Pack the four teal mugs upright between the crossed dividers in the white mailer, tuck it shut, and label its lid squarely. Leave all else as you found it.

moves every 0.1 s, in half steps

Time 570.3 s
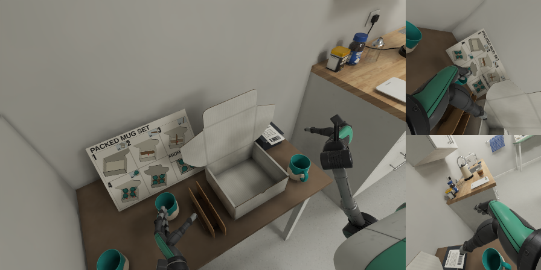C546 R593645391480544587597501522096t515488623i521606624m504606625r487607622l472604602e615696319 L467667326536505593590473467096t515512623i521394624m504394625r487393622l472396602e503694202

hold
hold
Li501500500r500511501l500502501
Li502500500m501500500r500542494l502524507
Li502500500m502500500r502563467l506554496
Lr503549448l507560468
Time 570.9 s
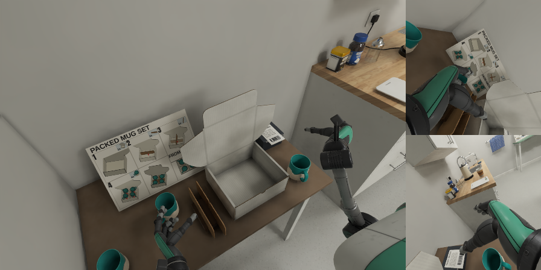C546 R593645391480544587597501522096t515488623i521606624m504606625r487607622l472604602e615696319 L467667326536505593590473467096t515512623i523395624m505394625r489451601l476440605e503694202

Lr502521458l504536455
Ll501510466
Ll500500487
Lr500500498
Lr500500498l501500498
Ri501500500r500489501l500498501 Lr500500498
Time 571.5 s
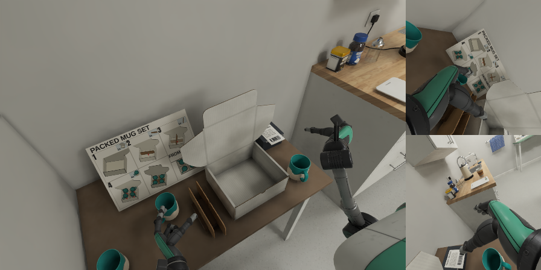C546 R593645391480544587597501522096t515488623i521606624m504606625r487606622l472604602e615696319 L467667326536505593590473467096t515512623i523394624m506394625r490461569l479462562e503694202

Ri502500500m501500500r500458494l502476507 Lr500500498
Rm502500500r502437467l506446496 Ll500499499
Rm502500500r503451448l507440468
Ri501500500r502479458l505464455 Lr500499499l500499499
Rl501490466
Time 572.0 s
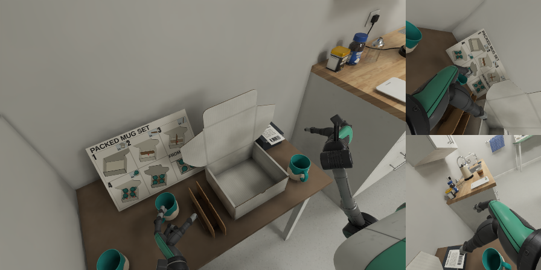C546 R593645391480544587597501522096t515488623i523605624m506606625r490539572l479538569e615696319 L467667326536505593590473467096t515512623i523394624m506394625r490460567l479461560e503694202

hold
Rr500500498l500502495
R500494500r500500498l500501497e493498493 L500494500
R502482498r500500498l501500498e478490482 L500482500e512492510
R502466498r500500498e470476471 L502466498e521480514
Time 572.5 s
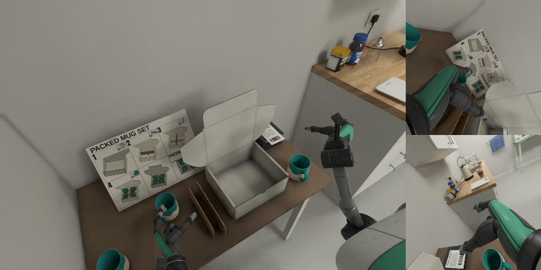C546 R593642391479544587597501523096t515488623i524605624m506606625r490539568l479539560e613695318 L467665326536505593590473467096t515512623i523394624m506394625r490460566l479461560e504694203

R502454498e467462468 L502452498e524468516
R502444498502500502500r500501499e467452470 L502442498500500502500e520460516
R502444500r500501499e469450476 L500442500e515458515
R500450500e477452478 L500450500e513458512
R500456500e484452481 L500458500e512458508
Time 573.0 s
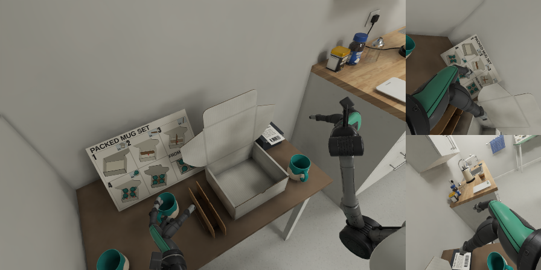C546 R593629391479543588597501523096t515488623i524605624m506606625r490540567l479539560e605684312 L467651326536505593591474467096t515512623i523394624m506394625r490460566l479461560e508685207

R500458500e488454480 L500458500e513458505
R500458500e488452480 L500458500e511458506
R500458500e488452480 L500458500e511456506
R500458500e488452480 L500458500e511456506
R500458502e486452480 L500460500e511456506
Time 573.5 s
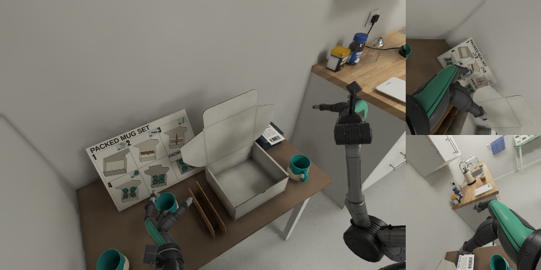C546 R593618391479543588597501523096t515488623i524605624m506606625r490540567l479539560e602672307 L467640326536505593591474467096t515512623i523394624m506394625r490460566l479461560e511674208

R500458502500500498500e486452480 L500460500500500498500e511458506
R500460500e483452479 L500462500e512458508
R500466500e484454473 L500466500e515458505
R498480500e487462468 L500478500e517464505
R498494500498500500500e489478476 L498492500e513482504
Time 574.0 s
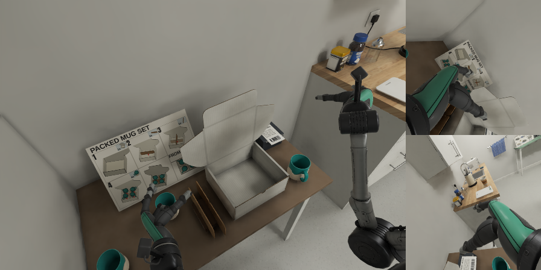C546 R593610391479544587597501523096t515488623i524605624m506606625r490540567l479539560e598661301 L467633326536505593590473467096t515512623i523394624m506394625r490460566l479461560e514664210

R500500500e492494489
hold
hold
hold
hold
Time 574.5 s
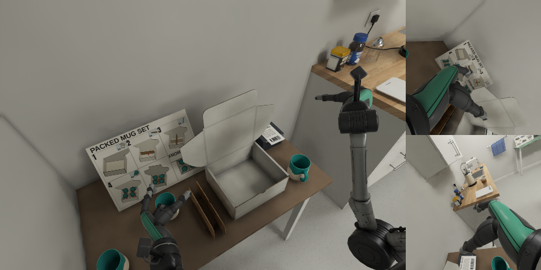C546 R593611391479544587597501523096t515488623i524605624m506606625r490540567l479539560e597660299 L467633326536505593590473467096t515512623i523394624m506394625r490460566l479461560e515664210

B503498500
B509495499
B518489498
L500502508 B527484496
B534480496
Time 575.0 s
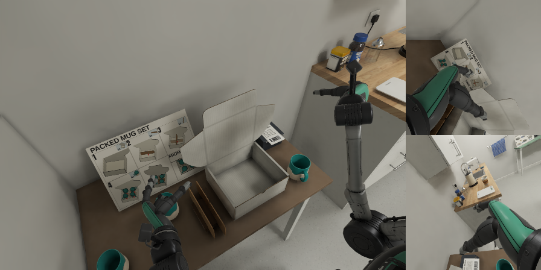C546 R593610399480544587598501522096t515488623i524605624m506606625r490540567l479539560e597660307 L466633335536505593590473466096t515512623i523394624m506394625r490460566l479461560e514664218

B539478495
B542475495
B543474494
B542475495
B539477495
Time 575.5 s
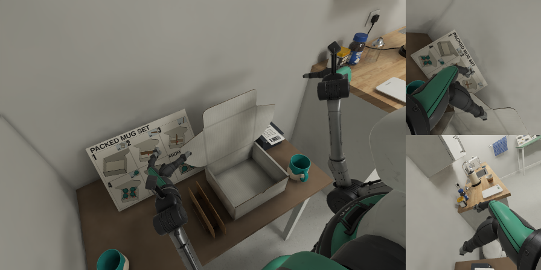C546 R593611424481544588598501520096t515488623i524605624m506606625r490540567l479539560e595660330 L465633362538505592590473465096t515512623i523394624m506394625r490460566l479461560e511664242

B534480496
B526484497
B518490498
B509495499
hold
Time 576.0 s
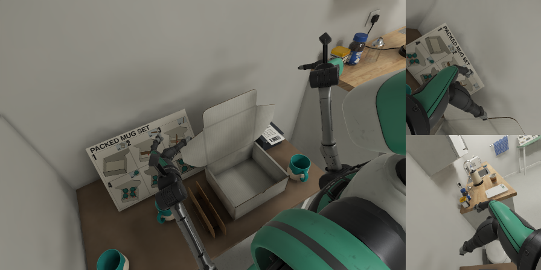C546 R593611436482545588598501520096t515488623i524605624m506606625r490540567l479539560e594660343 L464633375539505592589473464096t515512623i523394624m506394625r490460566l479461560e509664257

hold
hold
hold
hold
R489502498510494490500t500504501i500493501m500496500e551516498 L496516489498514509500t500496501i500507501m500504500
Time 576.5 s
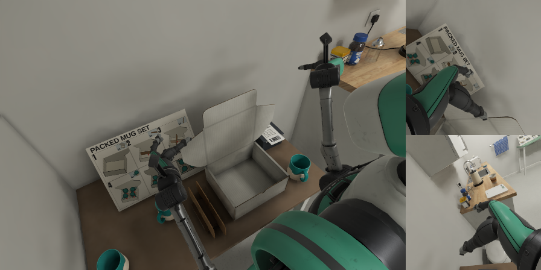C546 R593611435482544588598501520096t515488623i524605624m506606625r490540567l479539560e594660343 L465633374539505592589473463096t515512623i523395624m506394625r490460566l479461560e509664257

R478504492522488479500t500510501i500487501m500490500e602526500 L491532473496526519500t500490501i500513501m500510500
R473506487527484474500t500511501i500486500m500488500e633524504 L484540462495532524500t500489501i500514500m500512500
R471508487527482474500t500513500i500489500m500488500e630512508 L485540464495532524500t500487500i501511500m500512500
R472508491527482474500t500512500i500488500m500488500e610502500 L483538469495534524500t500488500i501512500m500512500
R472510491525482474500t500512500i500487500m500488500e579502478 L486540470495534524500t500488500i500513500m500512500
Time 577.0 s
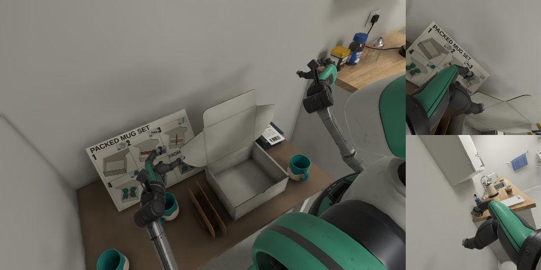C546 R586612433478527594592474530064t515507624i524583625m506587625r490540567l479539560e622664344 L462644365561519577579488440063t515493624i524417625m506413625r490460566l479461560e495656243

R469510490525482474500t500513500i500488500m500488500e563500469 L486536470497532525500t500487500i500512500m500512500
R468510484527480474500t500511500i500488500m500488500 L488534472499532527500t500489500i500510500m500512500
R466510482527480474500t500510500i500495500m500488500 L489532474499532527500t500490500i500505500m500511500
R465510480526480476500t500509500i500495500m500493500 L489528476499530527500t500498500i500504500m500505500
R463514479526480476500t500504500i500496500m500495500 L490528480502528528500t500497500m501503500
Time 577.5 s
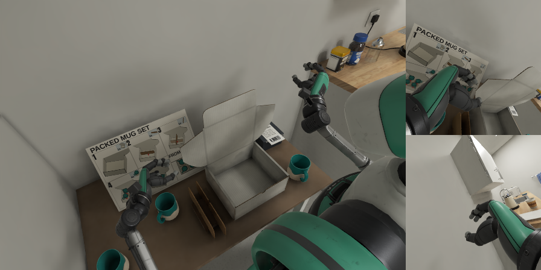C546 R577614428466512593578448535032t515523624i524570625m506571625r490540567l479539560e638663339 L459653358573535559562503422036t515480624i524429625m506428625r490460566l479461560e489652243

R462514475526478476500t500503500i500497500m500496500 L490524482504528530500t500501500i500501500
R460514473526478476500m500499500 L493524483504528530500t500495499i500502499m500503499r500500499l500500499
R457514470524476477500t500506499i500497499m500497499r500500498l500501499 L493520483504528530500t500498500i499500500m500501500l501500500
R454516466524476477500t500501500i500499500m500499500r500500499l500501500 L491520485504528530500t500497500i500501500m500501500
R452520465524474475500t500504499i500498499m500497499l500500499 L491518485506526531500t500494499i500503500m500503499r500500498l500500499
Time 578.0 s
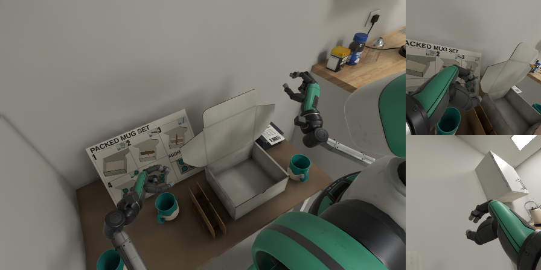C546 R566618421450502587558426535025t515527624i524566625m506567625r490540566l479539559e651657340 L457659353574552543538520410031t515477624i524431625m507430625r490460566l479461560e485650248

R449520461524474475500t500499500i500501500m500501500l500500501 L493518487506526531500t500499500i500499500m500499500r500500501l500501500
R447522458522474477500m500501500e530474529 L494516489508526531500t500501500r500500501
R443522452522474477500i500502501 L494516489508526531500m500498501l500500501
R441524449522474477500 L494514489509524533500
R438526445520474476500 L494514489509522533500
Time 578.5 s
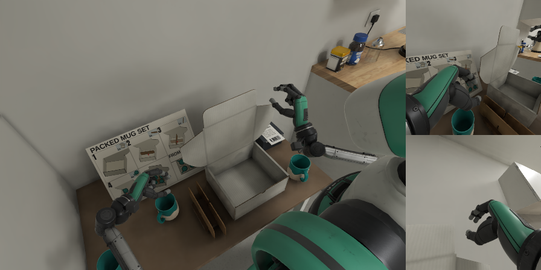C546 R551624408432499573533410529026t515526624i524568626m506567625r490540566l479539560e657652345 L455664350565569532510534406031t515476624i523430625m506430625r490460566l479461560e481648251

R437526441520472476500 L494514489509522533500
R435528442520472476500 L492514491509522533500
R435530440517472474500 L494512491511524533500
R433532442517472474500 L494514493510524531500
R433534440515472473500e488496531 L494514493510522531500
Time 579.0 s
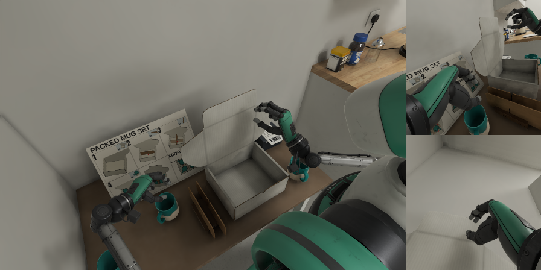C546 R534632393417505556507402519026t515526624i524568626m506567625r490540566l479539560e656650351 L453668347550582527481541411032t515476624i523430625m506430625r490460566l478461560e479646254

R433534442515472473500 L496512493509522533500
R433536442514472471500 L496512491509522533500
R431536442513474471500 L496512491507524533500
R431538442513474471500 L496514491507524533500
R432538444510474469500 L496512493507524533500
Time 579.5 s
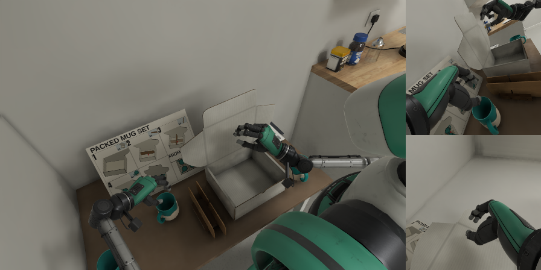C546 R517642377410521537480402506026t515526624i524568626m506567625r490540566l479539560e651652356 L451672345530592525453537420032t515476624i523430625m506430625r490460566l478461560e477645254

R434538448510474467500 L496512493506524531500
R438540453508476468500 L496514491504524532500
R441540461508476468500 L496514491504524532500
R444540466507478466500 L496514491505524534500
R447538470507478466500 L498514490505524534500
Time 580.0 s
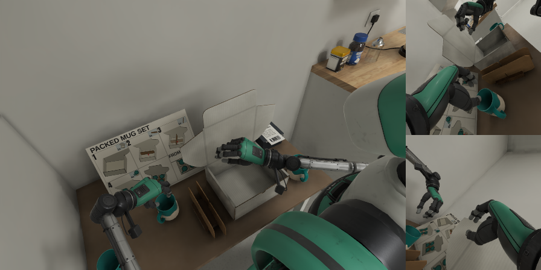C546 R502654366413545522453412493026t515526624i524568626m506567625r490540566l479539560e640658352 L449676343508596525428523434032t515476624i523430625m506430625r490460566l478461560e475643253

R452540475507478466500 L498514490504524532500
R456540482505480464500 L498512490504522530500
R459542490503482463500 L499508494504514520500
R462542493503484463500e438504506
R465542499505484462500e447494541
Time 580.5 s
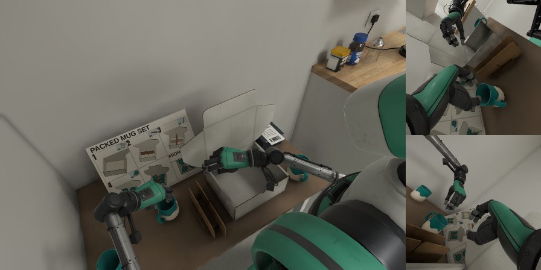C546 R492666361428569510431431480026t515526624i524568626m506567625r490540566l479539560e623665340 L448678341495596528418512444032t515476624i523430625m506430625r490460566l478461560e475642250

R465542501503484463500e451484563
R468544504503484463500e451478569
R471544506503484463500e448474564
R473544509502484461500e445472560 L500500500
R476542513502484461500e442464565
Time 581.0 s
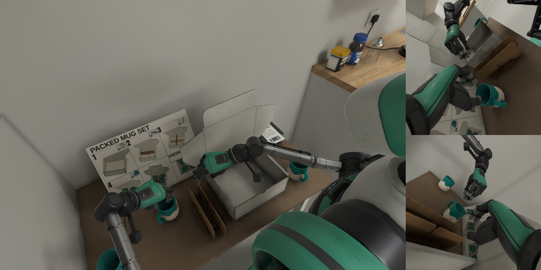C546 R485678363454589504416457467026t515526624i524568626m506567625r490540566l479539560e610660355 L449678341495596528418512444032t515476624i523430625m506430625r490460566l478461560e475642250

R477542517503486463500e442456565
R477544519503486463500
R477544519502486461500
R481542516503488463500
R488526511502492477500
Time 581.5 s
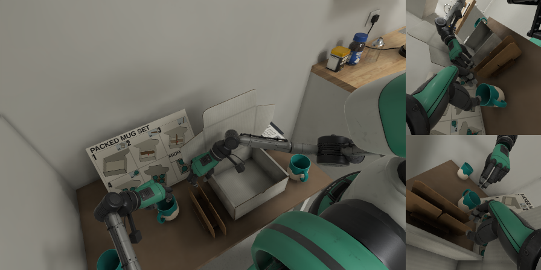C546 R481689367484599502411487456026t515526624i524568626m506567625r490540566l479539560e593649366 L448678341495596528418512444032t515476624i523430625m506430625r490460566l478461560e475642250

hold
R500500500
hold
hold
R495510495500502498500t500504501i500494500m500496501
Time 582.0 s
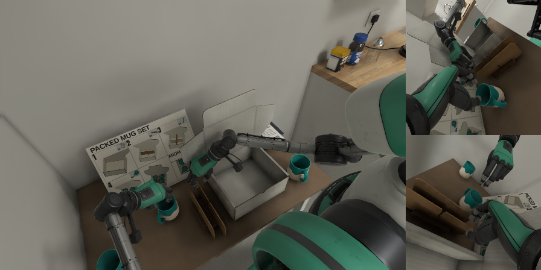C546 R481690367485599502411488455026t515526624i524567626m506567625r490540566l479539560e591648366 L449678341495596528418512444032t515476624i523430625m506430625r490460566l478461560e475642250

R490524492499502496500
R492538491497502496500t500505500i500494500m500495500
R495544497t500506500i500494500m500494500
R500534500t500506500i500494500m500494500
R500516500t500505500i500494500m500494500
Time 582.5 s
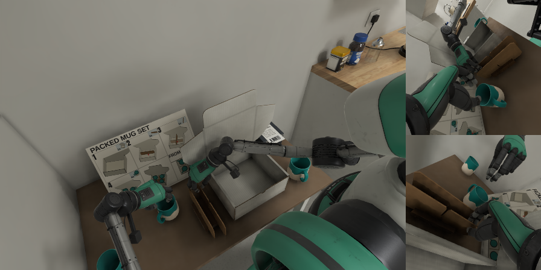C546 R480698366487599501411489457008t515535625i524557626m506558626r490540566l479539560e588648364 L448678341495596528418512444032t515476624i523430625m506430625r490460566l478461560e475642250

R500504500t500506500i500493500m500494500
Rt500506499m500494499
Rt500506499i500496499m500495499
Rt500504499i499496499m500498499
Rt501509497i498495498m500497498r500501498l500500498
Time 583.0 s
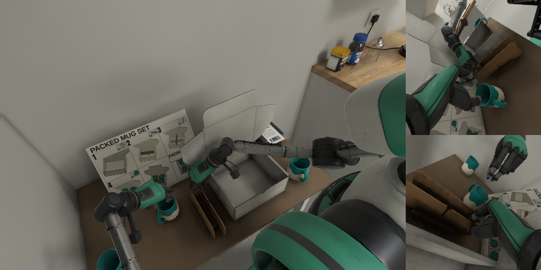C546 R479699365487599501411489457000t515538625i524552626m506554626r490540566l479539560e588649364 L448678341495596528418512444032t515476624i523430625m506430625r490460566l478461560e475642250

Rt501514495i498492497m500494497r500500497
Rr500500497l501500497
Rm499494497r500500497
R500492502r500500497l501501498
R499482504r500500497l501500498
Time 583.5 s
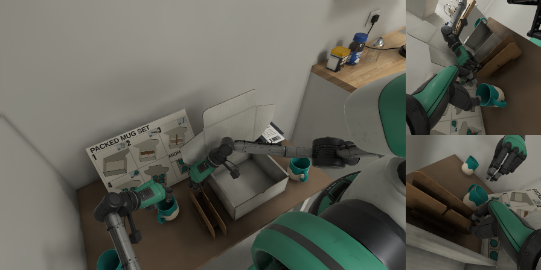C546 R479698366487599501411489457000t515539625i525551626m506553625r490540561l479540556e589649364 L448678341495596528418512444032t515476624i523430625m506430625r490460566l478461560e475642250

R499460504r500500497l500500498
R498442502
R500422498t502513495r500501497l500500498
R503412493
R506404491l500501498
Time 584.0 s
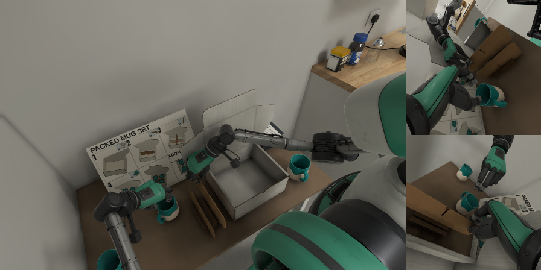C546 R479681366487599501411489457000t515539624i525551626m506553625r490541557l479540553e589646367 L448678341495596528418512444032t515476624i523430625m506430625r490460566l478461560e475642250

R506406491
R511416494500504500500r499501499l500501499
R520430500500512500500 L505502503
R534456507500522498500e533498522 L530512516
R546478515500530500500r500502499l500501499e547508519 L562524532
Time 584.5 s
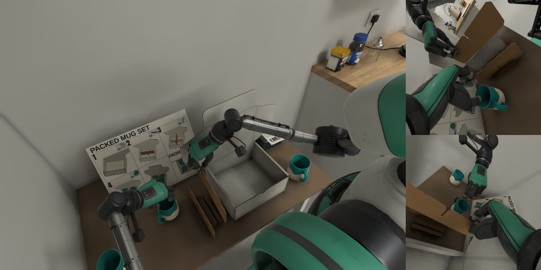C546 R485664366487599503406489467000t515539624i525551626m506553625r490542556l478541552e591644372 L452679343496596528418512444032t515476624i523430625m506430625r490460566l478461560e476643250

R553494520500536500500e557516511 L586534544
R557500521498538500500 L595538548
R555500522500540500500 L598540550
R555502522500540498500 L593540545
R555502522500540498500 L559524529
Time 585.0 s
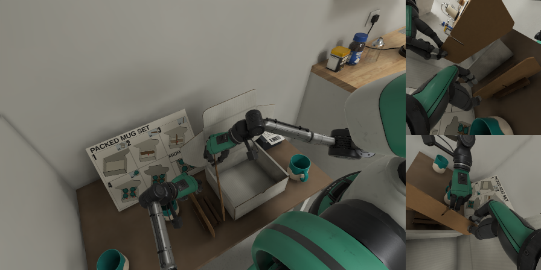C546 R499664372489599507401489500000t515539624i525551626m506553625r490543555l478542551e605648372 L475689355495596527418512444032t515476624i523430625m506430625r490460566l478461560e483650253

R556502523500538500500 L525508511
R555502522502538500500
R553500522500540500500 L500500498
R553500522500540498500
R555502522500540498500
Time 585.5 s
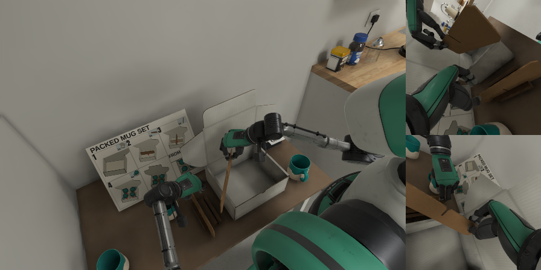C546 R512664377492599510406489533000t515539624i525551626m506553625r490543555l478542551e617652369 L476689355495596528418512444032t515476624i523429625m506430625r490460566l478461560e484651254

R556502523502540498500
R556502523502540498500
R553500522500538498500
R553500522500538500500
R554502524500540500500
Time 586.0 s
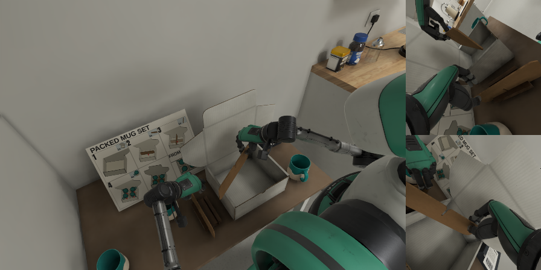C546 R526664383496599513423489563000t515539624i525551626m506553625r490543555l478542551e624655365 L476690355495596528418512444032t515476624i523429625m506430625r490460566l478461560e484651254

R556504523500540498500
R556502523500540498500
R553500522502540498500
R553502522502540498500
R551502522500538498500e513500495
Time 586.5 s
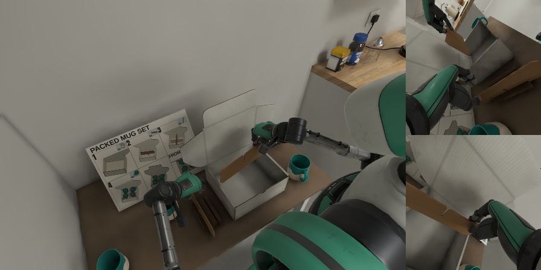C546 R540665389501599513450489586000t515539624i525551626m506553625r490543555l478542551e630656361 L476689355495596528418512444032t515476624i523429625m506430625r490460566l478461560e484651254

R534502516500524498500
hold
hold
hold
Ri497492496
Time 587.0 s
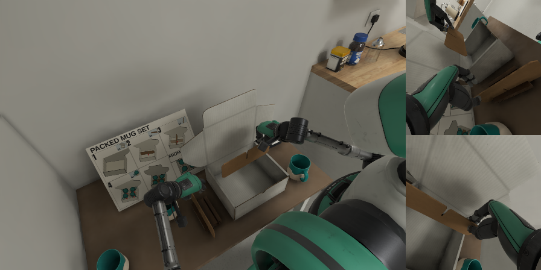C546 R543665391502599513456489589000t515539624i524551626m506553625r490543555l478542551e631656362 L476690355495596528418512444032t515476624i523429625m506430625r490460566l478461560e484651254

R500502498 L500502500t500498500i500502500m500503500
R500512498498502500500 L498512502t500496500i500504500m500505500
R499524496498502502500 L499524504500502498500t500496500i500504500m500505500
R499536494498502502500 L501538504t500496500i500504500m500506500
R499544494498502502500 L502544502t500497500i500504500m500506500
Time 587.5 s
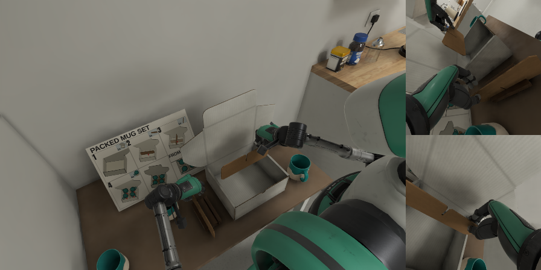C546 R543670390502599512457490590000t515539624i524551625m506553625r490543555l478542551e632656360 L476695356497596527417513445021t515471624i523435625m506437626r490460566l478461560e485652255

R499552496 L502538502t500497500i500504500m500506499
R502556498 L500524502t500497500i500504500m500506499
R502560500 L500512500t500497500i500504500m500505500
R500560500 Lt500497500i500505500m500504500
R500562500 Lt500496500i500505500m500504500
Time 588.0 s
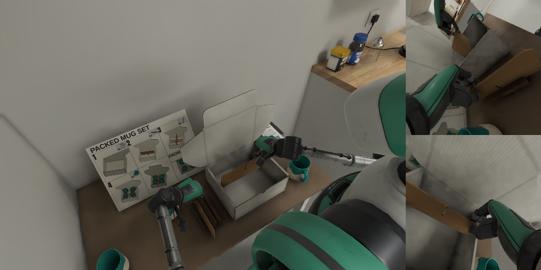C546 R543685389501599512458490590000t515539624i524551625m506553625r490543555l478542551e637657356 L476700356496596528417513445009t516467624i523441625m506445625r490460566l478461560e486653256

R500560500 Li500505500m500505500
R502556502 Lt499496500i500505500
R500550500e509500496 Lt499496500i500505500
R500540500 Lt500498499i500501499
R500530500 Lt501494498i499502499m499504498r500500498l500500498
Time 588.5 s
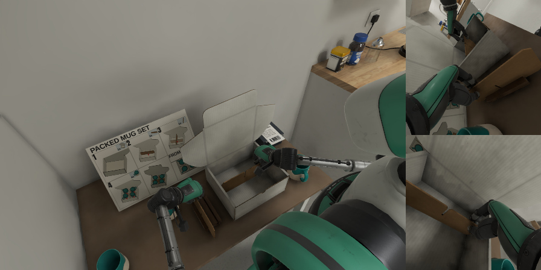C546 R543697389501599512458490590000t515539624i524551625m506553625r490543555l478542551e639658353 L476700356496596528417513445001t515464624i523448625m507448626r490460566l478461560e486653255

Lt501490496i499503498m499506496r500500497l501500497
Lt501489496m499507496r500500497
Ri498493497 L499492504t501489497i499503499r500500497l501499497
R500500500 L496480509m500508497r500500497
L496462511r500500497l500500498
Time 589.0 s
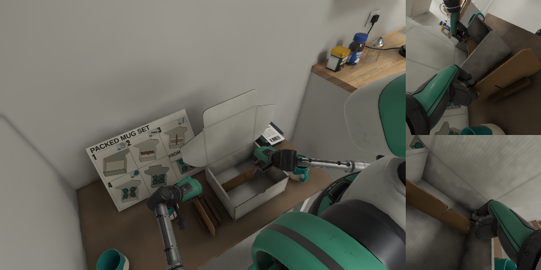C546 R543699389501599512458490590000t515539624i524552625m506553625r490543555l478542551e639658353 L476697357496596528417513445000t515463624i522449624m507448626r490460561l479460555e486652256

L495446507m499508496r500500497l500500498
L500426500
L504412489t501489496i500504498m499505497r500499497l500499498
L509406486
L514410489
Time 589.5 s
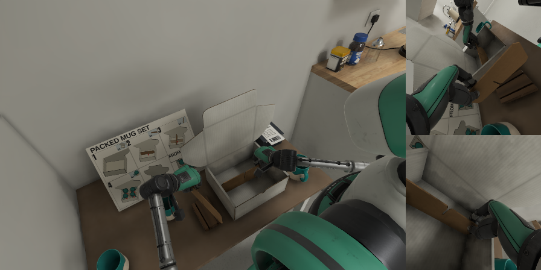C546 R543699389501599512458490590000t515539624i524552625m506553625r490543555l478542551e639658353 L476678356496596528417513445000t516462624i523448624m506450625r490459558l478459552e481649255

L531428510i499505498r500499499l500499498
L549450533
L569474558
L580486572t500490496r499499499
L587494578
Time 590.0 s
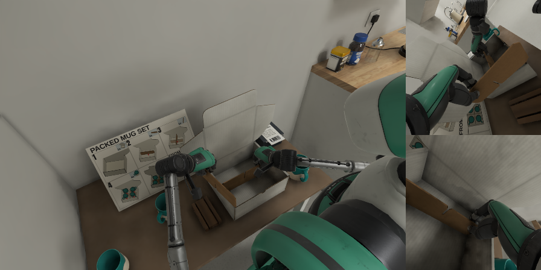C546 R543699389501599512458490590000t515539624i524552625m506553625r490543555l478542551e639658353 L491669367496596527417512445000t516463624i523448624m506450625r490458556l478458551e481649264

L587498578e530516578
L587500578e536514578
L582500573
L555498548
L522498520
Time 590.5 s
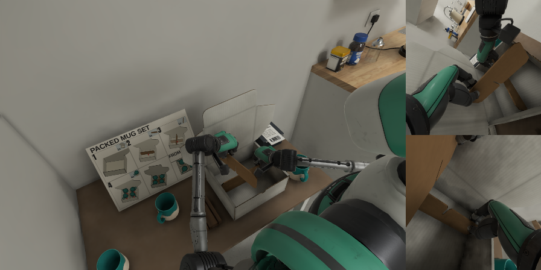C546 R543699390501599512458490590000t515539624i524552625m506553625r490543555l478542551e639658353 L509668383496596527417512445000t516463624i523448624m506450625r490458556l478458551e488651281

L500500502
hold
hold
hold
L503506504496512503500
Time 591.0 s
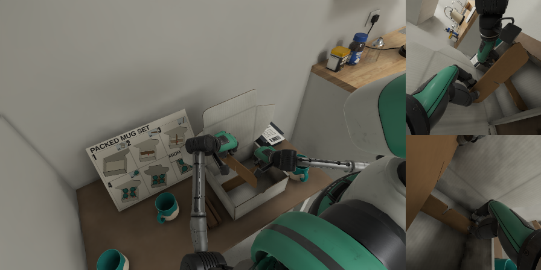C546 R543699389501599512458490590000t515539624i524552625m506553625r490543555l478542551e639658353 L509668383496596528417512445000t516463624i523448624m506450625r490458556l478458551e488651281

L505514505495524505500
R500500498 L509518506495526507500
R500500498500498498500 L512522508495522505500
L518524511497514505500
L525524513
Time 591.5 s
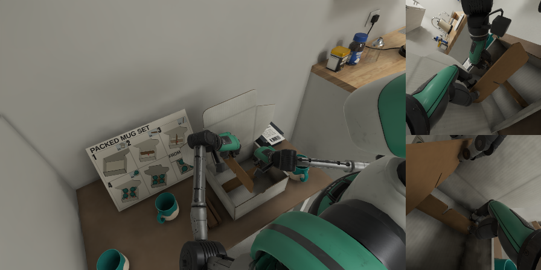C546 R543699389502599512457490590000t515539624i524552625m506553625r490543555l478542551e639658353 L512674385496597524408506461000t516463624i523448624m506450625r490458556l478458551e488649287

R502498498 L532518516500500500500
L537510519t499490497m500504498r500499500
R502500498502498500500 L539504521
R500500498 L537504519
L523502514
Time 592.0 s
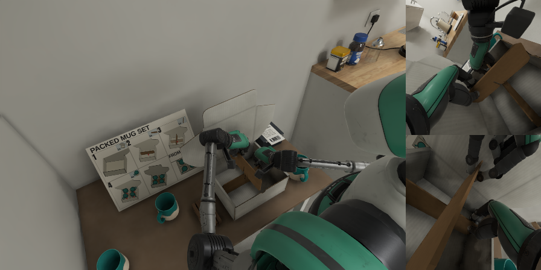C546 R543699389502599513456490589000t515539624i524552625m506553625r490543555l478542551e639658353 L521676390497597524408507460000t516463624i523449624m507450625r490457556l478458551e492650291

hold
hold
Ri499493498
hold
L502502500
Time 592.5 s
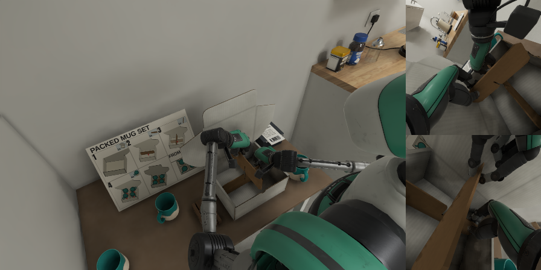C546 R543699389502599513456489589000t515539624i525552626m506553625r490543555l478542551e639658353 L521676390497597524409507460000t516463624i523449624m507450625r490457556l478458551e493650292

R500500500 L502508498500498502500
R500502500 L501516496
L500522498500498500500
R500502500 L500526500
L500528500
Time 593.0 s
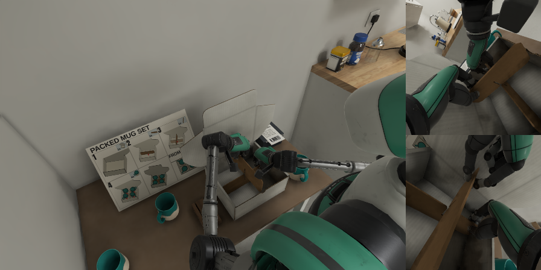C546 R543699389502599513456489589000t515539624i525552626m506553625r490543555l478542551e639658353 L521681390496597524409506459000t516463624i523449624m507450625r490457556l478458551e493651291

L500530500
L500532500
L500534500
L500538498
L500538500
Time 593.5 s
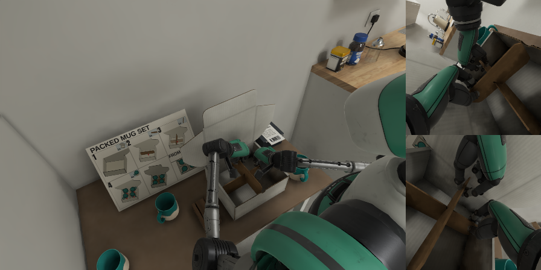C546 R543699389502599513456489589000t515539624i525552626m506553625r490543555l478542551e639658353 L521690390496597524409506459000t516463624i523449624m507450625r490457556l478458551e495652289

L502538500
L500536500
L500536498
L500532500e497500496
L500526500e489496498
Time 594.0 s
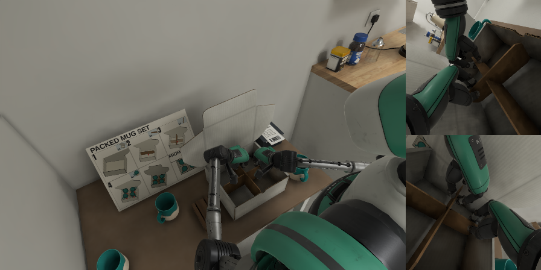C546 R543699389502599513456489589000t515539624i525552626m506553625r490543555l478542551e639658353 L521699390496597524409506459000t516463624i523449624m507450625r490457556l478458551e496654289

L498516500e489494498
R500500500 L500508500
Li498506498m499504499
hold
hold
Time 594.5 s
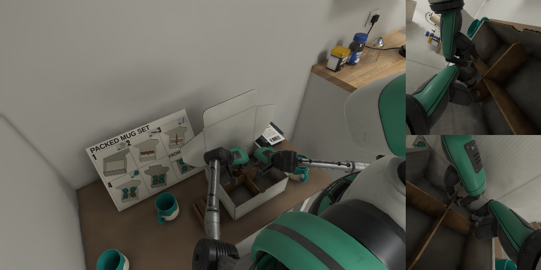C546 R543699389502599513456489589000t515539624i525552626m506553625r490543555l478542551e639658353 L521701390496597524409506459000t516463624i522449625m507450625r490457556l478458551e495653289

R500498500t501510497i498494498m500496498 L500498500t500492497i500504498m499503498
R500496500t500503499i499498499m500499499 L500496500t500497499i500501499m500501499
Rt500499500i500501500m500501500 Lt500501500i500499500m500499500
R500494500t500499500i500502500m500501500 L500492498t500501500i500498500m501498500
R500482498t500499500i500502500m500502500 L500480498t500502500i500498500m500498500
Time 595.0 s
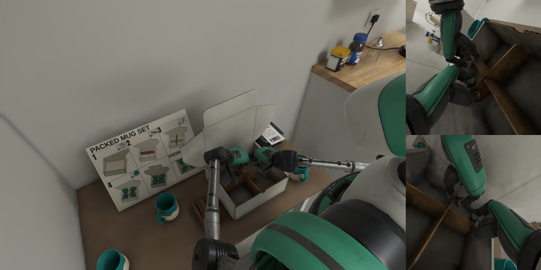C546 R543698389502599513456490589002t515537625i525553626m506555625r490543555l478542551e639658353 L521699390496597524409506459002t516465624i523447624m507448625r490457556l478458551e495653289

R502466500t500498500i500502500m500503500 L500466498t500502500i500498500m500497500
R507450503t500495500i500507500m500506500r500499501l500499501 L493452497t500505500i500494500m500493500r500501501l500501501
R514442507500500498500t500493500i500510500m500507500r500497503l500500503 L486444493t500505500i500492501m500489500r500500503
R523436514t500495500i499508500r500499505l500499504 L475436487t500503500i501493501r500501504l500501504
R530436516m500503500r500499504l501498506 L470436482500500500500
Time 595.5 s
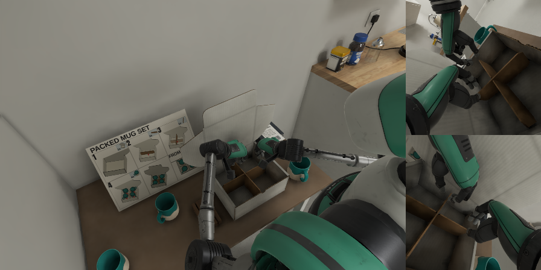C546 R547685391502599513456490589018t515530625i524563626m506562625r490541559l478541554e640657355 L518686388496597525409506459017t516470624i523438625m507437625r490458560l478460553e491651288

R523456512r500499506e516486517 L477456486i501498500m500499500r500503504l501501506
Rl501500502 Li500499500r500502504
R502498502r500500504l501500502 L500498500l501501504
Rr500500502 Lr500500502
Ri500499500 Lr500500502
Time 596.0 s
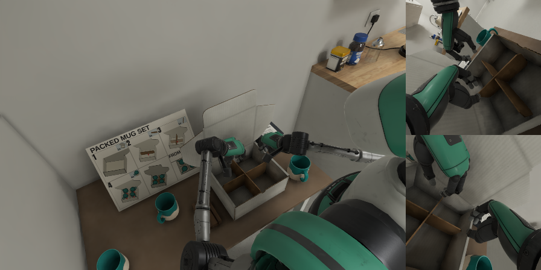C546 R549681392503599513456490589019t515530625i524564626m506563625r490540565l479540559e642655358 L516682387496597525409506459018t516470624i524437625m507436625r490460565l479461559e489650287

R512498508492498500500t500495500i500504500m500505500r500500501l500499501 L479500488500502502500t499506500i500493500m500494500
R535492522479494496500t500490500i500510500m500511500 L440500465503506504500t499511500i500488500m500488500
R556488536468490494500t500485500i500515500m500515500 L407500445503510504500t500516500i500484500m500484500
R563486538466488493500t500483500i500517500m500517500 L396498437503512504500t500517500i500483500m500483500
R565488538464488493500t500482500i500517500m500517500 L396500439503514504500t500518500i500483500m500483500
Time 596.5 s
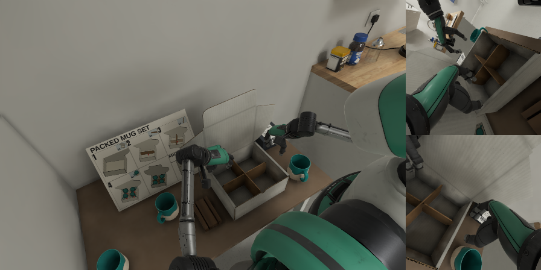C546 R560679398506599492450510586055t515512625i524582626m506582625r490540566l479539560e649649361 L498682376495596527406505465057t515489624i524417626m507416625r490460566l479461560e482648278

R563488538464488493500t500482500i500517500m500517500 L396502441501516506500t500518500i500484500m500483500
R561488541466488495500t500485500i500517499m500517500 L399504445499518504500t500517500i500486501m500483500
R560490545468486494500t500488499i500509500m500512500 L400502447496522503500
R559496549471482498500i500506499 L402506450493526504500i500494499
R556498554476478501500 L405508454491530504500
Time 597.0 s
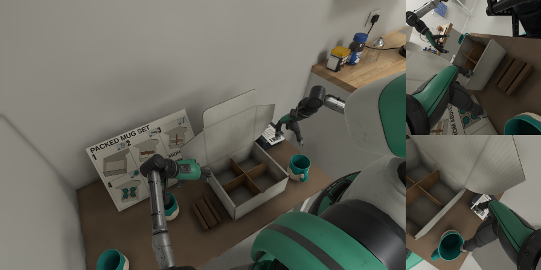C546 R575677408513593466440534572095t515492624i524601626m506602626r490540566l479539560e656641366 L473683363497596526401501484096t515509624i524398625m507397626r490460566l479461560e474642271

R555502558481476506500 L408510457486532503500
R552506565485472509500 L408510459484534501500
R548510568488470513500 L409512461482536504500
R543510571493468514500 L409514463482538504500
R536508568497468515500 L431510471486532503500
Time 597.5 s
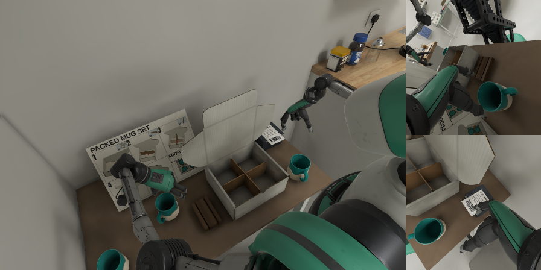C546 R587679424513590459421535550096t515491624i524603625m506603626r490540566l479539560e657637370 L450686352502599514401500514096t515509624i524397625m507397625r490460566l479461560e469632283

R529506565499468515500 L464504485
R522504561501468516500
R516500558504468518500 L500500498
R509498555508468519500
R505498554510468518500 L500500500
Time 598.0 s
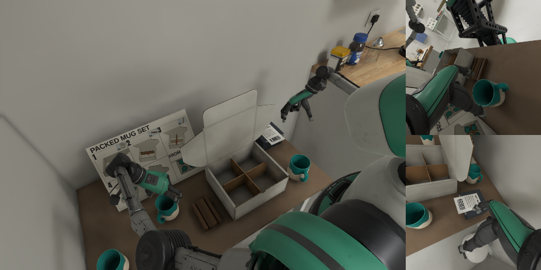C546 R591680439510593464406520526096t515491624i524603625m506603626r490540566l479539560e649635378 L448687351502599512402500518096t515509624i524397625m507397625r490460566l479461560e469628287

R502498553510468518500
R500498553510468518500
R502498553510470518500
R503498555510470518500
R502498542507476515500
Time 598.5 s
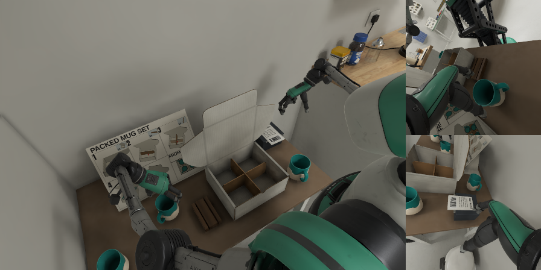C546 R591679452502596473400502501096t515491624i524603625m506603626r490540566l479539560e635630387 L448687351502599512402500518096t515509624i524397625m507397625r490460566l479461560e469629287

R500498520504486507500
R501500504
R502500500502500500500
hold
hold
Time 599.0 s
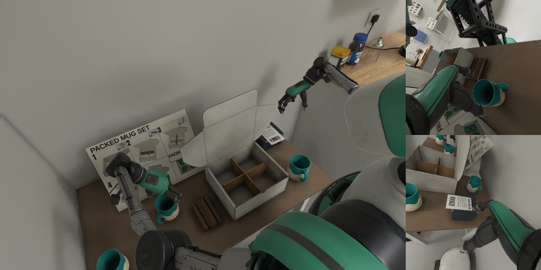C546 R591679454501597474400500497096t515491624i524603625m506603626r490540566l479539560e631627390 L448687351502599512402500518096t515509624i524397625m507397625r490460566l479461560e469628287

L502512500500496500500
L504524499500494500500
L504534499
L502538500500498500500
L500542500
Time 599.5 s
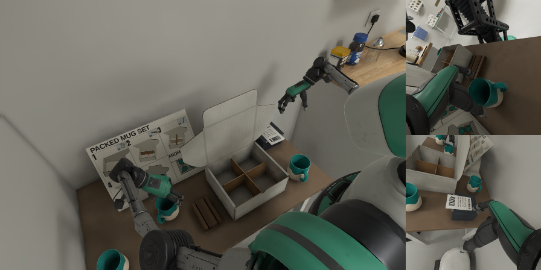C546 R591679454501597474400500498096t515491624i524603625m506603626r490540566l479539560e632627390 L448694351502599512401500515096t515509624i524397625m507397625r490460566l479461560e470630287

L500540500
L500524500
hold
L500500498
hold
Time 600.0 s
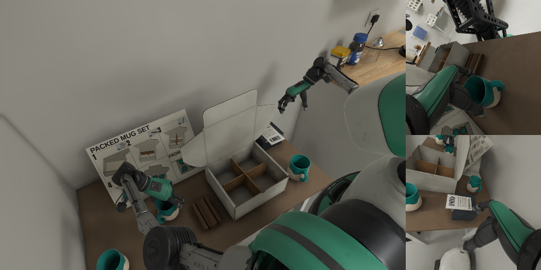C546 R591679454501597474400500498096t515491624i524603625m506603626r490540566l479539560e632627390 L448698351502599512401500515096t515509624i524397625m507397625r490460566l479461560e471631289

hold
Lt500494501i500507501m500505500
Lt500488501i500513501m500511500
Lt500488500i500512500m500512500
Lt500491500i500510500m500512500
Lt500503500i500498500m499500500
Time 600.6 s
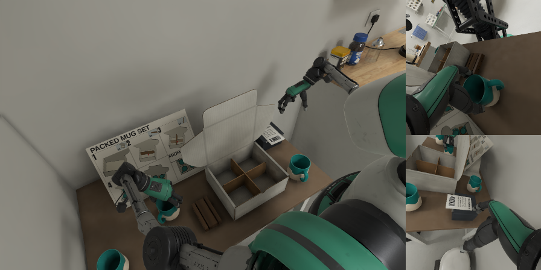C546 R591679454501597474400500498096t515491624i524603625m506603626r490540566l479539560e632627390 L448698351502599512401500515073t515498625i524409625m507410626r490460566l479461560e471631289

Lt500492501i499503501m500502500r500499499l500500499
Lt501479500i499508500m500507499r500500497l501500497
Lt502470498i499515500m500513498r500500497
R520498488504496501500 Lt502473498i499515500m500513498r500500497l501499497
R556500466510490500500 Lt501473497i499517499m500515498r500500497l501500497
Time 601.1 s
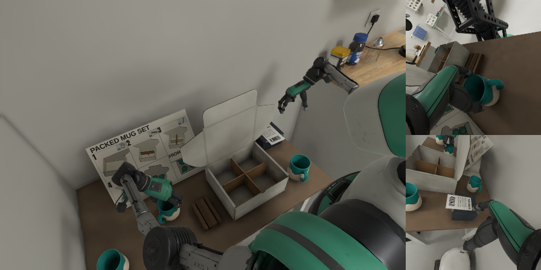C546 R592679453501597475400500497096t515491624i524603625m506603626r490540566l479539560e633628389 L448698351502599512401500515071t515495625i524409626m506410625r490460562l479461556e471631289

R587500446515484501500 L502488500r500500497l500500498
R600500437517480503500 L502466498i499516500r500500497l500500498
R591498433517480503500 L510448498500498500500t502471498m500513499r500499497l500500498
R572500430517480503500 L524440499500496500500
R540504427517480503500 L547440501502494502500r500499498l500499498
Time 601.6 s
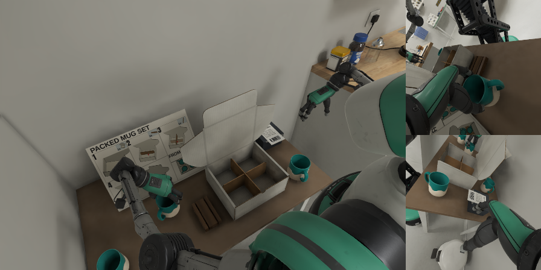C546 R613680439502599490402500482096t515491624i524603625m506603626r490540566l479539560e659632373 L451690351501599512401500514070t515496625i524410626m507411625r490460558l479461553e470631285

R509508421517480503500 L571440500504492501500
R477512415515480505500 L589440498504490501500e497520435
R451512408515480505500 L596438499504488501500m499513498r499498499l500499499
R436514407516480507500 L598438499504488501500
R430516406516480507500 L598440501504488501500
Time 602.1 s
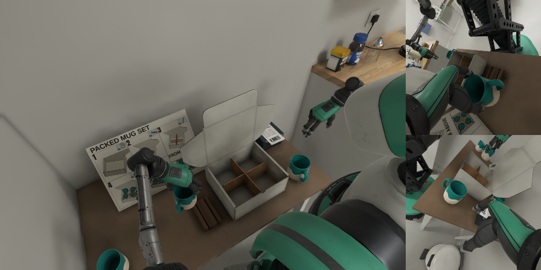C546 R607682418498600505406500466096t515491624i524603625m506603626r490540566l479539560e669636356 L471675351497599516400496505070t515496625i524410626m506411625r490458556l478459551e469636270

R430516406514480507500 L598444503504490501500
R430514406514480507500 L597450507
R430514408516482509500 L598460513
R430516408516482509500 L600472521500506498500
R445512428512484508500 L602486529497514496500
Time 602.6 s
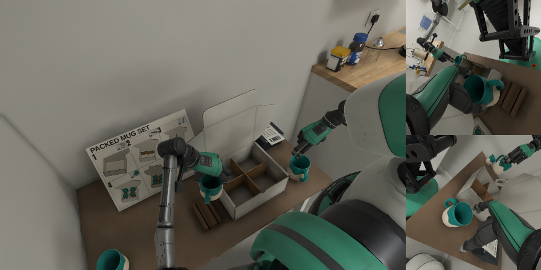C546 R589686396491598519413501451096t515491624i524603625m506603626r490540566l479539560e671641343 L496664353496598517400495502070t515496625i524410626m506411625r490457556l478459551e472639271

R472506461 L601496535495522495500
R492502489 L602504541493526495500
L605508544493526495500
L582508534493522495500
L542504518
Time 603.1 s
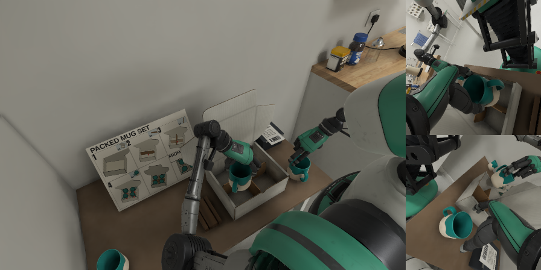C546 R585687391488597520415500448096t515491624i524603625m506603626r490540566l479539560e671642341 L521664363502599512402500522070t515496625i524410626m506411625r490457556l478459551e480641289

hold
L500498498
hold
L500500500
L496510501
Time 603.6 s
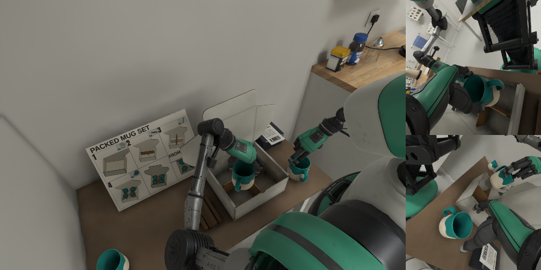C546 R585687391488597520415500448096t515491624i524603625m506603626r490540566l479539560e671642341 L522665363503599512403500523070t515496625i524410626m506411625r490457556l478459551e481641291

L494520499
L493530497502502500500
L495536497
L498544498
L498550500
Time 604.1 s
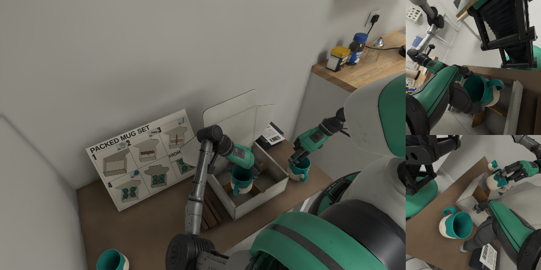C546 R585687391488597520415500448096t515491624i524603625m506603626r490540566l479539560e671642341 L521672363503599512403500524070t515496625i524410626m506411625r490457556l478459551e481643288

R497508496500502500500 L500558500
R494518493 L500562500
R494530493500502500500 L500568500
R497536496 L500568500
R500542500 L500562498
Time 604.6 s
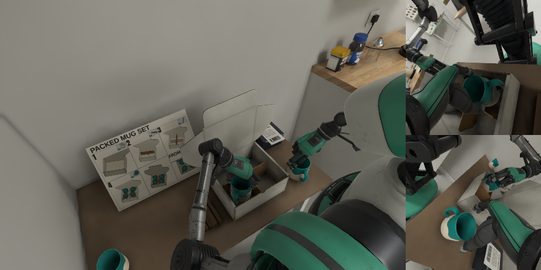C546 R584692390488597520414500449096t515491624i524603625m506603626r490540566l479539560e670643340 L521689363503599512403500524070t515496625i524410626m506411625r490457556l478459551e484647286

R502542500 L500550500
R500526500 L500536500
R500510498 L502524500
L500512500
L500504500500498502500
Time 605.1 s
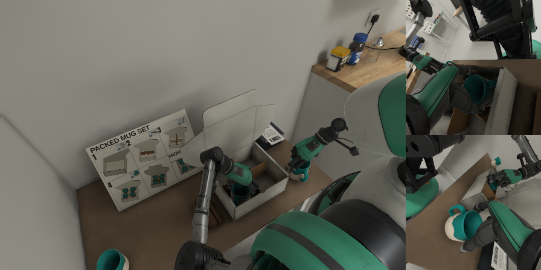C546 R585698390488597520414500449096t515491624i524603625m506603626r490540566l479539560e669644339 L521697363503599512403500524070t515496625i524410626m506411625r490457556l478459551e486648285

hold
R500500500500502500500
hold
hold
Rt500507500i500493500m500495499 Lt501486500i499508500m500506499
Rt500512500i500487500m500490499 Lt499500500i500501500m500501500
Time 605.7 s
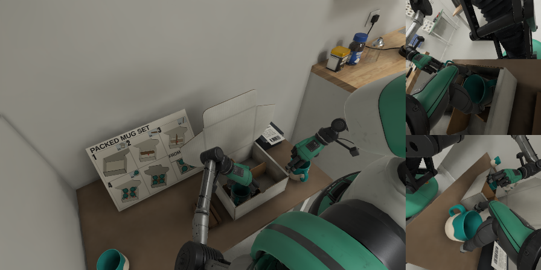C546 R585698390488597520414500449092t515493624i524600625m506601625r490540566l479539560e669644338 L521698363503599512403500523071t515497625i524410626m506411625r490457556l478459551e486648285

Rt500512500i500488500m500488500 Lt500501500i500499500m500499500
Rt500511500i500490500m500487501 Lt500501500i500498500m500498500
Rt500506501i500498501m500498501r500500499l500500499 Lt500501500i500498500m500498500
Rt501517501i499492501m500496500r500500497l501500498 Lt500502500i500497500m500497500
Rt501529499i499487501m500491499l501500497 Lt500503500i500497500m500497500
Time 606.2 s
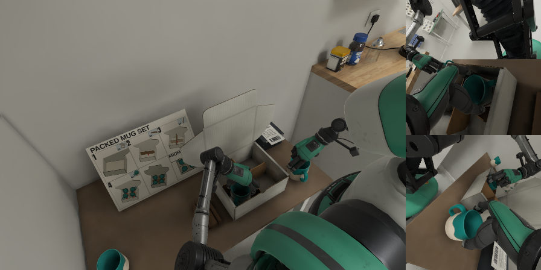C546 R585698390488597520414500449073t515503625i524591626m506590626r490540565l479539559e669644338 L521698363502599512403500523077t515500625i524407626m506408625r490457556l478459551e486648285

Rt501528498i499485500m500489498r500500497 Lt500502500m500495500r500501502l500501501
Rt502529497i499482499m500487498r500500497l501500497 Lr500501504l500501503
Rr500500497 Li500499500
Rr500500497l501501498 Lr500501506l501501505
Ri498483500r500500497l500500498 L502500500l501501504
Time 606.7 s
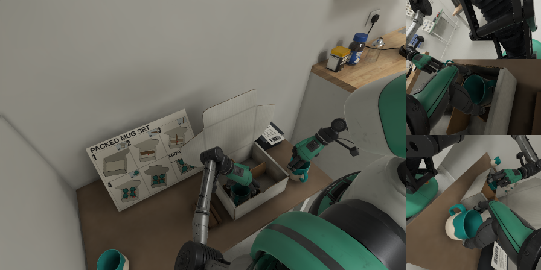C546 R585698390488597520414500449071t515504625i524591625m506590625r490540560l480539555e669644338 L521698363502599512403499523083t514502625i524404626m506404625r490459561l478460555e486648285

L502500502r500501505l500500503
Rr500501498l500501498 L504500501t501501500r500500502l500500502
L502488502r500500502
L502468500l501500501
R500488500r499501499l500501499 L498452498l501500501
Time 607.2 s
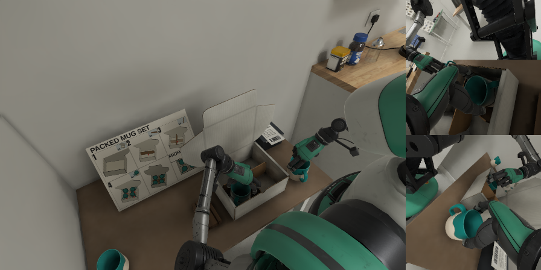C546 R585698390488597520414500449071t515505625i524591625m506590625r491541558l479540552e669644338 L521695363502599512403499523084t515503624i524404626m506404625r490460566l478461559e486648285

R500468500 L497448496500496500500
R495446503 L495456495502486500500
R485430505500504498500r500501499l500501499 L491470494504474499500
R468418515501510496500 L484484489504464499500
R453410522500516492500 L482490489504460501500
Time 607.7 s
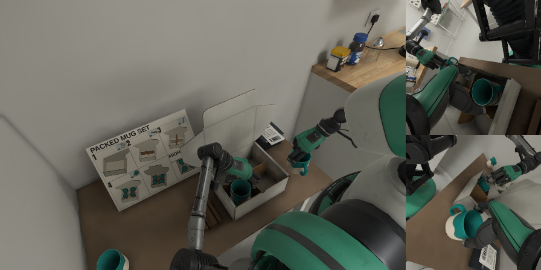C546 R582685391490597521412502452071t515504625i524591625m506590625r490542556l478542551e669642343 L520686362500599515400499508084t515503624i524404626m506404625r490460566l479461559e483648280

R444408526500518492500 L482490489504460501500
R440408526500520492500 L484490489504460501500
R437416523501522494500e445502580 L484490489504460501500
R430426516499522496500e435506572 L484490489504460501500
R424444505500524498500e426512560 L482490489506460501500
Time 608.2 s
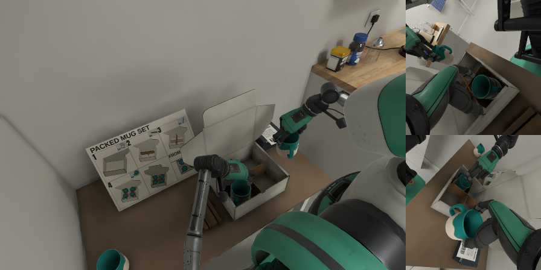C546 R567664397501598522406508468071t515505625i524591625m506590625r490542556l478542551e658642363 L515683359493598517404498473084t515503624i524404626m506404625r490460566l479461559e481649267

R416460499502526500500 L479490488506460501500
R408478490502528502500 L476494484504460501500
R402492481501528506500 L474494485504460501500
R397506474502528508500 L472494483505460503500
R394514468502530508500 L470494482505460503500
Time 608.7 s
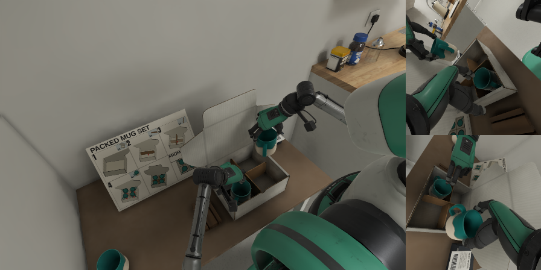C546 R544659395506597522401508491071t515505625i524591625m506590625r490542556l478542551e637647372 L509681356486597518419499441084t515503624i524404626m506404625r490460566l479461559e481649255

R391518467504530507500 L467496478505460503500
R389518467504530509500 L463498477503460504500
R389520467504530509500 L456498476503460505500
R389520467502532510500 L454498477503460505500
R413516473502524508500 L454500475503460505500
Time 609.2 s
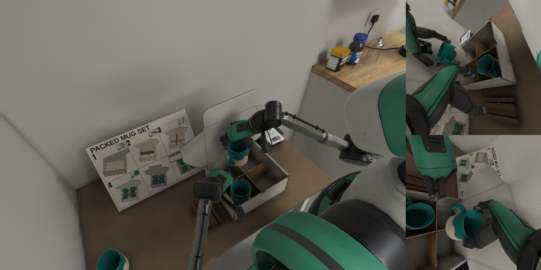C546 R516663387506597523402502518071t515505625i524591625m506590625r490542556l478542551e613653368 L498681350477596514444499417084t515503624i524404626m506404625r490460566l479461559e482647243

R454508483 L454500473503458504500
L451500471501458504500e519500463
R502502500500500502500 L449498471501460506500
L447500472501460506500
L443500469501460506500
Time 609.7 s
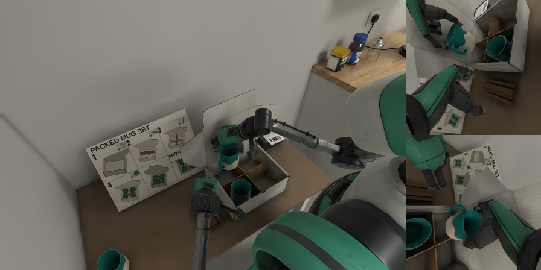C546 R511665385506597523403500523071t515505625i524591625m506590625r490542556l478542551e608653366 L486681343470595507477499403084t515503624i524404626m506404625r490460566l479461559e486646234

L440500467499460506500
L438500466499460506500
L436500466499460506500
L434500464499460506500
L431500463499460506500
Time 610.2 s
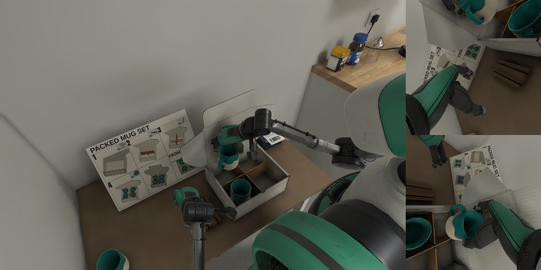C546 R510665385506597523403500523071t515505625i524591625m506590625r490542556l478542551e608653366 L469681334465594495511499401084t515503624i524404626m506404625r490460566l479461559e490646229

L429500461499458504500
L427500462497458505500
L427500462497460505500
R500498500 L427500462497460507500
L425500460497460507500
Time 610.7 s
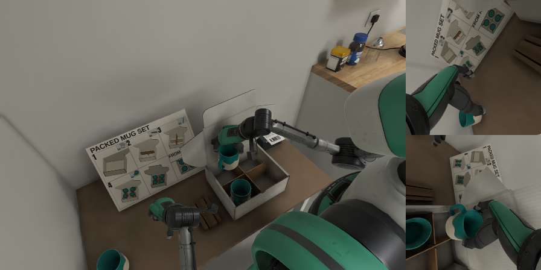C546 R510665385506597523403500523071t515505625i524591625m506590625r490542556l478542551e608653366 L451681324466592482545499411084t515503624i524404626m506404625r490460566l479461559e492647228

L420498459497460505500
L418498457497460505500
L416500456497460505500
L413500454497460505500
L411504453497460505500
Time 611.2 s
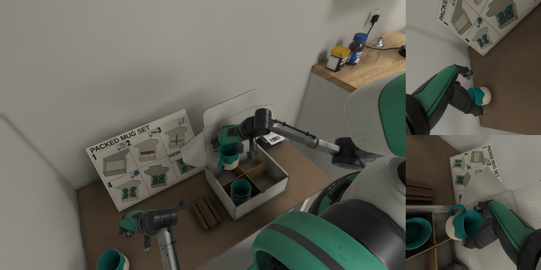C546 R510665385506597523403500523071t515505625i524591625m506590625r490542556l478542551e608653366 L431681313471590468573499432084t515503624i524404626m506404625r490460566l479461559e491649232

L411508453497460505500
L411522455496460503500
L411534455495458503500
L429534463495468503500
L463518481496484503500
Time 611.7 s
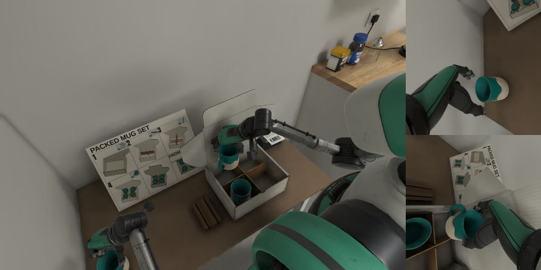C546 R510665385506597523403500523071t515505625i524591625m506590625r490542556l478542551e608653366 L410686301482588457592499460084t515503624i524404626m506404625r490460566l479461559e487650241

L491506496500496502500
hold
hold
R499510496 Lt500503500i500496500m501497500
R499520494 Lt500506499m501494500
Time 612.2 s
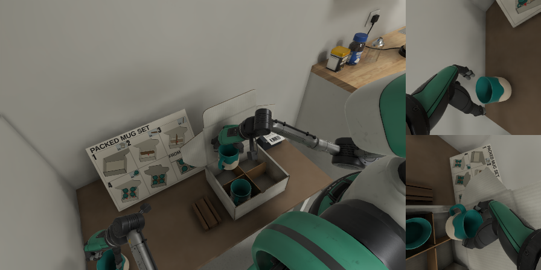C546 R510665385505597523403500523071t515505625i524591625m506590625r490542556l478542551e608653366 L408687300482588457593500462086t515504624i524403626m506403625r490460566l479461559e487650242

R499532494 Li500496500
R499538496500502500500 Lt500503500i500497500m500497500
R502546498
R502550500
R502558500 L498502498
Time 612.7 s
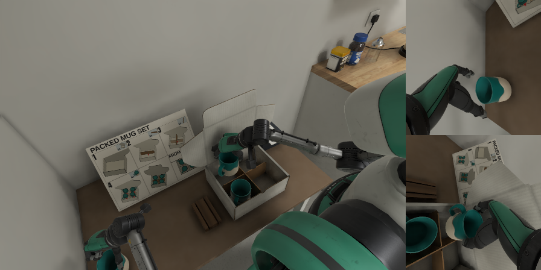C546 R510675384506597523403500524071t515505625i524591625m506590625r490542556l478542551e611656363 L408687300482588457592500462096t515509624i524397625m507398625r490460566l479461559e487650242

R500562500 L494506499
R500566500 L491512498
R500566500 L494514499
R500562500 L495524497
R500550500 L498532498
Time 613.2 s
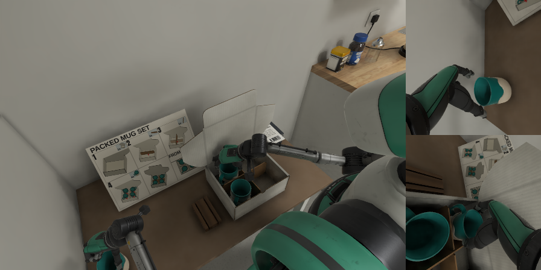C546 R510692384506597523403500524071t515505625i524591625m506590625r490542556l478542551e614658360 L407691300482588457592500462096t515509624i524397625m507398625r490460566l479461559e487650242

R500536500 L500542500
R502524500 L500542500
R500510500 L500528500
hold
hold
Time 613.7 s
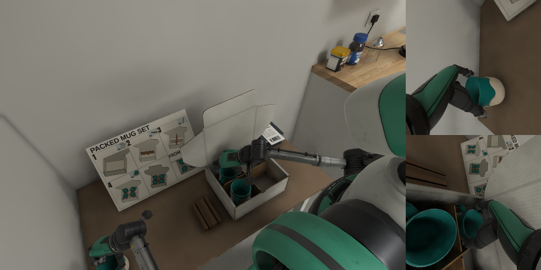C546 R510697384506597523403500524071t515504625i524591625m506590625r490542556l478542551e615659359 L407698300482588457592500462096t515509624i524397625m507398625r490460566l479461559e489652243

hold
R500502500t500515500i499491501m500494500 Lt500493501i500504500m500505500
Rt499500500i500499500m500499500 Lt500488500i500509500m500511500
Rt500499500i500501500m500501500 Lt500488500i500510500m500512500
Rt501499500i500501500m500501500 Lt500490500i500510500m500512500
Rt501499500i500502500m500502500 Lt500495500i500509500m500505500
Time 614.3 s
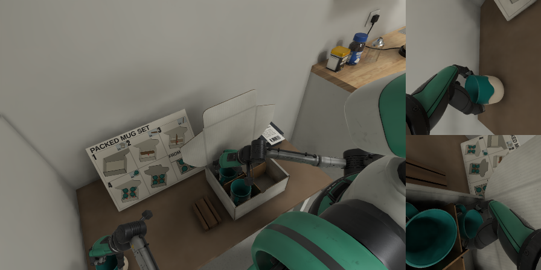C546 R510697384506597523403500524075t514502625i524593625m506592625r490542556l478542551e615659359 L407698300482588457592500462074t516498624i524408626m507410625r490460566l479461559e489652243

Rt501498500i500503500m500503500 Lt500493500i500501500m500501500
Rt501496500i500504500m500504500 Lt500480500i499504501m500505500r500500497l500500498
Rt500497500i500502500r500500501l500500501 Lt501469498i499510501m500511499
Rt500498500r500500503l500498504 Lt501469497i499515500m499515498r500500497l501500497
Rr500499503l500499503 Li499516500m499516498r500500497
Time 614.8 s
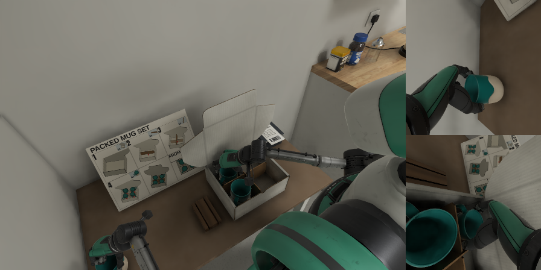C546 R510697384506597523403500524083t515498625i524596625m506596625r490542557l478541552e615659359 L407698300482588457592500462071t515494625i524408626m506409626r490460563l479461557e489652243

Rr500498507l501498505 Lm500516497l501499498
Rr500499505l500500503 Lr500500497l500500498
R498498500r500500504l500500503 L500486500l500500498
R496498501r500500502l500500502 L502464502m500515498r500499497l500500498
R496486501t500499500r500500502 L511448512498506500500
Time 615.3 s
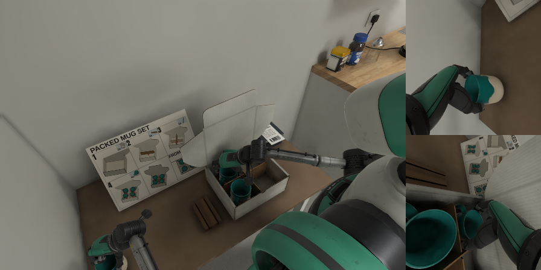C546 R510697384506597523403500524083t515498625i524596625m506596625r490540564l478540558e615659359 L407696300482588457592500462070t515495625i524408626m506410625r490460559l479460554e488651243

R500466500 L524450530496512499500r500499497l500499498
R508448500498500500500l501500501 L543460551493522497500e491494504
R521444504496500499500 L561472571491530498500e492498510
R546452505487502496500l500499501 L573480581489536496500r500499499l500499499
R579464509476506493500 L576482585489538496500
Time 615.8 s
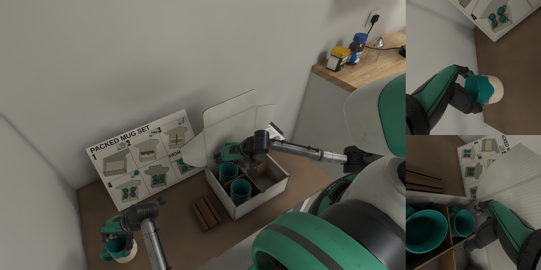C546 R514687384506598520403501524084t515497625i524596625m506596625r490540566l479540559e616657361 L418687313475586456583496444070t515495625i524408626m506410625r490458557l478459551e486651244

R604474510469508490500 L575482581491540494500
R615476512467510490500 L574482575493540493500
R617478511467510490500l501500500 L571482567492540491500
R617478513465510489500e575486497 L567482560494538491500
R617480515467508490500 L564482552494538491500
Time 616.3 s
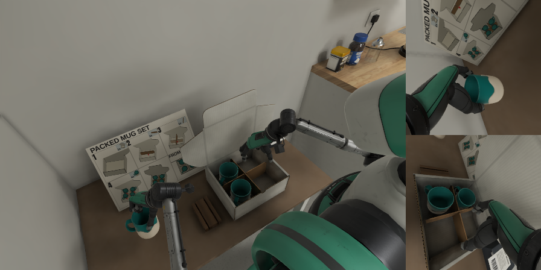C546 R541680386514599493406516530084t515497625i524596625m506596625r490540566l479539560e635654362 L436682331465584460559486420070t515495625i524408626m506410625r490458556l478458551e485652251

R616480518468510492500 L562482547496538489500
R616482519470512492500 L559480541496538489500
R617484521472512493500 L561480539495538487500
R617486525474514495500e571474476 L558480535495538487500
R618488529477514496500e563476469 L558480533497538486500
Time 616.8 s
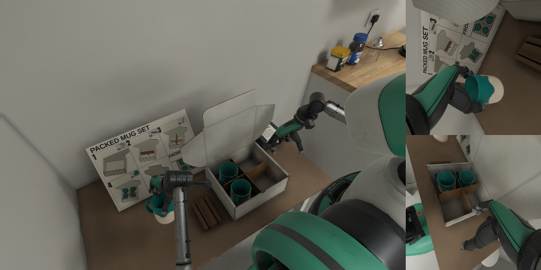C546 R570676390516593468410527533084t515497625i524596625m506596625r490540566l479539560e654648359 L451678342461586468528478407070t515495625i524408626m506410625r490458556l478458551e484651255

R617490532479516498500 L557480529498538488500
R617492534482516500500 L557478529500538488500
R617494536486518501500 L556478525499538486500
R617496536491518504500 L555478522501538485500
R617498536495520507500 L555478520501538485500
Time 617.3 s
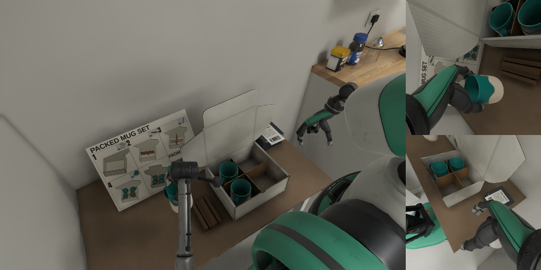C546 R599673398509588454415531542084t515497625i524596625m506596625r490540566l479539560e666643348 L465673350462590480493476403070t515495625i524408626m506410625r490458556l478458551e483650258

R619500533500520508500 L554478516501538485500
R619504533506522509500 L552478516501538485500
R619506533511522512500 L552478514501538485500
R621508535515524515500 L554478516502538487500
R621510535518524517500 L555480518504538487500
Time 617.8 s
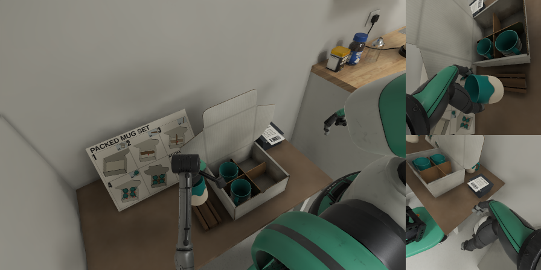C546 R627674406490591459422518559084t515497625i524596625m506596625r490540566l479539560e670644335 L479668354469595493459480411070t515495625i524408626m506410625r490458556l478458551e482650261

R621512533520524516500 L555482520504538487500
R620512531520524516500 L555482522505538487500
R595510524516520511500 L556482523506538489500
R551506512 L556484523508538490500
L556486525508538490500
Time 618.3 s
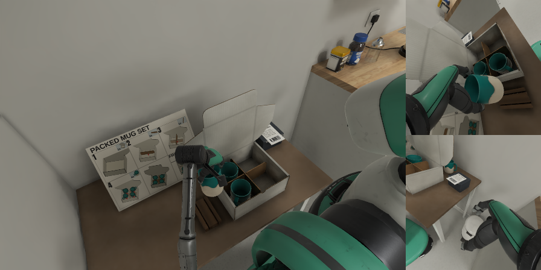C546 R651677413474593475432500573084t515497625i524596625m506596625r490540566l479539560e668646329 L493664360478597506431489429070t515495625i524408626m506410625r490458556l478458551e482650268

R500498502500500500500 L556486525510538490500
L557488529510538490500
R500500500 L558490533511536492500
L559492539511536494500
L558496545513536495500e520504549
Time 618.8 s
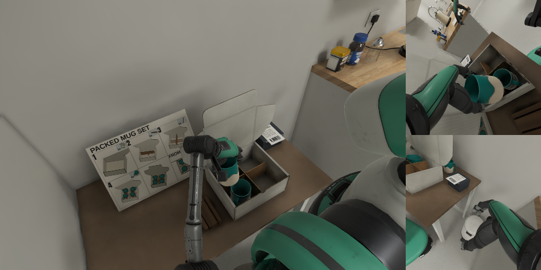C546 R651677413474593475432500573084t515497625i524596625m506596625r490540566l479539560e668646329 L508661369489597520411499454070t515495625i524408626m506410625r490458556l478458551e485650277

L558500554516538499500e525502552
L557504562516536501500
L559508568519534504500
L560514576519534504500
L561514580522534506500e508472562
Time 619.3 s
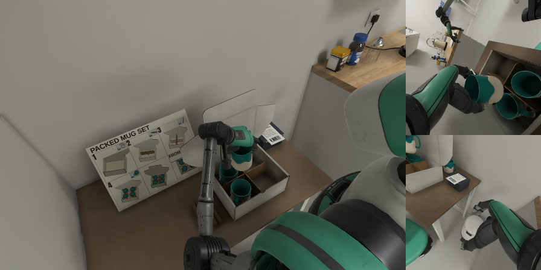C546 R651677413474593475432500573084t515497625i524596625m506596625r490540566l479539560e669646329 L523663385497593536401503484070t515495625i524408626m506410625r490458556l478458551e491649291

L559514582522534506500e495458564
L546512564518526507500e496464550
L523506534511514502500
hold
hold
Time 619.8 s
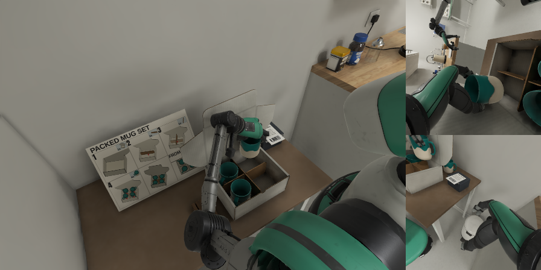C546 R651677413474593475432500573084t515497625i524596625m506596625r490540566l479539560e669646329 L532665398501588547400500503070t515495625i524408626m506410625r490458556l478458551e491642302

hold
hold
hold
L498510502
L496520503t502471496i498515500r499499499
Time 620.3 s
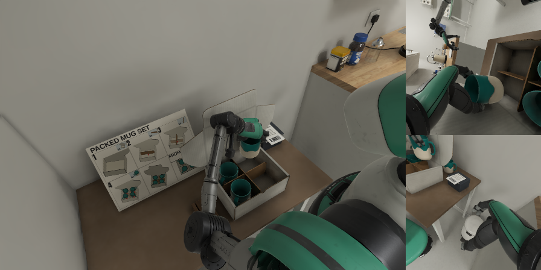C546 R651677413474593475432500573084t515497625i524596625m506596625r490540566l479539560e669646329 L532666398501588547400500502070t515495625i524408626m506410625r490458556l478458551e491643301

L496532503
L496536503
L498544502
L500548500
L500558500
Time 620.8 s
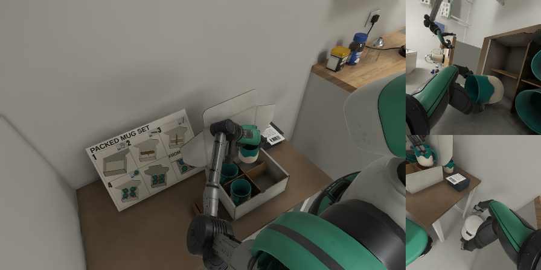C546 R651677413474593475432500573084t515497625i524596625m506596625r490540566l479539560e669646329 L532676399502588547400500503070t516495624i523408626m506410625r489457556l478458551e493645300

L500562500500500502500
L500570500
L500568500
L500562500
L500552498
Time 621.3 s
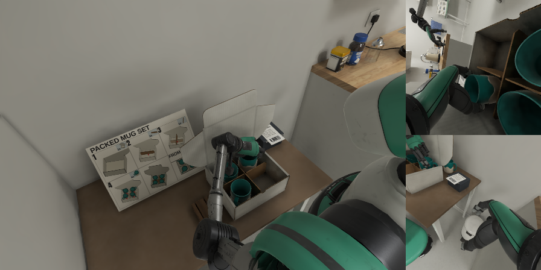C546 R651677413474593475432500573084t515497625i524596625m506596625r490540566l479539560e669646329 L532692399501589547400500503070t516495624i523408626m506410625r489457556l478458551e496648298

L500538498
L500524500
L500512500
hold
hold
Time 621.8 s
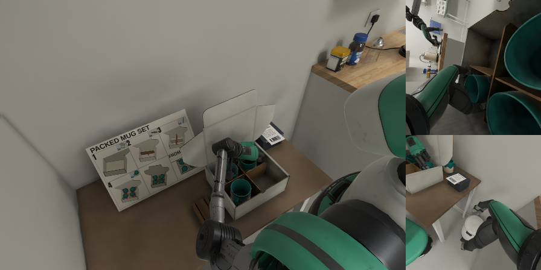C546 R651677413474593475432500573084t515497625i524596625m506596625r490540566l479539560e669646329 L532698399501588547400500503071t516495624i523408626m506410625r489457556l478458551e498649298

Lt500485500i500508501m500507500
L502502500t501500500i501500500m500501500
L502502502t500501500i500499500m500499500
L502498502t500501500i500498500m500498500
L502482500t500501500i500498500m500498500
L502462498t500501500i500497500m500497500
L497448495500500498500t500506500i500495500m500495500r500501504l500501503
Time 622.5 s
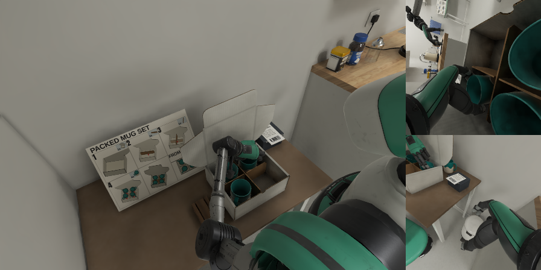C546 R651677413474593475432500573084t515497625i524596625m506596625r490540566l479539560e669646329 L532695399501588547400499503077t516499624i524405626m506407625r489457556l478458551e497649298

L491446485495498497500t500505500i500497500m500496500
L476452460490496492500i500501500r500502507l501502506
L460460435485496487500
L450468416483496485500t500499500r500499503l500500503
L447470411483494487500r500500502l500500502
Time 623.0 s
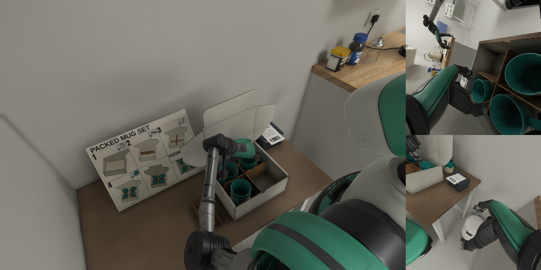C546 R651677413474593475432500573084t515497625i524596625m506596625r490540566l479539560e669646329 L526684387506592539400507500085t515503624i523404626m506403625r490459563l478461557e490649290

L445470409489494494500r500500502
L441468412496492499500r500501502
L440466414506492507500l501500501
L440464414513492512500
L439464412515490515500
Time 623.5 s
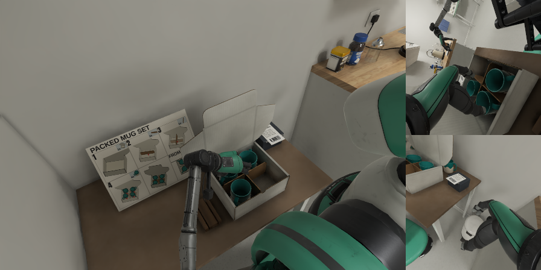C546 R651677413474593475432500573084t515497625i524596625m506596625r490540566l479539560e669646329 L511675366503592540400506493084t516502624i523404626m506403625r490460566l479461559e479648267

L443466420515490515500
L463478448510494510500
L484492481
hold
hold
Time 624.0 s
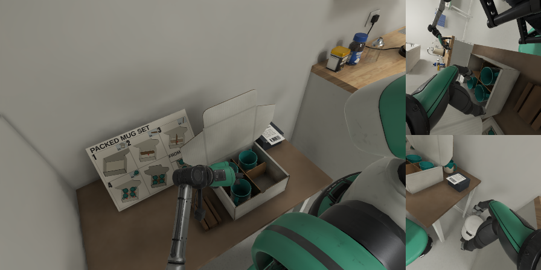C546 R651677413474593475432500573084t515497625i524596625m506596625r490540566l479539560e669646329 L503670355494588547401500488084t516502624i523404626m506403625r490460566l479461559e476643252

L500500500
B500499505
B500497519
B500494535
B499493544
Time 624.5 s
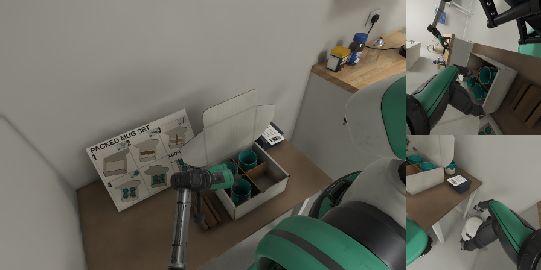C546 R645676417475593474429500570084t515497625i524596625m506596625r490540566l479539560e667646334 L501670352492588546401500484084t516502624i523404626m506403625r490460566l479461559e478643248

B499494540
B500496525
hold
B500500503
B500500503
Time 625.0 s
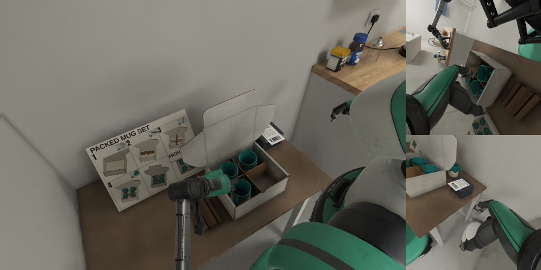C546 R637677423477593472423500564084t515497625i524596625m506596625r490540566l479539560e665646342 L498671347489588545403500476084t516502624i523404626m506403625r490460566l479461559e483643242

B500499505
B500499506
B500499508
B500498509
B500498511
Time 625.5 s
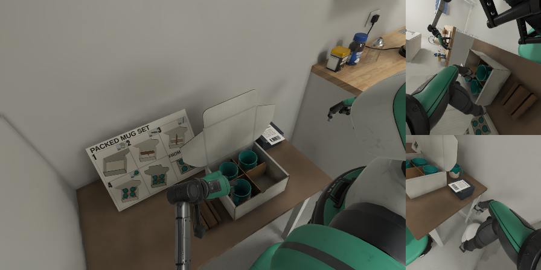C546 R634677425478593472422500562084t515497625i524596625m506596625r490540566l479539560e665646345 L497670345487588545404500474084t516502624i523404626m506403625r490460566l479461559e485643240

B499498513
B499498514
B500498515
B500498516
B500497517
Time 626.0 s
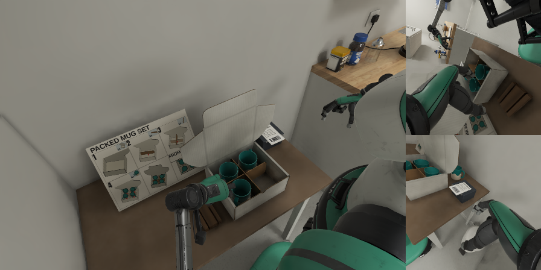C546 R629677428479593470419500558084t515497625i524596625m506596625r490540566l479539560e663646349 L495670342485588544405500469084t516502624i523404626m506403625r490460566l479461559e489643236

B500497517
B500497518
B499497519
B499497519
B500497519
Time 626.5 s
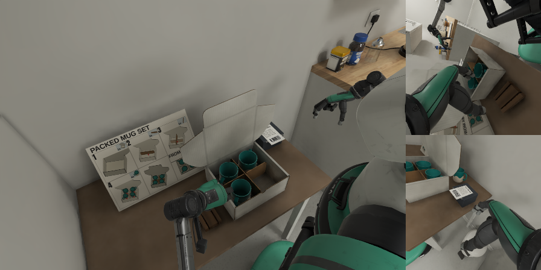C546 R621677432481593469415500553084t515497625i524596625m506596625r490540566l479539560e660646356 L494670337482588543407500463084t516502624i523404626m506403625r490460566l479461559e494643231

B500497519
B500497519
B500497519
B500497519
B500497518
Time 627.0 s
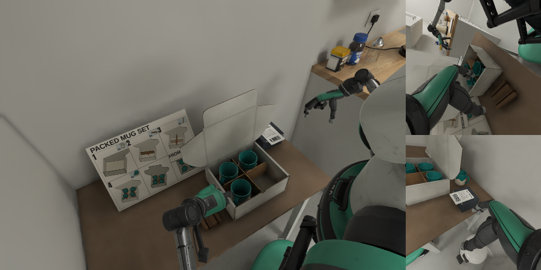C546 R613677435483593468412500547084t515497625i524596625m506596625r490540566l479539560e657646362 L492671333480588542410500457084t516502624i523404626m506403625r490460566l479461559e499643227

B500497517
B500497517
B499498516
B499498514
B500498513
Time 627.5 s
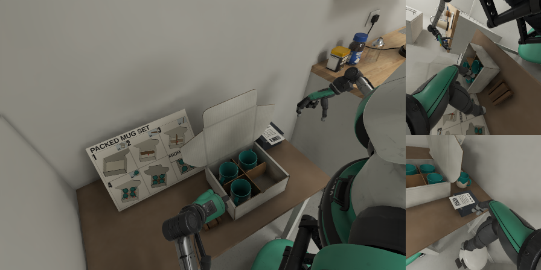C546 R606677438485593467409500542084t515497625i524596625m506596625r490540566l479539560e654646367 L491671329477588541412500452084t516502624i523404626m506403625r490460566l479461559e504643223

B500498512
B500498511
B500498509
B500499508
B500499506
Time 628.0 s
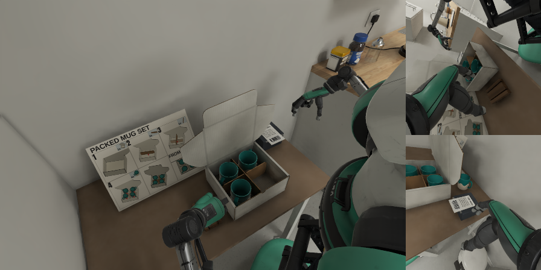C546 R601677440486593467408500539084t515497625i524596625m506596625r490540566l479539560e652646370 L490671326476588540414500449084t516502624i523404626m506403625r490460566l479461559e507643221

B500499504
B500500502
hold
hold
hold
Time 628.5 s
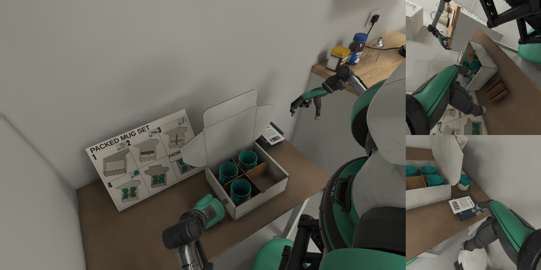C546 R600677440486593466408500538084t515497625i524596625m506596625r490540566l479539560e651646371 L490671325475588540414500448084t516502624i523404626m506403625r490460566l479461559e508643221

hold
hold
hold
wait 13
R466498525500496500500t500497500i500504500m500504500
R433498550500492500500t500494500i500506500m500507500
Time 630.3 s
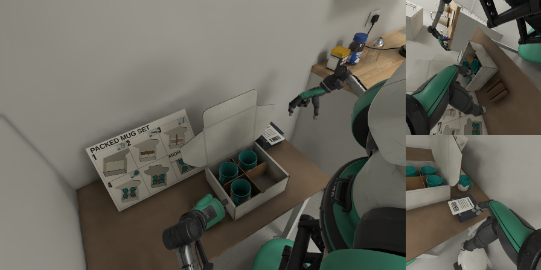C546 R596677442487593466407500537089t515495624i524599625m506598626r490540566l479539560e650646373 L490670325475588540415500448084t516502624i523404626m506403625r490460566l479461559e508643221

R411498567500490500500
R413500564502490500500
R412498559502492500500
R412498550502492500500
R412500538502492502500
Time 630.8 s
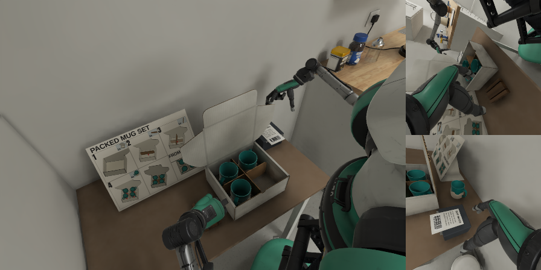C546 R574677457490593465404501528096t515491624i524602625m506603625r490540566l479539560e638641393 L490670325475588540415500448084t516502624i523404626m506403625r490460566l479461559e508643221

R411502526502492502500
R410504510502494502500
R408506500502494500500
R407508486
R405508476500496502500
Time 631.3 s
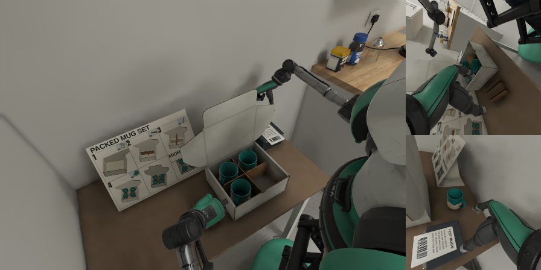C546 R552678457493593465403501523096t515491624i524602625m506603625r490540566l479539560e624639401 L490671325475588540414500448084t516502624i523404626m506403625r490460566l479461559e508643221

R404508470500494502500
R411508473500494502500
R442504483
R478502492
hold
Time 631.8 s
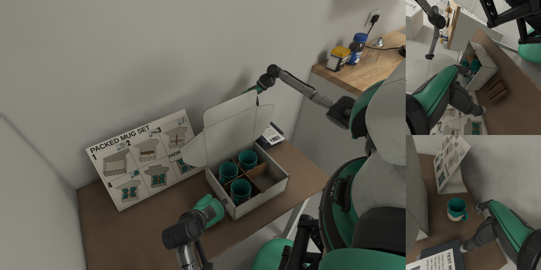C546 R537680453493593464402500520096t515491624i524602625m506603625r490540566l479539560e615641402 L490671325476588540414500448084t516502624i523404626m506403625r490460566l479461559e507643221

hold
hold
Re509490506
R498498498e524472518
Re536456527
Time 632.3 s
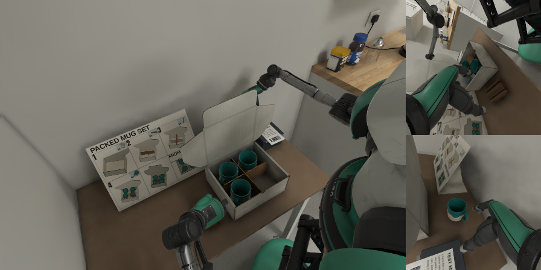C546 R537680453493593465402500520096t515491624i524602625m506603625r490540566l479539560e617638403 L490670325475588540414500448084t516502624i523404626m506403625r490460566l479461559e508643221

Re537450529
R502500500e532446528
R500500500e526444527
Re519446525
Re515448522
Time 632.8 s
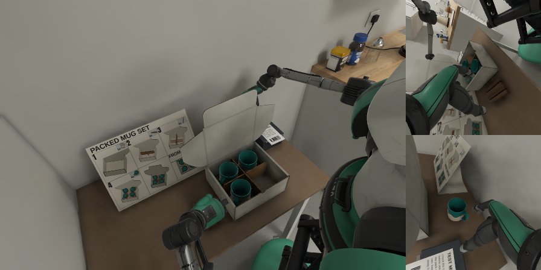C546 R537680453493593465402500520096t515491624i524602625m506603625r490540566l479539560e624625410 L490671325475588540414500448084t516502624i523404626m506403625r490460566l479461559e508643221

Re510450520
R502500500e506452519
Re503458516
Re500462512
Re498470511
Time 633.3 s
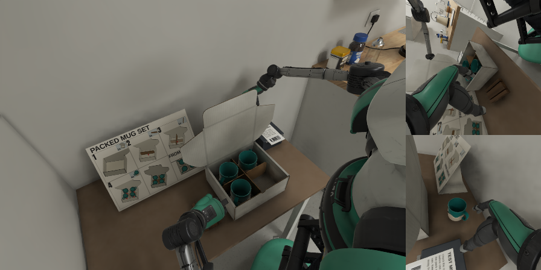C546 R537680453493593465402500520096t515491624i524602625m506603625r490540566l479539560e626614415 L490670325475588540414500448084t516502624i523404626m506403625r490460566l479461559e508643221

hold
hold
hold
hold
R474506485500498500500
R447512468
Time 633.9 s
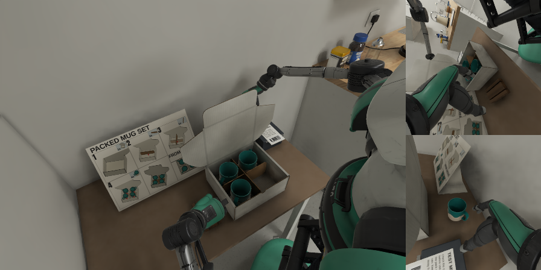C546 R536680452493593465402500520096t515491624i524602625m506603625r490540566l479539560e625612415 L490670325475588540414500448084t516502624i523404626m506403625r490460566l479461559e507644221

R428518457
R429516459
R431516461
R433516462500498500500e457520498
R442520465
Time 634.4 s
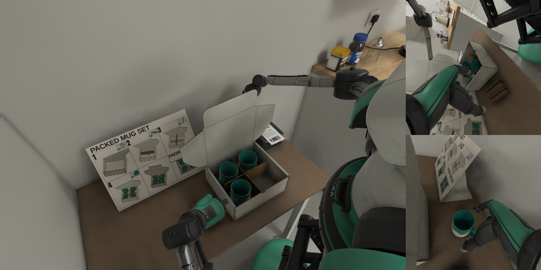C546 R518684442494593465402500519096t515491624i524602625m506603625r490540566l479539560e615619415 L490671325475588540414500448084t516502624i523404626m506403625r490460566l479461559e507644221

R452520473
R470526484
R486528493
R498534498
R500536500
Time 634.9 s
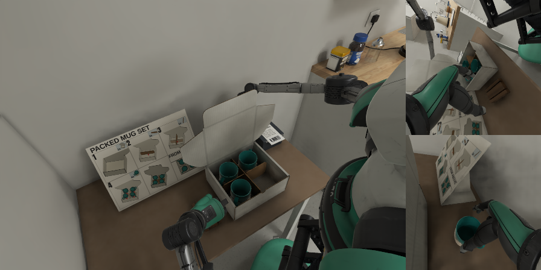C546 R511691438494593464402501518096t515491624i524602625m506603625r490540566l479539560e609624414 L490671325475588540414500448084t516502624i523404626m506403625r490460566l479461559e507643221

R500538500
R500536500
R500524500
hold
hold
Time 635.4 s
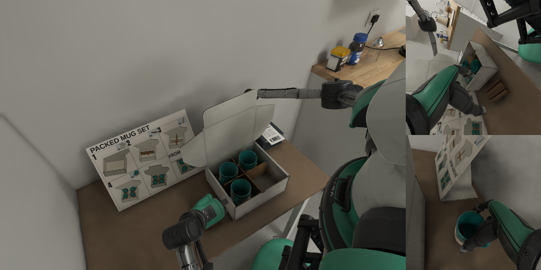C546 R511698438494593464402500518096t515491624i524602625m506603625r490540566l479539560e607627412 L490671325475588540414500448084t516502624i523404626m506403625r490460566l479461559e508643221

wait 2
Rt500504500i500498500m500498500
Rt500509500i500493500m500492500
Rt500512500i500489500m500488500
Rt500512500i500490500m500488500
Rt500506500i500490500m500489500
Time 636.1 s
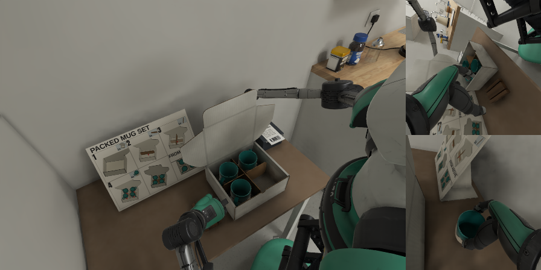C546 R511698438494593465402500518074t515502624i524592626m506592625r490540566l479539560e607627412 L490671325475588540414500448084t516502624i523404626m506403625r490460566l479461559e508643221

Rt500506500i500499500m500498500
Rt501519500i499496500m500495499r500500498l500500498
Rt502531498i499491501m500490499r500500497
Rt502532497i499486500m500486498r500500497l501500497
Ri499484500m500484498r500500497
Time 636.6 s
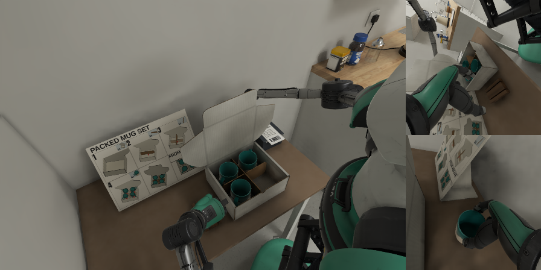C546 R511698438494593465402500518071t515506624i524592626m506592625r490540563l479539557e607627412 L490671325475588540414500448084t516502624i523404626m506403625r490460566l479461559e508643221

R500496500m500483498r500500497l501501497
R500474500t501531496m500484498r500500497
R502450502r500500497l500500498
R509436504r500501497l500500498
R520436510500498500500
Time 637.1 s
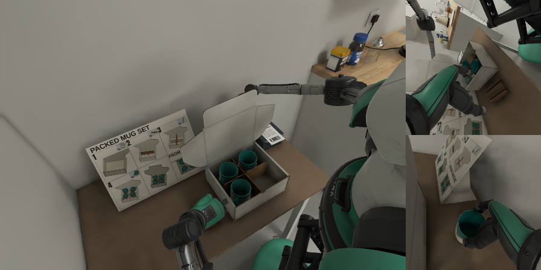C546 R512690439494593465402500518071t515505625i524591626m506591625r490540559l479540554e610624414 L490671325476588540414500448084t516502624i523404626m506403625r490460566l479461559e507643221

R537436521500496500500
R551436532r499501498l500501499
R563440538500496500500e543458510
R569442539498494500500e538458509
R575448540498492500500t502531496r500502499l500501499
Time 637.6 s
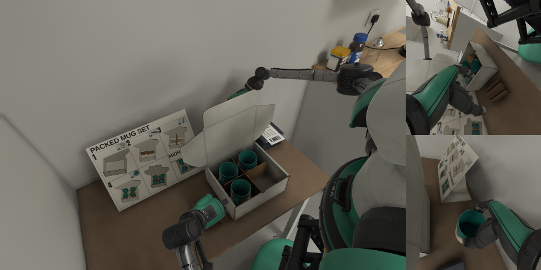C546 R525675446495593465401500515071t515505625i524591626m506591625r490542556l478541552e620614416 L490671325476588540414500448084t516502624i523404626m506403625r490460566l479461559e508644221

R583456538500490500500
R595470534500488498500
R602478532500486498500
R608486531500486498500
R606490528500486500500
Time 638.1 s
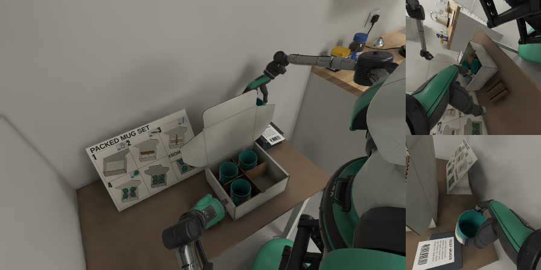C546 R548668455498594465400500505071t515505625i524591626m506591625r490543556l478542551e630605415 L490671325476588540414500448084t516502624i523404626m506403625r490460566l479461559e508643221

R569494517
R528496507
R502498500498498498500
hold
hold
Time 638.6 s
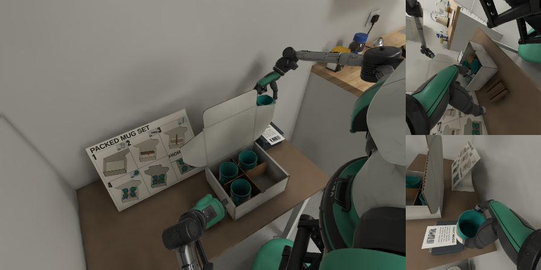C546 R557667457500593464400500501071t515505625i524591626m506591625r490543556l478542551e633602415 L490671325476588540414500448084t516502624i523404626m506403625r490460566l479461559e508643221

hold
B499501497
B496503487
B492506472
B489509457
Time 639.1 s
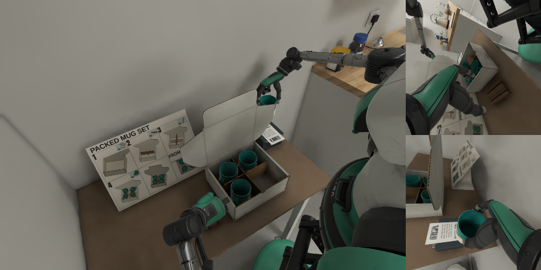C546 R563667457499593464400500504071t515505625i524591626m506591625r490543556l478542551e638602411 L491671327477588541413500451084t516502624i523404626m506403625r490460566l479461559e506643222

B486512445
B483514434
B480516426
B479517421
B479518421
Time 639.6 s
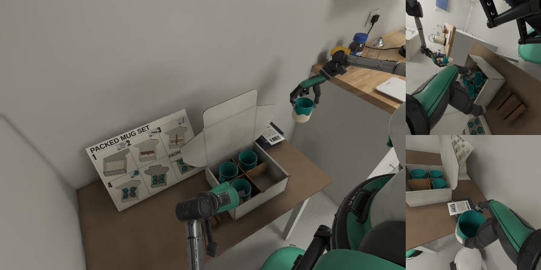C546 R604667446490593465404500527071t515505625i524591626m506591625r490543556l478542551e666602385 L504671336487588545404500472084t516502624i523404626m506403625r490460566l479461559e494643231

B480517423
B481516428
B483514436
B486511448
B490508461
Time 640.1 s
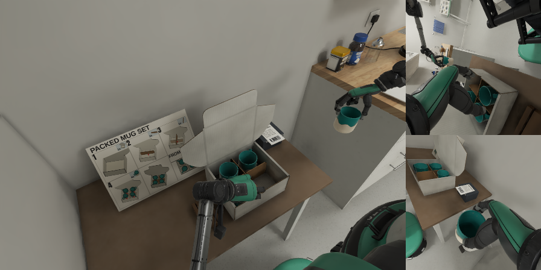C546 R642667425482593468413500549071t515505625i524591626m506591625r490543556l478542551e687602352 L519670342498588547400500496084t516502624i523404626m506403625r490460566l479461559e484643242

B494505476
hold
hold
hold
Rt503531496i498485500
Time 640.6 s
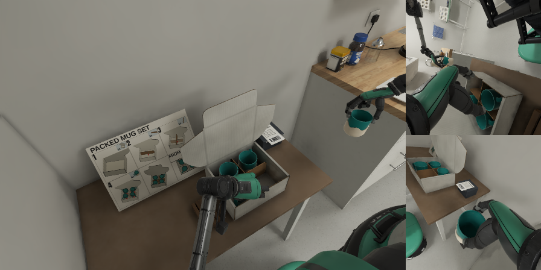C546 R648667421481593469415500552071t515505625i524591626m506591625r490543556l478542551e690602346 L522671343500588547400500500084t516502624i523404626m506403625r490460566l479461559e483643245

hold
hold
hold
hold
R458492486493496487500 L485490509495486497500t499497500i500501500m500501500
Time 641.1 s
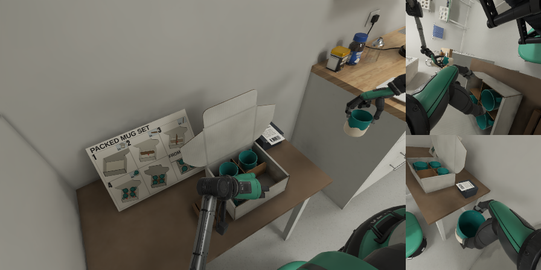C546 R648667421481593469415500552071t516505625i524591625m506591625r490543556l478542551e690602346 L522671343500588547400500500084t516502624i523404626m506403625r490460566l479461559e483643244

R416484468489492476500 L473480518491472494500t499492500i500506500m500507500
R388478459487490468500 L462474522486464493500t500487500i500511500m500512500
R388480459485490468500 L462474522486462493500t500487500i500511500m501512500
R388482461486490470500 L462474522486462493500t500488500i500510500m501512500
R392484461486490472500 L464472524488462490500t500489500i500511500m500512500
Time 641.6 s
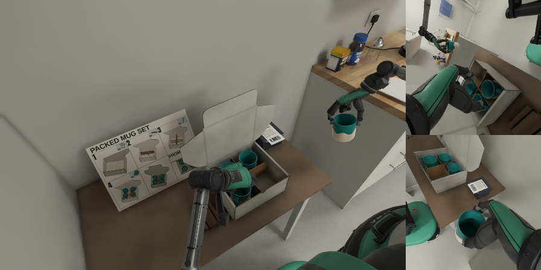C546 R624663412507591458414527544071t516505625i524591625m506591625r490543556l478542551e685607352 L513665348493593536404504471054t515487624i523417626m507418626r490460566l479461559e482642248

R394486458489488476500 L464472524490464490500t500491500i500511500m500511500
R393488456490488482500t501530496 L462472524490464490500t500495499i500503499m500503499
R393490456493488487500e440524537 L460470524491464487500t500502500i500502500m500502500
R395494456495488495500e443520532 L458468525491464487500t500502500i500501500
R397496455498488502500e448520525 L458466525493464485500t501491499i500507499m500506499r500500499l500500499
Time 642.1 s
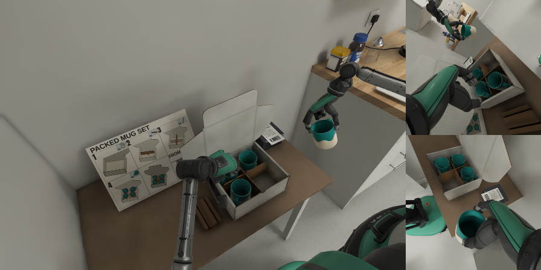C546 R599660402525585454415542532071t516505624i524591625m506591625r490543556l478542551e670615361 L503658354493597525419509443039t515481624i523426626m506427625r490460566l479461559e480641252

R399500453500486508500e453524518 L458466525495464485500t500499500i500502500m500501500r501500500l500500501
R399502453503486516500e461524510 L460464524496466482500t500496500i500502500m500502500l501500500
R400504451502486522500 L458466525498466482500t499502501i500499501m500498501r500500501l500500501
R400506451506488527500 L458464525498466482500m500499500
R402508450506486529500 L458468525498466480500i500499500
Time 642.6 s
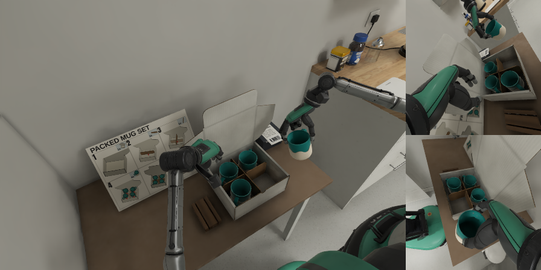C546 R573661390518589458407530522071t516505624i524591625m506591625r490543556l478542551e659621364 L493650360501598520442517421033t515477624i524429626m506429625r490460566l478461560e480639256

R402510450506486531500 L458468523498466478500t500501500
R402510450506486531500t500530496 L460470522500468478500
R402510450506488531500 L460472522500468478500
R409508453506488529500 L461474520499470476500
R441506471504492520500 L461476518499470474500
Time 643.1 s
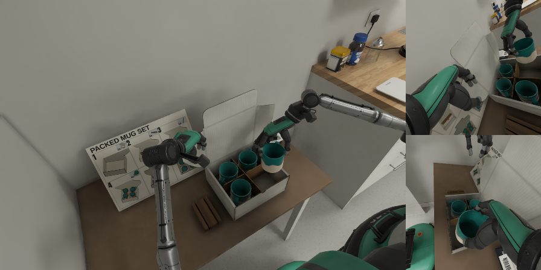C546 R548664378499593464401504512071t514505624i524591625m506591625r490543556l478542551e650630363 L483643366515597521470524408034t515478625i523429625m506429625r490460566l478461560e479638260

R475502489 L463478518501472473500
L465480517501472473500
L468486515498472472500
L468490513498472472500
L467494511498472472500
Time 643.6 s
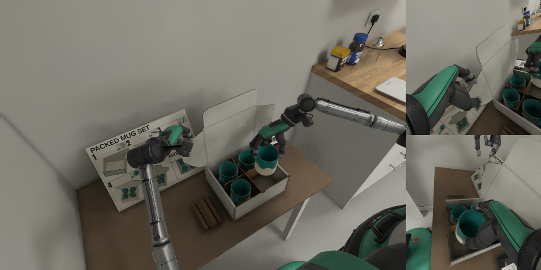C546 R545664376496593464401500511071t514505624i524591625m506591625r490543556l478542551e649631362 L475638370532591525500527404034t515478625i523429625m506429625r490460566l478461560e480638263

L469498508498474472500
L471504508498476470500
L475510505496476468500
L476514503496476468500
L478516500496476468500
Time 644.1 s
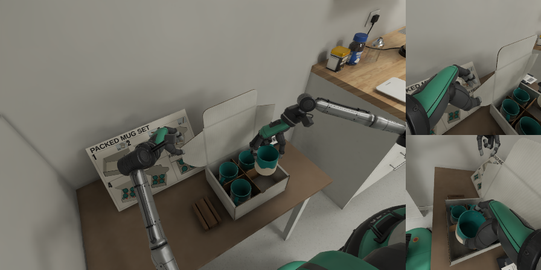C546 R545664376496593464401500511071t514505624i524591625m506591625r490543556l478542551e649631362 L469639372549581532527520406034t515478625i523429625m506429625r490460566l478461560e481640263

L478518500496478468500
L478522500496478468500
L478524500496478468500
L480524500496478468500
Rt503530496 L482520500494480469500
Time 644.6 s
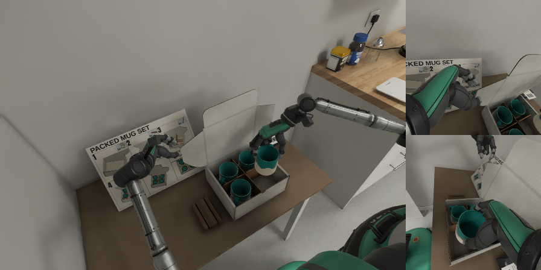C546 R545664376496593464401500511071t514505624i524591625m506591625r490543556l478542551e649631362 L464644373563567540549506413034t515478625i523429625m506429625r490460566l478461560e484642263

L488514500496486480500
L494504499498494492500
hold
hold
hold
hold
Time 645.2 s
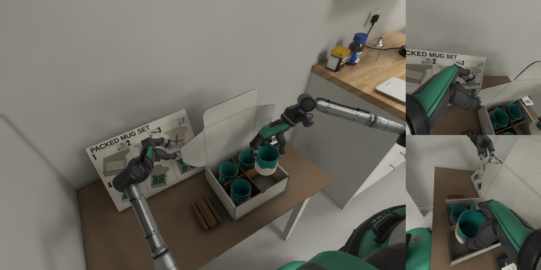C546 R545664376496593464401500511071t515505624i524591625m506591625r490543556l478542551e649631362 L462646373566562543554500416034t515478625i523429625m506429625r490460566l478461560e484643263

R502510498
R503520493
R505532493
R503534495e507506494
R502544498e503508493
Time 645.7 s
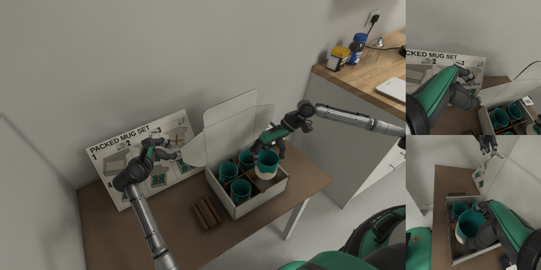C546 R546671375496593464401500511071t515505624i524591625m506591625r490543556l478542551e650632361 L462646373566562543554500416034t515478625i523429625m506429625r490460566l478461560e484643263

R500550500e500512492
R500558498
R500564500
R500570500
R500570500t501530496
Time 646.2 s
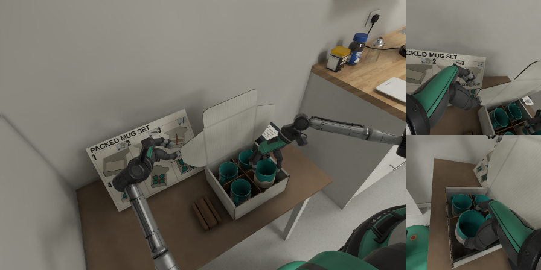C546 R545686375496593464401500511071t515505624i524591625m506591625r490543556l478542551e649637359 L462646373566562543554500416034t515478625i523429625m506429625r490460566l478461560e484643263

R500562500
R500552500
R500538500
R502526500
R500512500
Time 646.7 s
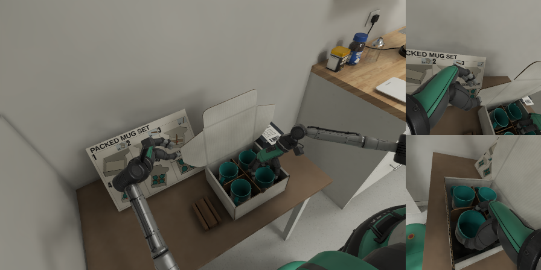C546 R545697375496593464401500511071t515505624i524591625m506591625r490543556l478542551e646641356 L462646373566562543554500416034t515478625i523429625m506429625r490460566l478461560e484643263

R500504500
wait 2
Rt500523498i499489500m501488499
R498502500t500508500i500496500m500496500
Rt500499500i500501500m500501500
R498500500t500499500i500502500
R498500500t500499500i500502500m500502500
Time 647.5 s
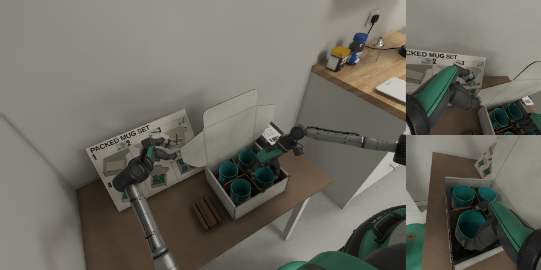C546 R545697375496593464401500511075t515502624i524592625m506592625r490543556l478542551e646641356 L462646373566562543554500416034t515478625i523429625m506429625r490460566l478461560e484643263

R496494501t500499500i500503500m500503500
R498476500t500495500i500506500m500506500r500499501l500499501
R498452500t500493500r500500503l500500503
R498436502502504500500t500496500i500501500m500501500r500499505l500499503
R496428503502508502500t500500501i500498500r500497505l501498506
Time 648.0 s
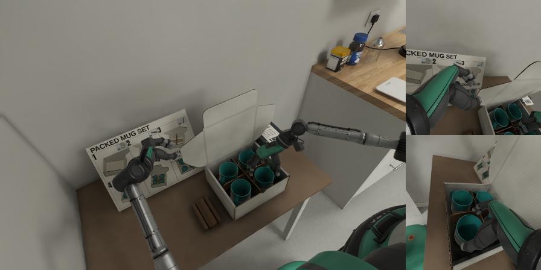C546 R544690376496594465401500512088t515495624i524598625m506598625r490543559l478541554e647639357 L462646373566562543554500416034t515478625i523429625m506429625r490460566l478461560e484643263

R491416508506516501500r500498505
R486404511509522502500r500499504l500500503e516468519
R481396516511528502500t500501500r500500502l500500502
R482402514511528502500r500500502
R487434509507518503500
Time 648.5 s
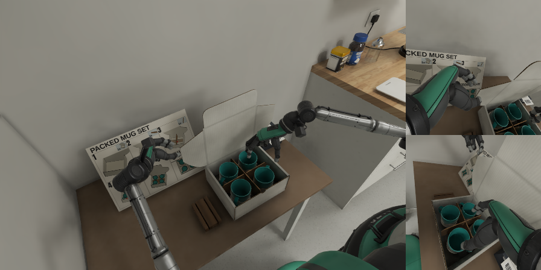C546 R541667379489596474405497530084t515497625i524596625m506597625r490540565l478539559e650632362 L462646373566562543554500416034t515478625i523429625m506429625r490460566l478461560e484643263

hold
Rr500500501
R500500500
hold
R495478503502506500500t500505500i500494500m500494500
R486440511508518500500t500510500i500489500m500489500
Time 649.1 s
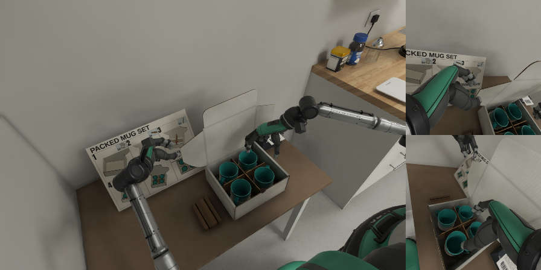C546 R540662380487596476406496534081t515499625i524595625m506595625r490540566l478539559e650631362 L462646373566562543554500416034t515478625i523429625m506429625r490460566l478461560e484643263

R479408517512528500500t500511500i500488500m500488500
R475396519512530500500t500510500i500488500m500488500
R473396520512530500500t500510500i500488500m500488500
R473396520512530500500t500510500i500489500m500488500
R473396520512532500500t500509500i500495500m500495500
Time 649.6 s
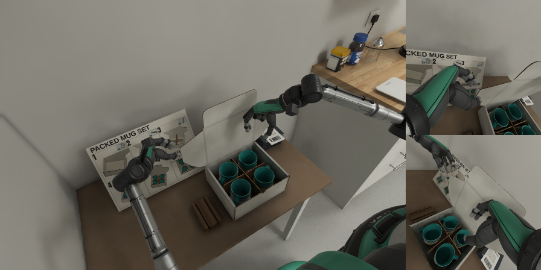C546 R534638385483598490418492556045t515515625i524574625m506575625r490540566l478539559e642624368 L462646373566562543554500416034t515478625i523429625m506429625r490460566l478461560e484643263

R475396519512532498500t500499500
R473398520513530495500t500506499i499495499m500496499r500500499e437442523
R471402520513530495500t500502500i500498500m500498500r500499500
R465416528513530495500t500505500i500498500m500498500r500500499
R453436538511532496500t500512498i499495499m500495499r500500498l501500498
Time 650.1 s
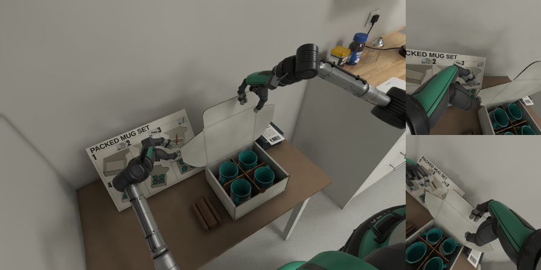C546 R527614392485599504435487575034t515521625i524570625m506571625r490540566l478539559e625610373 L462646373566562543554500416034t515478625i523429625m506429625r490460566l478461560e484643263

R439460551511532496500t500501500i500501500m501500500r500501500l501500500
R427482562511530494500m500502500r500500501
R437496553511524494500m500503501
R465502529
hold
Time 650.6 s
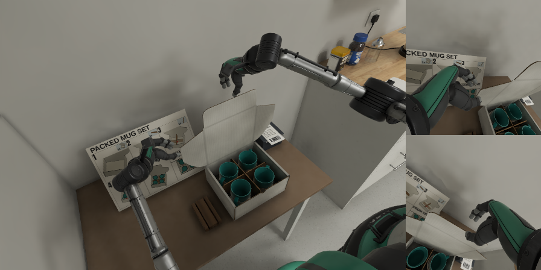C546 R513609403492599515452483586034t515523625i524571625m506571625r490540566l479539559e607601370 L462646373566562543554500416034t515478625i523429625m506429625r490460566l478461560e484643263

hold
R504500501500500502500
R500504500t500504500i500498500m500497500
R500524500t500506500i500495500m500495500
R500546498t500506500m500495500
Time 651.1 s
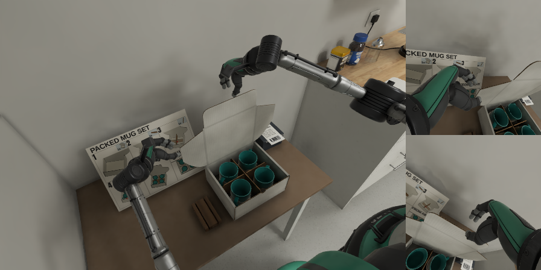C546 R513610404491598515452482586028t515526625i524569625m506569625r490540566l479539559e607602370 L462646373566562543554500416034t515478625i523429625m506429625r490460566l478461560e484643263

R504558499t500505500i500495500m500495500e517526503
R504554497t500505500i500495500m500495500
R504534497i500495500m500495500
Rt499505500i500495500m500495500
Rt499505500i500495500m500495500
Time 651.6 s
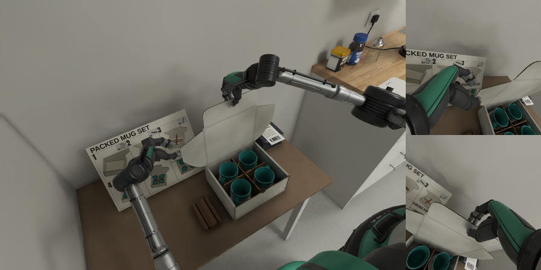C546 R513620403491598515452482586013t515533625i524561625m506561626r490540566l479539559e610607370 L462646373566562543554500416034t515478625i523429625m506429625r490460566l478461560e484643263

R500500500t500505500i500495500m500494500
Rt500505500i500495500m500494500
Rt500505500i500495500m500494500
Rt500505500i500495500m500495500
Rt500506498i499498499m500497498
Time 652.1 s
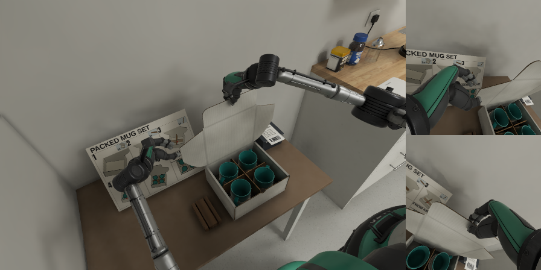C546 R513620403491598515452482586000t515538625i524554626m506554627r490540566l479539559e610607370 L462646373566562543554500416034t515478625i523429625m506429625r490460566l478461560e484643263

Rt502516493i498493497m499493495r500500498l500500498
Rt503526487i497489494m499488492r500500497
Rt503527486i497488494m499486492r500500497l501500497
R501498496t503527487i497487494r500500497
R509498482505500503500t503526488r500500497l501500498
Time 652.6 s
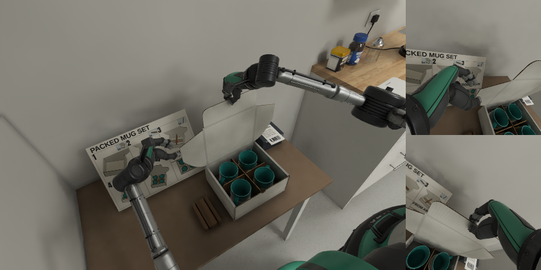C546 R514621403491598515452483586000t515541624i524553625m509553625r490540562l479539556e611607370 L462646373566562543554500416034t515478625i523429625m506429625r490460566l478461560e484643263

R518500466511500506500i497488495r500500497l500500498
R524504458518500511500r500500497l500500498
R524508458523500512500
R521512463527500515500r500501498l500501498
R516516470530500516500
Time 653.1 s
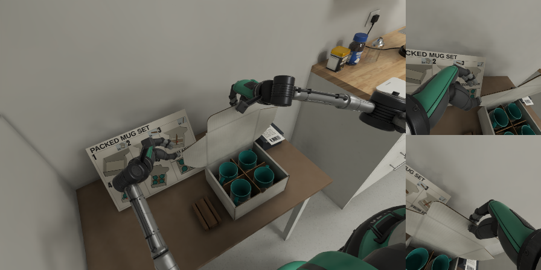C546 R518621395483593531455464582000t516541624i523553625m509553625r491540559l479540553e619613371 L462646372566562543554500416034t515478625i523429625m506429625r490460566l478461560e484643263

R515518473532500518500e538524498
R513522475534500518500m496486492r499501498l500501499e534524497
R512528477534500518500e531526494
R511532482534500518500e527530493
R509536484534500518500t503524489m497484491r500502499l500501499e522530489
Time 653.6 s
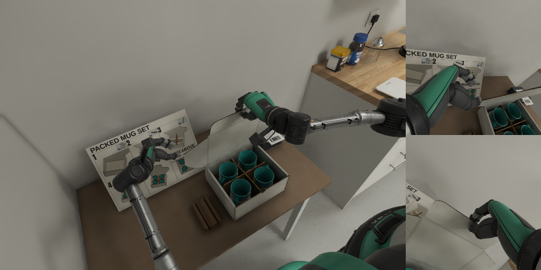C546 R521623389468576557463435566000t515543623i523555625m508555626r490541556l478541552e627619370 L463645372566562543554500416034t515478625i523429625m506429625r490460566l478461560e484643263

R505542487534500518500e518532488
R504548491534502518500t503524488i497485494m498484492e514532487
R503552495534502516500
R502556500534502516500
R500552502534500518500
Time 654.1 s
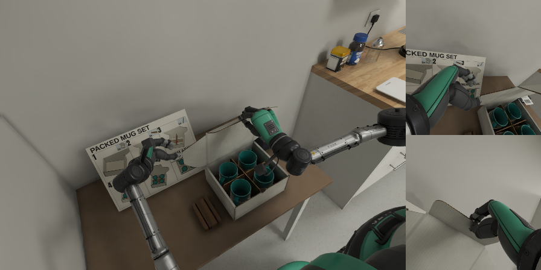C546 R523629386458548577477412542000t514544623i523556626m505556626r490543556l478542551e631626367 L462646372566562543554500416034t515478625i523429625m506429625r490460566l478461560e484643263

R502548500534500518500
R502546500534500518500e489522486
R500546502534500518500e481520486
R497548507534500518500e473522485
R494552511534502518500t504525487i498486494m500486492
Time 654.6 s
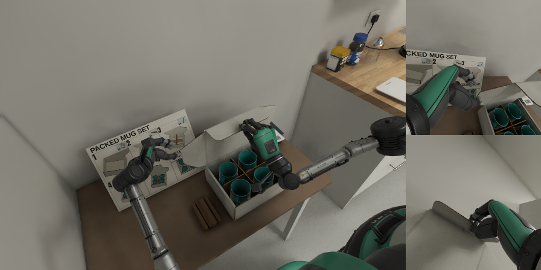C546 R523637386452515586493401514000t514543623i523555626m505555626r490543556l478542551e628632364 L462645372566562543554500416034t515478625i523429625m506429625r490460566l478461560e484643263

R493556516532502518500
R488556523532500518500
R487552525529500514500t504527487i496488495m502487494
R491536518518500509500
R496518509
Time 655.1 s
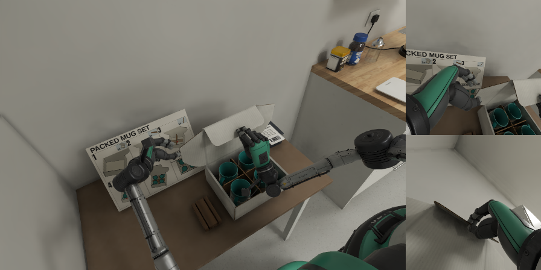C546 R521647390452485586508401487000t516541624i523554625m509555626r490543556l478542551e617638358 L462646372566562543554500416034t515478625i523429625m506429625r490460566l478461560e484643263

hold
hold
R505502493493502495500t502522491i499491497m496487494
R511492482488502492500t500508497i500497499m498496498
R515480473485502489500t500499500i499500500m500501500
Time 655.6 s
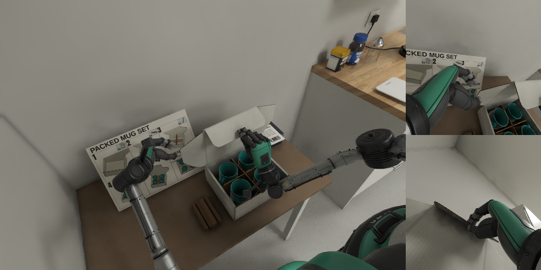C546 R522646387452490587506401491000t515540624i524555626m509556626r490543556l478542551e619638358 L462646373566562543554500416034t515478625i523429625m506429625r490460566l478461560e484643263

R516468470485500489500t501499500i499501500
R520456465484500491500t501498500i499502500m501502500e539478521
R521446463484502491500t500498500i500502500m501503500
R522442467482504491500t500494500i500505499m500507499r500499501l500499501
R520444476480504490500t500489500i500509499m499510499r500499502
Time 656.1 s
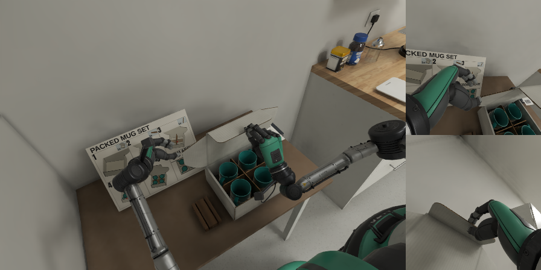C546 R527635379453507588497400506011t515535624i523560625m510562625r490542556l478541551e629634363 L462646373566562543554500416034t515478625i523429625m506429625r490460566l478461560e484643263

R518446490476506491500t500486500i500510499m499511499r500498506l501498505
R515448501471510489500i501509500m498508500r500499504l501499503e513482512
R513450512467512488500m498504500l501499506
R510450520467514488500m498501500r500498503
R511454524465516489500t500499500r500498503l500499504
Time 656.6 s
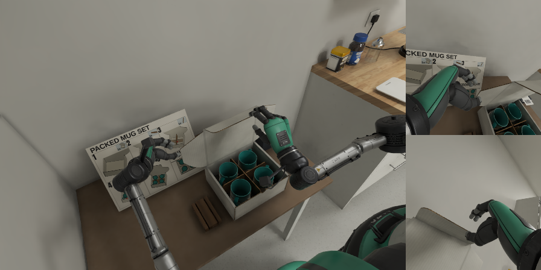C546 R531623381463535586489406533033t515523624i524571625m507571625r490540563l479539558e632630365 L462646373566562543554500416034t515478625i523429625m506429625r490460566l478461560e484643263

R511454524465516489500r500499503
R513454526465514489500
R513456526465512489500r500501501e482478512
R516462529463510489500r500501501
R520468531463508489500r500501501
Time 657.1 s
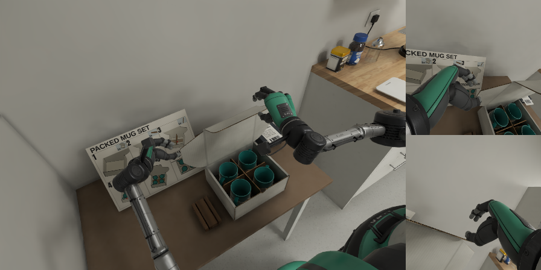C546 R535614388476563574486423562033t515523624i524571625m507571625r490540565l478539560e628626367 L462646373566562543554500416034t515478625i523429625m506429625r490460566l478461560e484643263

R528472535464504491500
R534478536464500493500r500500501
R538486539464496493500
R541492541462494495500
R546498544463492497500
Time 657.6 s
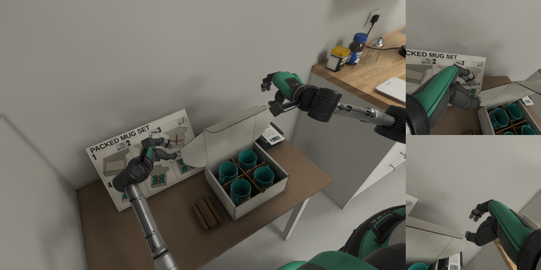C546 R544611396479585549480448583033t515523624i524571625m507571625r490540566l478539560e632624368 L462646373566562543554500416034t515478625i523429625m506429625r490460566l478461560e484643263

R548502545463488499500e553494500
R546510546464486503500e558496496
R544516546465488507500
R542524545468488513500
R540528547470488514500
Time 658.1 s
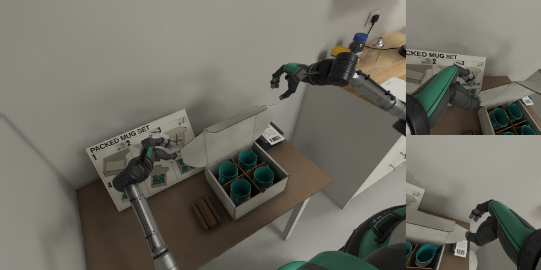C546 R554616406470594519472473592033t515523624i524571625m507571625r490540566l478539560e646624367 L462646373566562543554500416034t515478625i523429625m506429625r490460566l478461560e484643263

R536536548471486518500
R532542549472488522500
R530550547475488527500
R528554547475488529500
R528556547475490529500
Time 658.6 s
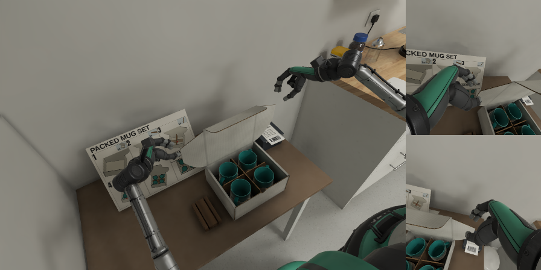C546 R561627417451587493466488593033t515523624i524571625m507571625r490540566l478539560e658629360 L462646373566562543554500416034t515478625i523429625m506429625r490460566l478461560e484643263

R526556548475490529500
R526558548476490531500
R526558550476490531500
R526560550476490531500
R523556544479490529500
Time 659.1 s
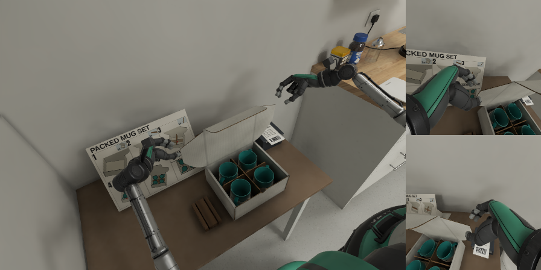C546 R567641428432567470459499591033t515523624i524571625m507571625r490540566l478539560e659635356 L462646373566562543554500416034t515478625i523429625m506429625r490460566l478461560e484643262

R516536527486494519500
R506514511
hold
hold
hold
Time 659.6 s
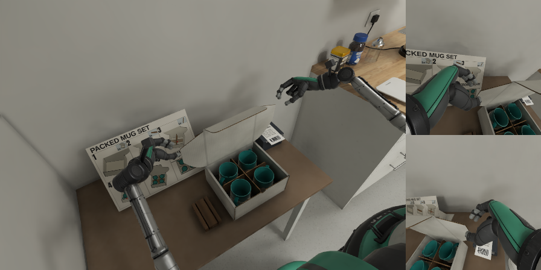C546 R568644431428561466457500590033t515523624i524571625m507571625r490540566l478539560e656637355 L462646372566562543554500416034t515478625i523429625m506429625r490460566l478461560e484643263

hold
R486508501t500504500i500496500m500495500 L511510512t500494500i500505500m500505500
R469516500 L519522525500498500500
R458524494t500504500i500496500m500495500 L530532529t500495500i500505500m500505500
R459528490t500504500i500496500m500495500 L532532526t500495500i500505500m500505500
R460532486i500496500m500495500 L528526519t500495500i500505500m500505500
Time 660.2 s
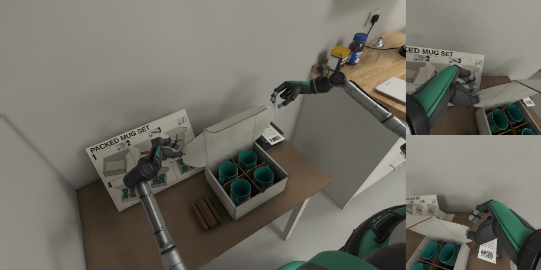C546 R561649430428561466457500590023t515528624i524566625m507565625r490540566l478539560e652639356 L467651377566562543555500416021t515471625i524435626m506435625r490460566l478461560e487645265

R464530483t500504500i500496500m500495500 L521518512i500506500m500505500
R477520488t500504500i500496500m500495500 Lt500495500i500506500m500505500
R491506494i500496500m500495500 L504504501t500495500i500506500m500505500
Rt499504500i500496500m500495500 Lt500495500i500506500m500505500
Rt499504500i500496500m500495500 Lt500495500i500506500m500505500
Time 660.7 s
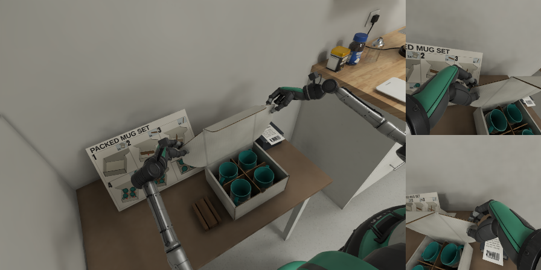C546 R556653427428561466457500590010t515533624i524559625m507557625r490540566l478539560e650641355 L470654379566562543555500416005t515464625i524444626m506443625r490460566l478461560e489646265

Rt500504500i500495500m500495500 Lt500495500i500506500m500505500
Rt500504500i500495500m500495500 Lm500505500
R500500500t500504500i500495500 Lt501489496i499506497m499504497r500500499l501500499
Rt500501500i500498500m500499500 Lt502479491i497510495m499508495r500500497l501500497
Rt501511496i499496498m499495497r500500499l500500499 Lt503471485i496513493m499511492
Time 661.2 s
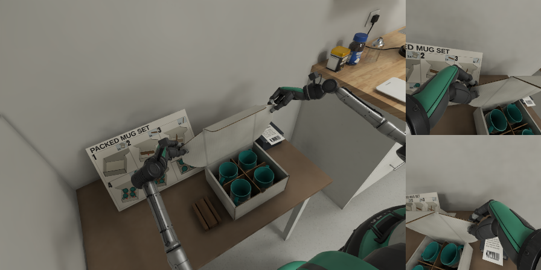C546 R556653428428561466458500591001t515537625i524553626m507552626r490540566l478539560e650641355 L470654379566562543555500416000t515461625i524448626m506447625r490460565l479461559e489646265

Rt502521491i497492496m498490494r500500497l501500497 Lt503473487r500500497l501500497
R503500493500506500500t503527487i497489494m498486491 L503498493500494500500t504473487i496515493m498513493r500500497
R507500486500512500500t503525488m499486492r500500497l501501497 L507498486500486500500i496515494r500500497l501500498
R511500473500524500500i498489495m499485492r500500497l501501497 L516500476500476500500r500500497l500500498
R511500463500534500500r500500497 L523502471500466500500
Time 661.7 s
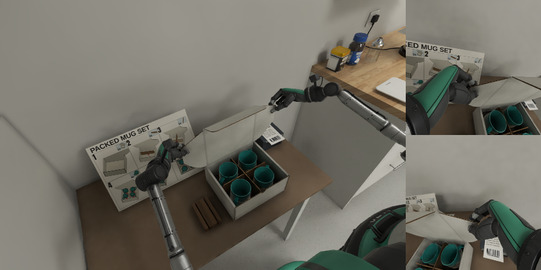C546 R557653426426561473465500594000t515540623i524552624m506552625r490540562l479540555e654642352 L472653377562562549562500421000t514460624i522449626m501447625r490460560l479461555e490649261

R510500457500538500500t503524489r500500497l500500498 L527502470500460500500r500499497l500500498
R504500458500538500500 L529502472500460500500
R498500460498538502500i497490496r500501497l500500498 L532502477500460498500r500499498l500499498
R493500456498540502500 L535502481500460498500
R491500453498540502500 L542502483500460498500
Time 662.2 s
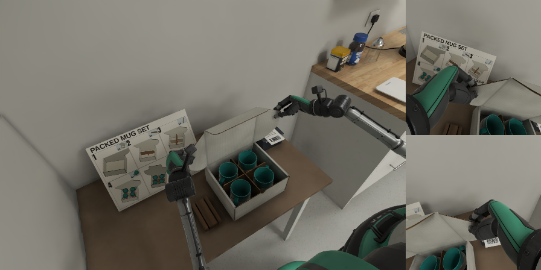C546 R560653417421562499499500600000t514540623i524552624m505552626r491541558l479540552e659650339 L477653371541562567585501447000t513460624i522449626m501447625r490459557l479460552e501657250

R487500454500540500500m500484491r499501499l500501499 L546504485500460498500t505473487m504514492r499499499l500499499
R482500453500538500500 L551504488498460498500
R478502451498538500500e445540452 L553504491498462498500e576526513
R474502450498536502500i496488495m500486492r500501499l500501499 L555504497500464498500t504473488i498516493m502512494r500499499e555516511
R471500455498530500500 L553502502500470500500e537508511
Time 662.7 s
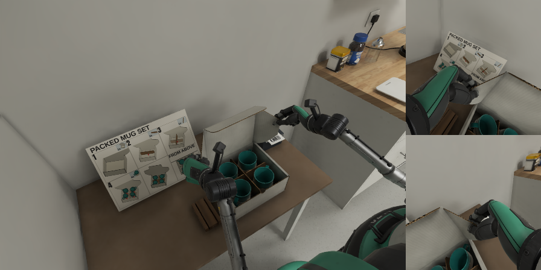C546 R557653407425561526533500595000t516539624i524553625m505550625r490542557l478541551e648661326 L487654368517561577598500478000t515460624i523448626m506449624r490458556l478459551e519664251

R478500470500518500500 L537500503500482500500t502473487i497517492m500509495l500499500e520504510
Rt502526488i498487494m499488493r500501499 Lt500471487m497507496r500499500e507500507
hold
L505502503
hold
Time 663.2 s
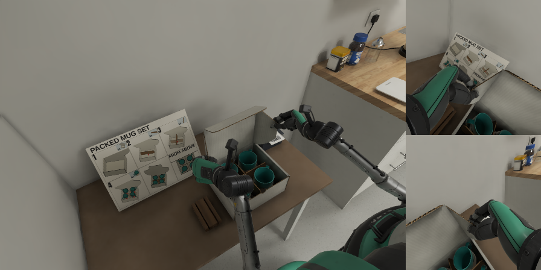C546 R555653404428561533541499591000t516539624i523553625m505550625r490543555l478542551e643662323 L491653368510561578599501487000t514461624i517448625m506449624r490457556l478458551e522665252

Rt501523490i498489495m500489494 Lt502474488i503516493
R489502488497494496500t500511496i499495498m500495497 L515504501496504499500t501488496i502509497m500503499e487498498
R482502473497490495500t500499500i499500500m500501500 L530506498494508499500t500501500i499500500m500499500e483496495
R476502464496486493500i500501500 L542506498492514500500t500501500i499499500e484496493
R474504460496480493500t500499500i500501500m500502500 L545506499492520500500t500501500i499499500m500499500
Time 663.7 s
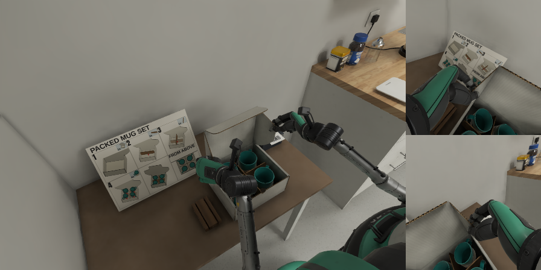C546 R553653400428563529537500593003t516535624i523556626m505551625r490543555l478542551e643662323 L495654368513564576599500483003t514464625i516445626m506447624r490457556l478458551e519664251

R470502463497474495500t500500499i500500499m500502500 L546504505494526501500t500500499i499500499m500499499
R467502466497468496500t499499499i500500499m500504500 L545502509496532501500t500501499i499495500m500498499r500501501l500501501
R472502473498462498500t498494499i500504498m500512500r500498504l500499504 L536502507498536498500t500505499i501492499m500492500r500500503l500500503
R483500479500458498500t497489498i500508497m500516500r500499503l500499503 L523500502500540498500t499510498i504488498m501488500r500501504l500501504
R507500494500458500500t497484498i500513497m501517500r500498506l501498505 L498500490500542500500t498515498i508484497m500488500r500501503l501502506
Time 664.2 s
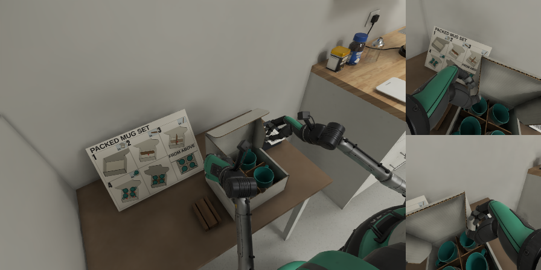C546 R547654392425566509512500599025t516526624i523568625m505563625r490541558l478541553e648660326 L505655368531566568591500458025t515473625i517433626m505434625r490457559l478458554e514663249

R529500513500458500500t499483500i500520498m501519501r500499504l500500503 L472498483500542500500t499517499i506483498m501486500r500503504l501502504
R544500528500458500500t500484501i499523498m501519501l500500503 L453498477500542500500t500516500i505480498m501483500r500502504l500500502
R550498537502458500500t500487501i499522498m500517500r500500502l500500502 L442498477502540500500t501514501i506479498m501483500r500502503l500500501
R549498539504462499500t500493500i500516498r500500502 L443498479503538504500t501508501r500500502
R544496536508464500500i500508500r500500502l500500501 L449496482506536507500i503491499r500500502l501501502
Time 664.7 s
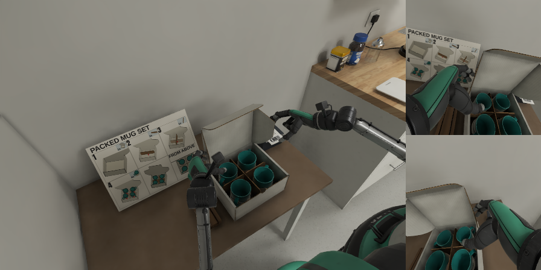C546 R557654397427566484477499597078t515503624i522601622m506590625r490540563l478540558e666648336 L495655363552566554571501430076t515497624i527402623m507410626r490461564l478460558e495653239

R535494530515466501500i501496502r500500502l500500501 L458492484510534510500i500499501l501500501
R527494525521470504500i501490503r500500502 L467492488515532515500i497506503r500499501l501500501
R522494520524472505500i501490502 L472492491518528519500i496509503
R518494519527472505500l501499501 L476494495518526521500i497508502
R516492517529474504500i500497501 L479494496518526521500
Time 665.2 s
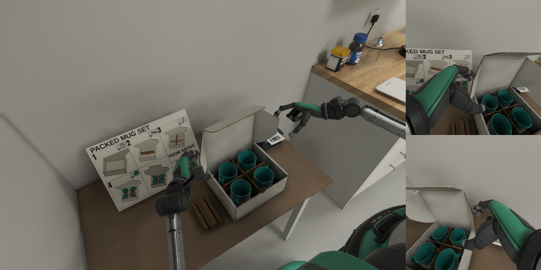C546 R564653403430568476453481586075t515502624i524592625m506591625r490540566l478539559e674639341 L487653360556568548549519415075t515498625i524407626m507409626r490460566l479460560e486645235

R514492518530474506500 L479494496521526522500
R516494517528474507500 L479494496521526522500
R516494517530474506500 L479492496521526522500
R510496510521480504500 L485494497513520516500
R505496505511490502500 L492498500506510509500
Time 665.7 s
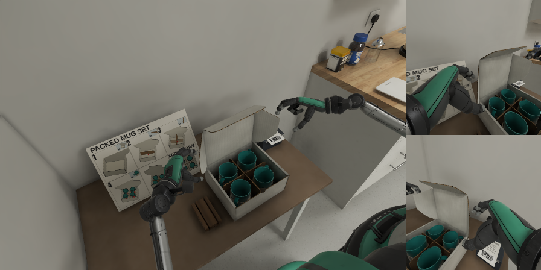C546 R567651407431569478438460567074t515502624i524591625m506591625r490540566l479539559e672641341 L482651359554570547525540412074t515498625i524409626m507409626r490460566l479460560e486645237

L498500500
hold
hold
hold
R480496524498500498500 L490496522498500498500
R463494548495500497500 L481494547495498497500
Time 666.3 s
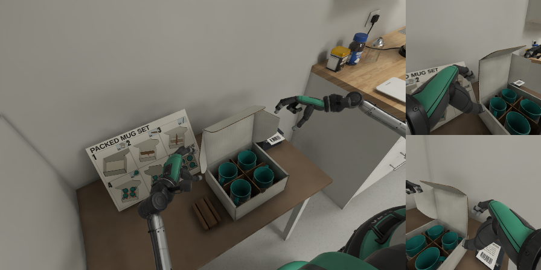C546 R565650410432570477437460566074t515502624i524591625m506591625r490540566l479539559e670641343 L480651361554570546524540411074t515498625i524409626m507409626r490460566l479460560e485645239

R452492565493498495500 L473492567493498495500
R451494563493498495500 L473494571493498495500
R453492550493500495500 L485492566493498495500
R455492529495500497500 L499492555
R456494505 L520494541498498498500
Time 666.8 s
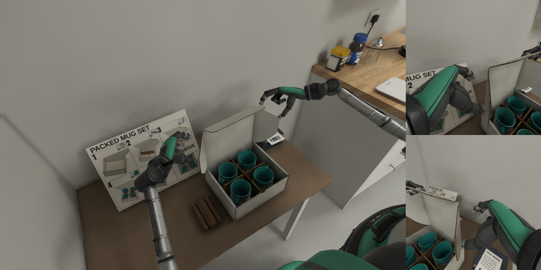C546 R553649421435570472434466567074t515502624i524591625m506591625r490540566l479539559e654639355 L477650377556571543526534410074t515498625i524409626m507409626r490460566l479460560e483643257

R456496484 L537496529
R457498470500502500500 L547498523
R458498466 L551498518
R462500465 L550500516
R466500464 L549500512502500502500
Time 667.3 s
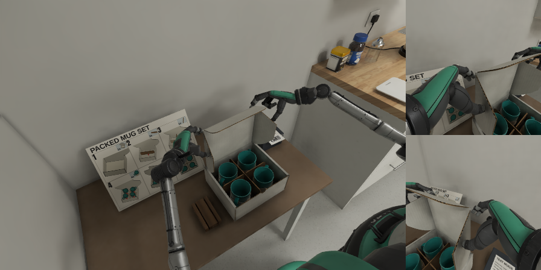C546 R543649414435571472435466568074t514502624i524591625m506591625r490540566l479539559e650640355 L488649383556571543527534410074t514498625i524409626m507409626r490460566l479460560e485644260

R474504462505500503500t502501501 L547502503505500503500
R483506458507500505500 L545508489507500505500t501499500e507512474
R503510453512500508500 L539512470514498507500
R520514447516500509500 L536516454518498511500
R529518443521500512500 L534520444520500510500t503501500
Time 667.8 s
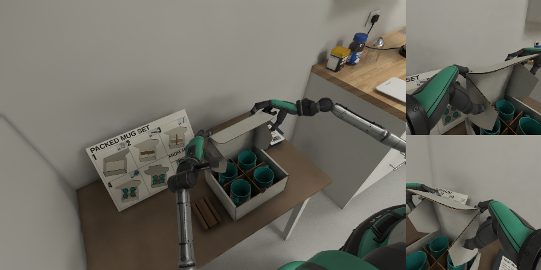C546 R543651404431570479437457564074t514502625i524591625m506591625r490540566l479539559e655644349 L498652377551570550524545414073t513497624i524409626m507409626r490460566l479460560e487648252

R531518443521500512500t503501500e557514450 L533520442521500512500
R532522447519500513500 L532524445521500512500t504501500
R532526449519498513500 L528528445521500512500
R533532452519498513500 L524534448520500510500
R532536457518500511500 L520538449520500510500
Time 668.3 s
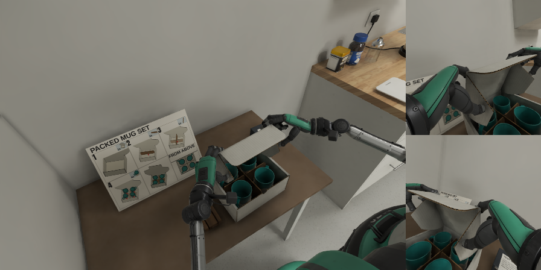C546 R551657391424565491442439555074t515503625i524592625m506591625r490540566l479539559e668648335 L504658364544564563519561423075t515498624i524408626m507409626r490460566l479460560e493651234

R531540459518500511500 L519542453521502512500t503499500i500501500
R529544462519500513500 L520548455521500512500i500501500
R527548462521498512500 L520550459521500512500i500502500
R523550465521500512500 L519554462519500513500t502499500i500502499
R520554467520500510500t502500500 L518556466519500513500
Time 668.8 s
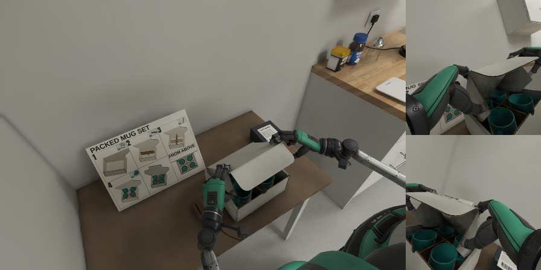C546 R557668382418557502450425543074t515502625i524592625m506591625r490540566l479539559e666657313 L509670354538557573511575435075t516498624i524406625m507409626r490460566l479460560e513659225

R517554472518500511500 L514556471518500511500t501500500i499504500
R514548479518498509500 L508540480514500507500t501500500
R510534488514498507500 L498516492t501500500m499500500
R502500508500500500500 L486484511496500499500i499506501
R493464528489500494500 L472454524489500494500
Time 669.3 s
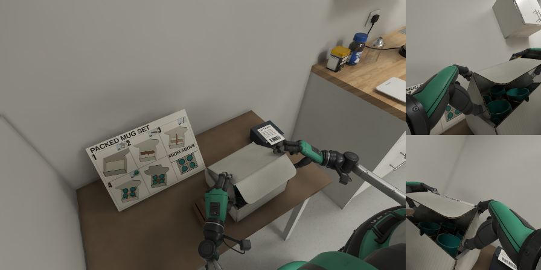C546 R560674380415552506453419536075t516502624i524593625m506591625r490540566l479539559e658662302 L509674352536553576509580440074t516499624i523411625m506408626r490460566l479460560e525662225

R490442543484500489500i500497500 L467436531484500491500i500499500
R489444547485500489500e544470585 L466430533482502491500t500499500i501497500
R486460554493498487500 L465422538482504500500t499500500e367446517
R482482561503496485500t499500500i500501500 L466412542483508507500
R476512574515492483500t498500500i500501500 L467404548482512512500t499500500
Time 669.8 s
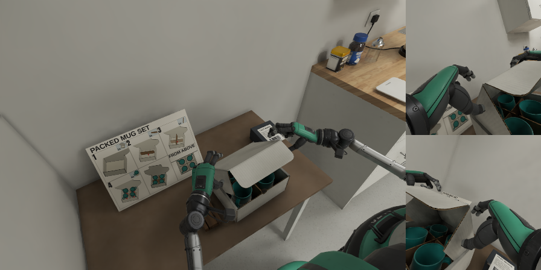C546 R556666393422562501443428539074t516502625i524591625m506591625r490540566l479539559e665656322 L500655361539564566507569428074t516498624i524409625m506408626r490460566l479460560e496651229

R471534581524490479500 L469402551483512516500
R468548582528490476500 L481410547481510518500
R462552577525490473500 L500424541483506518500
R454554564518490470500 L527446531485502517500
R448556555514492467500 L550468525485496517500
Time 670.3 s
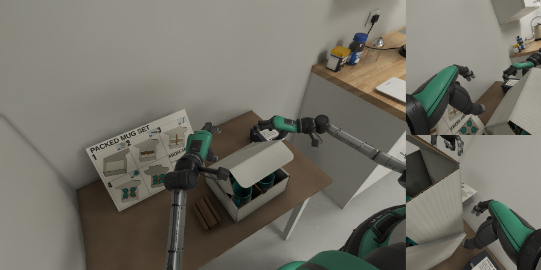C546 R547679412437577507425437519074t515502624i524591625m506591625r490540566l479539559e649653340 L500638371532579553492558419074t515498624i524409625m506408626r490460566l479460560e478638244

R442560544509494464500 L579492517487492517500
R442560538505496462500 L598508511489488515500
R462538522503498475500 L611520506489486515500
R484514509 L615522505489482516500
R500502500 L619524505489482516500
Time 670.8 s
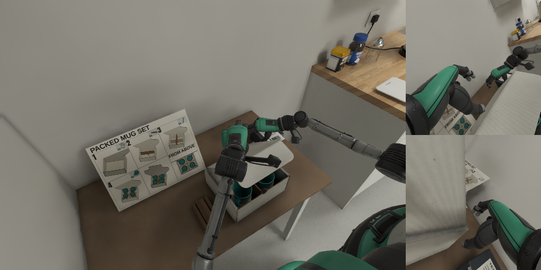C546 R538689418453588508413453515074t515502624i524591625m506591625r490540566l479539559e635647351 L524642373515587546495547412074t515498624i524409625m506408626r490460566l479460560e484645256

L621522504489482516500
R502500498 L619524505489484516500
R500500498500500498500 L609522507491484516500
L570514504494490511500
L529506500
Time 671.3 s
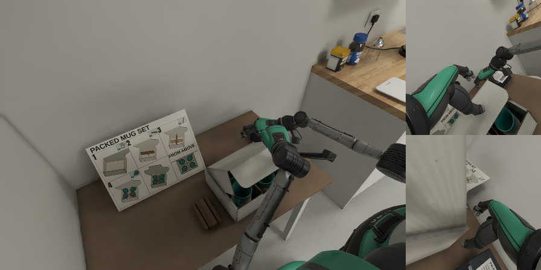C546 R538689418454588508413453515074t515502624i524591625m506591625r490540566l479539559e636647351 L548646374500591541501541409074t515498624i524409625m506408626r490460566l479460560e502654272

hold
L498500498
hold
R500508500 L496504501t500494500i500505500m500505500
R502522498 L492514502500498500500
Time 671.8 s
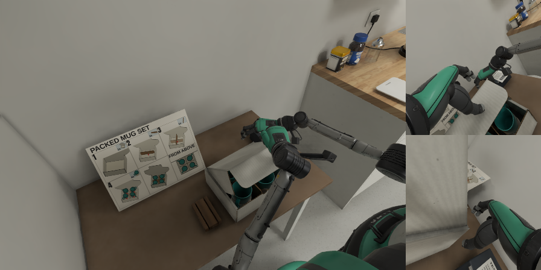C546 R538690418454588508413453515074t515502624i524591625m506591625r490540566l479539559e635648351 L548647374500591541500541409068t515495624i524412625m506411626r490460566l479460560e502654272

R501532496500498500500 L490524500500496500500t500494500i500505500m500505500
R501536494 L493528497t500495500i500505500m501505500
R501532494500498500500 L499530496t499497500i500501500m500501500
R505528493 L503534493t500489500i499505500m500505499r500500499l500500498
R505524493 L505536493t500481498i499509499m500509498r500500497
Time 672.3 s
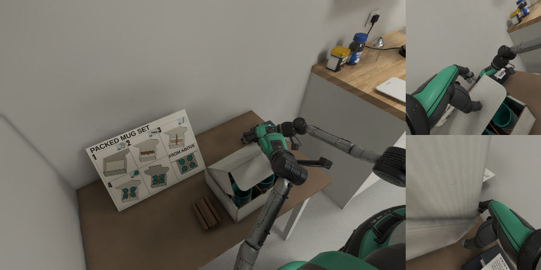C546 R539698416454588507413453513074t515502624i524591625m506591625r490540566l479539559e633649349 L547654372499591541502541409052t515485624i523418625m506418625r490460565l479460559e503655268

R505520493 L505536493t501483498i499509499m500509498l500500497
R503514493 L505534495t500508500i501497500m500498501r500500502l500501501
R504506497 L501536496t499516501r500500502l500500502
L500538498502500500500t498517501i501494501r500500502l500500502
L496536501t498511500i500499500
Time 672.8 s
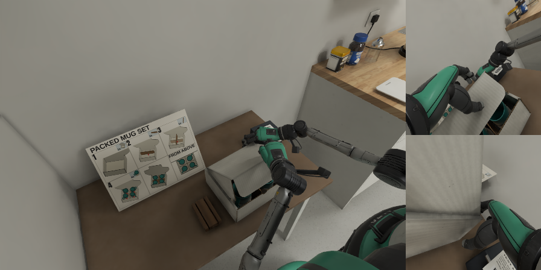C546 R539700415454588507413453514074t515502624i524591625m506591625r490540566l479539559e633650348 L548663371499591541502541409060t516492624i524417626m506418625r490460566l479461559e504657263

L497534505504500501500
L495534507506500501500t498501500
L493536507t498498500
L495534505506500501500t498496500
L495528505t497495500
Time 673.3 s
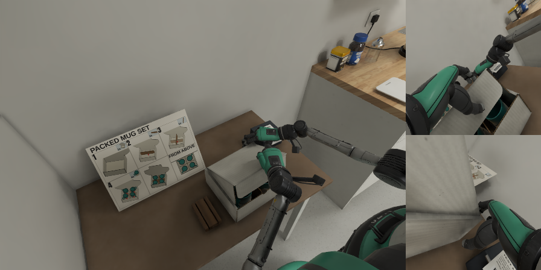C546 R539700415454588507413453513074t515502624i524591625m506591625r490540566l479539559e633650348 L547671372499590545502545410062t516495624i524418625m506418625r490460566l479461559e504658259

Lt497494501
Lt498493501
Lt500494500i500503500m500502499
Lt501492500i500505500m500504499r500500498l500500498
L498502502r500500497
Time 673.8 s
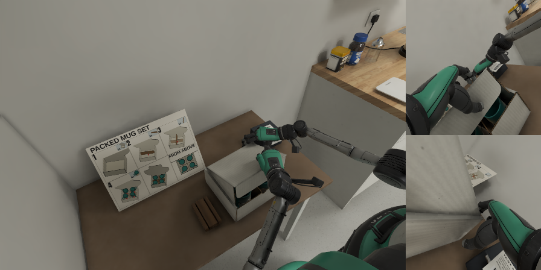C546 R539700415454588507413453514074t515502624i524591625m506591625r490540566l479539559e633650348 L547672372499589545502545411057t515492625i524418625m506421625r490460565l478461558e505659258

L500504502500500500500l500500497
L502510500496500499500i499504500r500499498
L504512499r500499498l501499498
L504512499494500501500t500493500i499505500m500501500r500499498
L504514499494500501500t500492500i500505500r500499498l500499498
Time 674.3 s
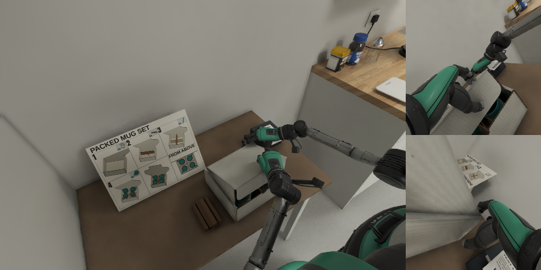C546 R539700415454588507413453514074t515502624i524592625m506591625r490540566l479539559e633650348 L548674372499591542502542409056t516492625i523419625m506422625r490459561l479460555e505659258

L502512500494500499500i500504500r499499498
L502514500494500499500r499499498l500500498
L502514502494500499500t498494499i500502500
L502514502t498496499
L502514500500502500500t498497499i500501500m500499500r500501501l500500501
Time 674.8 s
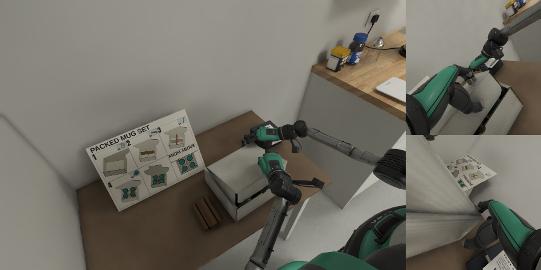C546 R539700415454588507413453514074t515502624i523592625m506591625r490540566l479539559e633650348 L548677371500592540503540408056t516492624i523420625m506422625r490458559l478460553e506659258

L502514498502502502500t498497500i501500500m500498501r500501502l500500502
L502516498502500502500t498497500i501499500r500501502l501501503
Ri501499501 L500516500502500502500r500501502
L498516502504500501500t498497500r500501502l501501502
L498514502504500501500r500500502
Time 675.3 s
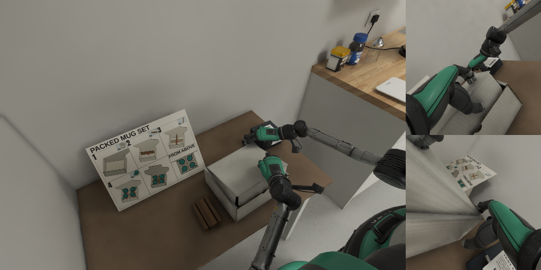C546 R539700415454588507413453514075t515502624i524592626m506591625r490540566l479539559e633650348 L549680370499590543502543410059t517494624i524419625m506420625r490460562l479461557e507660255

L498514500504500501500t496494500i500501500l500500501
Ri500498500 L498514498504500501500t496492500m500501499r500500499l500499500
L500514498506500501500t496491500i500502500m500502499r500500498l500499498
L501512496r500500497
L501510496504500499500t497492500i499503500m500503500l500499498
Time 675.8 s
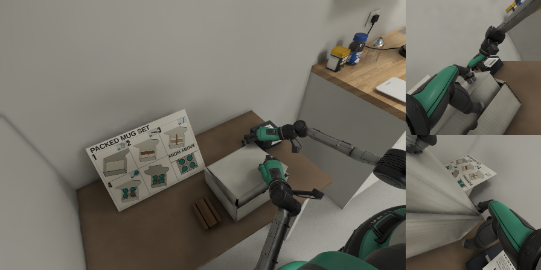C546 R539700415454588507413453514074t515502624i524591626m506591625r490540566l479539559e633650348 L549683370499588547502547412058t515492624i524419625m506419625r490459561l478460555e508661252

Ri500498500 Lr500499498l500499498
hold
Ri500498499 L500504500i500504500r500499498
Ll501500499
Rt500501500i501499500m500498500 Lt498495500
R497496505t500507500i500501500m500493500 L504502491t499498500i500502500m500502500r500500501
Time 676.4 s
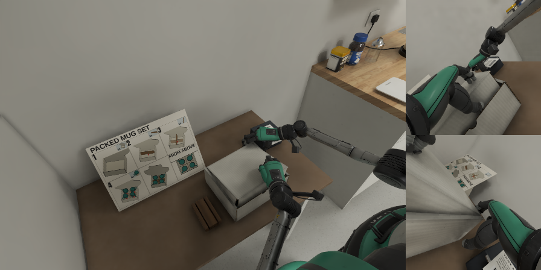C546 R539701415454588507413453514073t515503624i524591625m506590625r490540566l479539559e633650348 L549683369499588548503548412058t515492625i524418625m506419625r490458558l479459553e509661251

R492490510t500511500m500488500 L510500480t500501500i500499500m500499500l500500501
R491484514t500511500m500488500 L513502475502502502500t500501500e498500480
R491480514t500510500m500488500 L512506479506502501500t500502500i500498500m500498500e501500475
R493470514t500510500m500494500 L509514484512500500500m500498500e511504471
R492458512t500508500m500495500 L505522487514500499500t500501500
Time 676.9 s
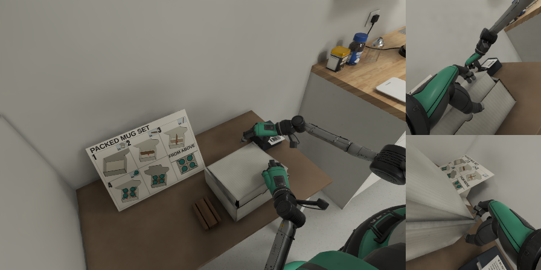C546 R537695419454588507413453513048t515519625i523591625m506574625r490540566l479539559e631648350 L552685365499585553502553415063t515493625i524415625m506416625r490458559l478459554e510661246

R498454509500502502500t500499500i500495501m500499500 L504530489511500502500
R506452507499502504500t500503499i500491500m500495499r500500498l500500499 L504534491
R523460504497506507500t500502500i500495500m500498500r499500500l500501500e538500498 L505534493502500500500t500499500
R543470500494512511500t500503500i500493500l500500501e556508487 L503532495
R566486493493518516500i500490500r500500501l500500501 L502528498
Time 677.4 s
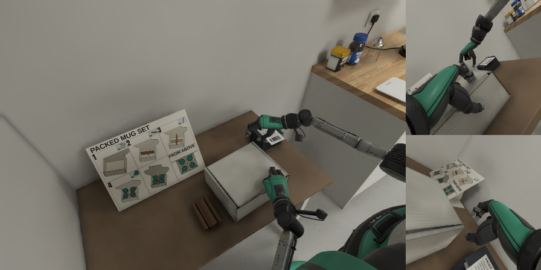C546 R542686420449586508416449520038t515523624i523581625m506570625r490540566l479539560e638648351 L553693363499583556502556417063t515493625i524415625m506414625r490458559l478459554e514663240

R582496490490524522500i500488500 L502524498m500502500
R581508488491526524500t500504499i500501500m500498500l500500499 L502520498m500502500
R573514487491526524500t499500500i500499500m501500500l501500500 L502516498
R559520490491526526500t500499500 L500502500m500503499
R549526492493528526500t500504499i500494499m500498499r500500499l500500499 L500490500
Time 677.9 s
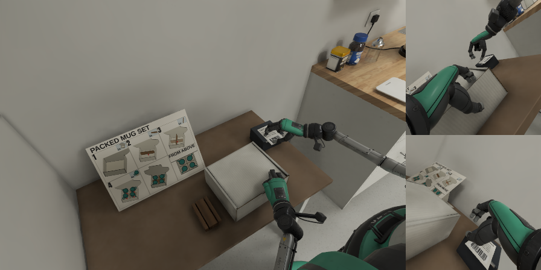C546 R560688417435574515436436542034t515524624i523574625m507570625r490540566l479539560e653655336 L553696363499583556502556417062t515493625i524416625m506415625r490458559l478459554e516663239

R542530494495528526500t500499500i500497500m499500500r499500500l499500500 L500464502m500504500
R539528492497526527500t500501500i500499500m500499500r500501500l499500500 L498440500i500498500m500499500r500501501l500501501
R535526493499526527500t500498501i500499501m500502501r500500501l501500501 L496432499498502498500m501497501r500502503l500500502
R533526493499528527500l501500500 L491440498493504495500r500501505l500500502
R533524493499528527500t500499500m500501500 L485454497486508493500l500500502
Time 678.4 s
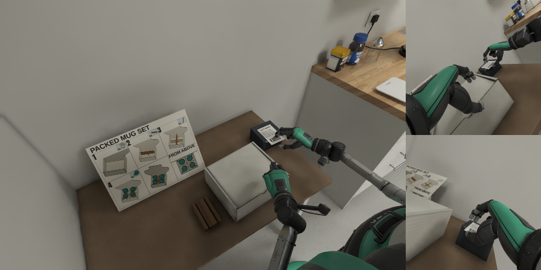C546 R569693416425559530464425555032t515524625i523571626m506570626r490540567l479539560e647663318 L552682362501585553502553415064t515493625i524414625m506414626r490460563l478459556e510661242

R533524491499528527500 L476470495481512487500m500499500r500500502
R531524494501528526500 L470484492474516485500r500500502l500500502
R529526492501526524500 L465494491472518481500e414448528
R520516496502518518500 L462498493472518483500
R510508498500508508500 L456498495474518485500l501501501
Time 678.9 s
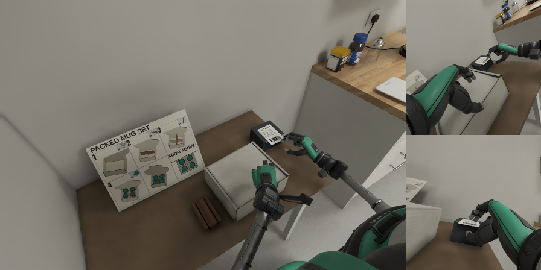C546 R575698415423543546490420559032t515524624i523571626m506570625r490540567l479539560e633666306 L544680360519593533495534406064t515493625i524414625m506414626r490460566l478460558e492651248

L449494500479516488500l501501502
L438492506484516493500l501501501
L429490514491514498500
L420488520496512501500
L411484524505510505500
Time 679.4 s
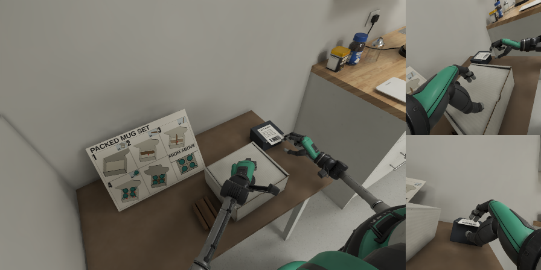C546 R576698415423544546490420560032t515524624i523571626m506570625r490540567l479539560e633666306 L528678362525595521484526405064t515493625i524414625m506414626r490460566l479461559e478638251

L400480530512510510500
L395478535515510513500
L393478538517508515500
L393480538520508516500
L395480535520508516500
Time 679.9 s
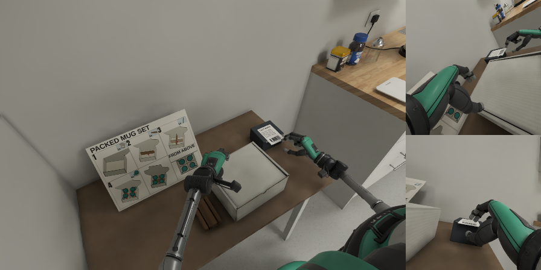C546 R576698415423544546490420560032t515524624i523571626m506570625r490540567l479539560e633666306 L501673372515593533473536411064t515493625i524414625m506414626r490460566l479461559e471628252

L424484526513506512500
hold
L496498503502500502500
L502500500
hold
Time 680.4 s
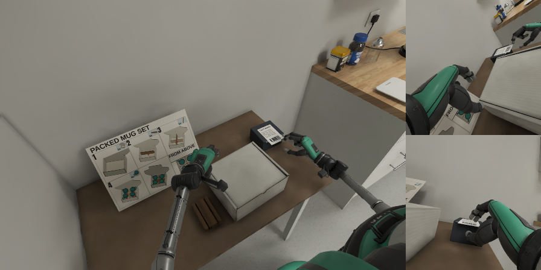C546 R576698415423544546490420560032t515524624i523571626m506570625r490540567l479539560e633666306 L494671374513592537470539413064t515493625i524414625m506414626r490460566l479461559e471626253

R496500503t500504500i500494499m500496500
R485502509m500495500
R477504517t500504500i500494500m500495500
R476504525500502500500t500504500i500496500m500495500
R480504531i500496500m500495500
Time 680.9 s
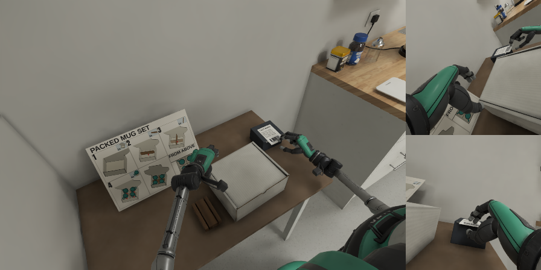C546 R571699419423544546491420560019t515529624i523563625m506563625r490540567l479539560e630666310 L494672374513592537470539413064t515493625i524414625m506414626r490460566l479461559e471626253

R480506535t500504500i500495500m500495500
R484504532t500504500i500496500m500495500
R492502522t500504500i500495500m500495500
Rt500504500i500495500m499500500
Rt500504500i500495500m500501500
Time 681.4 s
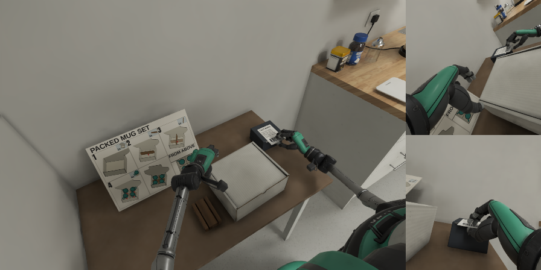C546 R569699425423543546491420559008t515535624i524555626m506560626r490540567l479539560e627665317 L494672374513592537470539413064t515493625i524414625m506414626r490460566l479461559e471626253

Rt500504500i500495500
Rt500504500i500496500
Rt500505500
Rt500501499m500498499
Rt500506498i499496499m499495498r500500498l500500499
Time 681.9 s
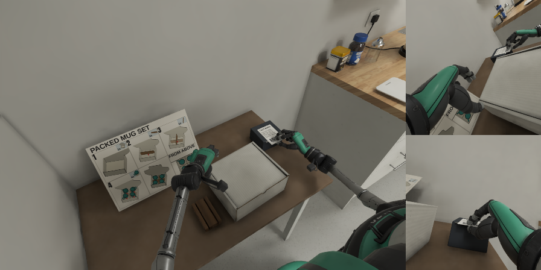C546 R569700424423544546491420560003t515538624i524552626m507561626r490540566l479539559e627665317 L494671374513592537470539413064t515493625i524414625m506414626r490460566l479461559e471626253

R498496500t501511496i498493497m499492497r500500497l500500497 L500500500
R500490498t501513495i498493496m499492496r500500497l501500497e511502496
R502480498i498493497r500500497
R503468495i498492497m500494498r500500497l501501498
R506452491i498491497r500500497l501501498
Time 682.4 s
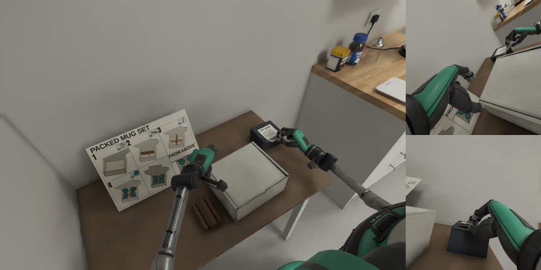C546 R569695424423544546491421560000t515542623i523550625m506556624r490540562l479540555e629665315 L494672374513592537470539413064t515493625i524414625m506414626r490460566l479461559e471626253

R509440484t501508497i498493497m500497499r500500497l500500498
R509428482t501505499i498494498m500499500r500500497l500500498
R506422478500498500500l500500498
R499422476498496498500t502507498r500501498l500501498e566498483
R489424467493494497500t502509497i499494497m500497498r500501498e589490498
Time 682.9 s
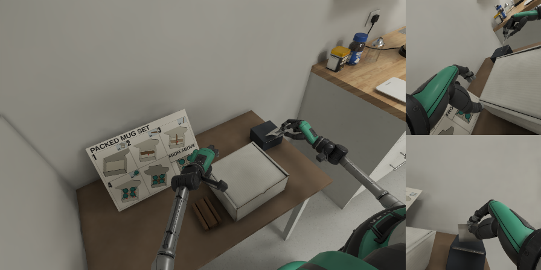C546 R570677419423546545489421561000t515541623i523550625m506556625r490540558l479540552e640666308 L494672374513592537470539413064t515493625i524414625m506414626r490460566l479461559e471626253

R477428458487490495500t502510496i499493497m500496498l500501499
R465434448484486493500r500501499l500501499
R454446442484484493500t502510496i498492496
R451458440485484495500i497492497r499501499
R449476437489488496500r499501499e564418593
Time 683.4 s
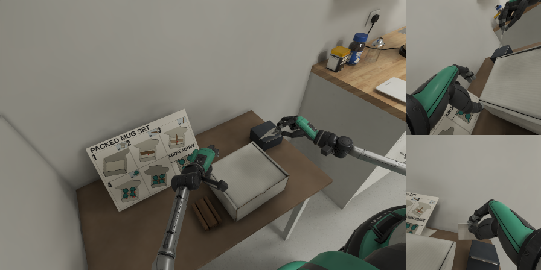C546 R560664405422555529477431568000t515542623i523550625m507556624r490542556l478542551e672650326 L494671374513592537470539413064t515493625i524414625m506414626r490460566l479461559e471626253

R441490430496492499500
R431504422507496505500
R424514417516500509500t502509497m499497499r500501500
R425522419519504513500t502507498i499493497m499498499e417586400
R427522423519504513500e427558429
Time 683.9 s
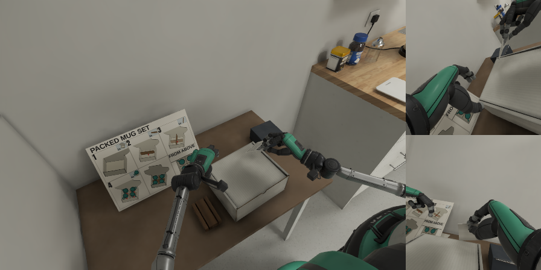C546 R543666386419547534481424562000t514541623i523549625m506556625r490543556l478542551e664657320 L494672374513592537470539413064t515493625i524414625m506414626r490460566l479461559e471626253

R428524425521504512500t502509497e443532471
R425522423521504512500t502508498i498494498e449518498
R441518438516504509500t502507498i498495498
R469508467509500504500i498494497
Ri498493497
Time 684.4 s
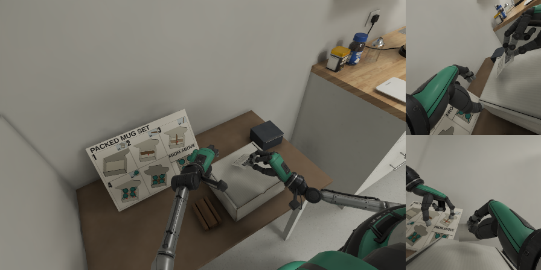C546 R529670373417537541488415552000t515541624i523550625m506556625r490543556l478542551e652662316 L494672374513592537470539413064t515493625i524414625m506414626r490460566l479461559e471626253

hold
hold
hold
R500500500498502502500 L502500502
R500500500492508510500 L519504514
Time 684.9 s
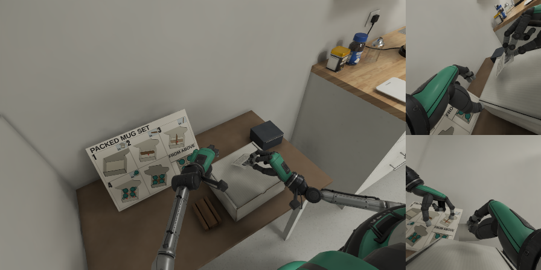C546 R529670373416536541489416553000t515541624i523550625m506556625r490543556l478542551e653662317 L494672374513592537470539413064t515493625i524414625m506414626r490460566l479461559e471626253

R500504502485514517500 L540508527
R502512502487514519500 L552510534
R502520502493510514500m500498500 L552510536
R500526502500506508500 L552510536
R498530500 L552508536
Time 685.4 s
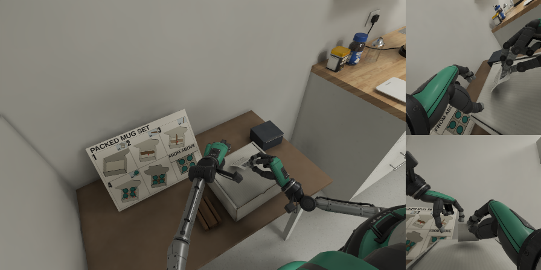C546 R530674373416530546504419559000t515541624i523550625m506557625r490543556l478542551e649664314 L507674383513592537470539413064t515493625i524414625m506414626r490460566l479461559e475631262

R500532498502500502500 L550508537
R502530498502500502500 L552510536
R503524495504500501500 L552510534
R505520495502500502500 L552510534
R505520493502500502500 L548510533
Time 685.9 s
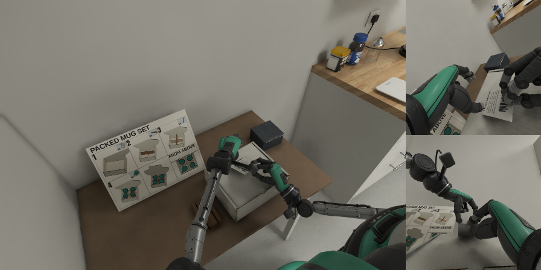C546 R530680372416527547505418557000t515541624i523550625m506557625r490543556l478542551e647664316 L519677392513592537470539413064t515493625i524414625m506414626r490460566l479461559e482636272

R505520493502500502500 L545512530
R504518491 L530518518500498500500
R505518493502500502500 L518524509
L504530501
R500504498 L504528497
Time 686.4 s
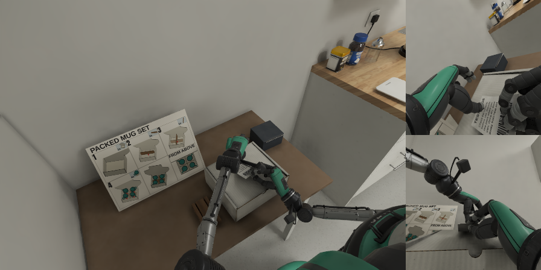C546 R531684371416525548506417555000t515541624i523550625m506557625r490543556l478542551e646664316 L525683395512592537471539413064t515493625i524414625m506414626r490460566l479461559e487640277

L499526496
L500522498
L500518500
L500522500
L500522500
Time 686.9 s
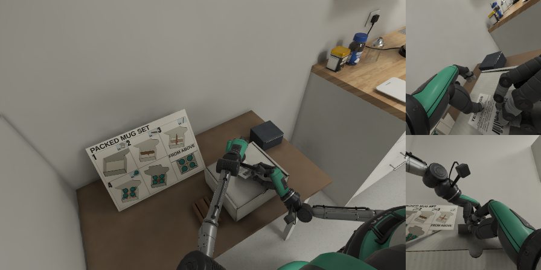C546 R531684371416525548506417555000t514541624i523550625m506556625r490543556l478542551e646664316 L525685395512592537471539413063t516492624i524414625m506414626r490460566l479461559e488641276

Rt503510497i498492497m500497498
Rt503511496i498491496m500496498 Lt499502500
hold
Rt503512496i497491496m500495498
Rt501506498i498495498m500498499
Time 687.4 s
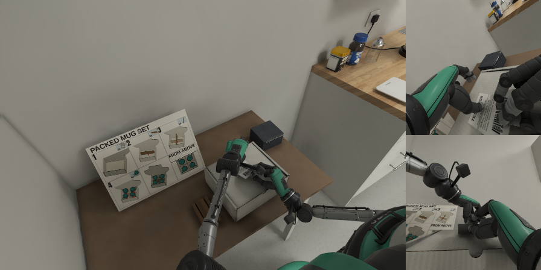C546 R531684371416525548506417555000t514541624i523549625m506556625r490543556l478542551e646664316 L525685395512592536471538412062t515491624i524414625m506414626r490460566l479461559e488641277

R500498502t500499500i500500501m500501500 L500516502t499503501
R500496502i500501500
R501496504t500498500i500502500m500502500
R500496502t501498500i500503500m500503500 L500516500t499504500
R502498502t501498500i500503500m500504500
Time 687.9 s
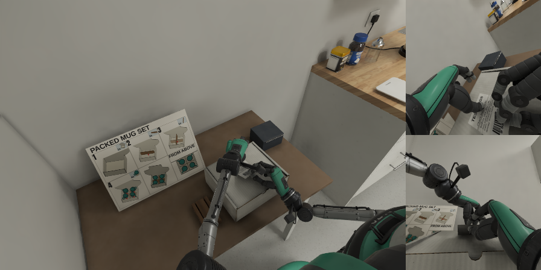C546 R531683371416525548506417555003t513537624i524552625m506559625r490543556l478542551e646664316 L525685395512592536471538412063t515492625i524414625m506414626r490460566l479461559e488641277

R504498497t501491500i500513501m500508500r500499502l501498502
R505500495t502487499i500513500m500510500r500498506l501497503
R505500493t503487499i500512500m500506500r500500505l500498505
R504500489t504491499r500500503
R505500487t506496500r500500502l501499503
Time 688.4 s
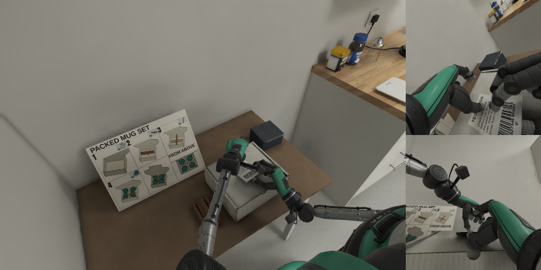C546 R532683370416525548506417555031t511521623i524567625m506568625r490541562l478539556e647664316 L525685395512592536471538412064t516493625i524414625m506414626r490460566l479461559e488641277

R505500485t507499500r500500502l501500502
R505500487t507501500r500500502
R505500487t507502500r500500502l500500501
R507502486t507503500l500500502 Lt497502500
R507502486 Lt496502500
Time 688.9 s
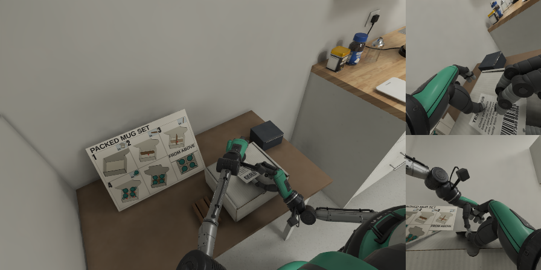C546 R533684368416525548506417555030t515523624i524567625m506568625r490541565l479538559e648664315 L525685395513592536471538412065t517494625i524414625m506414626r490460566l479461559e488641277

R505500485t506503500r500499501
R505500485t505503500 Lt495501500
R505500487r500499501 Lt494501499
Rt505502500 Lt494500499
Rt504502500 Lt493500500
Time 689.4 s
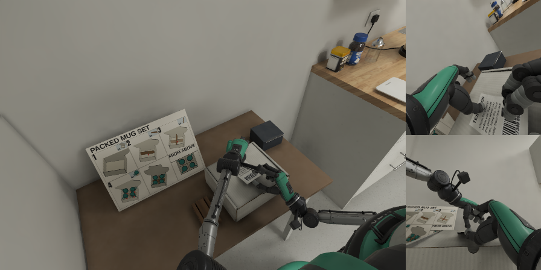C546 R534683366416525548506417555027t519526624i524567625m506568625r490540566l479539560e650663314 L525685395512592536471538412065t517494624i524414625m506414626r490460566l479461559e488641277

Rt497501500 Lt493500500
hold
Rt497500500
hold
R497502505 Lt493500500
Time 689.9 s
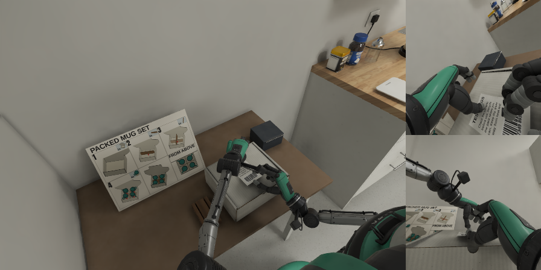C546 R534683366416525548506417555026t516527624i524567625m506568625r490540566l479539560e650663313 L526685395513592536471538412065t516494624i524414625m506414626r490460566l479461559e488641277

hold
R497502505 Lt493499500
hold
hold
hold
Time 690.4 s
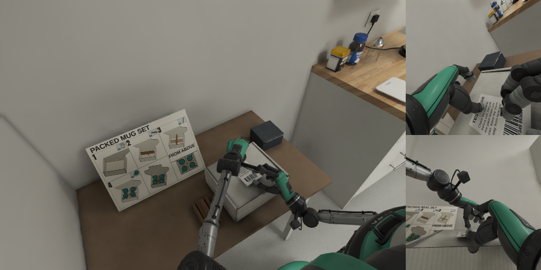C546 R534684366416525548506417555026t516526624i524567625m506568625r490540566l479539560e650663314 L525685395513592536471538412064t515493624i524414625m506414626r490460566l479461559e488641277

R523496502t499494500i500505500m500505500 L491514508t493500500
R547488503t499489500i500511500m500511500e550484506 L488510511
R567484507t500484500i500515500m500515500 L494510501502502502500
R568482513 L506510489
R572480524i500506500m500506500 L513510475t495503499e493506477
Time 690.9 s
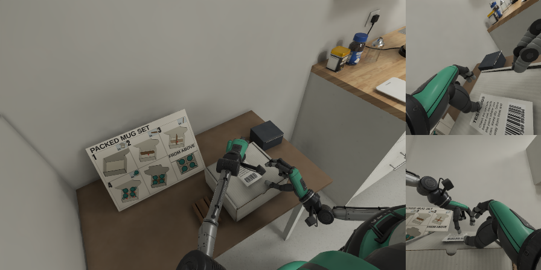C546 R547680368416526547506417556058t515511624i524583625m506583625r490540566l479539560e661660315 L525685395512592537470539413059t509488624i524414625m506414626r490460566l479461559e488641276

R576476534 L516510468t499505500
R578474541500504500500 L519508463t502508500
R579472545500508502500 L521508463t504509500
R577472548500510502500 L521508463t506510500
R575474548500514500500 L522510465t507510500
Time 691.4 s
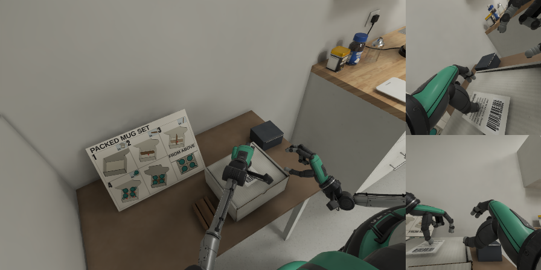C546 R567674379418525552509417555060t515509624i524584626m506584625r490540566l479539560e676650318 L530685386512592537470539413060t509489624i524414625m506414626r490460566l479461559e487643270

R573474549502516500500e540464508 L522510465t509511500
R568476545502516500500 L519510463t508510500
R545484530 L517508464t507509500
R517494513 L514502467
L502482471
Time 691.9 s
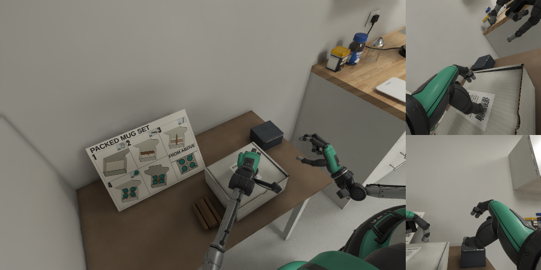C546 R579670387423526558513417554060t515509624i524584626m506584625r490540566l479539560e683643319 L534685378512592537470539413067t518496624i524414625m506414626r490460566l479461559e488646263

L485464475
L461454467t499498500
L444460454t497494501
L429466443t497494500
L424470438t498496500
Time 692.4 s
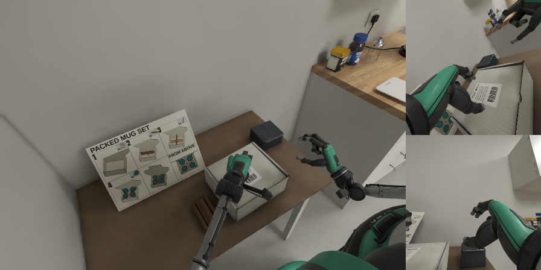C546 R579670387423525558513417554060t515509624i524584626m506584625r490540566l479539560e683644319 L522676368512592537470539413065t516494624i524414625m506414626r490460566l479461559e479639252

L420472435
L421472434
L422472436
L427472439
L451482461
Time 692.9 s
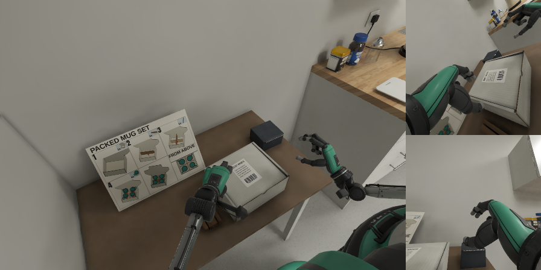C546 R579670387423525558513417554060t515509624i524584626m506584625r490540566l479539560e683644319 L503669352512592537471539413064t515493624i524414625m506414626r490460566l479461559e469619235

L478492484
hold
hold
hold
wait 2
R501498496
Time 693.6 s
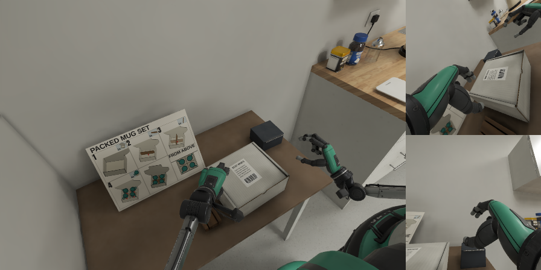C546 R579670387423525559513417554060t515509624i524584626m506584625r490540566l479539560e683644319 L502668351512592537471539413064t515493624i524414625m506414626r490460566l479461559e468616233

R503498495
hold
hold
hold
hold
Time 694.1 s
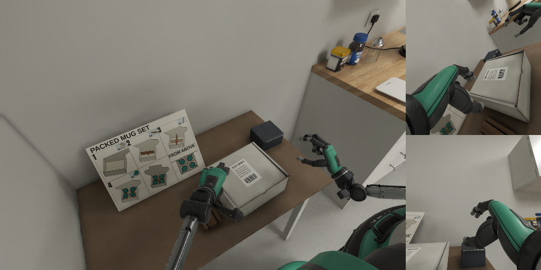C546 R579670386423525559513417554060t515509624i524584626m506584625r490540566l479539560e684643319 L502669351512592537470539413064t515493624i524414625m506414626r490460566l479461559e468616233

hold
hold
hold
hold
hold
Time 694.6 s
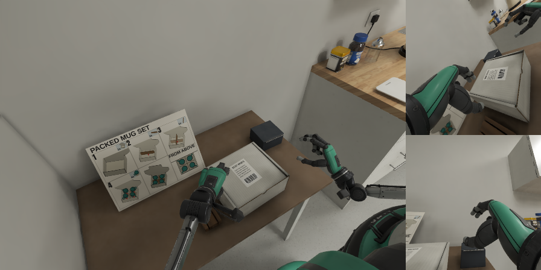C546 R579670386423525559513417554060t515509624i524584626m506584625r490540566l479539560e684643319 L502669351512592537470539413064t515493624i524414625m506414626r490460566l479461559e468616233

done
